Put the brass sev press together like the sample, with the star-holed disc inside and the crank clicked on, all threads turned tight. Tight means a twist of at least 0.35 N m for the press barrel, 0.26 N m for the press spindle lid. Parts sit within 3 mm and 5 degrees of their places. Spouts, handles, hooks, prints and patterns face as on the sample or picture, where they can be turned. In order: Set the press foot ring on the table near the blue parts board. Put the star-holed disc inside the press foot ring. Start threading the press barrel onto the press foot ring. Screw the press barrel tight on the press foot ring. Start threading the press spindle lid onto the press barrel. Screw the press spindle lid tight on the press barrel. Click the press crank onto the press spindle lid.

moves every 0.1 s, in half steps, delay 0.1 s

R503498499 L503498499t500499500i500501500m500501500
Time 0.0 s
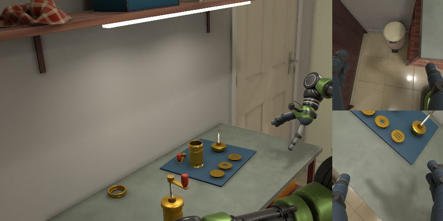C519 R607652587438577515486470594126t500425646i512574647m488574647e664595513 L483652398445581520560522576126t500575645i512426647m488426647e584598403

R500494496500502500500 L500496506t500491500i500509500m500509500
R497486490497508501500 L496490516502500501500t500488500i500512500m500512500
R493470478495518502500 L490478537504498501500t500489500i500511500m500511500
R490452466490528505500 L483466560505498504500t500489500i500511500m500511500
R485430451486540508500 L476452585507496505500t500489500i500511500m500511500
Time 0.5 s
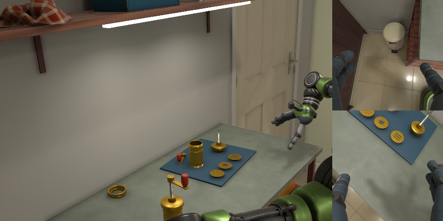C519 R607649586438577517491471595126t500425646i512574647m488574647e665596509 L482650401444581521560522577107t500563646i512439647m488439647e584598404

R480412441481552510500 L468440604507496505500t500495500i500503500m500503500
R477400431480560514500 L465432617509496505500t500483501i500513501m500513501
R473392425478566517500 L462430625510496508500t500498500i500501500m500501500
R473390421481568521500 L463430627510496508500t500486500i500512500m500512500
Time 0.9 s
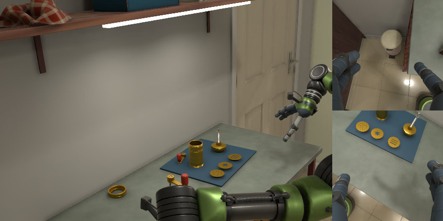C519 R603636577441576528520480596126t500425646i512574647m488574647e669598495 L477641418442578522558521579083t500549647i512449647m488449647e584598406

R472388423483568521500 L463430629510494508500t500505499i500498499m500498499
R477396427485564522500 L471434630510494508500
R478406436488556521500 L482442630510496508500
R484426449491544518500 L500454633510496508500
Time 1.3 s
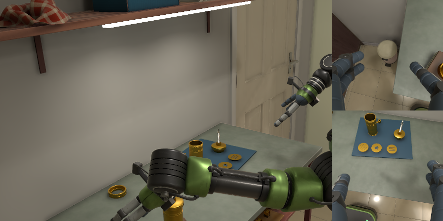C519 R599618565446573542555493583126t500425646i512574647m488574647e675599480 L471630438438575523554519582083t500551646i512450647m488450647e581598408

R489446463495532513500 L520468636510496508500
R495468479496520509500 L539480637510494508500
R500484489 L551490640510496508500
L560496639510496508500
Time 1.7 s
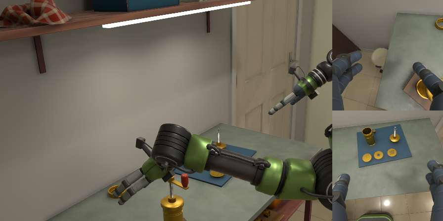C519 R597610560450571549569499572126t500425646i512574647m488574647e679598475 L473625460434571525551517584086t500553646i512449647m488449647e584598411

L561498640510496508500
R501498498 L558500632510496508500
L554498620509496505500
L544500597507496505500
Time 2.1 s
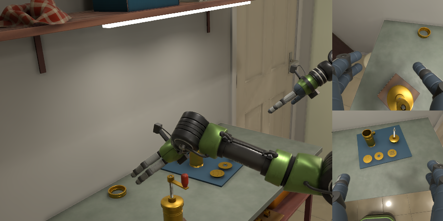C519 R597610560449571549570500572126t500425646i512574647m488574647e679598475 L481625480431568526548516586086t500553646i512449647m488449647e587598411

L533498571505498504500
L521498545
L511498521504500501500
hold
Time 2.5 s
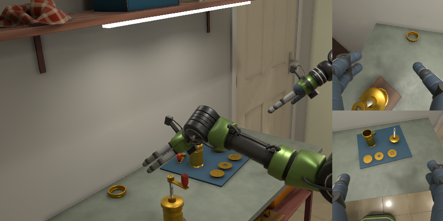C519 R597610560449571549570500572126t500425646i512574647m488574647e679598475 L487625493429565526546515588086t500553646i512449647m488449647e587598413

hold
hold
hold
hold
L503498499
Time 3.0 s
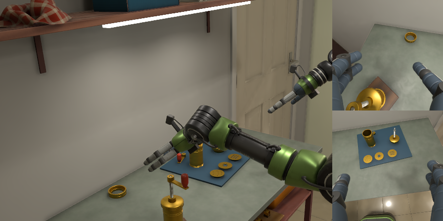C519 R597610560449571549570500572126t500425646i512574647m488574647e679598475 L487625494429565527546514588086t500553646i512449647m488449647e587598413

R503500497 L503498497
hold
hold
R503498499
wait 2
B501499500
B507496501
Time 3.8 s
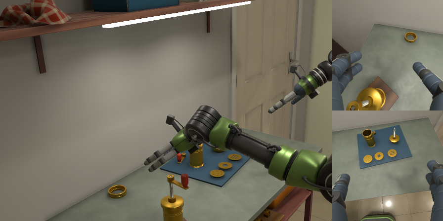C519 R597610559449571549570500572126t500425646i512574647m488574647e679598474 L487625494429565527546514588086t500553646i512449647m488449647e588598413

B518490504
B531483506
L498502510 B541477508
B548472509
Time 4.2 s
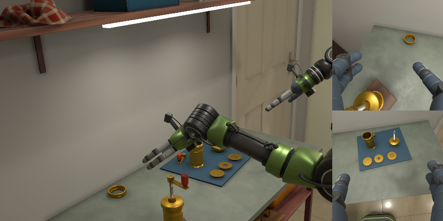C519 R594609564449570549569500572126t500425646i512574647m488574647e677598482 L485624498429565527545513588086t500553646i512449647m488449647e585598420

B553470511
B554469511
B551471510
B546474509
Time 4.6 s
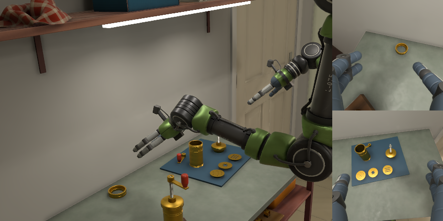C519 R582610589447571547567500574126t500425646i512574647m488574647e668598507 L475625520428565524543514589086t500553646i512449647m488449647e579598442

B538479508
B528485506
B515491503
hold
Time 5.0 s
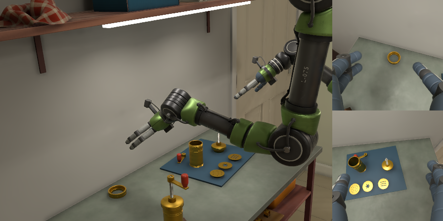C519 R573610606446571546565500576126t500425646i512574647m488574647e661598525 L468625534428565522541514590086t500553646i512449647m488449647e574599458

hold
hold
hold
hold
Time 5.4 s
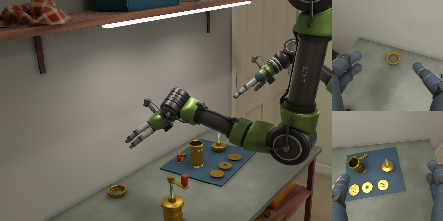C519 R574609606446571546565500576126t500425646i512574647m488574647e661598527 L469624533427565523540513590086t500553646i512449647m488449647e573599459

hold
hold
hold
hold
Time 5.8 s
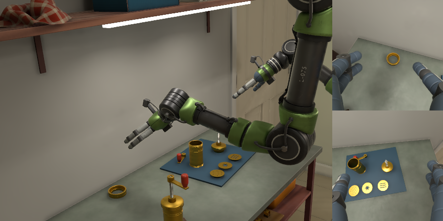C519 R573610607446571546565500576126t500425646i512574647m488574647e661598527 L468625535428565523540514590086t500553646i512449647m488449647e573598460

hold
hold
hold
hold
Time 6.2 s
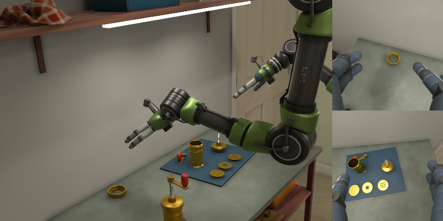C519 R573609606446571546565500576126t500425646i512574647m488574647e661598527 L468625534427565523540514590086t500553646i512449647m488449647e573598460

hold
R503506499e500508500 L503506499e500508500
R503520497e500522500 L503518497e500522500
R503538497e500538500 L503538497e500538500
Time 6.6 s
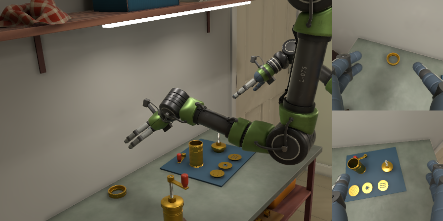C519 R573610607446571546565500576126t500425646i512574647m488574647e661598527 L468625535428565523540514590086t500553646i512449647m488449647e573599460

R503556499e501550498 L501554498e500550500
R501566498e501554498 L501566498e500556500
R501564498e501556498 L500564500e500556500
R501560498e500556500 L503560499e500556500
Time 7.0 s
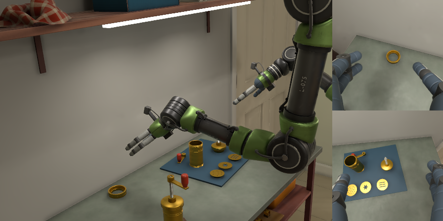C519 R573618607446571546565500576126t500425646i512574647m488574647e661605527 L468633534427565523540514590086t500553646i512449647m488449647e573605460

R503556499e500556500 L503556499e500556500
R503554499e499556502 L503554499e500556500
R503554499e499556502 L503554499e499556502
R503550499e499556502 L501550498e497556501
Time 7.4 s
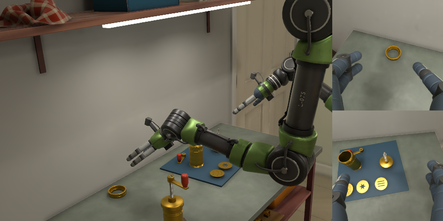C519 R573628607446571546565500576126t500425646i512574647m488574647e661616526 L468644534428565523540514590086t500553646i512449647m488449647e573617459

R501540498e496556505 L501540498e497556501
hold
hold
hold
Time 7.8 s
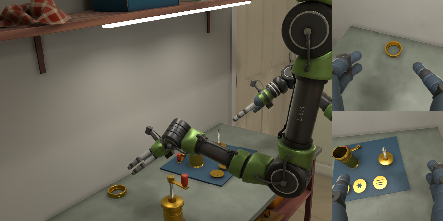C519 R573634607446571546565500576126t500425646i512574647m488574647e661622527 L468650534428565523540514590086t500553646i512449647m488449647e573623460

R503500499 L503500499
hold
hold
hold
L499508502501500503500
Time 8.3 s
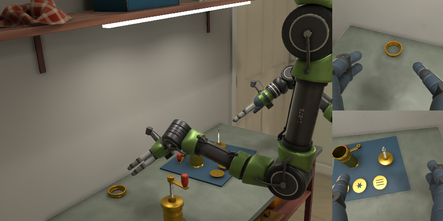C519 R573635607446571546565500576126t500425646i512574647m488574647e661623527 L468650534428565523540514590086t500553646i512449647m488449647e573624460

L496516505502498505500
L489534511503498508500
L485552518506496513500
L477572525507496520500
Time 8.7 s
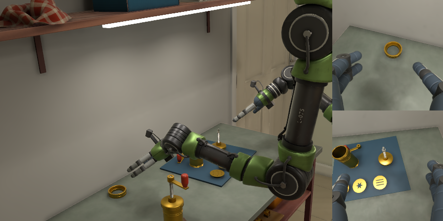C519 R573635607446571546565500576126t500425646i512574647m488574647e661623527 L467653536426563523539514591086t500553646i512449647m488449647e573624460

L473586530510494523500
L474586528508494523500
L477578525507494520500
L482560519506496517500
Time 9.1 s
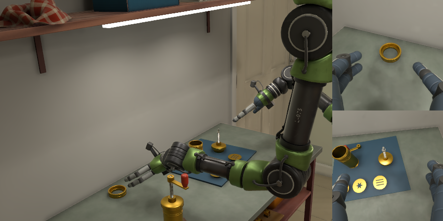C519 R573635607446571546565500576126t500425646i512574647m488574647e661623527 L462666540418553523535514593086t500553646i512449647m488449647e572623461

L487542512504498512500
hold
hold
hold
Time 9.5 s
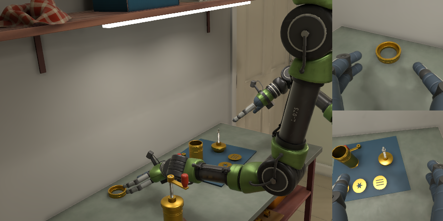C519 R573635607446571546565500576126t500425646i512574647m488574647e661623527 L460673543415547523533514593086t500553646i512449647m488449647e569623463

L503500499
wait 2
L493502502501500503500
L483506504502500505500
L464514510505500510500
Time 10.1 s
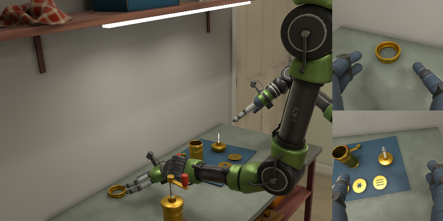C519 R573635607446571546565500576126t500425646i512574647m488574647e661623527 L459673543414546523533514593086t500553646i512449647m488449647e569623464

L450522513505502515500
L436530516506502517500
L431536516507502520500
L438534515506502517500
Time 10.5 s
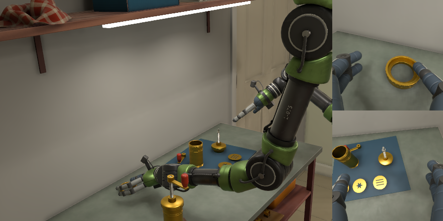C519 R573635607446571546565500576126t500425646i512574647m488574647e661623527 L451677545411539525533514593086t500553646i512449647m488449647e562621468

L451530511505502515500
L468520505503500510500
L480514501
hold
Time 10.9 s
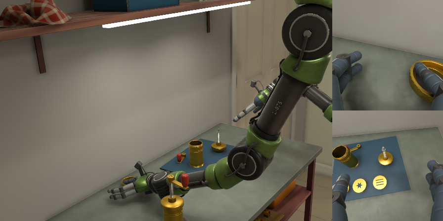C519 R573635607446571546565500576126t500425646i512574647m488574647e661623527 L444681548409531528533513593088t500554645i512449647m488449647e551617475

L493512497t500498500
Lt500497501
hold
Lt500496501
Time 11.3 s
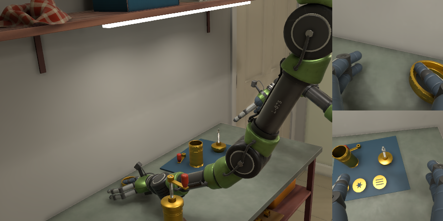C519 R574635607446571546565500576126t500425646i512574647m488574647e661623527 L444681548409530529534511593088t500554645i512449647m488449647e549616475

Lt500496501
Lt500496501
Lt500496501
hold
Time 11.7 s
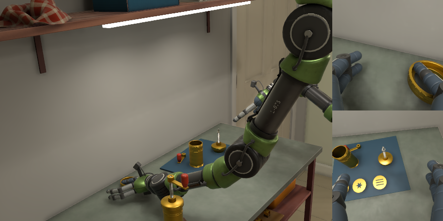C519 R573635607446571546565500576126t500425646i512574647m488574647e661623527 L443681548409530529533511594087t500553645i512449647m488449647e549616476

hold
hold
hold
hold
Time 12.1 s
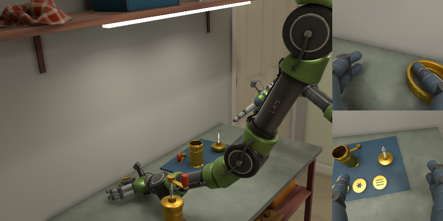C519 R573635607446571546565500576126t500425646i512574647m488574647e661623527 L443681548409530528533512594085t500551646i512449647m488449647e548616476

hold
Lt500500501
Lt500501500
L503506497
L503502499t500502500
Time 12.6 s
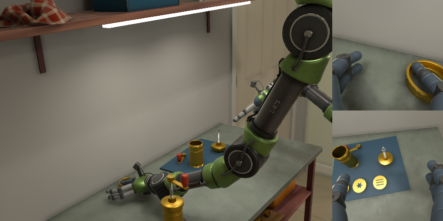C519 R573635607446571546565500576126t500425646i512574647m488574647e661623527 L443681548409530528533512594084t500550646i512449647m488449647e548616476

L502498511494500500500t500502500
L502492529t500502500
L510494547493498502500t500503500
L519496561
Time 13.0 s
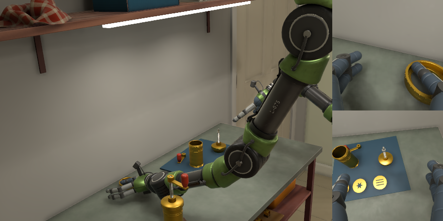C519 R573635607446571546565500576126t500425646i512574647m488574647e661623527 L443681549409531527532513594084t500550646i512449647m488449647e549616476

L534504562
L545514554496498500500t500503499
L549520540t500505499
L549526528
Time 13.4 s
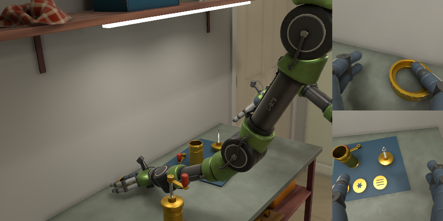C519 R573635606446571546565500576126t500425646i512574647m488574647e661623527 L446680558408530526531515594083t500549646i512449647m488449647e548614481

L538526513t500508499
L528526505t500510498
Lt500511498
Lt500513498
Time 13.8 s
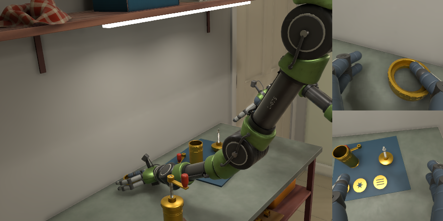C519 R573634606446571546565500576126t500425646i512574647m488574647e661623527 L450680562408531525530512595080t500546646i512449647m488449647e549613483

Lt500514498
Lt500515498
Lt500516498
Lt500517497
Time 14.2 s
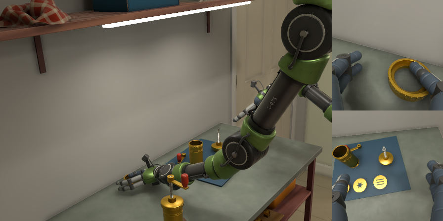C519 R573634606446571546565500576126t500425646i512574647m488574647e661623527 L450681562409531526530511595081t500548646i512449647m488449647e549613483

Lt500517497
Lt500516497
Lt500515497
hold
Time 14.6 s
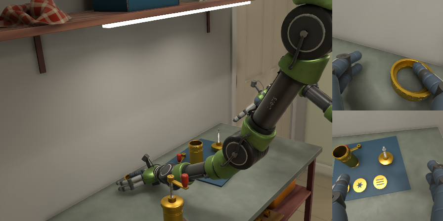C519 R573634606446571546565500576126t500425646i512574647m488574647e661623527 L450681562409531526530511595086t500552645i512449647m488449647e549613483

hold
hold
L520518499
L521514502
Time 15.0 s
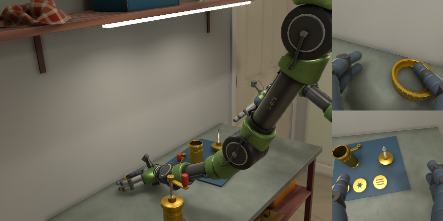C519 R573634606446571546565500576126t500425646i512574647m488574647e661623527 L450681562409531526530511595088t500554645i512449647m488449647e549613483

L528514511487504506500t500512498
L533516521487506506500t500510498
L540520530487506506500
L540524535487506506500t500508499
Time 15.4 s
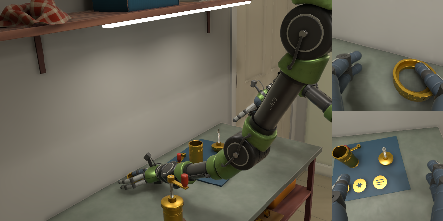C519 R573634606446571546565500576126t500425646i512574647m488574647e661623527 L452681564409531527532512594090t500556645i512449647m488449647e550614483

L539528532487504506500t500508499
L535532526t500508499
L528534515485502505500t500509499
Lt500511498
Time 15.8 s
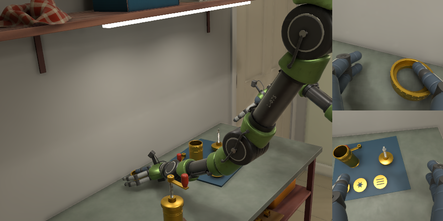C519 R574634606446570546565500576126t500425646i512574647m488574647e661623527 L456681570409531529534511594084t500550646i512449647m488449647e549612488

hold
Lt500515497
Lt500517497
Lt500519497
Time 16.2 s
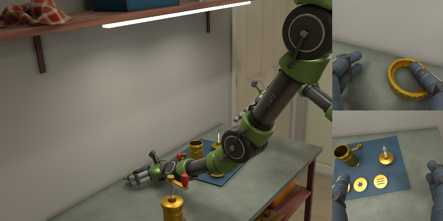C519 R574634605446570546565500576126t500425646i512574647m488574647e661623527 L456681571410532530535510593081t500547646i512449647m488449647e548611488

L516530493t500520496
L516526493481502510500t500521496
L519522496480510512500t500522496
L525522503480522514500t500523495
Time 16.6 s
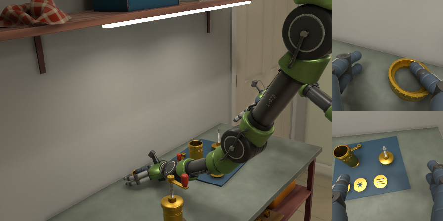C519 R574634605446570546565500576126t500425646i512574647m488574647e661623527 L456681571410532531536510593082t500548646i512449647m488449647e548611488

L532524510480532514500t500521495
L541528516480540512500t500517496
L544534519480542512500t500514497
L545540517483536511500t500511498
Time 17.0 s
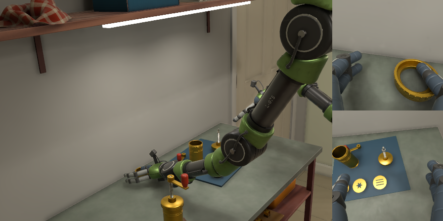C519 R573634607446571546565500576126t500425646i512574647m488574647e661623527 L458680574415530544549514586093t500559644i512449647m488449647e548612486

L542544514483528511500t500509498
L538546506t500509498
L536546501484512509500t500511497
Lt500513497
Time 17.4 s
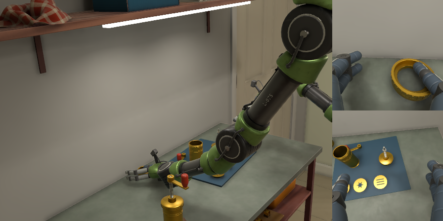C519 R573634606446571546565500576126t500425646i512574647m488574647e661623527 L460680577421529554559515579086t500552646i512449647m488449647e545610488

hold
hold
L531544491
L530540490t500516497
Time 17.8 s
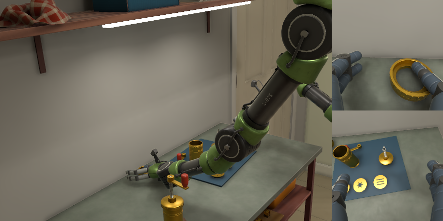C519 R573634606446571546565500576126t500425646i512574647m488574647e661623527 L460680578422530555560514578084t500550646i512449647m488449647e544610488

L530536490t500517496
L531526493
L531516493t500517496
L536506495485502511500t500517496
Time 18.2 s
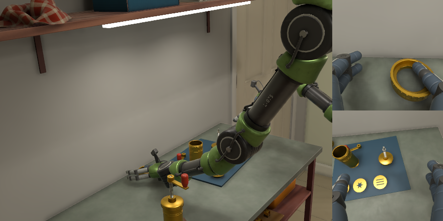C519 R573634606446571546565500576126t500425646i512574647m488574647e661623527 L460680578422530554560515578087t500553645i512449647m488449647e545611487

L537496497486498509500
L545490505488494508500t500510498
L549486511490488505500t500507499
L552488516493486502500t500503500
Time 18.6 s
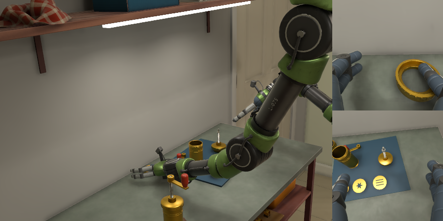C519 R573635607446571546565500576126t500425646i512574647m488574647e661623527 L466679578420532550558520579096t500563644i512449647m488449647e554616482

L549490517494484500500t500501500
L544496515496486500500t500500501
L536498512497490501500t500501500
Lt500502500
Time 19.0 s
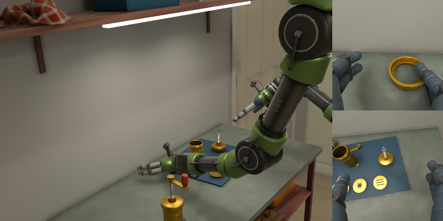C519 R573634606446571546565500576126t500425646i512574647m488574647e661623527 L471677580416533543551522583089t500555646i512449647m488449647e558617482

Lt500504499
hold
hold
hold
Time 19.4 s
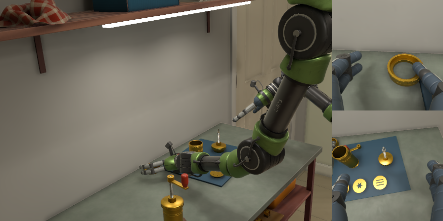C519 R573635607446571546565500576126t500425646i512574647m488574647e661623527 L473677581415533541549522584086t500552646i512449647m488449647e560617482

hold
hold
Lt500506499
hold
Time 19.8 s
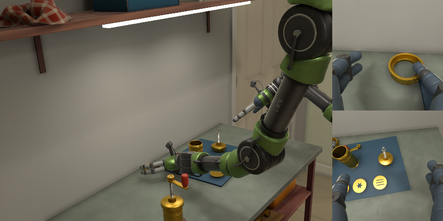C519 R573635607446571546565500576126t500425646i512574647m488574647e661623527 L473677581415533541549522584086t500552646i512449647m488449647e560617482

hold
Lt500506499
hold
hold
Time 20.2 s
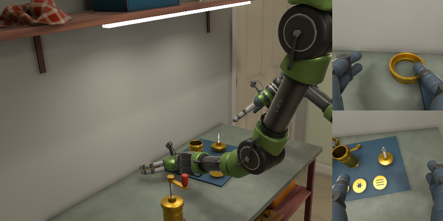C519 R573635607446571546565500576126t500425646i512574647m488574647e661623527 L473677581415533541549522584087t500553645i512449647m488449647e560617482

L507492498501502496500
L507480498507502494500
L505470498509502493500
L503466499511500494500t500500499
L503472503508500495500t500496500
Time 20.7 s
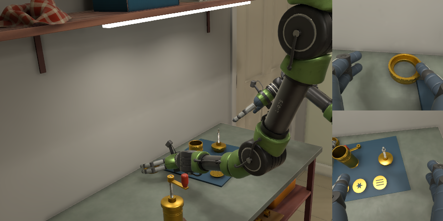C519 R573635607446571546565500576126t500425646i512574647m488574647e661623527 L474675581416534543550518584092t500558645i512449647m488449647e561618480

L504478512504502495500t500495501
L503486525
L506494534499504497500
L507500537499504497500
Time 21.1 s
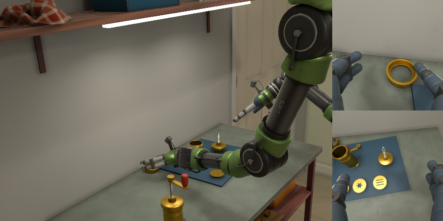C519 R573635607446571546565500576126t500425646i512574647m488574647e661623527 L474672583417535544551514585087t500554645i512449647m488449647e561618480

L507504533499504497500
L505506526
L503508514500504500500
L502504505500502500500
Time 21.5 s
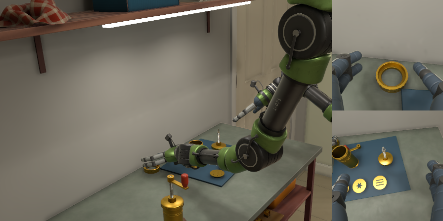C519 R573635607446571546565500576126t500425646i512574647m488574647e661623527 L475672588419536546553514584087t500553646i512449647m488449647e559616484

L502502501
hold
hold
hold
L500504500
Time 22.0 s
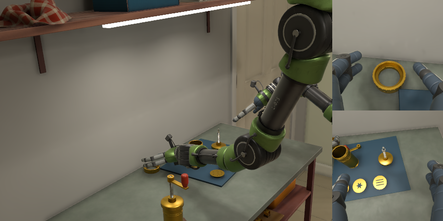C519 R573635607446571546565500576126t500425646i512574647m488574647e661623527 L475673589419536546554514583087t500553646i512449647m488449647e558616485

L498510499502500501500
L496522500501500503500
L493532502503500503500
L493538502
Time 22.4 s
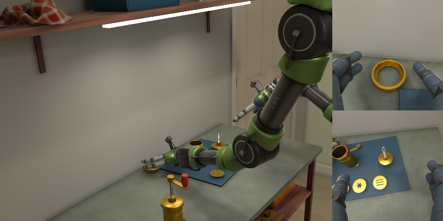C519 R573635607446571546565500576126t500425646i512574647m488574647e661623527 L474676590419535547554514583087t500553646i512449647m488449647e556614488

L494538500
L496528499
L499518497
hold
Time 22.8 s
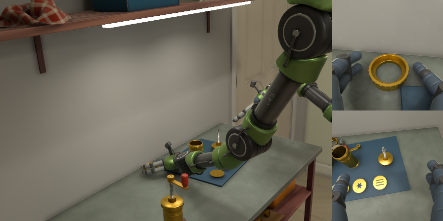C519 R573635607446571546565500576126t500425646i512574647m488574647e661623527 L473681590419534547554514583087t500553646i512449647m488449647e553612491

hold
hold
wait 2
Lt500492500i500509500m500509500
Lt500488500i500512500m500512500
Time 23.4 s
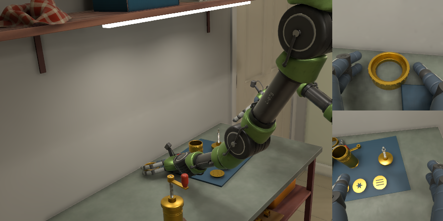C519 R573635607446571546565500576126t500425646i512574647m488574647e661623527 L473682590419534547554514583086t500553646i512449647m488449647e552611493

Lt500488500i500512500m500512500
Lt500488500i500512500m500512500
Lt500501500i500512500m500512500
Li500512500m500499500
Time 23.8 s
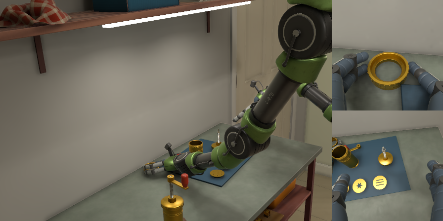C519 R573635607446571546565500576126t500425646i512574647m488574647e661623527 L473682590419534547554514583063t500541646i512462647m488461647e552611493

Lt500493499i500503499m500505499
Lt500476495i500509497m500513497
Lt500464490i500517495m500524495
Lt500465489i500519494m500529493
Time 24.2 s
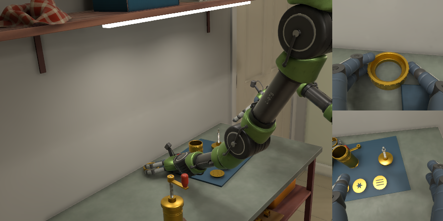C519 R573635607446571546565500576126t500425646i512574647m488574647e661623527 L473682590419534547554514583056t500540645i512472646m488462647e552611493

Lt500467490i500516495m500537491
Lt500472491m500543489
Lm500545488
Li500502500
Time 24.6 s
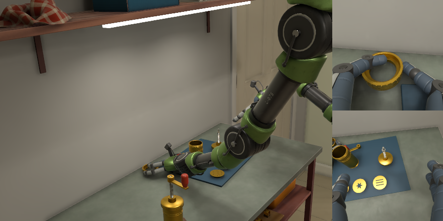C519 R573635607446571546565500576126t500425646i512574647m488574647e661623527 L473682590419535547554514583041t500531643i512491640m488454647e552611493

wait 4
L501494498
hold
hold
hold
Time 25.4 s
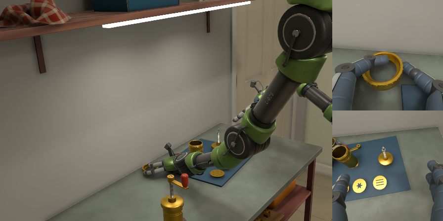C519 R573635607446571546565500576126t500425646i512574647m488574647e661623527 L473682590419535547554514583040t500531643i512493640m488455647e552611492

hold
Lt500475494i500483507
Li500478507
Li500478506
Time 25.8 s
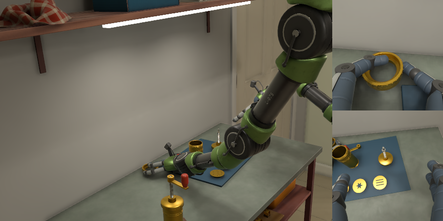C519 R573635607446571546565500576126t500425646i512574647m488574647e661623527 L473682590419535547554514583041t500531644i512490641m488455647e552611492

Li500477503
Li500477501
Li500478499
Lt500474492i500484498
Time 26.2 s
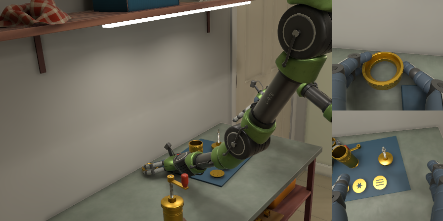C519 R573635607446571546565500576126t500425646i512574647m488574647e661623527 L473682590419535547554514583056t500532645i512461648m488455647e552611492

Li500491499
hold
hold
hold
R501494498 L503492499
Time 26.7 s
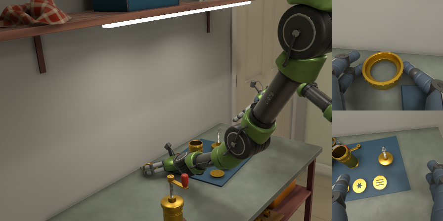C519 R573635607446571546565500576126t500425646i512574647m488574647e661623527 L473682590419535547554514583064t500532645i512446647m488455647e552611492

R501484498e499486502 L503480499e499484502
R501466498e499468502 L503464499e499466504
R503448497e499452502 L501444498e500452500
R503432497e496446505 L501428496e507452492
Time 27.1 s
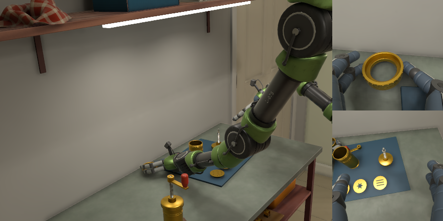C519 R573632607446571546565500576126t500425646i512574647m488574647e661619527 L473679590419535547554514583064t500532645i512446647m488455647e552608492

R503432497e496444505 L501426496e508450490
R501436498e496444505 L503432497e504446495
R501440498e499444504 L503438497e502444501
R501444498e499444502 L503442497e499442504
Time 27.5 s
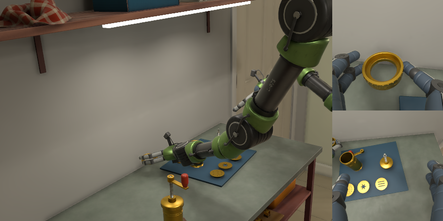C519 R573622607446571546565500576126t500425646i512574647m488574647e660612527 L473669590419535547554514583064t500532645i512446647m488455647e553602491

R501444498e499444502 L501440498e499442504
R503450499e500444500 L501446498e495438509
R503462497e501450498 L501458498e490440513
hold
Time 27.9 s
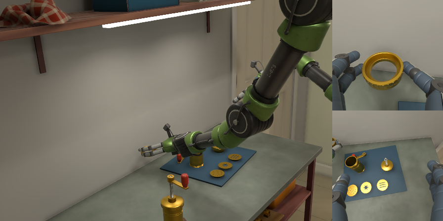C519 R573614607446571546565500576126t500425646i512574647m488574647e660603527 L473661590419534547554514583064t500532645i512446647m488455647e553593491

hold
R501496498
hold
hold
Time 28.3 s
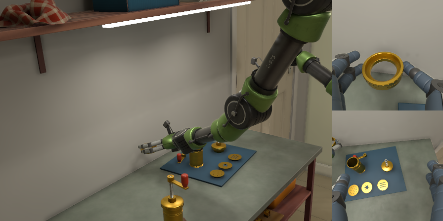C519 R573611607446571546565500576126t500425646i512574647m488574647e661599527 L473658590419535547554514583064t500532645i512446647m488455647e552588492

hold
R498508493500496496500t500503500i500497500m500497500 L511500489
R494520489499490491500t500512500i500489500m500489500 L521504478499504502500
R483544483499480480500i500488500m500488500 L542512458499510502500
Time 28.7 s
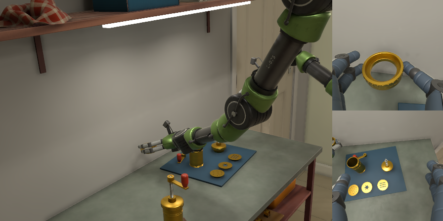C519 R573612606447572545564499577123t500429646i512569647m488569647e661599527 L474659589419534547554514583064t500532645i512446647m488455647e553589491

R475566475497472469500t500511499i500489499m500489499 L559520437501516503500
R466590467496460460500t500511499i500490499m500490499 L578528416502522501500
R460608459495452453500t500511500i500489500m500489500 L591534404500526500500
R455620455492446450500t500512500i500488500m500488500 L600536397500528500500
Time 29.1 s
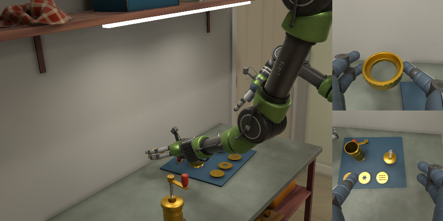C519 R569623603453580536550491586097t500443645i512556646m488556646e658600532 L483662580423534554561514578064t500532645i512446647m488455647e560594481

R452624453492442448500t500513500i500487500m500487500 L603536394500530500500
R451626455490440449500t500509500i500494500m500494500 L604538392500530500500
R451626455490438449500t500502500 L603538394502530501500
R451626455489436451500t500506500i500495500m500495500 L603540394502528501500
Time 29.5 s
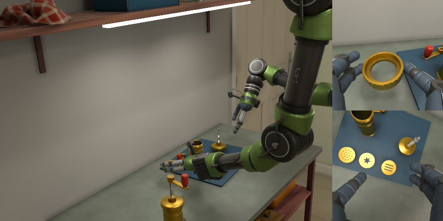C519 R560647594471594517513486598072t500456645i512545647m488545647e644600546 L501669562434535567574514565064t500532645i512446647m488455647e575600461

R451624455488436454500t500518498i500485499m500485499 L601540395502528501500
R455614457486442458500t500505500i500496500m500496500 L596540402500526500500
R461600461487450463500t500496500i500502500m500502500 L585538415500524500500
R474576468489462472500 L567536434499518502500
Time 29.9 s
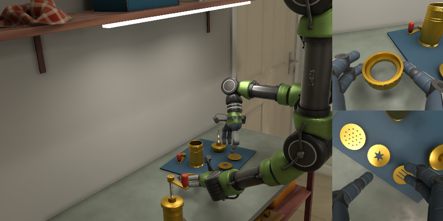C519 R552666588491600504477494597058t500463645i512538646m488538646e625594556 L517676546445534576583514554064t500532645i512446647m488455647e585600452

R483552478492472482500t500494500 L546534454500514500500
R492528486495484490500 L528530472
R498512493 L514524486
L506516496
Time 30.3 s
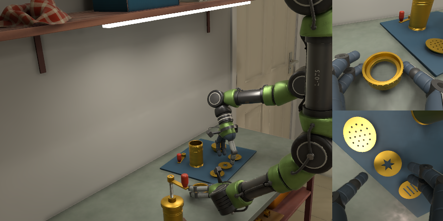C519 R550673585499600500466499594067t500457645i512541646m488541646e616590560 L522681541450534579586514549064t500532645i512446647m488455647e586600451

hold
hold
hold
hold
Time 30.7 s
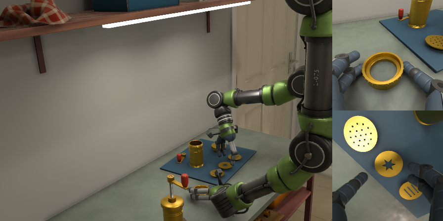C519 R550673585500600500465500594067t500457645i512541646m488541646e615590560 L523682541450534579586514549064t500532645i512446647m488455647e585600452

R500504500
R498512499
R496520499 L503500499
R494526498
R493530497
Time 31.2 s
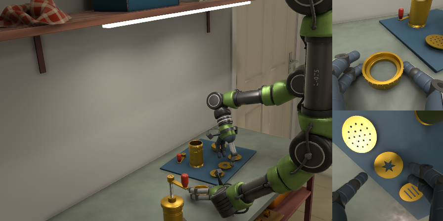C519 R550675585500600500465500594067t500457645i512541646m488541646e614589560 L523682541450534579586514549064t500532645i512446647m488455647e585600451

R493530497
R496524499
R498514499
hold
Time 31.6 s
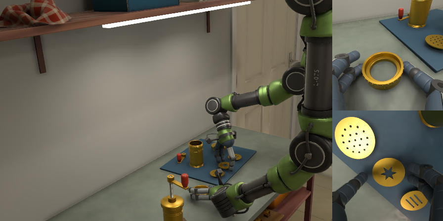C519 R549679585500600500465500594067t500457645i512541646m488541646e611587562 L523682541450534579586514549064t500532645i512446647m488455647e585600451

R503502499
hold
hold
R503500499498498499500t500505500i500495500m500495500
R503498499498496499500
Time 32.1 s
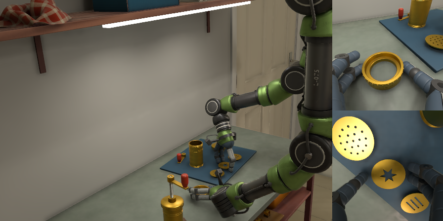C519 R549681585500600500465500594067t500457645i512541646m488541646e610587562 L523682541450534579586514549064t500532645i512446647m488455647e585600451

R501498498500494500500t500505500i500495500m500495500
R501498498500494500500t500505500i500495500m500495500
R501500498500494500500t500505500i500495500m500495500
R502498501500494500500t500505500i500495500m500495500
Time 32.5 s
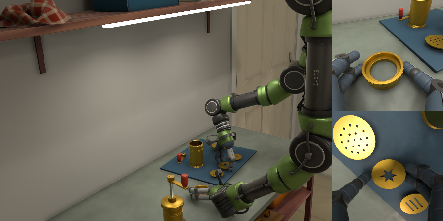C519 R549680585500600500462500593055t500464645i512536646m488536646e610586563 L523682541450534579586514549064t500532645i512446647m488455647e585600451

R502498501500492500500t500501500i500495500m500495500
R503498499500492500500t500501500i500499500m500499500
R501496498500486500500t500505499i500497499m500497499
R501492498500476500500t500510498i500496499m500495499
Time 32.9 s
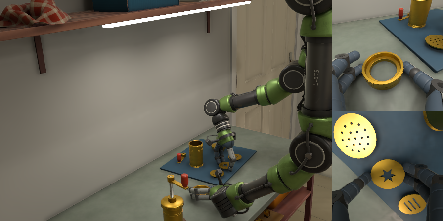C519 R549680585500600500459500591053t500464645i512534647m488534647e609586563 L523682541450534579586514549064t500532645i512446647m488455647e585600451

R501482498500456500500t500510498i500494499m500494499
R501476498500434500500i500493499m500493499
R496470494500412500500
R488468487500396500500
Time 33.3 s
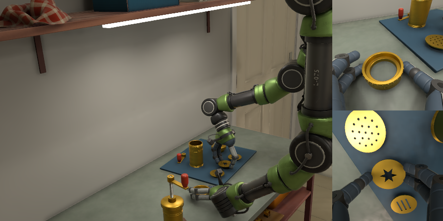C519 R549678585500600500437500578051t500466645i512534646m488534646e607585562 L523682541450534579586514549064t500532645i512446647m488455647e585600451

R475472475500386500500
R464480465501380498500
R454488454501378498500
R445494449501378498500
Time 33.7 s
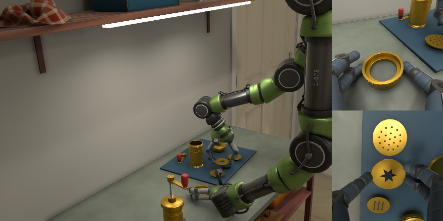C519 R543674580500600500402500518050t500466645i512534646m488534646e600582557 L523682541450534579586514549064t500532645i512446647m488455647e585600451

R440496444500378500500
R439498442500378500500
R444498440500378500500
R447498437500378500500
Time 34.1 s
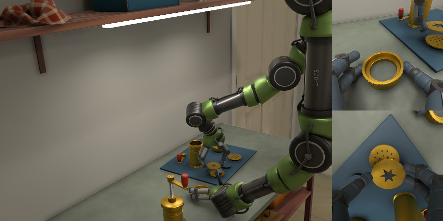C519 R534674573500600500408500460050t500466645i512534646m488534646e594579551 L523682541450534579586514549064t500532645i512446647m488455647e585600451

R458498432500378500500
R464500428500380500500
R470498424500380500500
R475500422502380501500
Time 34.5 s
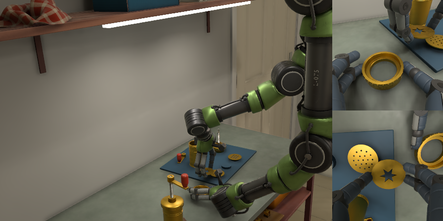C519 R527674562501600499453500412050t500466645i512534646m488534646e596581543 L523682541450534579586514549064t500532645i512446647m488455647e585600451

R477500420502378501500
R479500421499380502500
R481498426499388502500
R484498436499402502500
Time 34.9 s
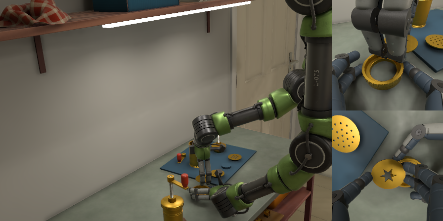C519 R523674549501600500518500402050t500466645i512534646m488534646e605587536 L523682540450534579586514549064t500532645i512446647m488455647e585600451

R489498451499426502500
R492498467499448502500
R496500481500470500500
hold
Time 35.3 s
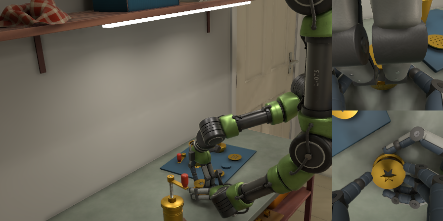C519 R520674541500600500556500417050t500466645i512534646m488534646e611591534 L523682540450534579586514549064t500532645i512446647m488455647e585600451

hold
R503498499499500502500
hold
hold
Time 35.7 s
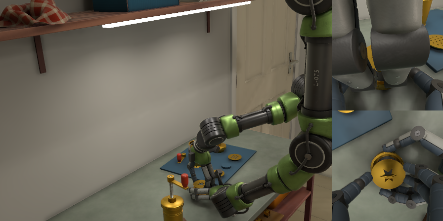C519 R520674541500600500559500419050t500466645i512534646m488534646e612591534 L523682541450534579586514549064t500532645i512446647m488455647e585600451

hold
R502504501
R502508501
R502514501
R502518501
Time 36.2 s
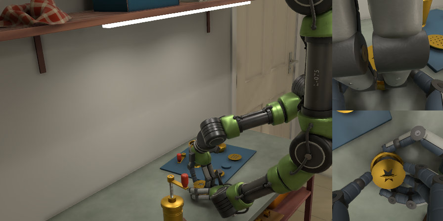C519 R520675541500600500559500419050t500466645i512534646m488534646e612591534 L523682541450534579586514549064t500532645i512446647m488455647e585600451

R502518501
R500512500
hold
R502502501
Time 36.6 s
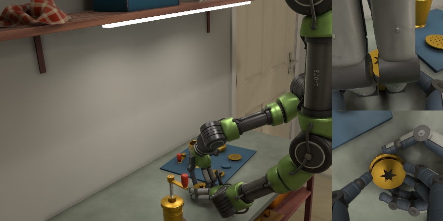C519 R520678541500600500559500419050t500466645i512534646m488534646e610590534 L523682541450534579586514549064t500532645i512446647m488455647e585600451

hold
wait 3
Rt500506499i500495499m500495499
R502498501500504500500t500502500i500498500m500498500
Rt500499500i500501500m500501500
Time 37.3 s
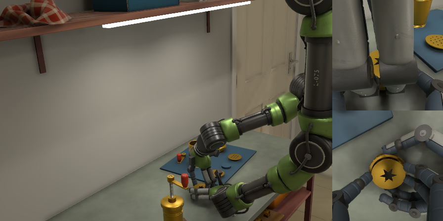C519 R520678541500600500559500419051t500466645i512534646m488534646e610590534 L523682541450534579586514549064t500532645i512446647m488455647e585600451

R500498500500506500500t500498500i500502500m500502500
R502492501500500500500t500497500i500504500m500504500
R500482504501492503500t500496500i500504500m500504500
R497466518500488504500t500492500i500508500m500507500
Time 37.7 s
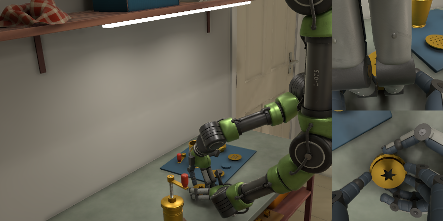C519 R520678541500600500557500418056t500463645i512536646m488537646e611590534 L523682541450534579586514549064t500532645i512446647m488455647e585600451

R493452536501486509500m500506500
R485434561501486515500
R481424581503484520500
R478416596503484525500
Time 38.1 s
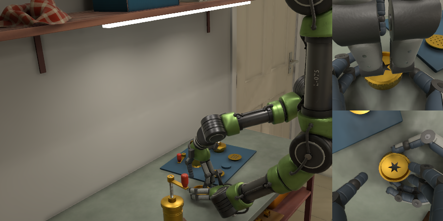C519 R518670547495600500563503423069t500457645i512543646m488543646e617593537 L523682540450534579586514549064t500532645i512446647m488455647e585600451

R478416607506484524500
R484424614507484516500
R491436621506484507500
R506456629504484491500
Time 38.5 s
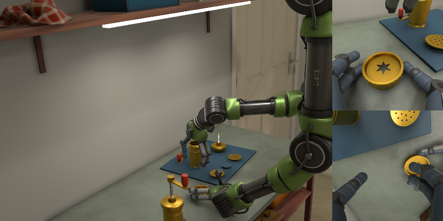C519 R514657564484599502569513429070t500456645i512543646m488543646e621595542 L523682541450534579586514549064t500532645i512446647m488455647e585600451

R515472632501484481500
R522486626498484473500
R523492612494486472500
R520496587494488476500
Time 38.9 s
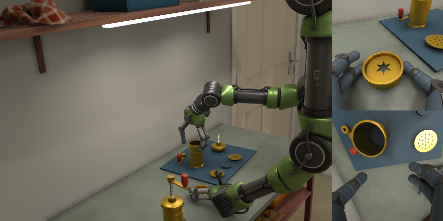C519 R517653585494600500576505435070t500456645i512543646m488543646e616592550 L523682541450534579586514549064t500532645i512446647m488455647e585600451

R517498560496492483500
R512498535497496490500
hold
hold
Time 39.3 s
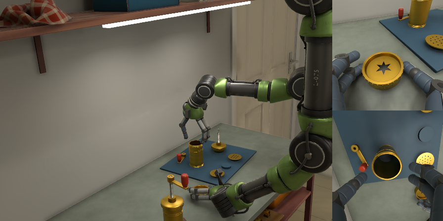C519 R519653594503600498579497439070t500456645i512543646m488543646e612590554 L523682541450534579586514549064t500532645i512446647m488455647e585600451

hold
hold
R501506498
R503514499
R503524499
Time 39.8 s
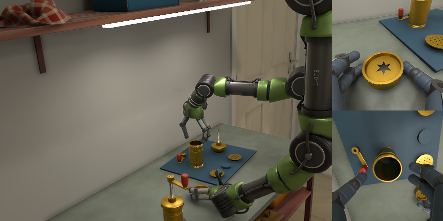C519 R519653595503600497579496439070t500456645i512543646m488543646e612589554 L523682541450534579586514549064t500532645i512446647m488455647e585600451

R503530499
R502534501
R502534501
R502526501
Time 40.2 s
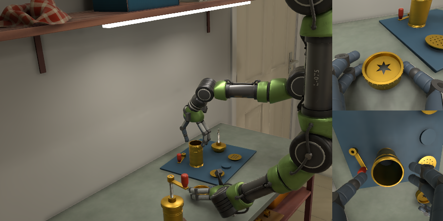C519 R519658595504600497579496439070t500456645i512543646m488543646e611589554 L523682541450534579586514549064t500532645i512446647m488455647e585600451

R503518499
hold
hold
hold
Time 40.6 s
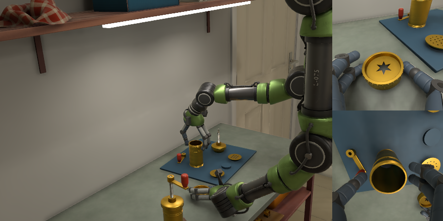C519 R519661595503600497579496439070t500456645i512543646m488543646e611589555 L523682541450534579586514549064t500532645i512446647m488455647e585600451

hold
R502498501500498500500t500505500i500496500m500496500
R502498501500496500500i500495500m500495500
R502498501500494500500t500505500i500495500m500495500
R503498499500494500500t500505500i500495500m500495500
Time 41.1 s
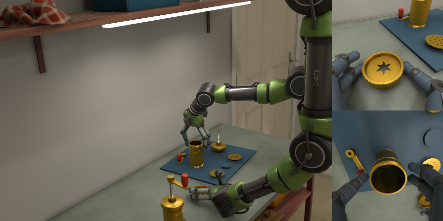C519 R520661595503600497579496439064t500459645i512541646m488540646e611589555 L523682541450534579586514549064t500532645i512446647m488455647e585600451

R503500499500494500500t500505500i500495500m500495500
R503500499500494500500t500505500i500495500m500495500
R501498498500494500500t500501500i500495500m500495500
R501498498500494500500t500499500i500495500m500495500
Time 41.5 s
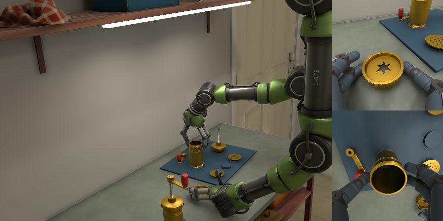C519 R520662595504600497581496442054t500464645i512535646m488535646e611589555 L523682541450534579586514549064t500532645i512446647m488455647e585600451

R501494496500492500500t500500501i500500501m500499500
R501488492500492500500t500514498i500492499m500491499
R502482473500488500500t500528492i500482496m500482496
R501476449500484500500t500536486i500473492m500474492
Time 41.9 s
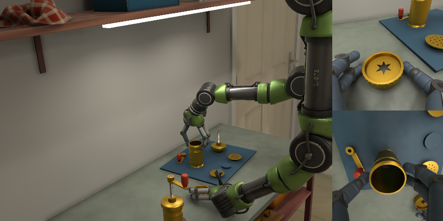C519 R520661595504600498584495445052t500465646i512533647m488533647e611589555 L523682541450534579586514549064t500532645i512446647m488455647e585600451

R501474415500478500500t500533487m500473492
R503474387500474500500t500533487i500471491m500470491
R503478366500470500500
R503482353498470499500
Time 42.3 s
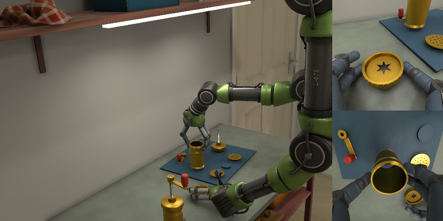C519 R519658584504600498589496454048t500468644i512533647m488534647e615592550 L523682541450534579586514549064t500532645i512446647m488455647e585600451

R503488349498470499500
R503492349499470497500
R503494360499472497500
R504496375498476499500
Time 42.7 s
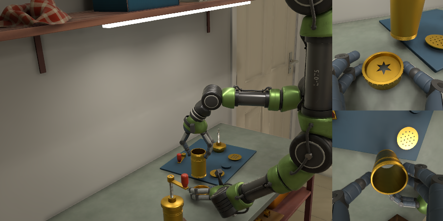C519 R520656560505600499595495470048t500468644i512533647m488534647e619594543 L523682541450534579586514549064t500532645i512446647m488455647e585600451

R503496405498482499500
R503498432498486499500
R502498462
hold
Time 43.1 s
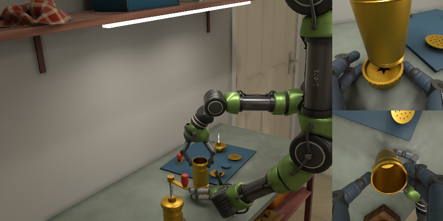C519 R520655543506600499598494481048t500468644i512533647m488534647e620594539 L523682540450534579586514549064t500532645i512446647m488455647e585600451

hold
hold
hold
R503500499
R502502501
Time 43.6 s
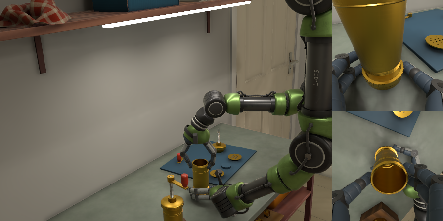C519 R520656541506600499598494483048t500468644i512533647m488534647e620594538 L523682541450534579586514549064t500532645i512446647m488455647e585600451

R502508501
R502512501
R502516501
R502516501
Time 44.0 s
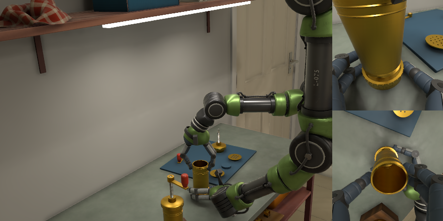C519 R520657541506600499598494483048t500468644i512533647m488534647e620594538 L523682541450534579586514549064t500532645i512446647m488455647e585600451

R502514501
R502510501498502499500
R502506501499516502500
R502502501500536500500
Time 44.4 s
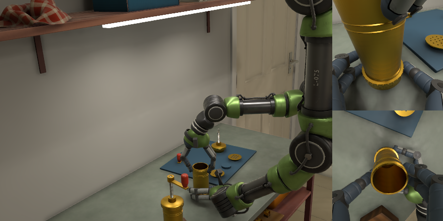C519 R520660541506600498598494481048t500469644i512533647m488534647e620594538 L523682541450534579586514549064t500532645i512446647m488455647e585600451

R504504501500572500500
R504504501500604500500
R504504501500628500500
R504502500502640501500
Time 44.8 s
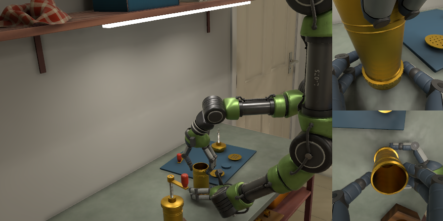C519 R520660541505600496584493446048t500469644i512533647m488534647e618594537 L523682541450534579586514548064t500532645i512446647m488455647e585600452

R504502500502646501500
R504502500502648501500
R504502500503648499500
R503502499503648499500
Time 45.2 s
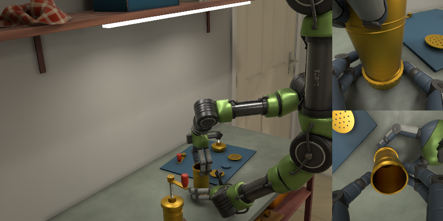C519 R521660541500600493511493401048t500468644i512533647m488534647e608589535 L523682540450534579586514549064t500532645i512446647m488455647e585600451

R503502497501646498500
R503502497501646498500
R503502497501646498500
R503502497501646498500
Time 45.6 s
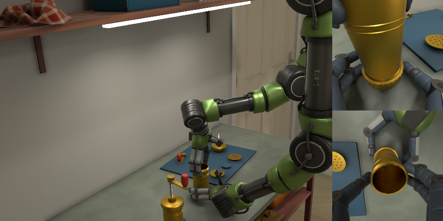C519 R521660541495600495445493417048t500468644i512533647m488533647e599583534 L523682540450534579586514549064t500532645i512446647m488455647e585600452

R503502497501648498500
R503502497498648499500
R501502496498648499500
R501502496498646499500 L503500499
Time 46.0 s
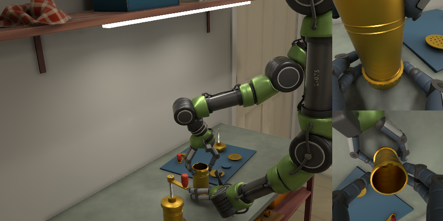C519 R521660540493600501401493492048t500468644i512533647m488533647e589575538 L523682541450534579586514549064t500532645i512446647m488455647e585600452

R501502496498646499500
R501502498498646499500
R501502498498646499500
R499502497498648499500
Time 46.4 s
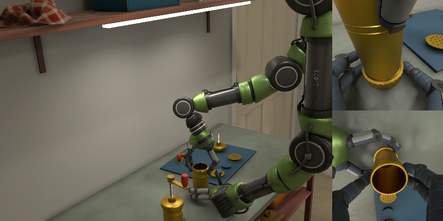C519 R520660540495600505425493566048t500468644i512533647m488533647e592578543 L523682541450534579586514548064t500532645i512446647m488455647e585600452

R498502499497648501500
R498502499497648501500
R500502500499646502500
R499502502499646502500
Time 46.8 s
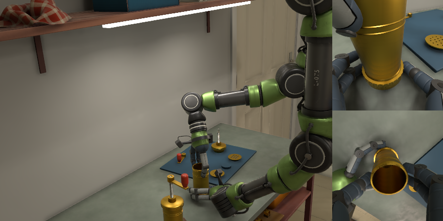C519 R520660540501600507495493600048t500468644i512533647m488533647e603586544 L523682541450534579586514548064t500532645i512446647m488455647e585600452

R499502502499648502500
R499502502499648502500
R499502502499648502500
R499502502501644503500
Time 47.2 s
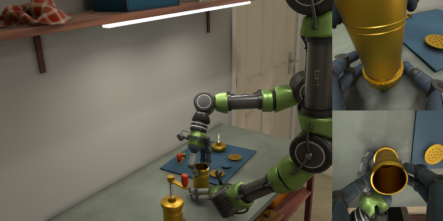C519 R520660541506600505561493579048t500468644i512533647m488533647e611591543 L523682541450534579586514548064t500532645i512446647m488455647e585600452

R499502502501628503500t500532488
R499502502500606504500
R499502502500572504500
hold
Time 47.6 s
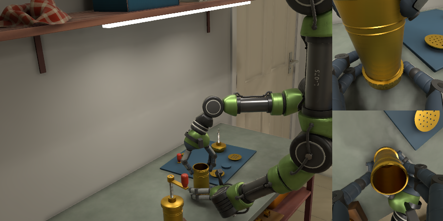C519 R520660541507600500598494519048t500468644i512533646m488533647e619594540 L523682540450534579586514548064t500532645i512446647m488455647e585600451

hold
hold
hold
hold
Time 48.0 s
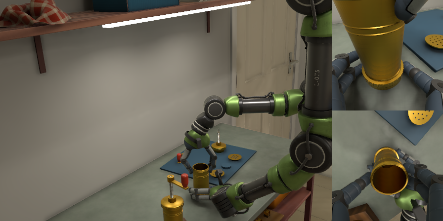C519 R520660541506600500599494512048t500468644i512533646m488533647e620594540 L523682540450534579586514548064t500532645i512446647m488455647e585600452

R503498499499498502500t500517496i500485497m500484497
R504494500501496503500t500501500i500499500m500499500
R505492498500494504500t500499500i500501500m500501500
R505492498500490504500t500498500i500503500m500503500
R503494497500478504500t500498500i500504500m500504500
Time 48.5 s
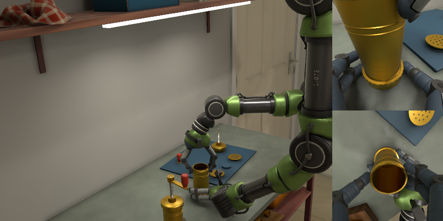C519 R520660541505600500599495514053t500465645i512534647m488535647e620595540 L523683540450534579586514549064t500532645i512446647m488455647e585600451

R504496500500460504500t500493500i500507500m500507500
R504498500499428502500t500492501
R504498500499396502500t500494501m500503500
R500498500499372502500m500501500
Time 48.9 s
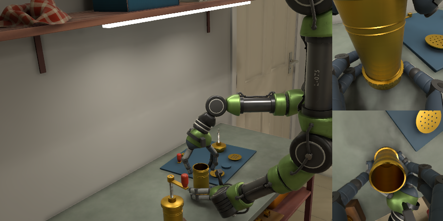C519 R520659541503600502592496539065t500459645i512541647m488541647e621595540 L523682540450534579586514549064t500532645i512446647m488455647e585600451

R500498500497360501500
R496498499497354501500
R499498497497354501500
R499498497497354501500
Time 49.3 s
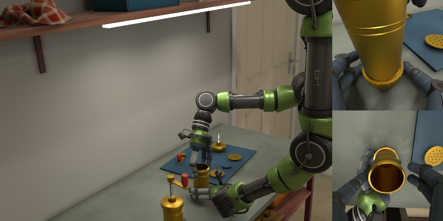C519 R520659541502600503540496591067t500457646i512541647m488541647e613591543 L523682540450534579586514549064t500532645i512446647m488455647e585600451

R501496498497354501500
R503496499498354499500
R503496497498356499500
R503496497499356497500
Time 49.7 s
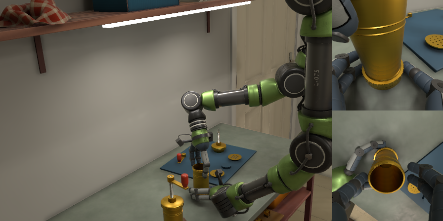C519 R520659541498600503462496592067t500457646i512541647m488541647e600584545 L523682540450534579586514549064t500532645i512446647m488455647e585600451

R503496497499356497500
R503496499499356497500
R505496498499356497500
R504498500501354498500
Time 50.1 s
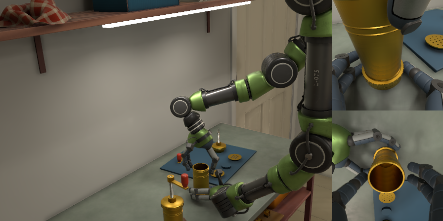C519 R520659541497600501407497538067t500457646i512541647m488541647e588574543 L523682540450534579586514549064t500532645i512446647m488455647e585600451

R505498498501354498500
R504498500501354498500
R504496500501356498500
R504498501503356499500
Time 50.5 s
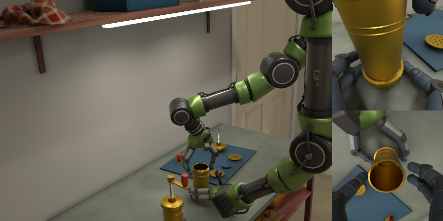C519 R520659541497600498409497460067t500457646i512541647m488541647e586572537 L523682540450534579586514549064t500532645i512446647m488455647e585600451

R504498501502356501500
R504498501502354501500
R504498501502354501500
R504498501503354499500
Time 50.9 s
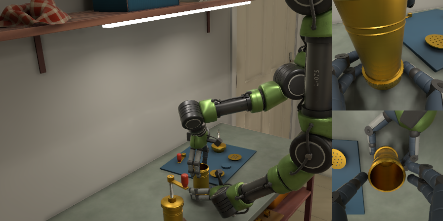C519 R520659540499600496465496406067t500457646i512541647m488541647e596581533 L523682540450534579586514549064t500532645i512446647m488455647e585600451

R504498501502356501500
R504498501502356501500
R504498501502356501500
R504498501501356503500
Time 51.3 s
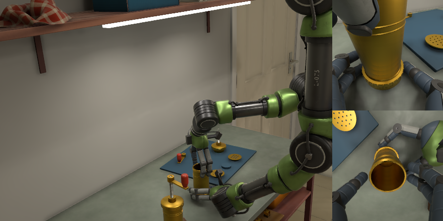C519 R520659540503600497552496414067t500457646i512541647m488541647e613592535 L523682540450534579586514549064t500532645i512446647m488455647e585600451

R502498501501358503500
R501498503500372504500
R499498502500394504500
R499498502500430504500
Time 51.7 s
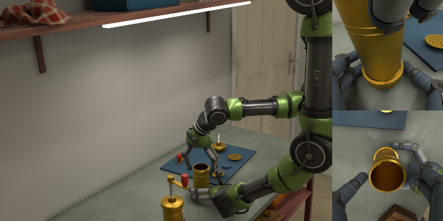C519 R520659540503600499593496464067t500457646i512541647m488541647e620594537 L523682540450534579586514549064t500532645i512446647m488455647e585600451

R499498502501462503500
hold
hold
hold
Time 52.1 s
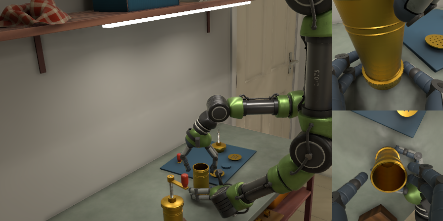C519 R520659541502600500599498486067t500457646i512541647m488541647e622595538 L523682540450534579586514549064t500532645i512446647m488455647e585600451

hold
R503500499500502500500t500505500i500495500m500495500
R504500500500504500500
R505500498500506500500t500505500i500495500m500495500
R503500499500506500500t500505500i500495500m500495500
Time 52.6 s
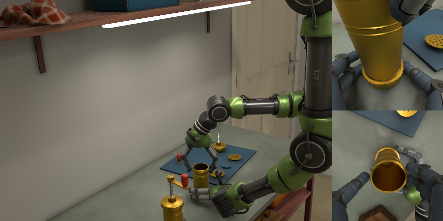C519 R520659541502600500599498485060t500461646i512538647m488538647e622595538 L523682540450534579586514549064t500532645i512446647m488455647e585600451

R503500499500508500500t500505500i500495500m500495500
R503500499500512500500t500505500i500495500m500495500
R503502499500524500500t500501500i500495500m500499500
R503506499500540500500t500504499i500497499m500497499
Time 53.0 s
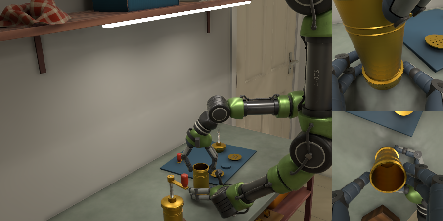C519 R520659541502600500598498480052t500465646i512534647m488534647e622595538 L523682540450534579586514549064t500532645i512446647m488455647e585600451

R503506499500574500500t500511497i500493498m500492498
R502506501500604500500t500518495i500488497m500487497
R502504501500628500500t500519495i500487497m500487497
R502502501502640501500t500518496
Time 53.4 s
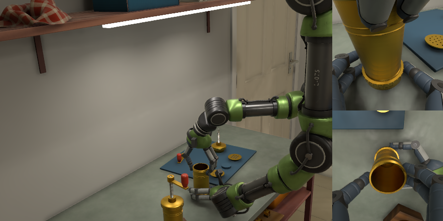C519 R520660541502600498582497443049t500466645i512532646m488532646e620594537 L523682540450534579586514548064t500532645i512446647m488455647e585600451

R503502499502646501500
R503502499502646501500m500487498
R503502499503646499500
R503502499501646498500
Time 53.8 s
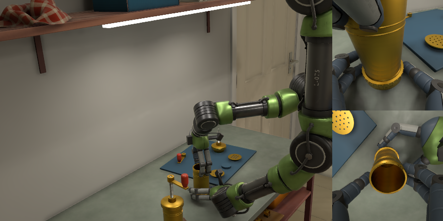C519 R520660541500600497518497402049t500466645i512532646m488532646e610590534 L523682540450534579586514549064t500532645i512446647m488455647e585600451

R503502499501646498500
R503502499501646498500
R503502499501644498500
R502502501501644498500
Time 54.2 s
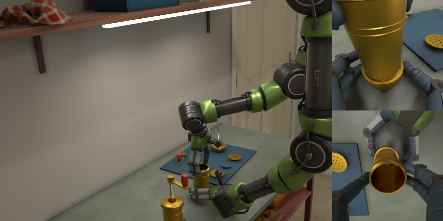C519 R520660541497600498442497419049t500466645i512532646m488532646e596581533 L523682540450534579586514549064t500532645i512446647m488455647e585600451

R502502501499644497500
R502502501499646497500
R503502499499646497500
R503502499498646499500
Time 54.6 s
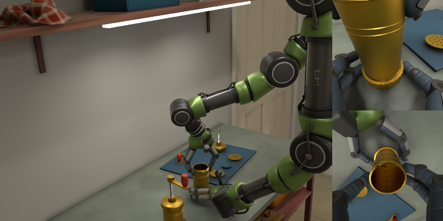C519 R520660540497600500401497484049t500466645i512532646m488532646e585572537 L523682540450534579586514549064t500532645i512446647m488455647e585600451

R502502501498646499500
R502502501497646501500
R502502501497646501500
R503502499497646501500
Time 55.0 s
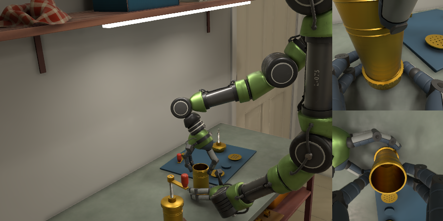C519 R520660541498600503425496567049t500466645i512532646m488532646e590576544 L523682540450534579586514548064t500532645i512446647m488455647e585600451

R503502499497646501500
R503502499497646501500
R502502501497646501500
R502502501497646501500
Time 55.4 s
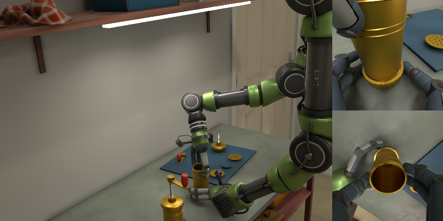C519 R520660541500600504485496599049t500466645i512532646m488532646e600584545 L523682540450534579586514548064t500532645i512446647m488455647e585600451

R502502501497646501500
R502502501499646504500
R502502501499646504500
R502502501500644504500
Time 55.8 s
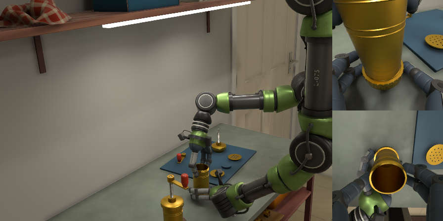C519 R520660541503600502568496573049t500466645i512532646m488532646e616593542 L523682540450534579586514548064t500532645i512446647m488455647e585600451

R502502501500628504500
R502502501500608504500
R500502500500572504500
hold
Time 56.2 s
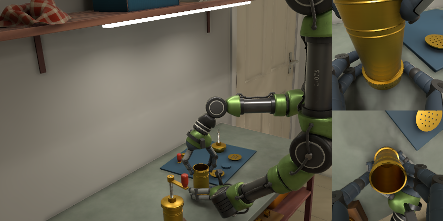C519 R520660541503600500598497519049t500466645i512532646m488532646e622595540 L523682540450534579586514548064t500532645i512446647m488455647e585600451

hold
hold
hold
R503500499500500500500
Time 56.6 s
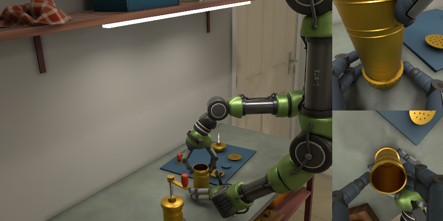C519 R520660541502600501599498512049t500466645i512532646m488532646e622595539 L523682540450534579586514548064t500532645i512446647m488455647e585600451

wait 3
R503498499500498500500t500509499i500494499m500493499
R503494499500492500500t500501500i500499500m500499500
R503494499500480500500t500499500i500501500m500502500
R503494499499462502500t500498500i500503500m500503500
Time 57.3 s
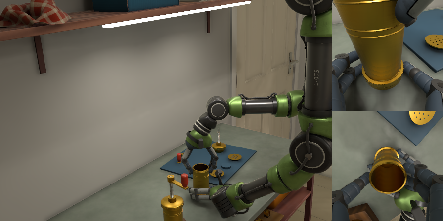C519 R520660541503600501599497515051t500465645i512533646m488533647e622595540 L523682540450534579586514549064t500532645i512446647m488455647e585600451

R503496499500428500500t500497500i500504500m500504500
R503496499500394500500t500494500i500507500m500507500
R503498499500370500500t500493500
R500498500497358501500t500495500
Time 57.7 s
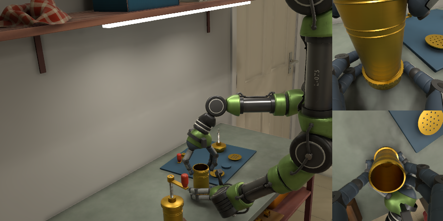C519 R521660540503600502589496544059t500461645i512537646m488537647e620595541 L523682540450534579586514549064t500532645i512446647m488455647e585600451

R498498499497354501500t500498500
R498498499497354501500
R499498497497354501500m500501500
R501496498497354501500
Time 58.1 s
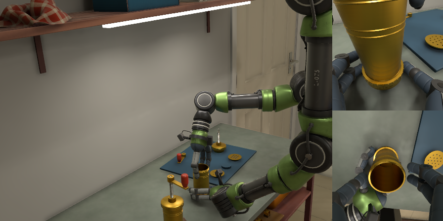C519 R521660541501600504532496595067t500457645i512541646m488541646e610590544 L523682540450534579586514549064t500532645i512446647m488455647e585600451

R503496499498356499500
R503496499498356499500
R503496499499356497500
R503496497499354497500
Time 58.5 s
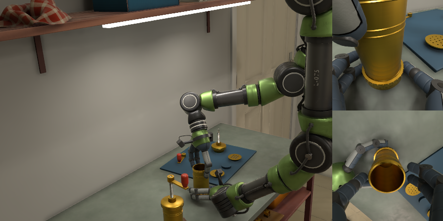C519 R520660541498600503454496589067t500457645i512541646m488541646e597581545 L523682540450534579586514549064t500532645i512446647m488455647e585600451

R503496497499354497500
R503496497499354497500
R504496500501354498500
R504498500501354498500
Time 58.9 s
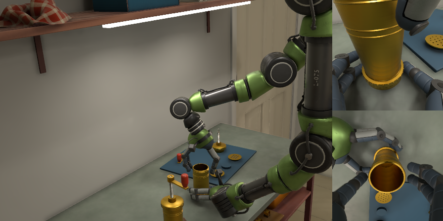C519 R520660541497600501404497529067t500457645i512541646m488541646e586572541 L523682540450534579586514549064t500532645i512446647m488455647e585600451

R504498500501356498500
R504498500501356498500
R504498500501356498500
R504498501503354499500
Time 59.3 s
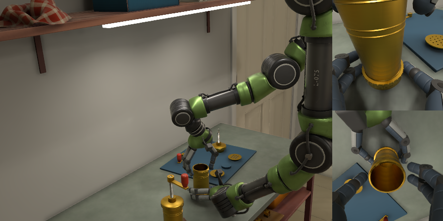C519 R520660541498600498418497443067t500457645i512541646m488541646e590576535 L523682540450534579586514549064t500532645i512446647m488455647e585600451

R504498501502354501500
R504498501502354501500
R506498502502354501500
R504498501502354501500
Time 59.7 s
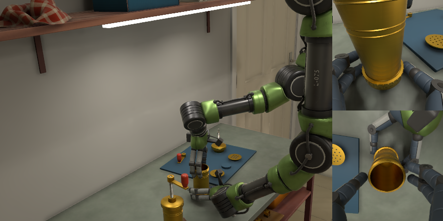C519 R520660540500600496484496401067t500457645i512541646m488541646e603586533 L523682540450534579586514549064t500532645i512446647m488455647e585600451

R504498501502354501500
R504498501502356501500
R504498501501356503500
R502498501501358503500
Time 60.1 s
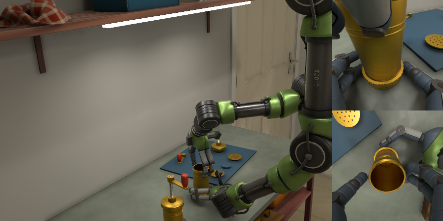C519 R520660540503600497552496415067t500457645i512541646m488541646e613592535 L523682540450534579586514549064t500532645i512446647m488455647e585600451

R501498503500372504500
R499498502500394504500
R499498502500430504500
R499498502
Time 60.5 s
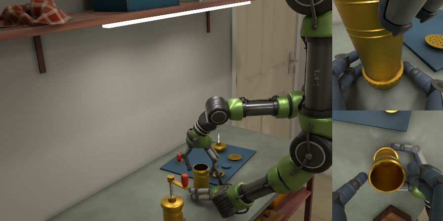C519 R521660540503600499595497470067t500457645i512541646m488541646e622595538 L523682540450534579586514549064t500532645i512446647m488455647e585600451

hold
hold
hold
hold
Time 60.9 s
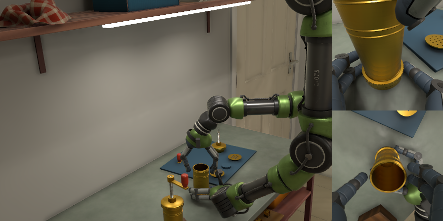C519 R520660541502600500599498486067t500457645i512541646m488541646e623595538 L523682540450534579586514549064t500532645i512446647m488455647e585600451

R503500499500502500500t500505500i500495500m500495500
R503500499500504500500
R503500499500506500500t500505500i500495500m500495500
R503498499500506500500t500505500i500495500m500495500
R503498499500508500500t500505500i500495500m500495500
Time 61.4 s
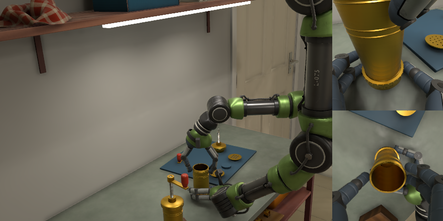C519 R520660541502600500599498484057t500462645i512536646m488536647e623595538 L523682540450534579586514549064t500532645i512446647m488455647e585600451

R502498501500512500500t500505500m500495500
R502502501500522500500t500499500i500496500m500495500
R502506501500540500500t500503500i500498500m500498500
R502506501501572498500t500510498i500493499m500493498
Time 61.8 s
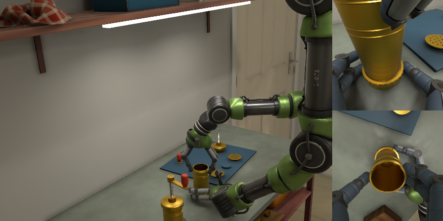C519 R520660541502600499597498476053t500464645i512533646m488533647e622595538 L523682540450534579586514549064t500532645i512446647m488455647e585600451

R502506501501606498500t500517496i500489498m500489497
R502504501500630500500t500518496i500487498m500487498
R502504501502640501500t500518496i500486498m500486498
R502504501504644501500
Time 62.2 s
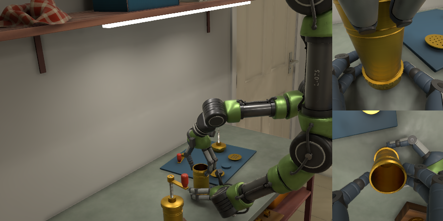C519 R520660541502600497563496422049t500466645i512532646m488532646e616593535 L523682540450534579586514548064t500532645i512446647m488455647e585600451

R503504499503646499500
R502502501503646499500
R503502499503646499500
R502502501503646499500
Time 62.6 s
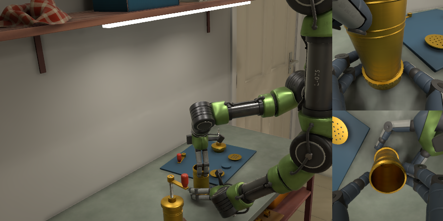C519 R520660541499600496488496401049t500466645i512532646m488532646e603586533 L523682540450534579586514549064t500532645i512446647m488455647e585600452

R503502499503646499500
R503502499501646498500
R504502500501644498500
R504502501499644497500
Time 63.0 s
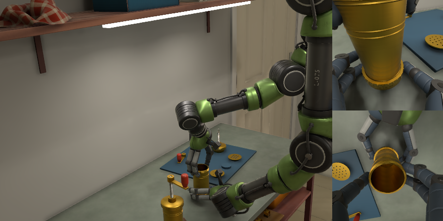C519 R520660541497600498427496432049t500466645i512532646m488532646e593578534 L523682540450534579586514549064t500532645i512446647m488455647e585600452

R504502501499646497500
R503502499499646497500
R504504500499646497500
R503502499498646499500
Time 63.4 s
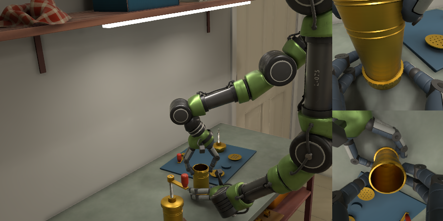C519 R520660540497600501400496504049t500466645i512531646m488532646e585571539 L523682540450534579586514548064t500532645i512446647m488455647e585600451

R504502501498646499500
R502502501496646499500
R502502501496646500500
R502504501497646501500
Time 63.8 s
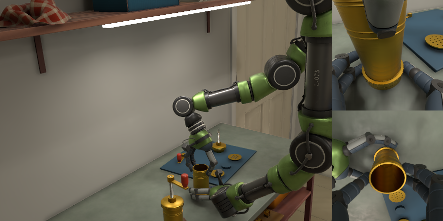C519 R520660541498600503433496574049t500466645i512531646m488532646e590576544 L523682540450534579586514548064t500532645i512446647m488455647e585600451

R503504499497646501500
R503504499497646501500
R502502501497646501500
R502502501497646501500
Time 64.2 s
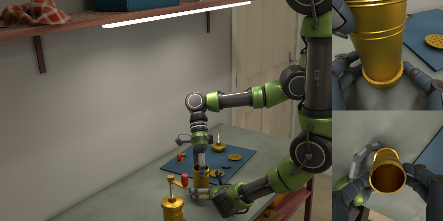C519 R520661541501600504505496600049t500466645i512531646m488532646e603586545 L523682540450534579586514548064t500532645i512446647m488455647e585600451

R502502501497646503500
R502504501499646504500
R502504501499644504500
R502502501500628504500
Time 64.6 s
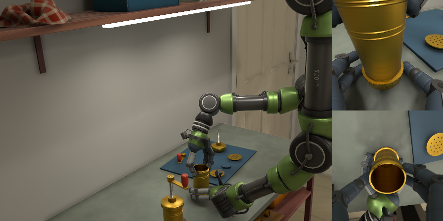C519 R520661541503600502581496558049t500466645i512531646m488532646e618594542 L523682540450534579586514548064t500532645i512446647m488455647e585600451

R502502501500608504500
R500502500500570504500
hold
R502502501499516502500
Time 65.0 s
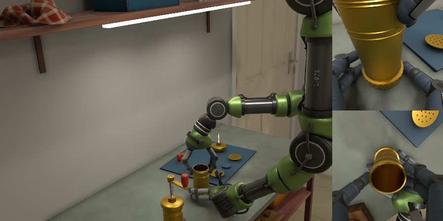C519 R520661541503600501599497517049t500466645i512532646m488532646e622595540 L523682540450534579586514548064t500532645i512446647m488455647e585600451

hold
hold
hold
hold
R503498499500496500500t500509499i500493499m500493499
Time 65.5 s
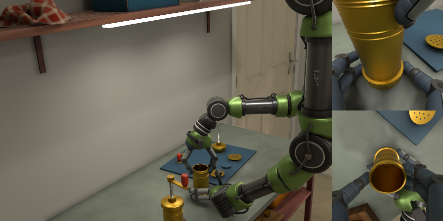C519 R520661541503600500599497512049t500466645i512532646m488532646e622595539 L523682540450534579586514549064t500532645i512446647m488455647e585600451

R503496499500492500500t500501500i500499500m500499500
R503494499499478502500t500499500i500502500m500502500
R503496499499462502500t500498500i500503500m500503500
R503496499500428500500t500497500i500504500m500504500
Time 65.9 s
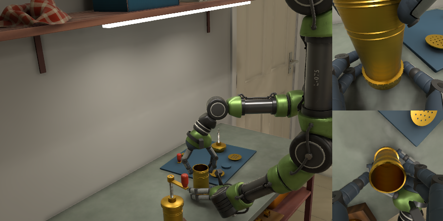C519 R520660541503600500598497519053t500464645i512533647m488533647e622595540 L523682540450534579586514549064t500532645i512446647m488455647e585600451

R503498499500394500500t500493500i500508500m500508500
R503498499500370500500t500492500
R500498500499360502500t500495500
R498496499497356503500t500499501
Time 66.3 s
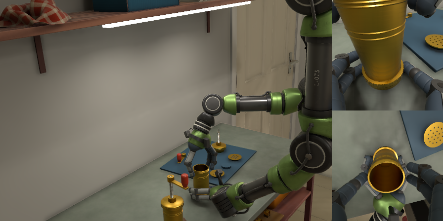C519 R521660541503600503573496568067t500457645i512540647m488540647e619594542 L523682540450534579586514549064t500532645i512446647m488455647e585600451

R498498499497354501500
R501498498497354501500t500502500
R501498498498354499500t500501500
R503496499498354499500
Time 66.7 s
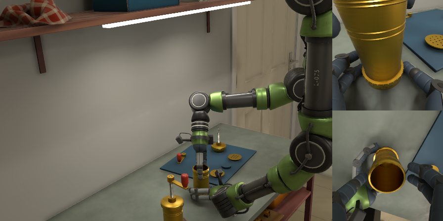C519 R521660541500600504503496600067t500457646i512541647m488541647e607588545 L523682540450534579586514549064t500532645i512446647m488455647e585600451

R503496499498354499500
R503496497499354497500
R503496497499356497500
R503496497499356497500
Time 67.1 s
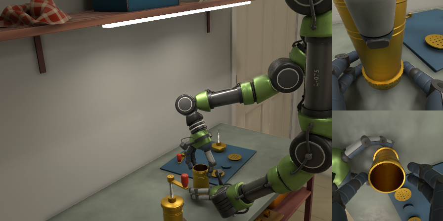C519 R520660541497600502430496571067t500457646i512541647m488541647e593579544 L523682540450534579586514549064t500532645i512446647m488455647e585600451

R503496497499356497500
R504496500499354497500
R504498500501354498500
R504498500501354498500
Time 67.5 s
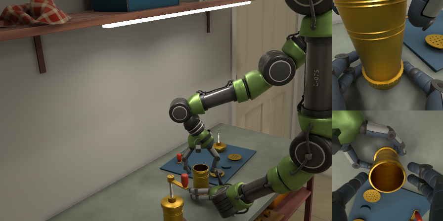C519 R520660541497600500400497499067t500457646i512541647m488541647e585571540 L523682540450534579586514549064t500532645i512446647m488455647e585600451

R504498500501354498500
R504498500503354499500
R504498501502354501500
R504498501502356501500
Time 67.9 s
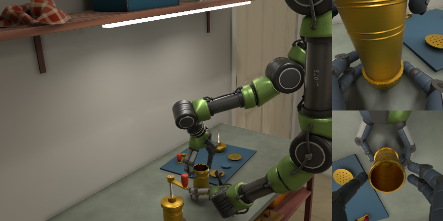C519 R520660540498600497431497427067t500457646i512541647m488541647e590576535 L523682540450534579586514549064t500532645i512446647m488455647e585600451

R504498501502356501500
R504498501503356499500
R504498501502354501500
R504498501502354501500
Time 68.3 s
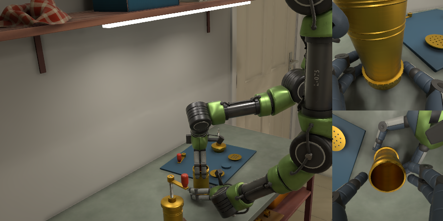C519 R520660540501600497514496401067t500457646i512541647m488541647e607588533 L523682540450534579586514549064t500532645i512446647m488455647e585600451

R504498501502354501500
R504498501501354503500
R502498501501358503500
R501498503500374504500
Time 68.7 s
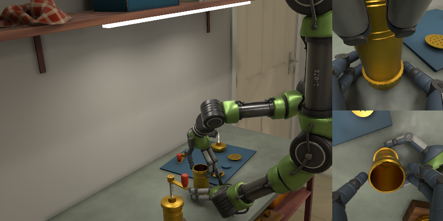C519 R521660540504600498575496434067t500457646i512541647m488541647e616593535 L523682540450534579586514549064t500532645i512446647m488455647e585600451

R499498502500394504500
R499498504500430504500
R499498502
hold
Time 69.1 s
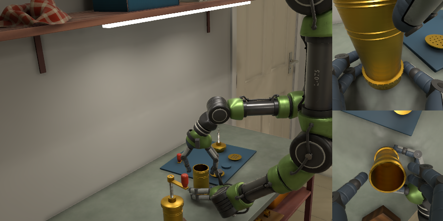C519 R520660541503600500598497483067t500457646i512541647m488541647e622595538 L523682540450534579586514549064t500532645i512446647m488455647e585600451

hold
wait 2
Rt500505500i500495500m500495500
R503500499500504500500
Rt500505500i500495500m500495500
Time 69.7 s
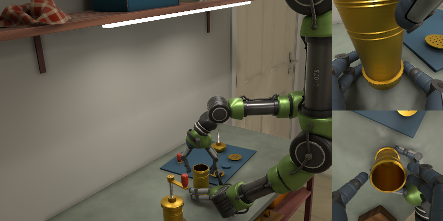C519 R520660541502600500599498486063t500459646i512540647m488540647e623595538 L523682540450534579586514549064t500532645i512446647m488455647e585600451

R503498499500506500500t500505500i500495500m500495500
R503498499500508500500t500505500i500495500m500495500
R502498501500512500500t500505500i500495500m500495500
R502504501500524500500t500500499i500495500m500495500
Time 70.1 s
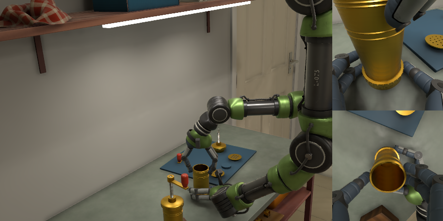C519 R520660541502600499598498482053t500464646i512534647m488534647e623595538 L523682540450534579586514549064t500532645i512446647m488455647e585600451

R502508501500538500500t500506499i500496499m500496499
R502510501500560500500t500520495i500486497m500486497
R502510501500580500500t500532489i500477493m500477493
R502508501501592498500t500534487i500474492m500473492
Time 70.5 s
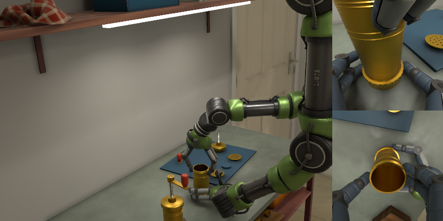C519 R520661541502600498589497455049t500467645i512532646m488533646e621595537 L523682540450534579586514549064t500532645i512446647m488455647e585600451

R504508500503598499500t500534487i500473492m500472492
R504508500502602501500t500533488
R504508500502600501500
R504506500502588501500
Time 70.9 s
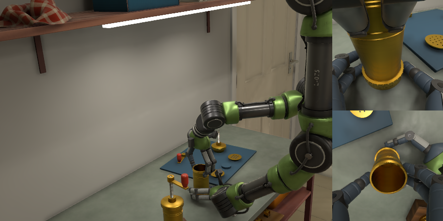C519 R520661541501600497554497416048t500467644i512532646m488532646e614592535 L523682540450534579586514548064t500532645i512446647m488455647e585600452

R504506500503572499500
R503506499501560498500
R503506499501554498500
R504506500500552500500
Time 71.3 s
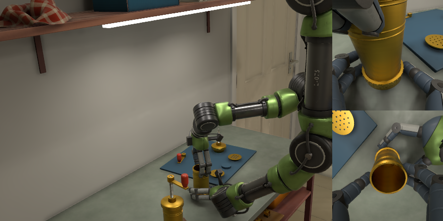C519 R520661541501600497523497403048t500468644i512532646m488532646e609590534 L523682541450534579586514548064t500532645i512446647m488455647e585600452

R503506499502550501500
R503506499502542501500
R503506499501532498500
R503506499501524498500
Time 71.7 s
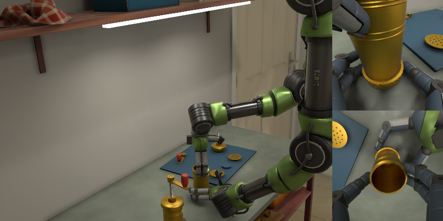C519 R520661541500600498498498400048t500467644i512532646m488532646e605587533 L523682540450534580586514548064t500532645i512446647m488455647e585600452

R503506499501520498500
R503506499500518500500
R503506499500520500500
R503506499500528500500
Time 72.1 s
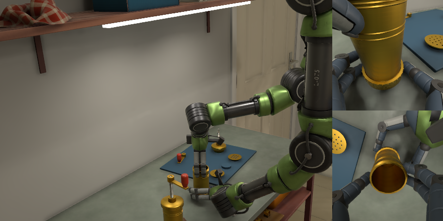C519 R520661541500600498488497401048t500467644i512532646m488532646e602585533 L523682541450534580587514548064t500532645i512446647m488455647e585600452

R503506499500538500500
R503506499500536500500
R503506499501530498500
R503506499501524498500
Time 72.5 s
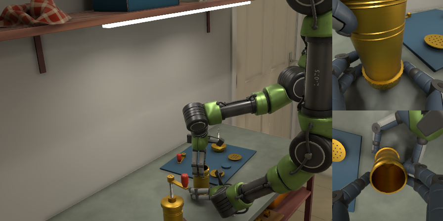C519 R521661541499600497471497404048t500467644i512532646m488532646e600584533 L523682541451534580587514548064t500532645i512446647m488455647e585600452

R501506498501522498500
R500500500500496500500 L501498498500500500500
hold
R502500501
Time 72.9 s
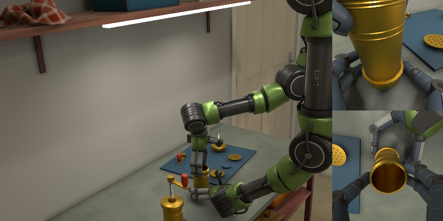C519 R521661541499600498467497406048t500467644i512532646m488532646e598582533 L523682541452534580587514547064t500532645i512446647m488455647e585600452

hold
hold
R502498501500500500500
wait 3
R502500501500504500500t500522494i500481496m500481496
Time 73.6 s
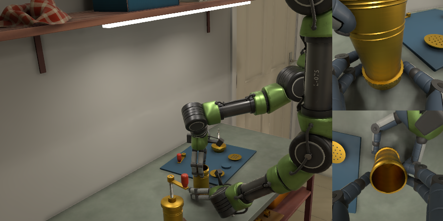C519 R520661541499600497470497405048t500468644i512532646m488533646e599583533 L523682540451534580587514547064t500532645i512446647m488455647e585600452

R502500501502506501500t500505499i500495499m500495499
R502500501502506501500t500499500i500501500m500501500
R502500501502506501500t500498500i500502500m500502500
R502500501500508500500t500497500i500503500m500503500
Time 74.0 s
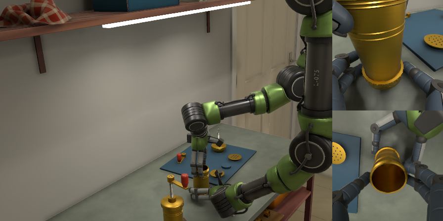C519 R520661541499600498468497405052t500466644i512534646m488535646e599583533 L523682540451534580587514547064t500532645i512446647m488455647e585600452

Rt500495500i500505500m500505500
R502490501500500500500t500487501i500513500m500512500
R504476500500492500500i500513500
R506454502500490500500i500508500m500507500
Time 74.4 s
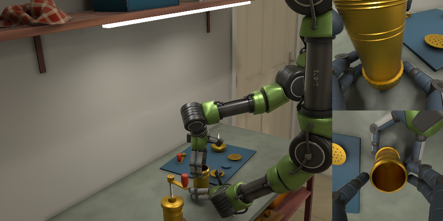C519 R520660541499600498467497406073t500455645i512545646m488544646e599583533 L523682540451534580587514547064t500532645i512446647m488455647e585600451

R506434507500492500500i500502500
R512426524500494500500
R518428548502496501500
R527446579502496501500
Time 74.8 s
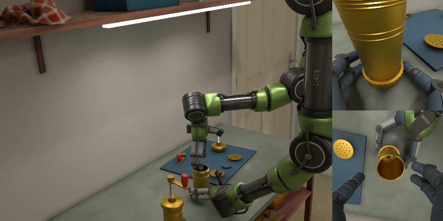C519 R521651543499600498470497405078t500452645i512547646m488546646e602585534 L523682540451534580587514547064t500532645i512446647m488455647e585600451

R537464604503496499500
R542482624
R545492633501496498500
R546498640502496501500
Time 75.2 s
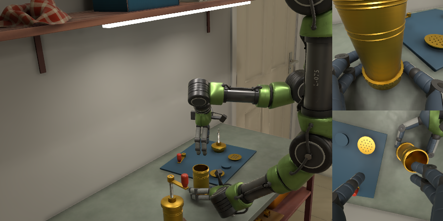C519 R526645559499600498472498404078t500452645i512547646m488546646e607589539 L523682540451534580587514547064t500532645i512446647m488455647e585600451

R548500641502496501500
R548506641502496501500
R548510641502496501500
R546516640503496499500
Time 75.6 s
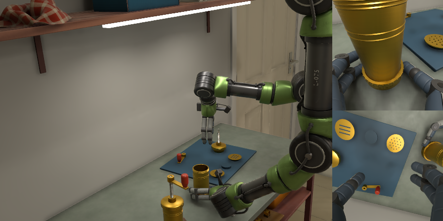C519 R533645582499600498475498403078t500452645i512547646m488546646e613591546 L523682540451534580587514547064t500532645i512446647m488455647e585600451

R546518640503496499500
R546520640503496499500
R545520638504496501500
R543520626
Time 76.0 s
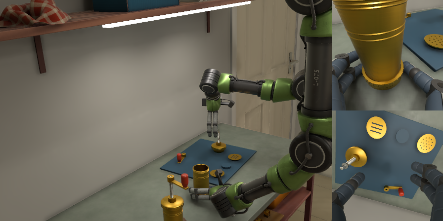C519 R541649607500600499477499403078t500452645i512547646m488546646e616591555 L523682540451534580587514547064t500532645i512446647m488455647e585600451

R538518611502496501500
R529514584
R520508559502498501500
R513504533
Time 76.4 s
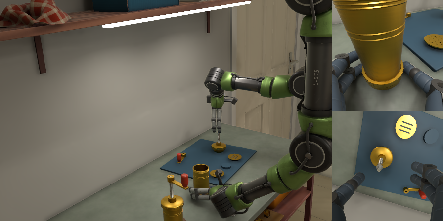C519 R546651622500600499479499402078t500452645i512547646m488546646e616590560 L523682541451534580587514547064t500532645i512446647m488455647e585600451

hold
hold
hold
hold
R501508498
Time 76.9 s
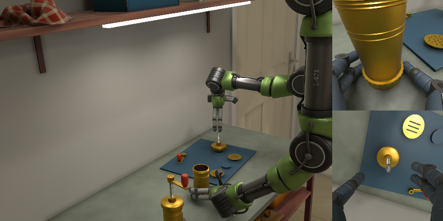C519 R547652625499600500479500402078t500452645i512547646m488546646e617590561 L523682540451534580587514547064t500532645i512446647m488455647e585600451

R501522498
R501548498
R503570499
R503592499
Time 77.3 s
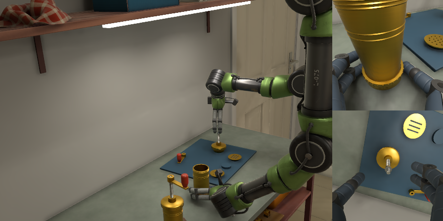C519 R547655625500600500479500402078t500452645i512547646m488546646e616590561 L523682540451534580587514547064t500532645i512446647m488455647e585600451

R503600499
R503594499
R503578497
R503552499
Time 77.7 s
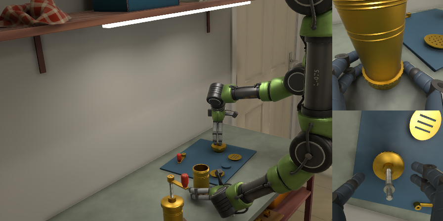C519 R547670625500600500479500402078t500452645i512547646m488546646e613588564 L523682541451534580587514547064t500532645i512446647m488455647e585600451

R503532499
hold
hold
hold
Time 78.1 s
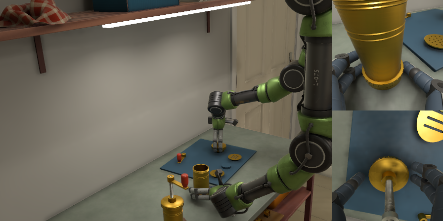C519 R547678625500600500479500402078t500452645i512547646m488546646e610586565 L523682541451534580587514547064t500532645i512446647m488455647e585600451

hold
R501498498500498500500t500504500i500495500m500495500
R501498498500496500500t500505500
R501498498500494500500t500505500i500495500m500495500
R503498499500494500500t500505500i500495500m500495500
R503498499500494500500t500505500i500495500m500495500
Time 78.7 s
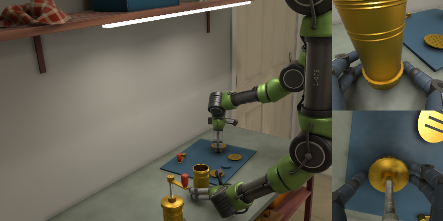C519 R547678625500600500481500402069t500457645i512542646m488542646e611586565 L523682540451534580587514547064t500532645i512446647m488455647e585600451

R503498499500494500500t500505500i500495500m500495500
R503498499500494500500t500505500i500495500m500501500
R503498499500494500500t500501500i500495500m500501500
R501494496500492500500t500506500m500495500
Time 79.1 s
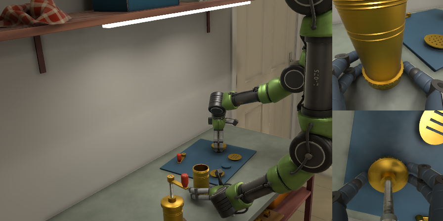C519 R547678625500600500484500401061t500461645i512538646m488539647e611586565 L523682540451534580587514547064t500532645i512446647m488455647e585600451

R500486494500486500500t500519496i500486498m500484498
R495474481500478500500t500532490i500476495m500475495
R490458464500468500500t500535488i500472493m500472493
R483442440500456500500t500534488i500470492m500470493
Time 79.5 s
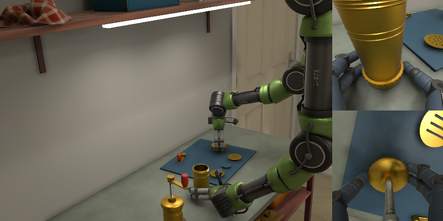C519 R547676624500600500492500400057t500464645i512537647m488538647e615589562 L523682541451534580587514547064t500532645i512446647m488455647e585600451

R477428420500448500500
R471418403500442500500
R469416393499440502500
R466416388497440501500
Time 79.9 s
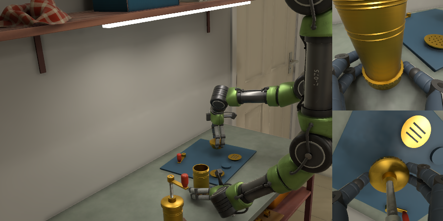C519 R543665612500600500520500402057t500464645i512537647m488538647e623594553 L523682541451534580587514547064t500532645i512446647m488455647e585600451

R464418387498440499500
R465420386498440499500
R464424383498438499500
R463436380498438499500
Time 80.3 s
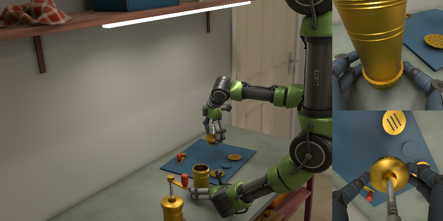C519 R538654596500600500548499412057t500464645i512537647m488538647e626596549 L523682540451534580587514547064t500532645i512446647m488455647e585600451

R462450376498438499500
R462468371498440499500
R460480366498440499500
R459490364498440499500
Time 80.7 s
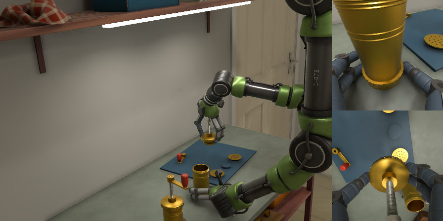C519 R531645574501600499577498437057t500464645i512537647m488538647e627597543 L523682540451534580587514547064t500532645i512446647m488455647e585600451

R459494364498440499500
R460502371498444499500
R465508381498448499500
R470514405497458501500
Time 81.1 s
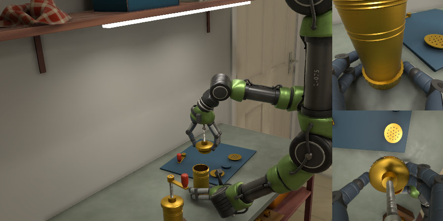C519 R525644555503600500592498461057t500464645i512537647m488538647e625596541 L523682540451534580587514547064t500532645i512446647m488455647e585600451

R481518428497468501500
R489520457497480501500
R496518477
R499512491
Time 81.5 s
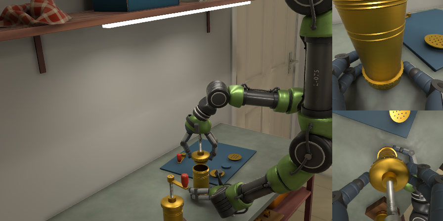C519 R520647542503600499598497481057t500464645i512537647m488538647e623595538 L523682540451534580587514547064t500532645i512446647m488455647e585600451

hold
R503500499
hold
hold
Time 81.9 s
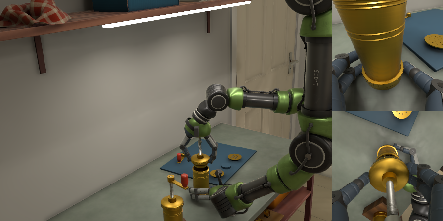C519 R520649541502600499598497482057t500464645i512537647m488538647e622595538 L523682540451534580587514547064t500532645i512446647m488455647e585600451

R502498501
R502502501498500499500
R502510501
R503516499497500501500
R503524499497500501500
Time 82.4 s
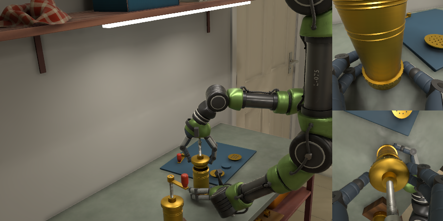C519 R520650541503600498598497482057t500464645i512537647m488538647e622595538 L523682540451534580587514547064t500532645i512446647m488455647e585600451

R503530499
R502530501
R502526501
R502518501
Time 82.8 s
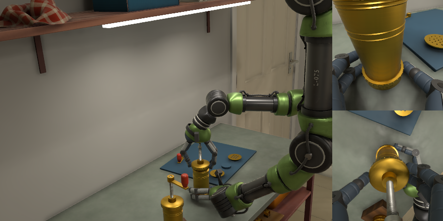C519 R520655541503600497598497483057t500464645i512537647m488538647e622595538 L523682540451534580587514547064t500532645i512446647m488455647e585600451

R503512499500502500500
R503506499500516500500
R503504499500536500500
R504506500500572500500
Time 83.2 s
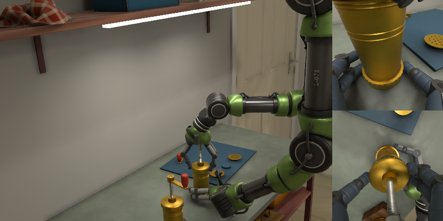C519 R520657541502600497597497476056t500465644i512538646m488539647e622595538 L523682540451534580587514547064t500532645i512446647m488455647e585600452

R504506500500606500500
R504506500500630500500
R504504500502642501500
R504504500502646501500
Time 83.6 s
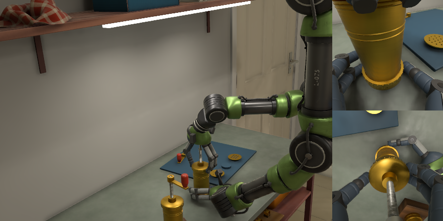C519 R520657541501600495572496431057t500465644i512537646m488538647e619594537 L523682540451534580587514547064t500532645i512446647m488455647e585600452

R504504500502648501500t500532490m500470492
R503504499502648501500
R503504499503648499500
R503504499501646498500
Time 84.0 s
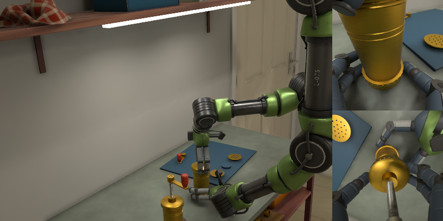C519 R521657541497600496500496400057t500464644i512537646m488538646e609589534 L523682540451534580587514547064t500532645i512446647m488455647e585600452

R503504497501646498500
R503504499501648498500
R504504500501648498500
R504504500499648497500
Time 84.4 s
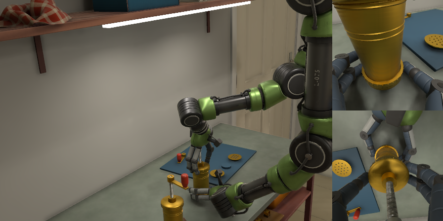C519 R521657541495600500428496430057t500464644i512537646m488538646e596581534 L523682540451534580587514547064t500531645i512446647m488455647e585600452

R505504498499646497500
R503504499498646499500
R503504499498648499500
R503504499498648499500
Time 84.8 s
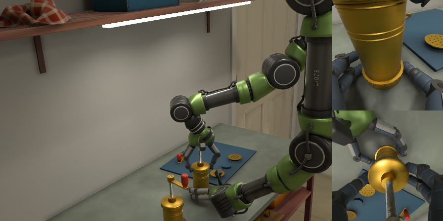C519 R521657540497600503400496503057t500464644i512536646m488537646e587574538 L523682540451534580587514547064t500532645i512446647m488455647e585600452

R501504498498648499500
R501504498498648499500
R501504498498648499500
R501504498497648501500
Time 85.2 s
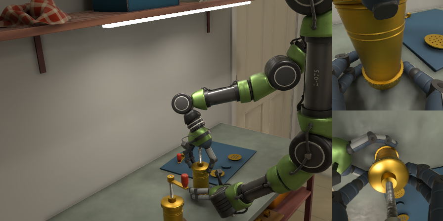C519 R520657540500600505433496574057t500464644i512536646m488537646e590576543 L523682541451534580587514547064t500532645i512446647m488455647e585600452

R501504498499648502500
R501504498499648502500
R501504498499648502500
R500504500499646502500
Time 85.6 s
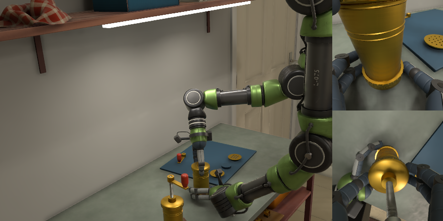C519 R520657540503600504507496600057t500464644i512537646m488538646e602585545 L523682541451534580587514547064t500532645i512446647m488455647e585600452

R500504500499646502500
R502504501499646502500
R502504501499644502500
R500504500499630504500
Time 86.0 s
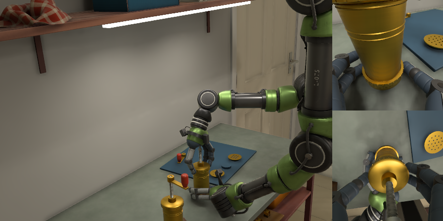C519 R520657541505600500576496565057t500464644i512537646m488538646e615592543 L523682540451534580587514547064t500532645i512446647m488455647e585600452

R500504500500608504500
R498502499501572503500
hold
hold
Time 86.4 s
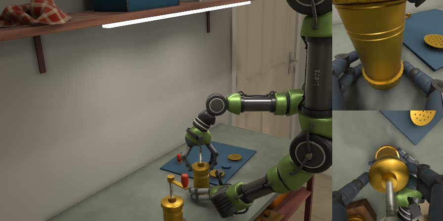C519 R520657541503600498599497514057t500464644i512537646m488538646e621595540 L523682540451534580587514547064t500532645i512446647m488455647e585600452

hold
hold
hold
R504500500501498503500t500517497i500485498m500485498
R505496498501496503500t500501500i500499500m500499500
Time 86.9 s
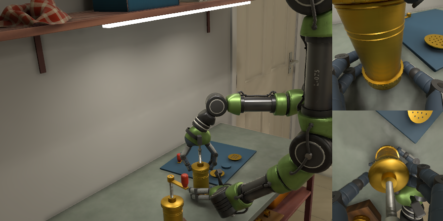C519 R520657541503600498599497511057t500464644i512537646m488538646e621595540 L523682540451534580587514547064t500532645i512446647m488455647e585600452

R505496498503494503500t500499500i500501500m500501500
R505496498502490505500t500498500i500502500m500502500
R505496498502478505500t500497500i500503500m500503500
R505498498502462505500t500492500i500507500m500507500
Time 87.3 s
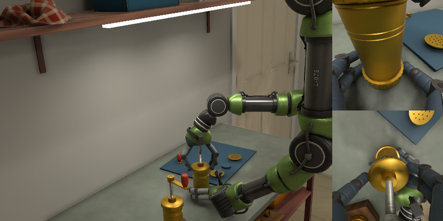C519 R520657541501600499599499514062t500461644i512539646m488540646e623595540 L523682540451534580587514547064t500532645i512446647m488455647e585600451

R504498500501428503500t500492501
R504500500500396500500i500504500m500503500
R500498500500370500500t500498501
R498498499499358502500
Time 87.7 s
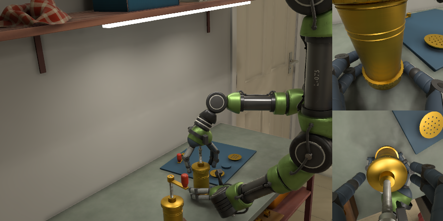C519 R521657541501600500585499552076t500453645i512545646m488546646e622595541 L523682540451534580587514547064t500532645i512446647m488455647e585600452

R498498499497354501500
R499498497497354501500
R501496498497354501500
R501496498497354501500
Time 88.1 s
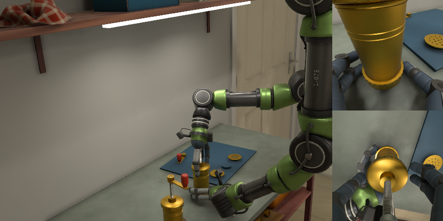C519 R520657541500600501523499597076t500453646i512545646m488546646e611590544 L523682540451534580587514547064t500532645i512446647m488455647e585600451

R503496499498354499500
R503496497498356499500
R503496497499356497500
R503496497499356497500
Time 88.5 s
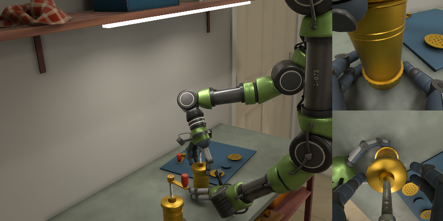C519 R520657541499600501446499584075t500453646i512545646m488546646e596581545 L523682540451534580587514547064t500532645i512446647m488455647e585600451

R503496497499354497500
R505496498499354497500
R505496498501354498500
R505496498501354498500
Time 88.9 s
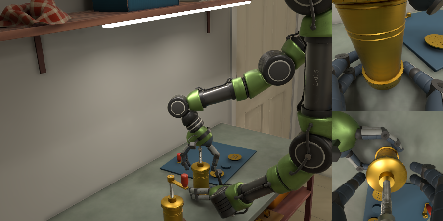C519 R520657541499600500402499519075t500453646i512545646m488546646e585571542 L523682540451534580587514547064t500532645i512446647m488455647e585600451

R504496500501356498500
R504498500501356498500
R504498501503356499500
R506498500503354499500
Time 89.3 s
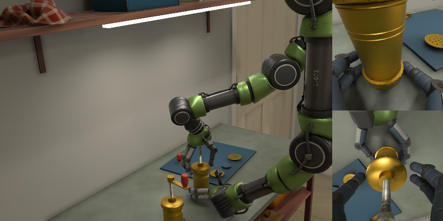C519 R520657540499600499418499443075t500453646i512545646m488546646e587573535 L523682540451534580587514547064t500532645i512446647m488455647e585600451

R506498502503354499500
R506498502502354501500
R506498502502354501500
R506498502502354501500
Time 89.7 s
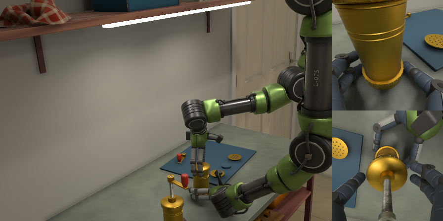C519 R520657540500600499484499401075t500453646i512545646m488546646e600584533 L523682540451534580587514547064t500532645i512446647m488455647e585600451

R504496501502354501500
R504498501502356501500
R504498501501356503500
R504498501501358503500
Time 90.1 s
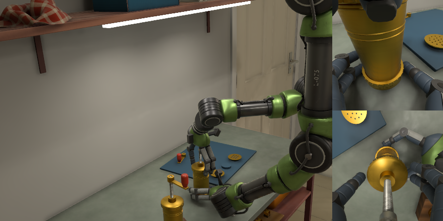C519 R520657540501600499560498420075t500453646i512545646m488546646e614592534 L523682540451534580587514547064t500532645i512446647m488455647e585600452

R501496503500372504500
R499496502500394504500
R499498502500430504500
hold
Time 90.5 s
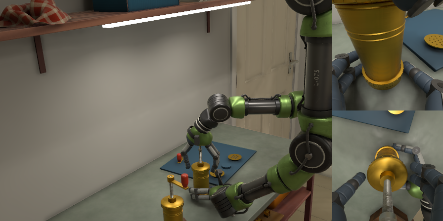C519 R520657540501600500597499475075t500453646i512545646m488546646e623596537 L523682540451534580587514547064t500532645i512446647m488455647e585600452

hold
R502498501
hold
hold
R503498499500502500500t500505500i500495500m500495500
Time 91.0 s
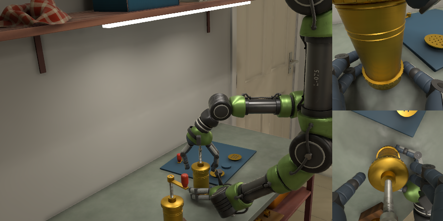C519 R520657541500600500599500486075t500453646i512545646m488546646e624596538 L523682540451534580587514547064t500532645i512446647m488455647e585600452

R503498499500504500500
Ri500495500m500495500
R503498499500506500500t500505500i500495500m500495500
R502498501500508500500t500505500i500495500m500495500
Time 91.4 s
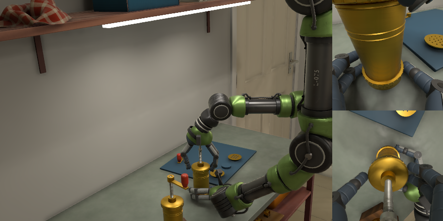C519 R520657541500600500599500484065t500458646i512540646m488540646e624596538 L523682540451534580587514547064t500532645i512446647m488455647e585600452

R502500501500512500500t500505500i500495500m500495500
R502502501500524500500t500501500i500499500m500499500
R503506499500540500500t500507499i500495500m500495500
R503506499500574500500t500514498i500490499m500489499
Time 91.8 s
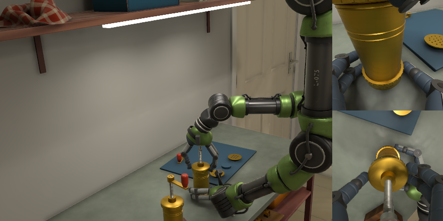C519 R520657541500600500597500476061t500460646i512538647m488539647e624596538 L523682540451534580587514547064t500532645i512446647m488455647e585600452

R504506500500606500500t500518496i500486498m500485498
R503504499500630500500i500486498
R503504499502640501500t500519496i500486498m500485498
R503504499503644499500
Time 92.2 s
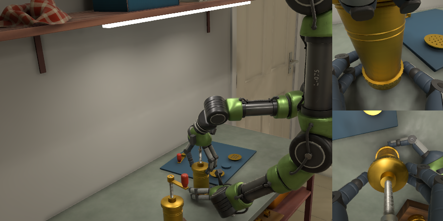C519 R520658541500600499569499428058t500462645i512537646m488537646e620594536 L523682540451534580587514547064t500532645i512446647m488455647e585600452

R503504499503646499500
R503502499503646499500i500486498
R503502499503646499500
R503502499503646499500
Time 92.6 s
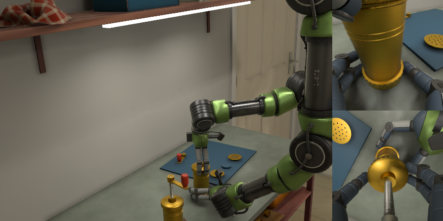C519 R520658541499600499497499400058t500462645i512537646m488537646e607588533 L523682540451534580587514547064t500532645i512446647m488455647e585600452

R502504501501646498500
R502502501501646498500
R504502501499646497500 L502500501
R504502500499646497500
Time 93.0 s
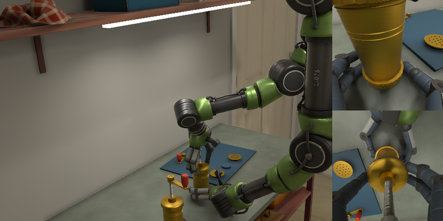C519 R520658541498600500427499432058t500461645i512536646m488537646e592578534 L523682540451534580587514547064t500532645i512446647m488455647e585600452

R504502500499646497500
R504502500499646497500
R504502500499646497500
R504502500496646499500
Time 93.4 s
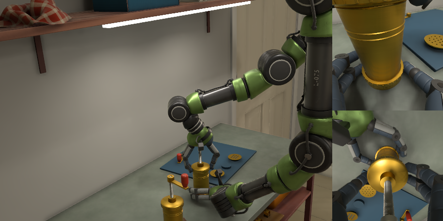C519 R520658541499600501401499515058t500461645i512536646m488537646e584570540 L523682540451534580587514547064t500532645i512446647m488455647e585600452

R503502499496646499500
R503502499497646501500
R503502499497646501500
R503502499497646501500
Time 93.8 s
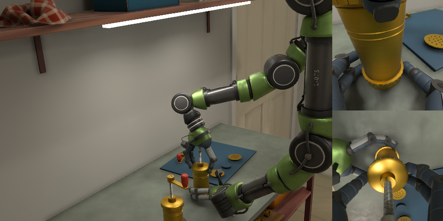C519 R520658541500600502441498581058t500461645i512536646m488537646e593579545 L523682540451534580587514547064t500532645i512446647m488455647e585600452

R503502499496648500500
R503502499497648501500
R503502499497648501500
R503502499497646503500
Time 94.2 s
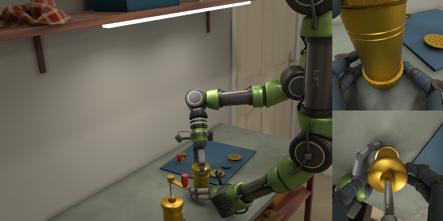C519 R520658541501600501507498600058t500462645i512536646m488537646e604586545 L523682541451534580587514547064t500532645i512446647m488455647e585600452

R503502499499646504500
R503502499499646504500
R503502499499642504500
R501502498499628504500
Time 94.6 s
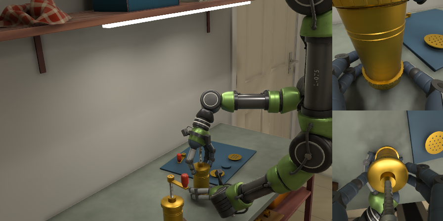C519 R520658541502600500583498556058t500461645i512536646m488537646e620594542 L523682540451534580587514547064t500532645i512446647m488455647e585600452

R501502498500608504500
R501502498500572504500
hold
hold
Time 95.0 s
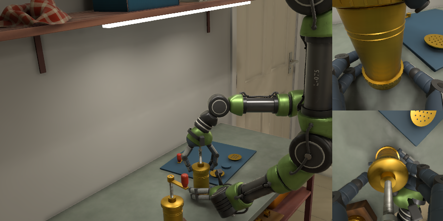C519 R520658541500600500599500514058t500462645i512536646m488537646e623596540 L523682541451534580587514547064t500532645i512446647m488455647e585600452

hold
hold
hold
R503498499500498500500t500510499i500493499m500493499
R503494499500492500500t500501500i500499500m500499500
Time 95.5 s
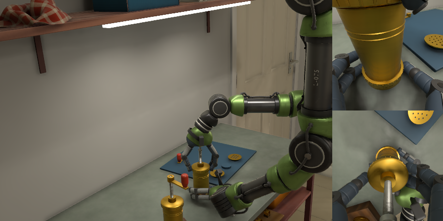C519 R520658541500600500599500511058t500462645i512537646m488537646e624596539 L523682541451534580587514547064t500532645i512446647m488455647e585600452

R503494499499480502500t500499500i500501500m500501500
R503496499499460502500t500497500i500502500m500503500
R503496499500426500500t500497500i500503500m500504500
R503498499500394500500t500493500i500508500m500507500
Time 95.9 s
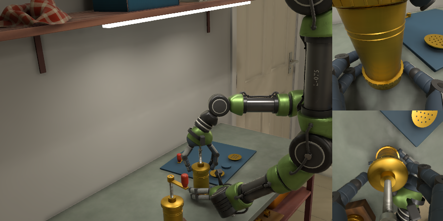C519 R521658541500600500596500529064t500458645i512539646m488540647e623596540 L523682541451534580587514547064t500532645i512446647m488455647e585600451

R501498498500370500500i500506500
R498498499497360501500t500496500
R498496499497354503500t500499500
R498496499497354503500i500501500
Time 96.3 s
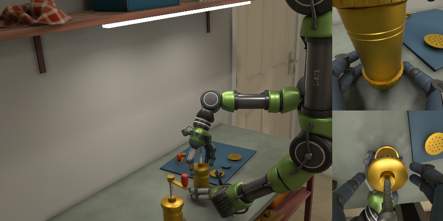C519 R521658541501600501560498580075t500453645i512545647m488545647e617593543 L523682541451534580587514547064t500532645i512446647m488455647e585600452

R501496498497354501500
R501496498498354499500
R503496499498354499500
R503496499498354499500
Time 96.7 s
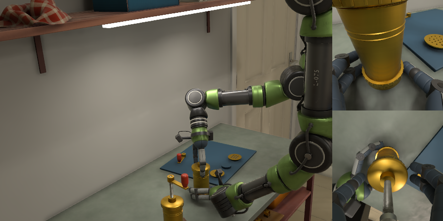C519 R520658541500600501474499597075t500453645i512545647m488545647e600584546 L523682541451534580587514547064t500532645i512446647m488455647e585600451

R503496499498354499500
R503496497499354497500
R503496497499354497500
R505496498501354498500
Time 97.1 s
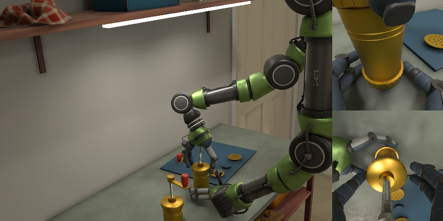C519 R520658541499600500418499557075t500453645i512545647m488546647e590576544 L523682541451534580587514547064t500532645i512446647m488455647e585600451

R505496498501354498500
R505498498501354498500
R504498500501354498500
R504498500501354498500
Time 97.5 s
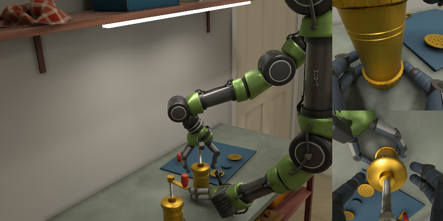C519 R520658541499600500402499480075t500453645i512545647m488546647e584571538 L523682540451534580587514547064t500532645i512446647m488455647e585600451

R504498500501354498500
R504498500503354499500
R506498502503354499500
R506498502502354501500
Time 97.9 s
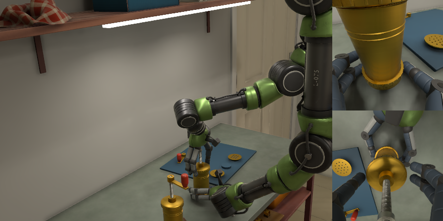C519 R520658540500600499446499416075t500453645i512545647m488546647e592578533 L523682540451534580587514547064t500532645i512446647m488455647e585600451

R506498502502354501500
R506498502502354501500
R504496501502354501500
R504496501501356503500
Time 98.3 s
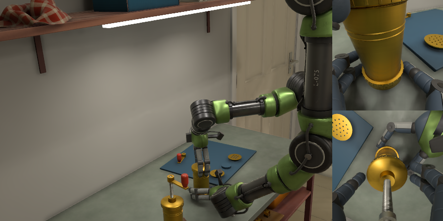C519 R520658540501600499524499403075t500453645i512545647m488546647e607588533 L523682540451534580587514547064t500532645i512446647m488455647e585600452

R504498501501356503500
R504498501501358503500
R501498503500372504500
R499496502500394504500
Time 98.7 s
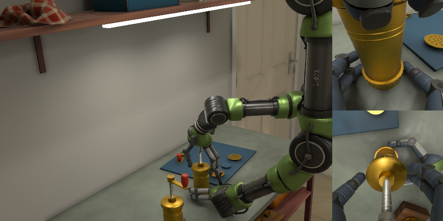C519 R521658540502600499590498456075t500453645i512545647m488546647e622595537 L523682540451534580587514547064t500532645i512446647m488455647e585600452

R499498502500430504500
hold
hold
R502498501
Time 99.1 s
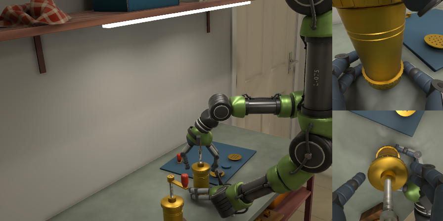C519 R520657541500600500599500485075t500453645i512545647m488546647e624596538 L523682541451534580587514547064t500532645i512446647m488455647e585600452

R502498501500498500500
hold
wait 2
R503498499500502500500t500506500i500495500m500495500
R503498499500504500500
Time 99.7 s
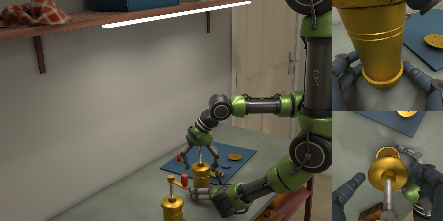C519 R520657541500600500599500486075t500453645i512545647m488546647e624596538 L523682541451534580587514547064t500532645i512446647m488455647e585600452

R503498499500506500500t500506500i500495500m500495500
R502500501500506500500t500505500i500495500m500495500
R502500501500508500500t500505500i500495500m500495500
R503500499500512500500t500500501i500495500m500495500
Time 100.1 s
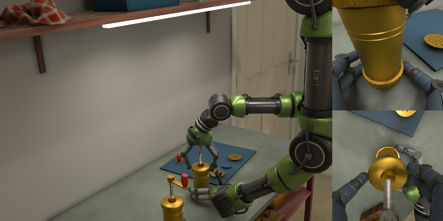C519 R520657541500600500599500483063t500460645i512539647m488539647e624596538 L523682541451534580587514547064t500532645i512446647m488455647e585600452

R503502499500524500500t500501500i500499500m500499500
R503506499500540500500t500508499i500495499m500495499
R502506501500574500500t500516498i500490499m500490499
R503506499500604500500t500520496i500487498m500486498
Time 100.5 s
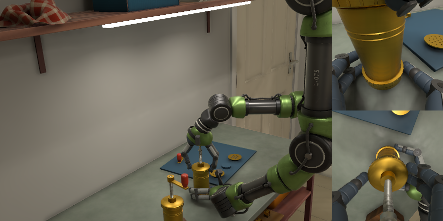C519 R520658541500600500595500469060t500461645i512538646m488538646e623595537 L523682541451534580587514547064t500532645i512446647m488455647e585600452

R503504499502630501500t500518496i500487498
R503504499502640501500t500519496i500486498m500486498
R503504499502646501500
R503502499503646499500
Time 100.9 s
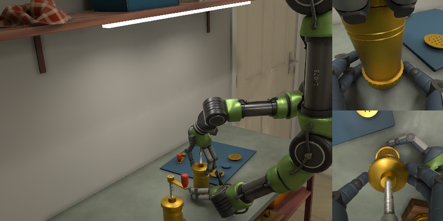C519 R520658541500600499562499422058t500462645i512537646m488537646e617593535 L523682541451534580587514547064t500532645i512446647m488455647e585600452

R503502499503646499500
R503502499503646499500
R501502498503646499500
R503502499501646498500
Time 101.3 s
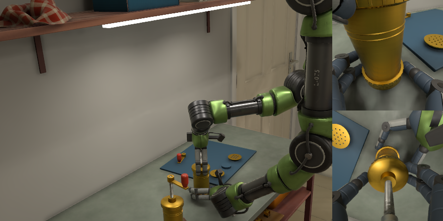C519 R521658541499600499488499401058t500462645i512537646m488537646e603586533 L523682541451534580587514547064t500532645i512446647m488455647e585600452

R503502499501646498500
R502502501499646497500
R502502501499646497500
R502502501499646497500
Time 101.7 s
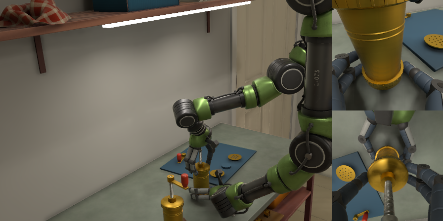C519 R521658541499600500420499440058t500462645i512537646m488537646e589575534 L523682540451534580587514547064t500532645i512446647m488455647e585600452

R503502499499646497500
R504502501498646499500
R504502501498646499500
R504502501498646499500
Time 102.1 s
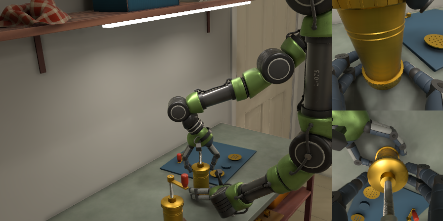C519 R520658541499600501403499524058t500462645i512536646m488537646e585571542 L523682540451534580587514547064t500532645i512446647m488455647e585600452

R502502501497646501500
R502502501497646501500
R502502501497646501500
R502502501497648501500
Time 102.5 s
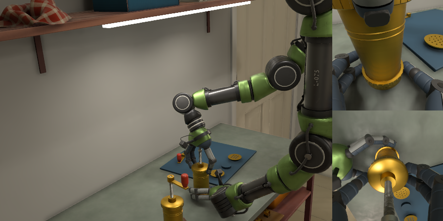C519 R520658540500600502441499581058t500462645i512536646m488537646e593578545 L523682540451534580587514547064t500532645i512446647m488455647e585600452

R502502501497648503500
R502502501497648503500
R502502501497646503500
R502502501499646504500
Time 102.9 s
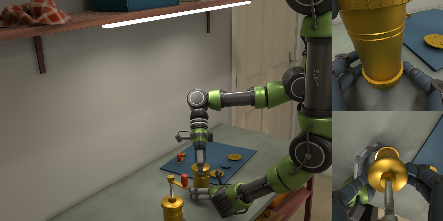C519 R520658541501600501517499599058t500462645i512536646m488537646e607588545 L523682541451534580587514547064t500532645i512446647m488455647e585600452

R503502499499646502500
R503502499499644504500
R503502499500628504500
R502502501500608504500
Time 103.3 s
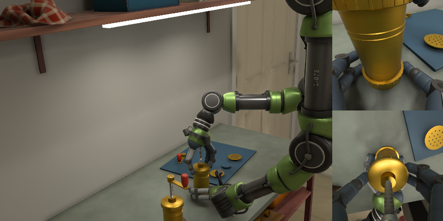C519 R520658541502600500588498548058t500462645i512536646m488537646e622595541 L523682540451534580587514547064t500532645i512446647m488455647e585600452

R503502499500570504500
hold
R503502499501516503500
hold
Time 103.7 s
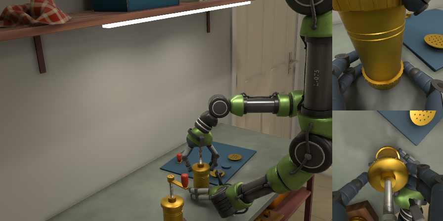C519 R520658541500600500599500513058t500462645i512537646m488537646e624596539 L523682541451534580587514547064t500532645i512446647m488455647e585600452

hold
hold
hold
R503498499500496500500t500510499i500493499m500493499
R503494499500492500500t500501500i500499500m500499500
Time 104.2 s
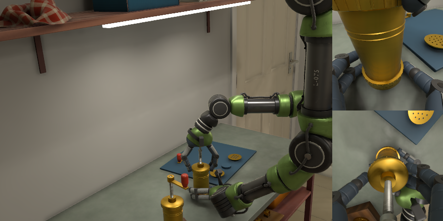C519 R520658541500600500599500510058t500462645i512537646m488537646e624596539 L523682541451534580587514547064t500532645i512446647m488455647e585600452

R503494499500478500500t500499500i500501500m500501500
R503494499499462502500t500497500i500503500m500503500
R503496499499432502500t500497500i500504500m500504500
R503498499500406500500t500494500i500507500m500507500
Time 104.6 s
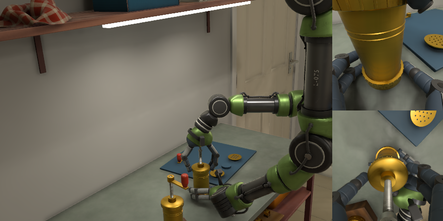C519 R520658541500600500597500523064t500459645i512539646m488539646e623596540 L523682541451534580587514547064t500532645i512446647m488455647e585600452

R503498499500386500500
R500498500497378501500
R498496499497374501500
R500498500497374501500
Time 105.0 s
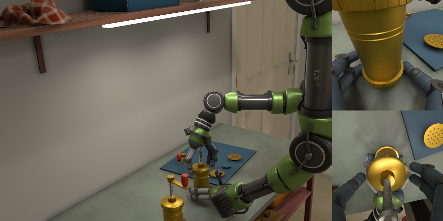C519 R521658541501600501573499568074t500454645i512545646m488545646e619594542 L523682540451534580587514547064t500532645i512446647m488455647e585600452

R500496500497374501500
R501498498497374501500
R501496498498374499500
R501498498498374499500
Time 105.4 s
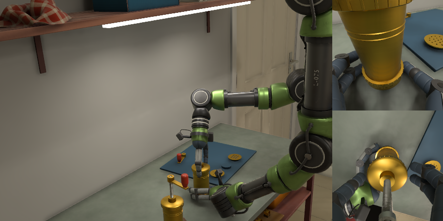C519 R521658541500600501512499599075t500453645i512545646m488545646e607588545 L523682541451534580587514547064t500532645i512446647m488455647e585600451

R503496499498374499500
R503496499498376499500
R503496499500386500500
R503496497501402498500
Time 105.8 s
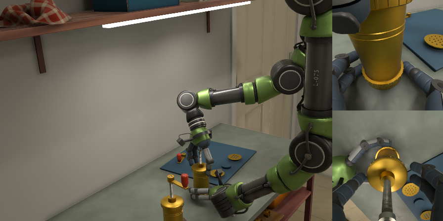C519 R520658541499600500446500584075t500453645i512545646m488545646e594580545 L523682541451534580587514547064t500532645i512446647m488455647e585600451

R505498498501432498500
hold
R504498500
hold
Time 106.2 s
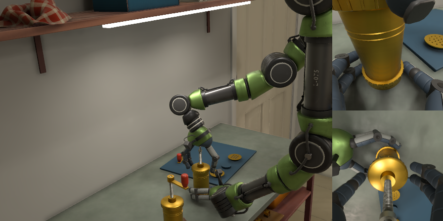C519 R521658541500600500415500553075t500453645i512545646m488545646e587573543 L523682540451534580587514547064t500532645i512446647m488455647e585600451

hold
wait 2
R503498499500502500500t500505500i500495500m500495500
R503498499500504500500t500506500
R503498499500506500500i500495500m500495500
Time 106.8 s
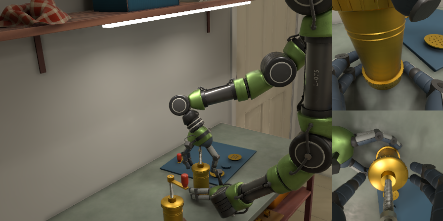C519 R521658541500600500414500552074t500454645i512545646m488545646e587573543 L523682540451534580587514547064t500532645i512446647m488455647e585600451

R503500499499506502500t500505500i500495500m500495500
R503500499499508502500t500505500i500495500m500495500
R503500499500512500500t500505500i500495500m500495500
R503504499500524500500t500506500
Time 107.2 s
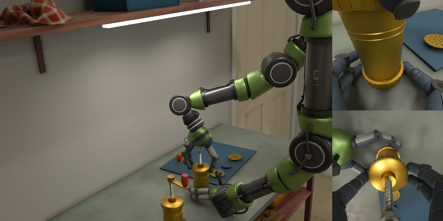C519 R521658540500600500416500554062t500460645i512539646m488539646e587574543 L523682540451534580587514547064t500532645i512446647m488455647e585600451

R503508499500538500500t500519496i500486498m500486498
R502510501500562500500t500531491i500476495m500476495
R504510501500580500500t500535489i500473494m500473494
R504508501500582500500t500535488i500472493m500471493
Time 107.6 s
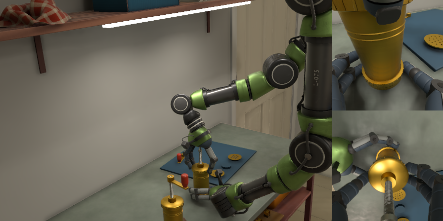C519 R521658540500600500427500569058t500463645i512537646m488538646e589575544 L523682540451534580587514547064t500532645i512446647m488455647e585600452

R504508501500572500500
R504508501498560499500
R504508501498554499500
R504506501498552499500
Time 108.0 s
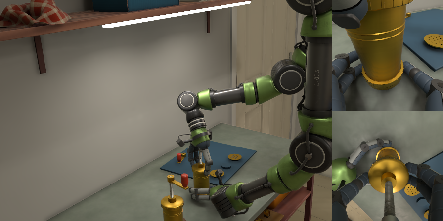C519 R520658540500600500460500592057t500463644i512537646m488537646e596581545 L523682540451534580587514547064t500532645i512446647m488455647e585600452

R504506501500552500500
R504506501500552500500
R504508501499552502500
R504506501497552501500
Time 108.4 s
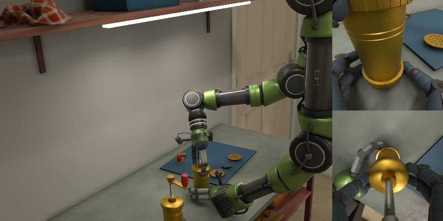C519 R520658540500600501487499599057t500463644i512537646m488538646e602585545 L523682540451534580587514547064t500532645i512446647m488455647e585600452

R504506501497550501500
R504506501498542499500
R504506500498532499500
R504506500498524499500
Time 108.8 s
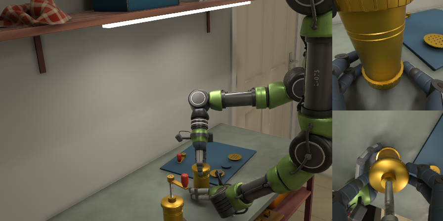C519 R520658540500600500513500599057t500463644i512537646m488538646e607588545 L523682540451534580587514547064t500531645i512446647m488455647e585600452

R502500501500494500500 L502498501500500500500
hold
hold
R502500501
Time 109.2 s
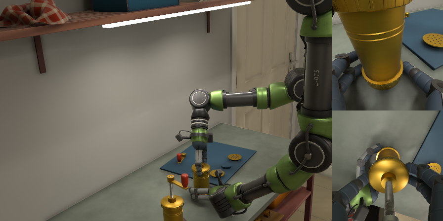C519 R520658540500600501515499599057t500463644i512537646m488538646e607588545 L523682540453534581588515545064t500531645i512446647m488455647e585600452

hold
Rt500520496i500484498m500484498
R502500501499504502500t500502500i500498500m500498500
R502500501499506502500t500499500i500501500m500501500
R502500501499508502500t500498500i500502500m500502500 L500498500500498500500
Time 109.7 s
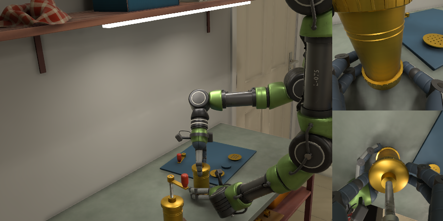C519 R520658540500600501514499599058t500463644i512537646m488538646e607588545 L523682540452534581588515546064t500531645i512446647m488455647e585600452

Rt500497500i500503500m500503500
R503500499498508499500t500493500i500507500m500506500
R503496499t500492500m500506500 L503498499
R503488499500502500500t500495501m500504500
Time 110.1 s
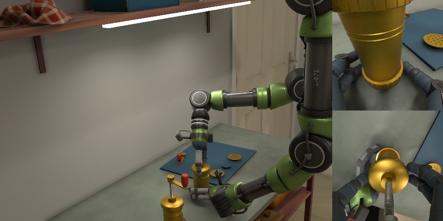C519 R520658540500600500518500598066t500458644i512541646m488542646e608589545 L523682541452535580587515546064t500531645i512446647m488455647e585600452

R502474501500506500500m500501500
R502458507502518501500
R498448521502532501500
R494444543502546501500
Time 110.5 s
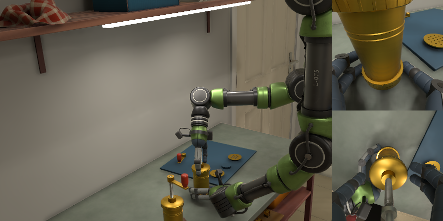C519 R520655541500600500522500598075t500453645i512545646m488545646e609589545 L523682540452535580587515546064t500531645i512446647m488455647e585600451

R488450568500556500500
R485464595500560500500
R480476617500562500500
R477484631500562500500
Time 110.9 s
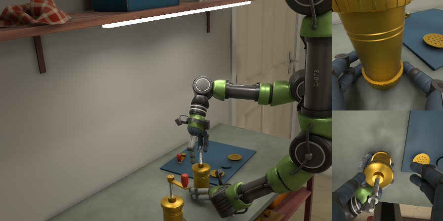C519 R518648550500600501548499588075t500453645i512545646m488545646e611590547 L523682540452535580587515546064t500531645i512446647m488455647e585600451

R477488637502564501500
R476490639503564499500
R476490639503564499500
R476490639503562499500
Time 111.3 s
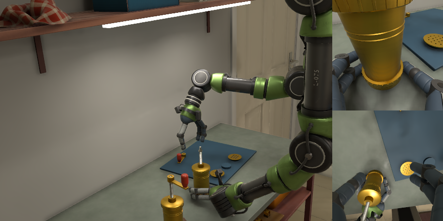C519 R514646571501600500575499566075t500453645i512545646m488545646e609588554 L523682540452535580587515546064t500531645i512446647m488455647e585600451

R475490641502562501500
R476490639502562501500
R478490633502560501500
R480490619502554501500
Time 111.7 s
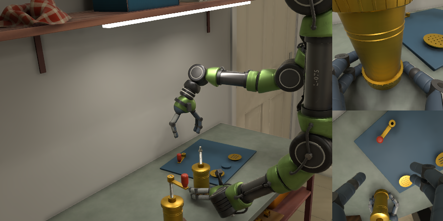C519 R510644593502600500593498537075t500453645i512545646m488545646e603583562 L523682540452535580587515546064t500531645i512446647m488455647e585600451

R483492599502544501500
R489494573502532501500
R495496545502522501500
R499496523
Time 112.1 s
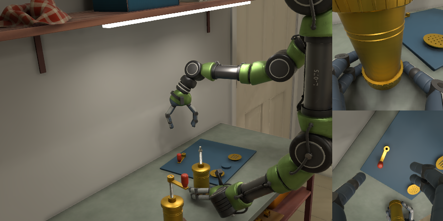C519 R507643611502600500599498511075t500453645i512545646m488545646e598576570 L523682541452535580587515546064t500531645i512446647m488455647e585600451

hold
hold
hold
hold
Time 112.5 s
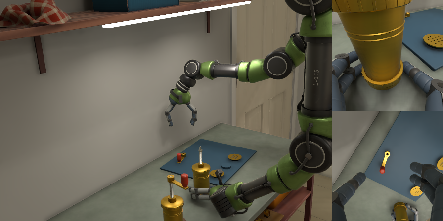C519 R506643614502600501600498506075t500453645i512545646m488545646e597575571 L523682540452535580587515546064t500531645i512446647m488455647e585600451

hold
R501500498
R503504499
R503512499e495508502 L501496498e508512495
R503520499e497520503 Le515522489
R503530499e497532503 Le524534483
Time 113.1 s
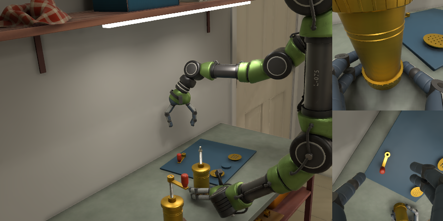C519 R506644614502600501600498506075t500453645i512545646m488545646e597575571 L523682540452535580587515546064t500531645i512446647m488455647e586600451

R503536499e497538503 Le526538482
R503542497e497544503 Le527544480
R503546497e497548503 Le527546480
R503550499e497548503 Le527548480
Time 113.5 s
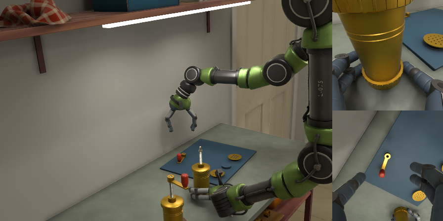C519 R506651614502600501600498506075t500453645i512545646m488545646e597581571 L523682540452535580587515546064t500531645i512446647m488455647e590606448

R503552499e495548502 Le526548482
R501554498e495548502 Le524548483
R501552498e497550503 Le521548485
R503548499e497550501 Le521548485
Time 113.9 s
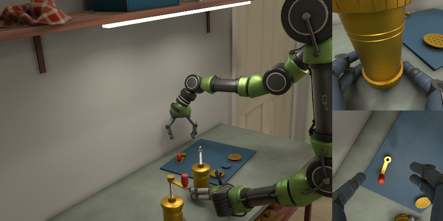C519 R506659614502600501600498506075t500453645i512545646m488545646e597589571 L523682540452535580587515546064t500531645i512446647m488455647e594614445

R503542499e497546501 L503498499e518544488
R503534499e497538501 Le513538490
R503526499e497526503
R503518499e497516503
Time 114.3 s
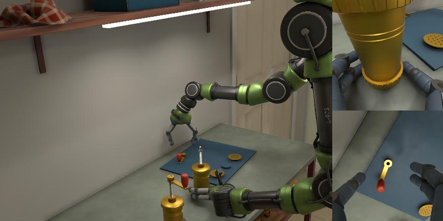C519 R506666614502600501600498506075t500453645i512545646m488545646e597597571 L523682540452535580587515546064t500531645i512446647m488455647e598621443

Re497508503
hold
hold
hold
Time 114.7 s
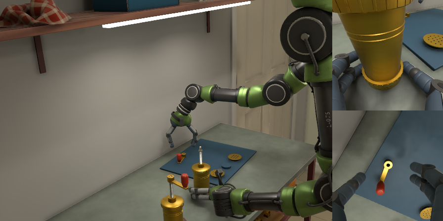C519 R506668614502600501600498506075t500453645i512545646m488545646e597600571 L523682540452535580587515546064t500531645i512446647m488455647e598623442

R503508499500502500500t500505500i500494500m500494500
R503518499500504500500t500512500i500487500m500488500
R503534499500506500500t500512500m500488500
R503544499500508500500t500512500i500488500m500488500
R503550499499508497500t500512500i500488500m500488500
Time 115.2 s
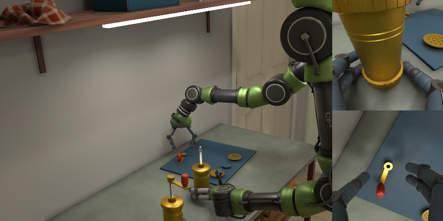C519 R506671614502600500600498504057t500463646i512536646m488536646e597599571 L523682540452535580587515546064t500531645i512446647m488455647e598623442

R502548501499508497500t500503499i500498500m500498500
R500538500t500514496i500490498m500490498
R503526499t500504500i500496500m500496500
Rt500511497i500491498m500491498
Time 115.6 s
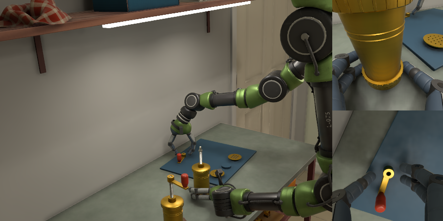C519 R506679614503600500600497500033t500476644i512525646m488526646e593595573 L523682540452535580587515546064t500531645i512446647m488455647e598623442

Rt500498502i500500501m500500501
Rt500507498i500495499m500494499
Rt500496502i500502501m500502501
Ri500502501
Rm500503501
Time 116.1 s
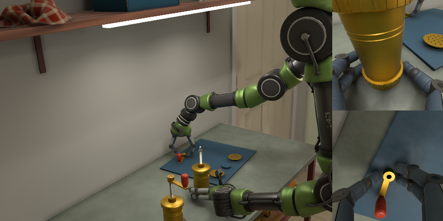C519 R506680614503600500600497499023t500481644i512520645m488520645e593595573 L523682540452535580587515546064t500531645i512446647m488455647e598623442

Rt500497501
hold
R503498497t500497500
Rt500497501
hold
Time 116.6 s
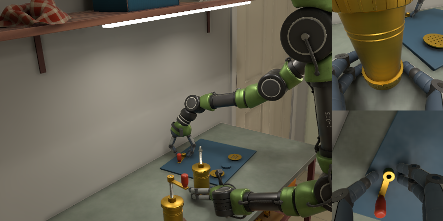C519 R506680614503600500600497499031t500476645i512523646m488523646e593595573 L523682540452535580587515546064t500531645i512446647m488455647e598623442

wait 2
R503498499500498500500t500505500i500495500m500496500
R503498499500496500500
R503500499500494500500t500506500i500495500m500496500
R503498499500494500500t500506500i500495500m500496500
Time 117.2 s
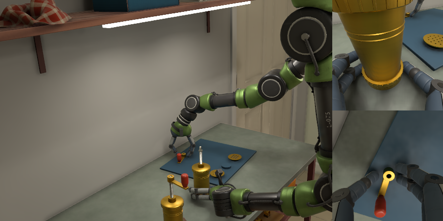C519 R506680614503600500600497501024t500479646i512519647m488520646e593595573 L523682540452535580587515546064t500531645i512446647m488455647e598623442

R503498499500494500500t500506500i500495500m500496500
R503498497500494500500t500506500i500495500m500496500
R503498499500494500500t500506500i500495500m500496500
R503498499500494500500t500506500i500495500m500496500
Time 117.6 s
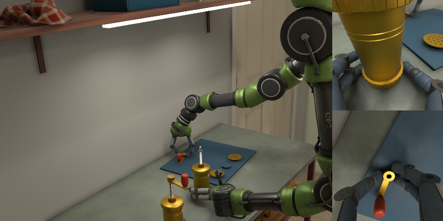C519 R506680614503600500600497504014t500485646i512515647m488516646e593595573 L523682540452535580587515546064t500531645i512446647m488455647e598623442

R503498499500494500500t500500499i500499500m500495500
R504498500500494500500t500507497i500494498m500496499
R505494498500492500500t500519490i500485493m500487494
R507484494500488500500t500530482i500477488m500479489
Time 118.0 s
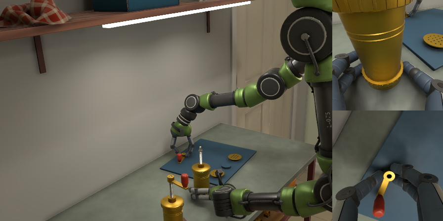C519 R506680614503600500600497507010t500487646i512513647m488514647e592594574 L523682540452535580587515546064t500531645i512446647m488455647e598623442

R511464483500482500500t500531481i500475487m500476488
R521444469501474498500
R534420451501466496500t500528483m500476488
R546402436501460496500
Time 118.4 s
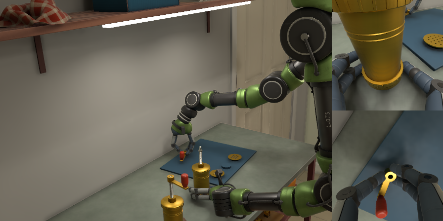C519 R508676612503600500599497516006t500490644i512512646m488513646e596598572 L523682540452535580587515546064t500531645i512446647m488455647e599623442

R557390426501456496500i500475487
R562386419500454496500
R562384417500454494500
R563384415500454494500
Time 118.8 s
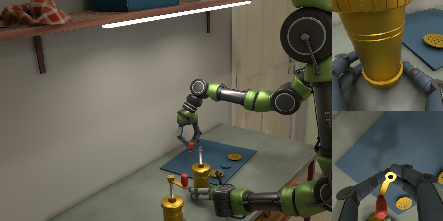C519 R516658600505600503591495541006t500489644i512512646m488513646e606609563 L523682540452535580587515546064t500531645i512446647m488455647e598623442

R561386414502456494500
R557388413502456494500
R546402404502462494500
R532418395500468496500
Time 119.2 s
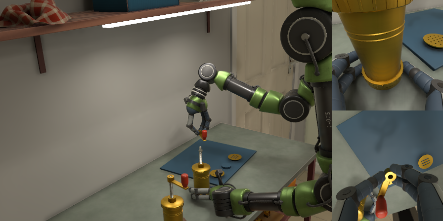C519 R524642588506600505580492559006t500490644i512512646m488513646e609612559 L523682540452535580587515546064t500531645i512446647m488455647e598623442

R512444380500478496500
R493464369499486497500
R478482358
R470492355
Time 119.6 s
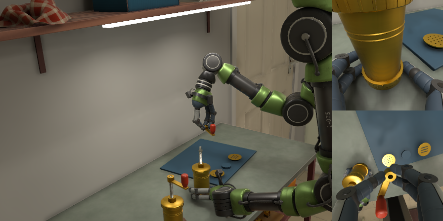C519 R527632570507600507571490570006t500490644i512512646m488513646e609613553 L523682540452535580587515546064t500531645i512446647m488455647e598623442

R468496361
R471498377500500500500t500527484m500475487
R479498404
R486498432
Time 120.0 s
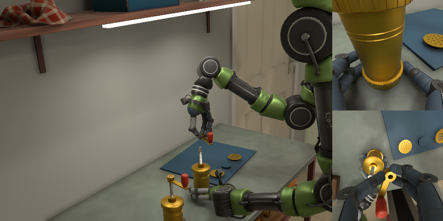C519 R522631548507599507570490571006t500489644i512512646m488513646e606613545 L523682540452535580587515546064t500531645i512446647m488455647e598623442

L502498501
R498498482
hold
hold
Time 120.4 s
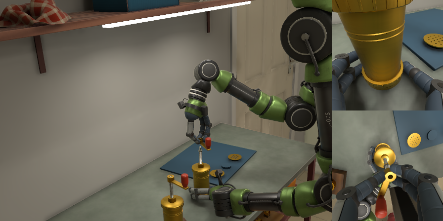C519 R520631540507599507570490571006t500489644i512512646m488513646e605612542 L523682540452535580587515546064t500531645i512446647m488455647e598623442

hold
hold
R502502501497498497500
R502506501496496494500
R500510500495496490500
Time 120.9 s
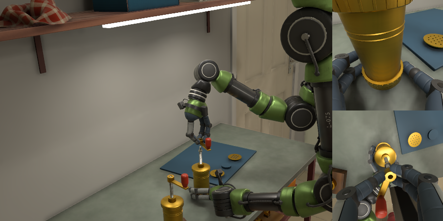C519 R520631540508599507569490571006t500489644i512512646m488513646e605612542 L523682540452535580587515546064t500531645i512446647m488455647e598623442

R501512498495496490500
R501512498495496490500
R503512499
R503514499
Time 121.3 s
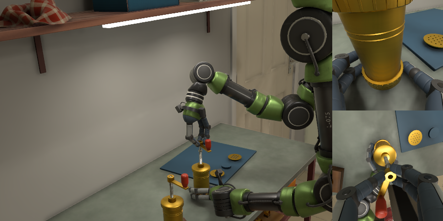C519 R520633539514599504567487573006t500489644i512512646m488513646e603611543 L523682540452535580587515546064t500531645i512446647m488455647e598623442

R503514499t500527485i500474486m500475486
R503514499
R503498499
hold
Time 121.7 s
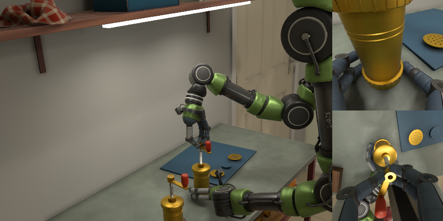C519 R520634539514599504567487573006t500489644i512512646m488513645e603611543 L523682540452535580587515546064t500531645i512446647m488455647e598623442

hold
hold
hold
hold
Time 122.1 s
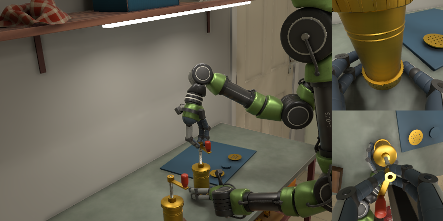C519 R520634539514599504567487573006t500489644i512512646m488513645e603611543 L523682541452535580587515546064t500531645i512446647m488455647e598623442

hold
R504496500500492500500
R504494500501482503500
R504492500500466504500
R504492500500450506500
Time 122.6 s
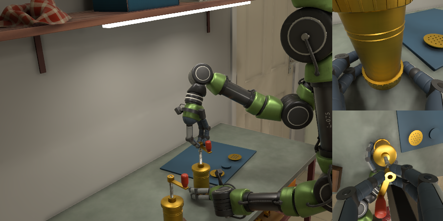C519 R520634539514599505564487576006t500489644i512512646m488513645e602611543 L523682540452535580587515546064t500531645i512446647m488455647e598623442

R504496500500450506500
R504502500500460506500
R504506500499476504500
R504510501
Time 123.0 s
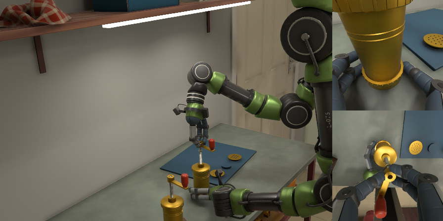C519 R520634539509599508544489589006t500489644i512512646m488513645e602610543 L523682540452535580587515546064t500531645i512446647m488455647e598623442

R502512501500496500500
R502512501
R503512499
R503510499
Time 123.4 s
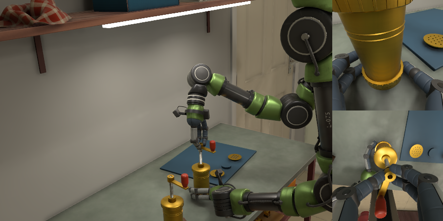C519 R520635540508599508539489591006t500489644i512512646m488513645e602610543 L523682540452535580587515546064t500531645i512446647m488455647e598623442

R503508499
hold
hold
hold
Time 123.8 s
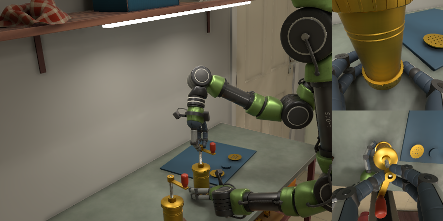C519 R520637540508599508539489591006t500489644i512512646m488513645e603611543 L523682540452535580587515546064t500531645i512446647m488455647e598623442

R504502500
R504506500
R504512500
R504518500t500526486
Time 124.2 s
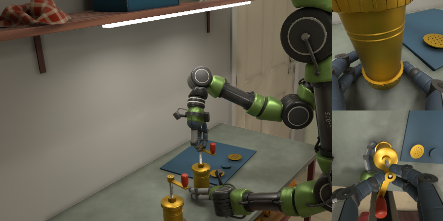C519 R520637540508599508539489591006t500489644i512512646m488513645e603611543 L523682541452535580587515546064t500531645i512446647m488455647e598623442

R505524498
R507528498
R505532498t500529482i500476488m500477489
R505532498
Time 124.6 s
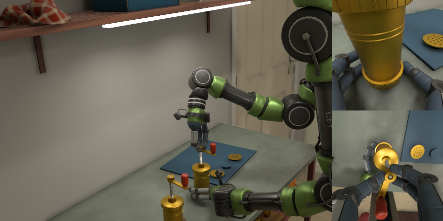C519 R520638540507599508539490591006t500490644i512512646m488513645e603611543 L523682541451535580587515546064t500531645i512446647m488455647e598623442

R504532500
hold
R506530502
hold
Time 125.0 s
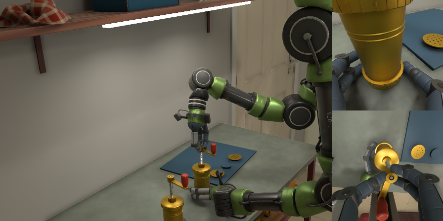C519 R520639539507599509539489591006t500491642i512513645m488514645e603611543 L524682540451534580587515546064t500531645i512446647m488455647e598623442

hold
R505524504
R503518503
R503508503
R503500503
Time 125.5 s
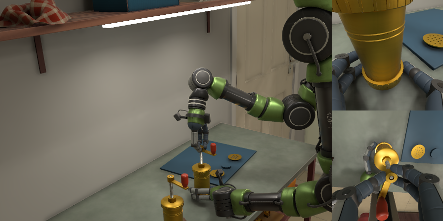C519 R520638539508599509539489591006t500491642i512513646m488514645e603611543 L523682540451534580587515547064t500531645i512446647m488455647e598623442

R503494503
R503492503
R504492501
hold
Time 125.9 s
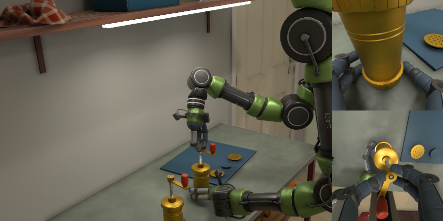C519 R520638539508599508539489591006t500491643i512513646m488514646e603611543 L523682540451535580587515546064t500531645i512446647m488455647e598623442

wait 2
Rt500515493i500487495m500487495 Lt500487497m500524497
R502494501500502500500t500501500i500499500m500499500 L501498498t500499500m500500501
Rt500499500i500501500m500501500 Lt500501500i500498500m500499500
R504496501500500500500t500498500i500503500m500503500 Lt500502500i500497500m500498500
R504496500500500500500t500497499i500503499m500503499 L500498500t500503500i500495500m500497500
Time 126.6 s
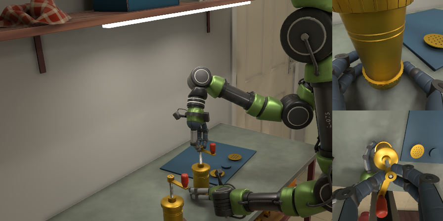C519 R520637540508599508540489591011t500488644i512515647m488516647e603611543 L523682540452535580587515546068t500534645i512445647m488453647e598623442

R504496500499502502500t500491500i500508500m500508500 L498498499t500512500i500492500m500493500
R504492500500500506500t500483501i500515500m500511500 Lt500525500i500487500m500486500
R507486503499498513500i500512500 L498498499t500521500i500492499m500491499
R514474514498498523500t500491501i500507500 Lt500512500i500498500m500497499
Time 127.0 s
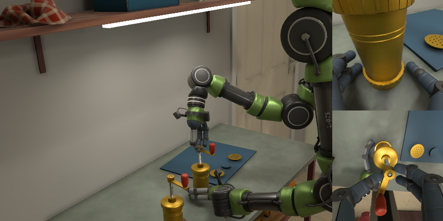C519 R520637539508599508540490591026t500479644i512522646m488523646e603611543 L522682540452534580587514546087t500545646i512437647m488446648e598623443

R524462527498498533500 L501496498i500504500m500502499
R540452546498498544500 L504496495t500501500i500505500
R555442562501498554500 L509494488i500506500
R568440580502498561500 L516490476i500506500
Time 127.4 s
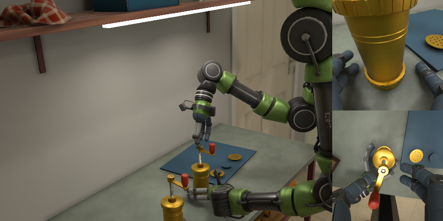C519 R522632543492599507540497592041t500470645i512529646m488528646e610615544 L522682540452534580587514546100t500557646i512436647m488444647e598623443

R573440588506498562500 L524482466496500499500i500505500
R572446586508498557500 L535472454491498495500
R563452576509498549500 L544460448484496487500
R548464557510500536500 L553446446474496479500
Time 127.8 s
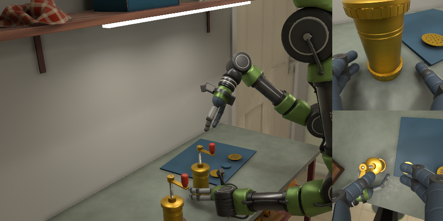C519 R532622556459591508538508592041t500470645i512529646m488528646e629622546 L525680535452536580588514546097t500557646i512442647m488444646e603622441

R532474538508500524500 L562434447465494474500
R517486522506500513500 L560432450462494470500
L556436455462494470500
R503498503 L543450465470496478500
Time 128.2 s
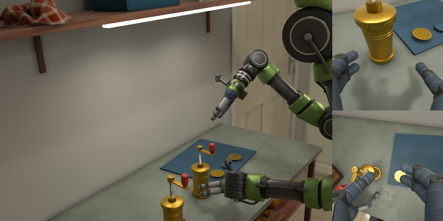C519 R538617564445582512536511593041t500470645i512529646m488528646e639624545 L534671527456555571588511546097t500557646i512443647m488444646e613617434

L531464476479496483500
R503500499 L518480486487498490500
hold
hold
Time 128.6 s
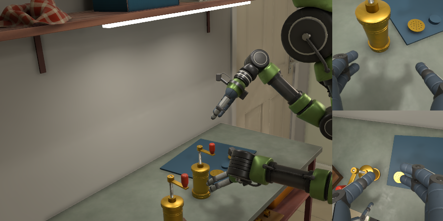C519 R538617564444582512536510593041t500470645i512529646m488528646e639624545 L540664522461569561588508547097t500557646i512443647m488444646e616615430

L503498499
hold
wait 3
L502502501
hold
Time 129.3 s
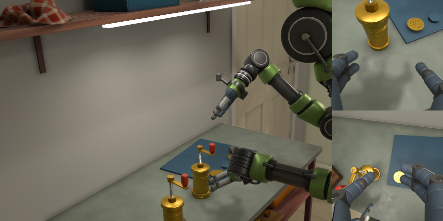C519 R538617564444582512536510593041t500470645i512529646m488528646e639624545 L540664522462570560588508547097t500557646i512443647m488444646e616615429

hold
hold
hold
hold
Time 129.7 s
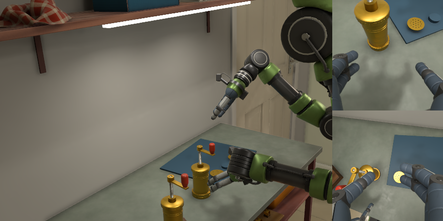C519 R538617564444582512536510593041t500470645i512529646m488528646e639624545 L540664522462570560588508547097t500557646i512443647m488444646e616615429

hold
hold
hold
hold
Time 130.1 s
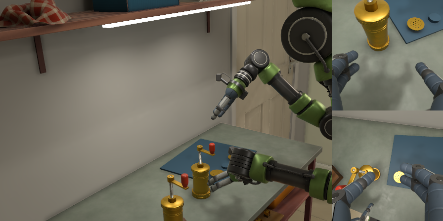C519 R538617564444582512536510593041t500470645i512529646m488528646e639624545 L540664522462570560588508547097t500557646i512443647m488444646e615615429

done
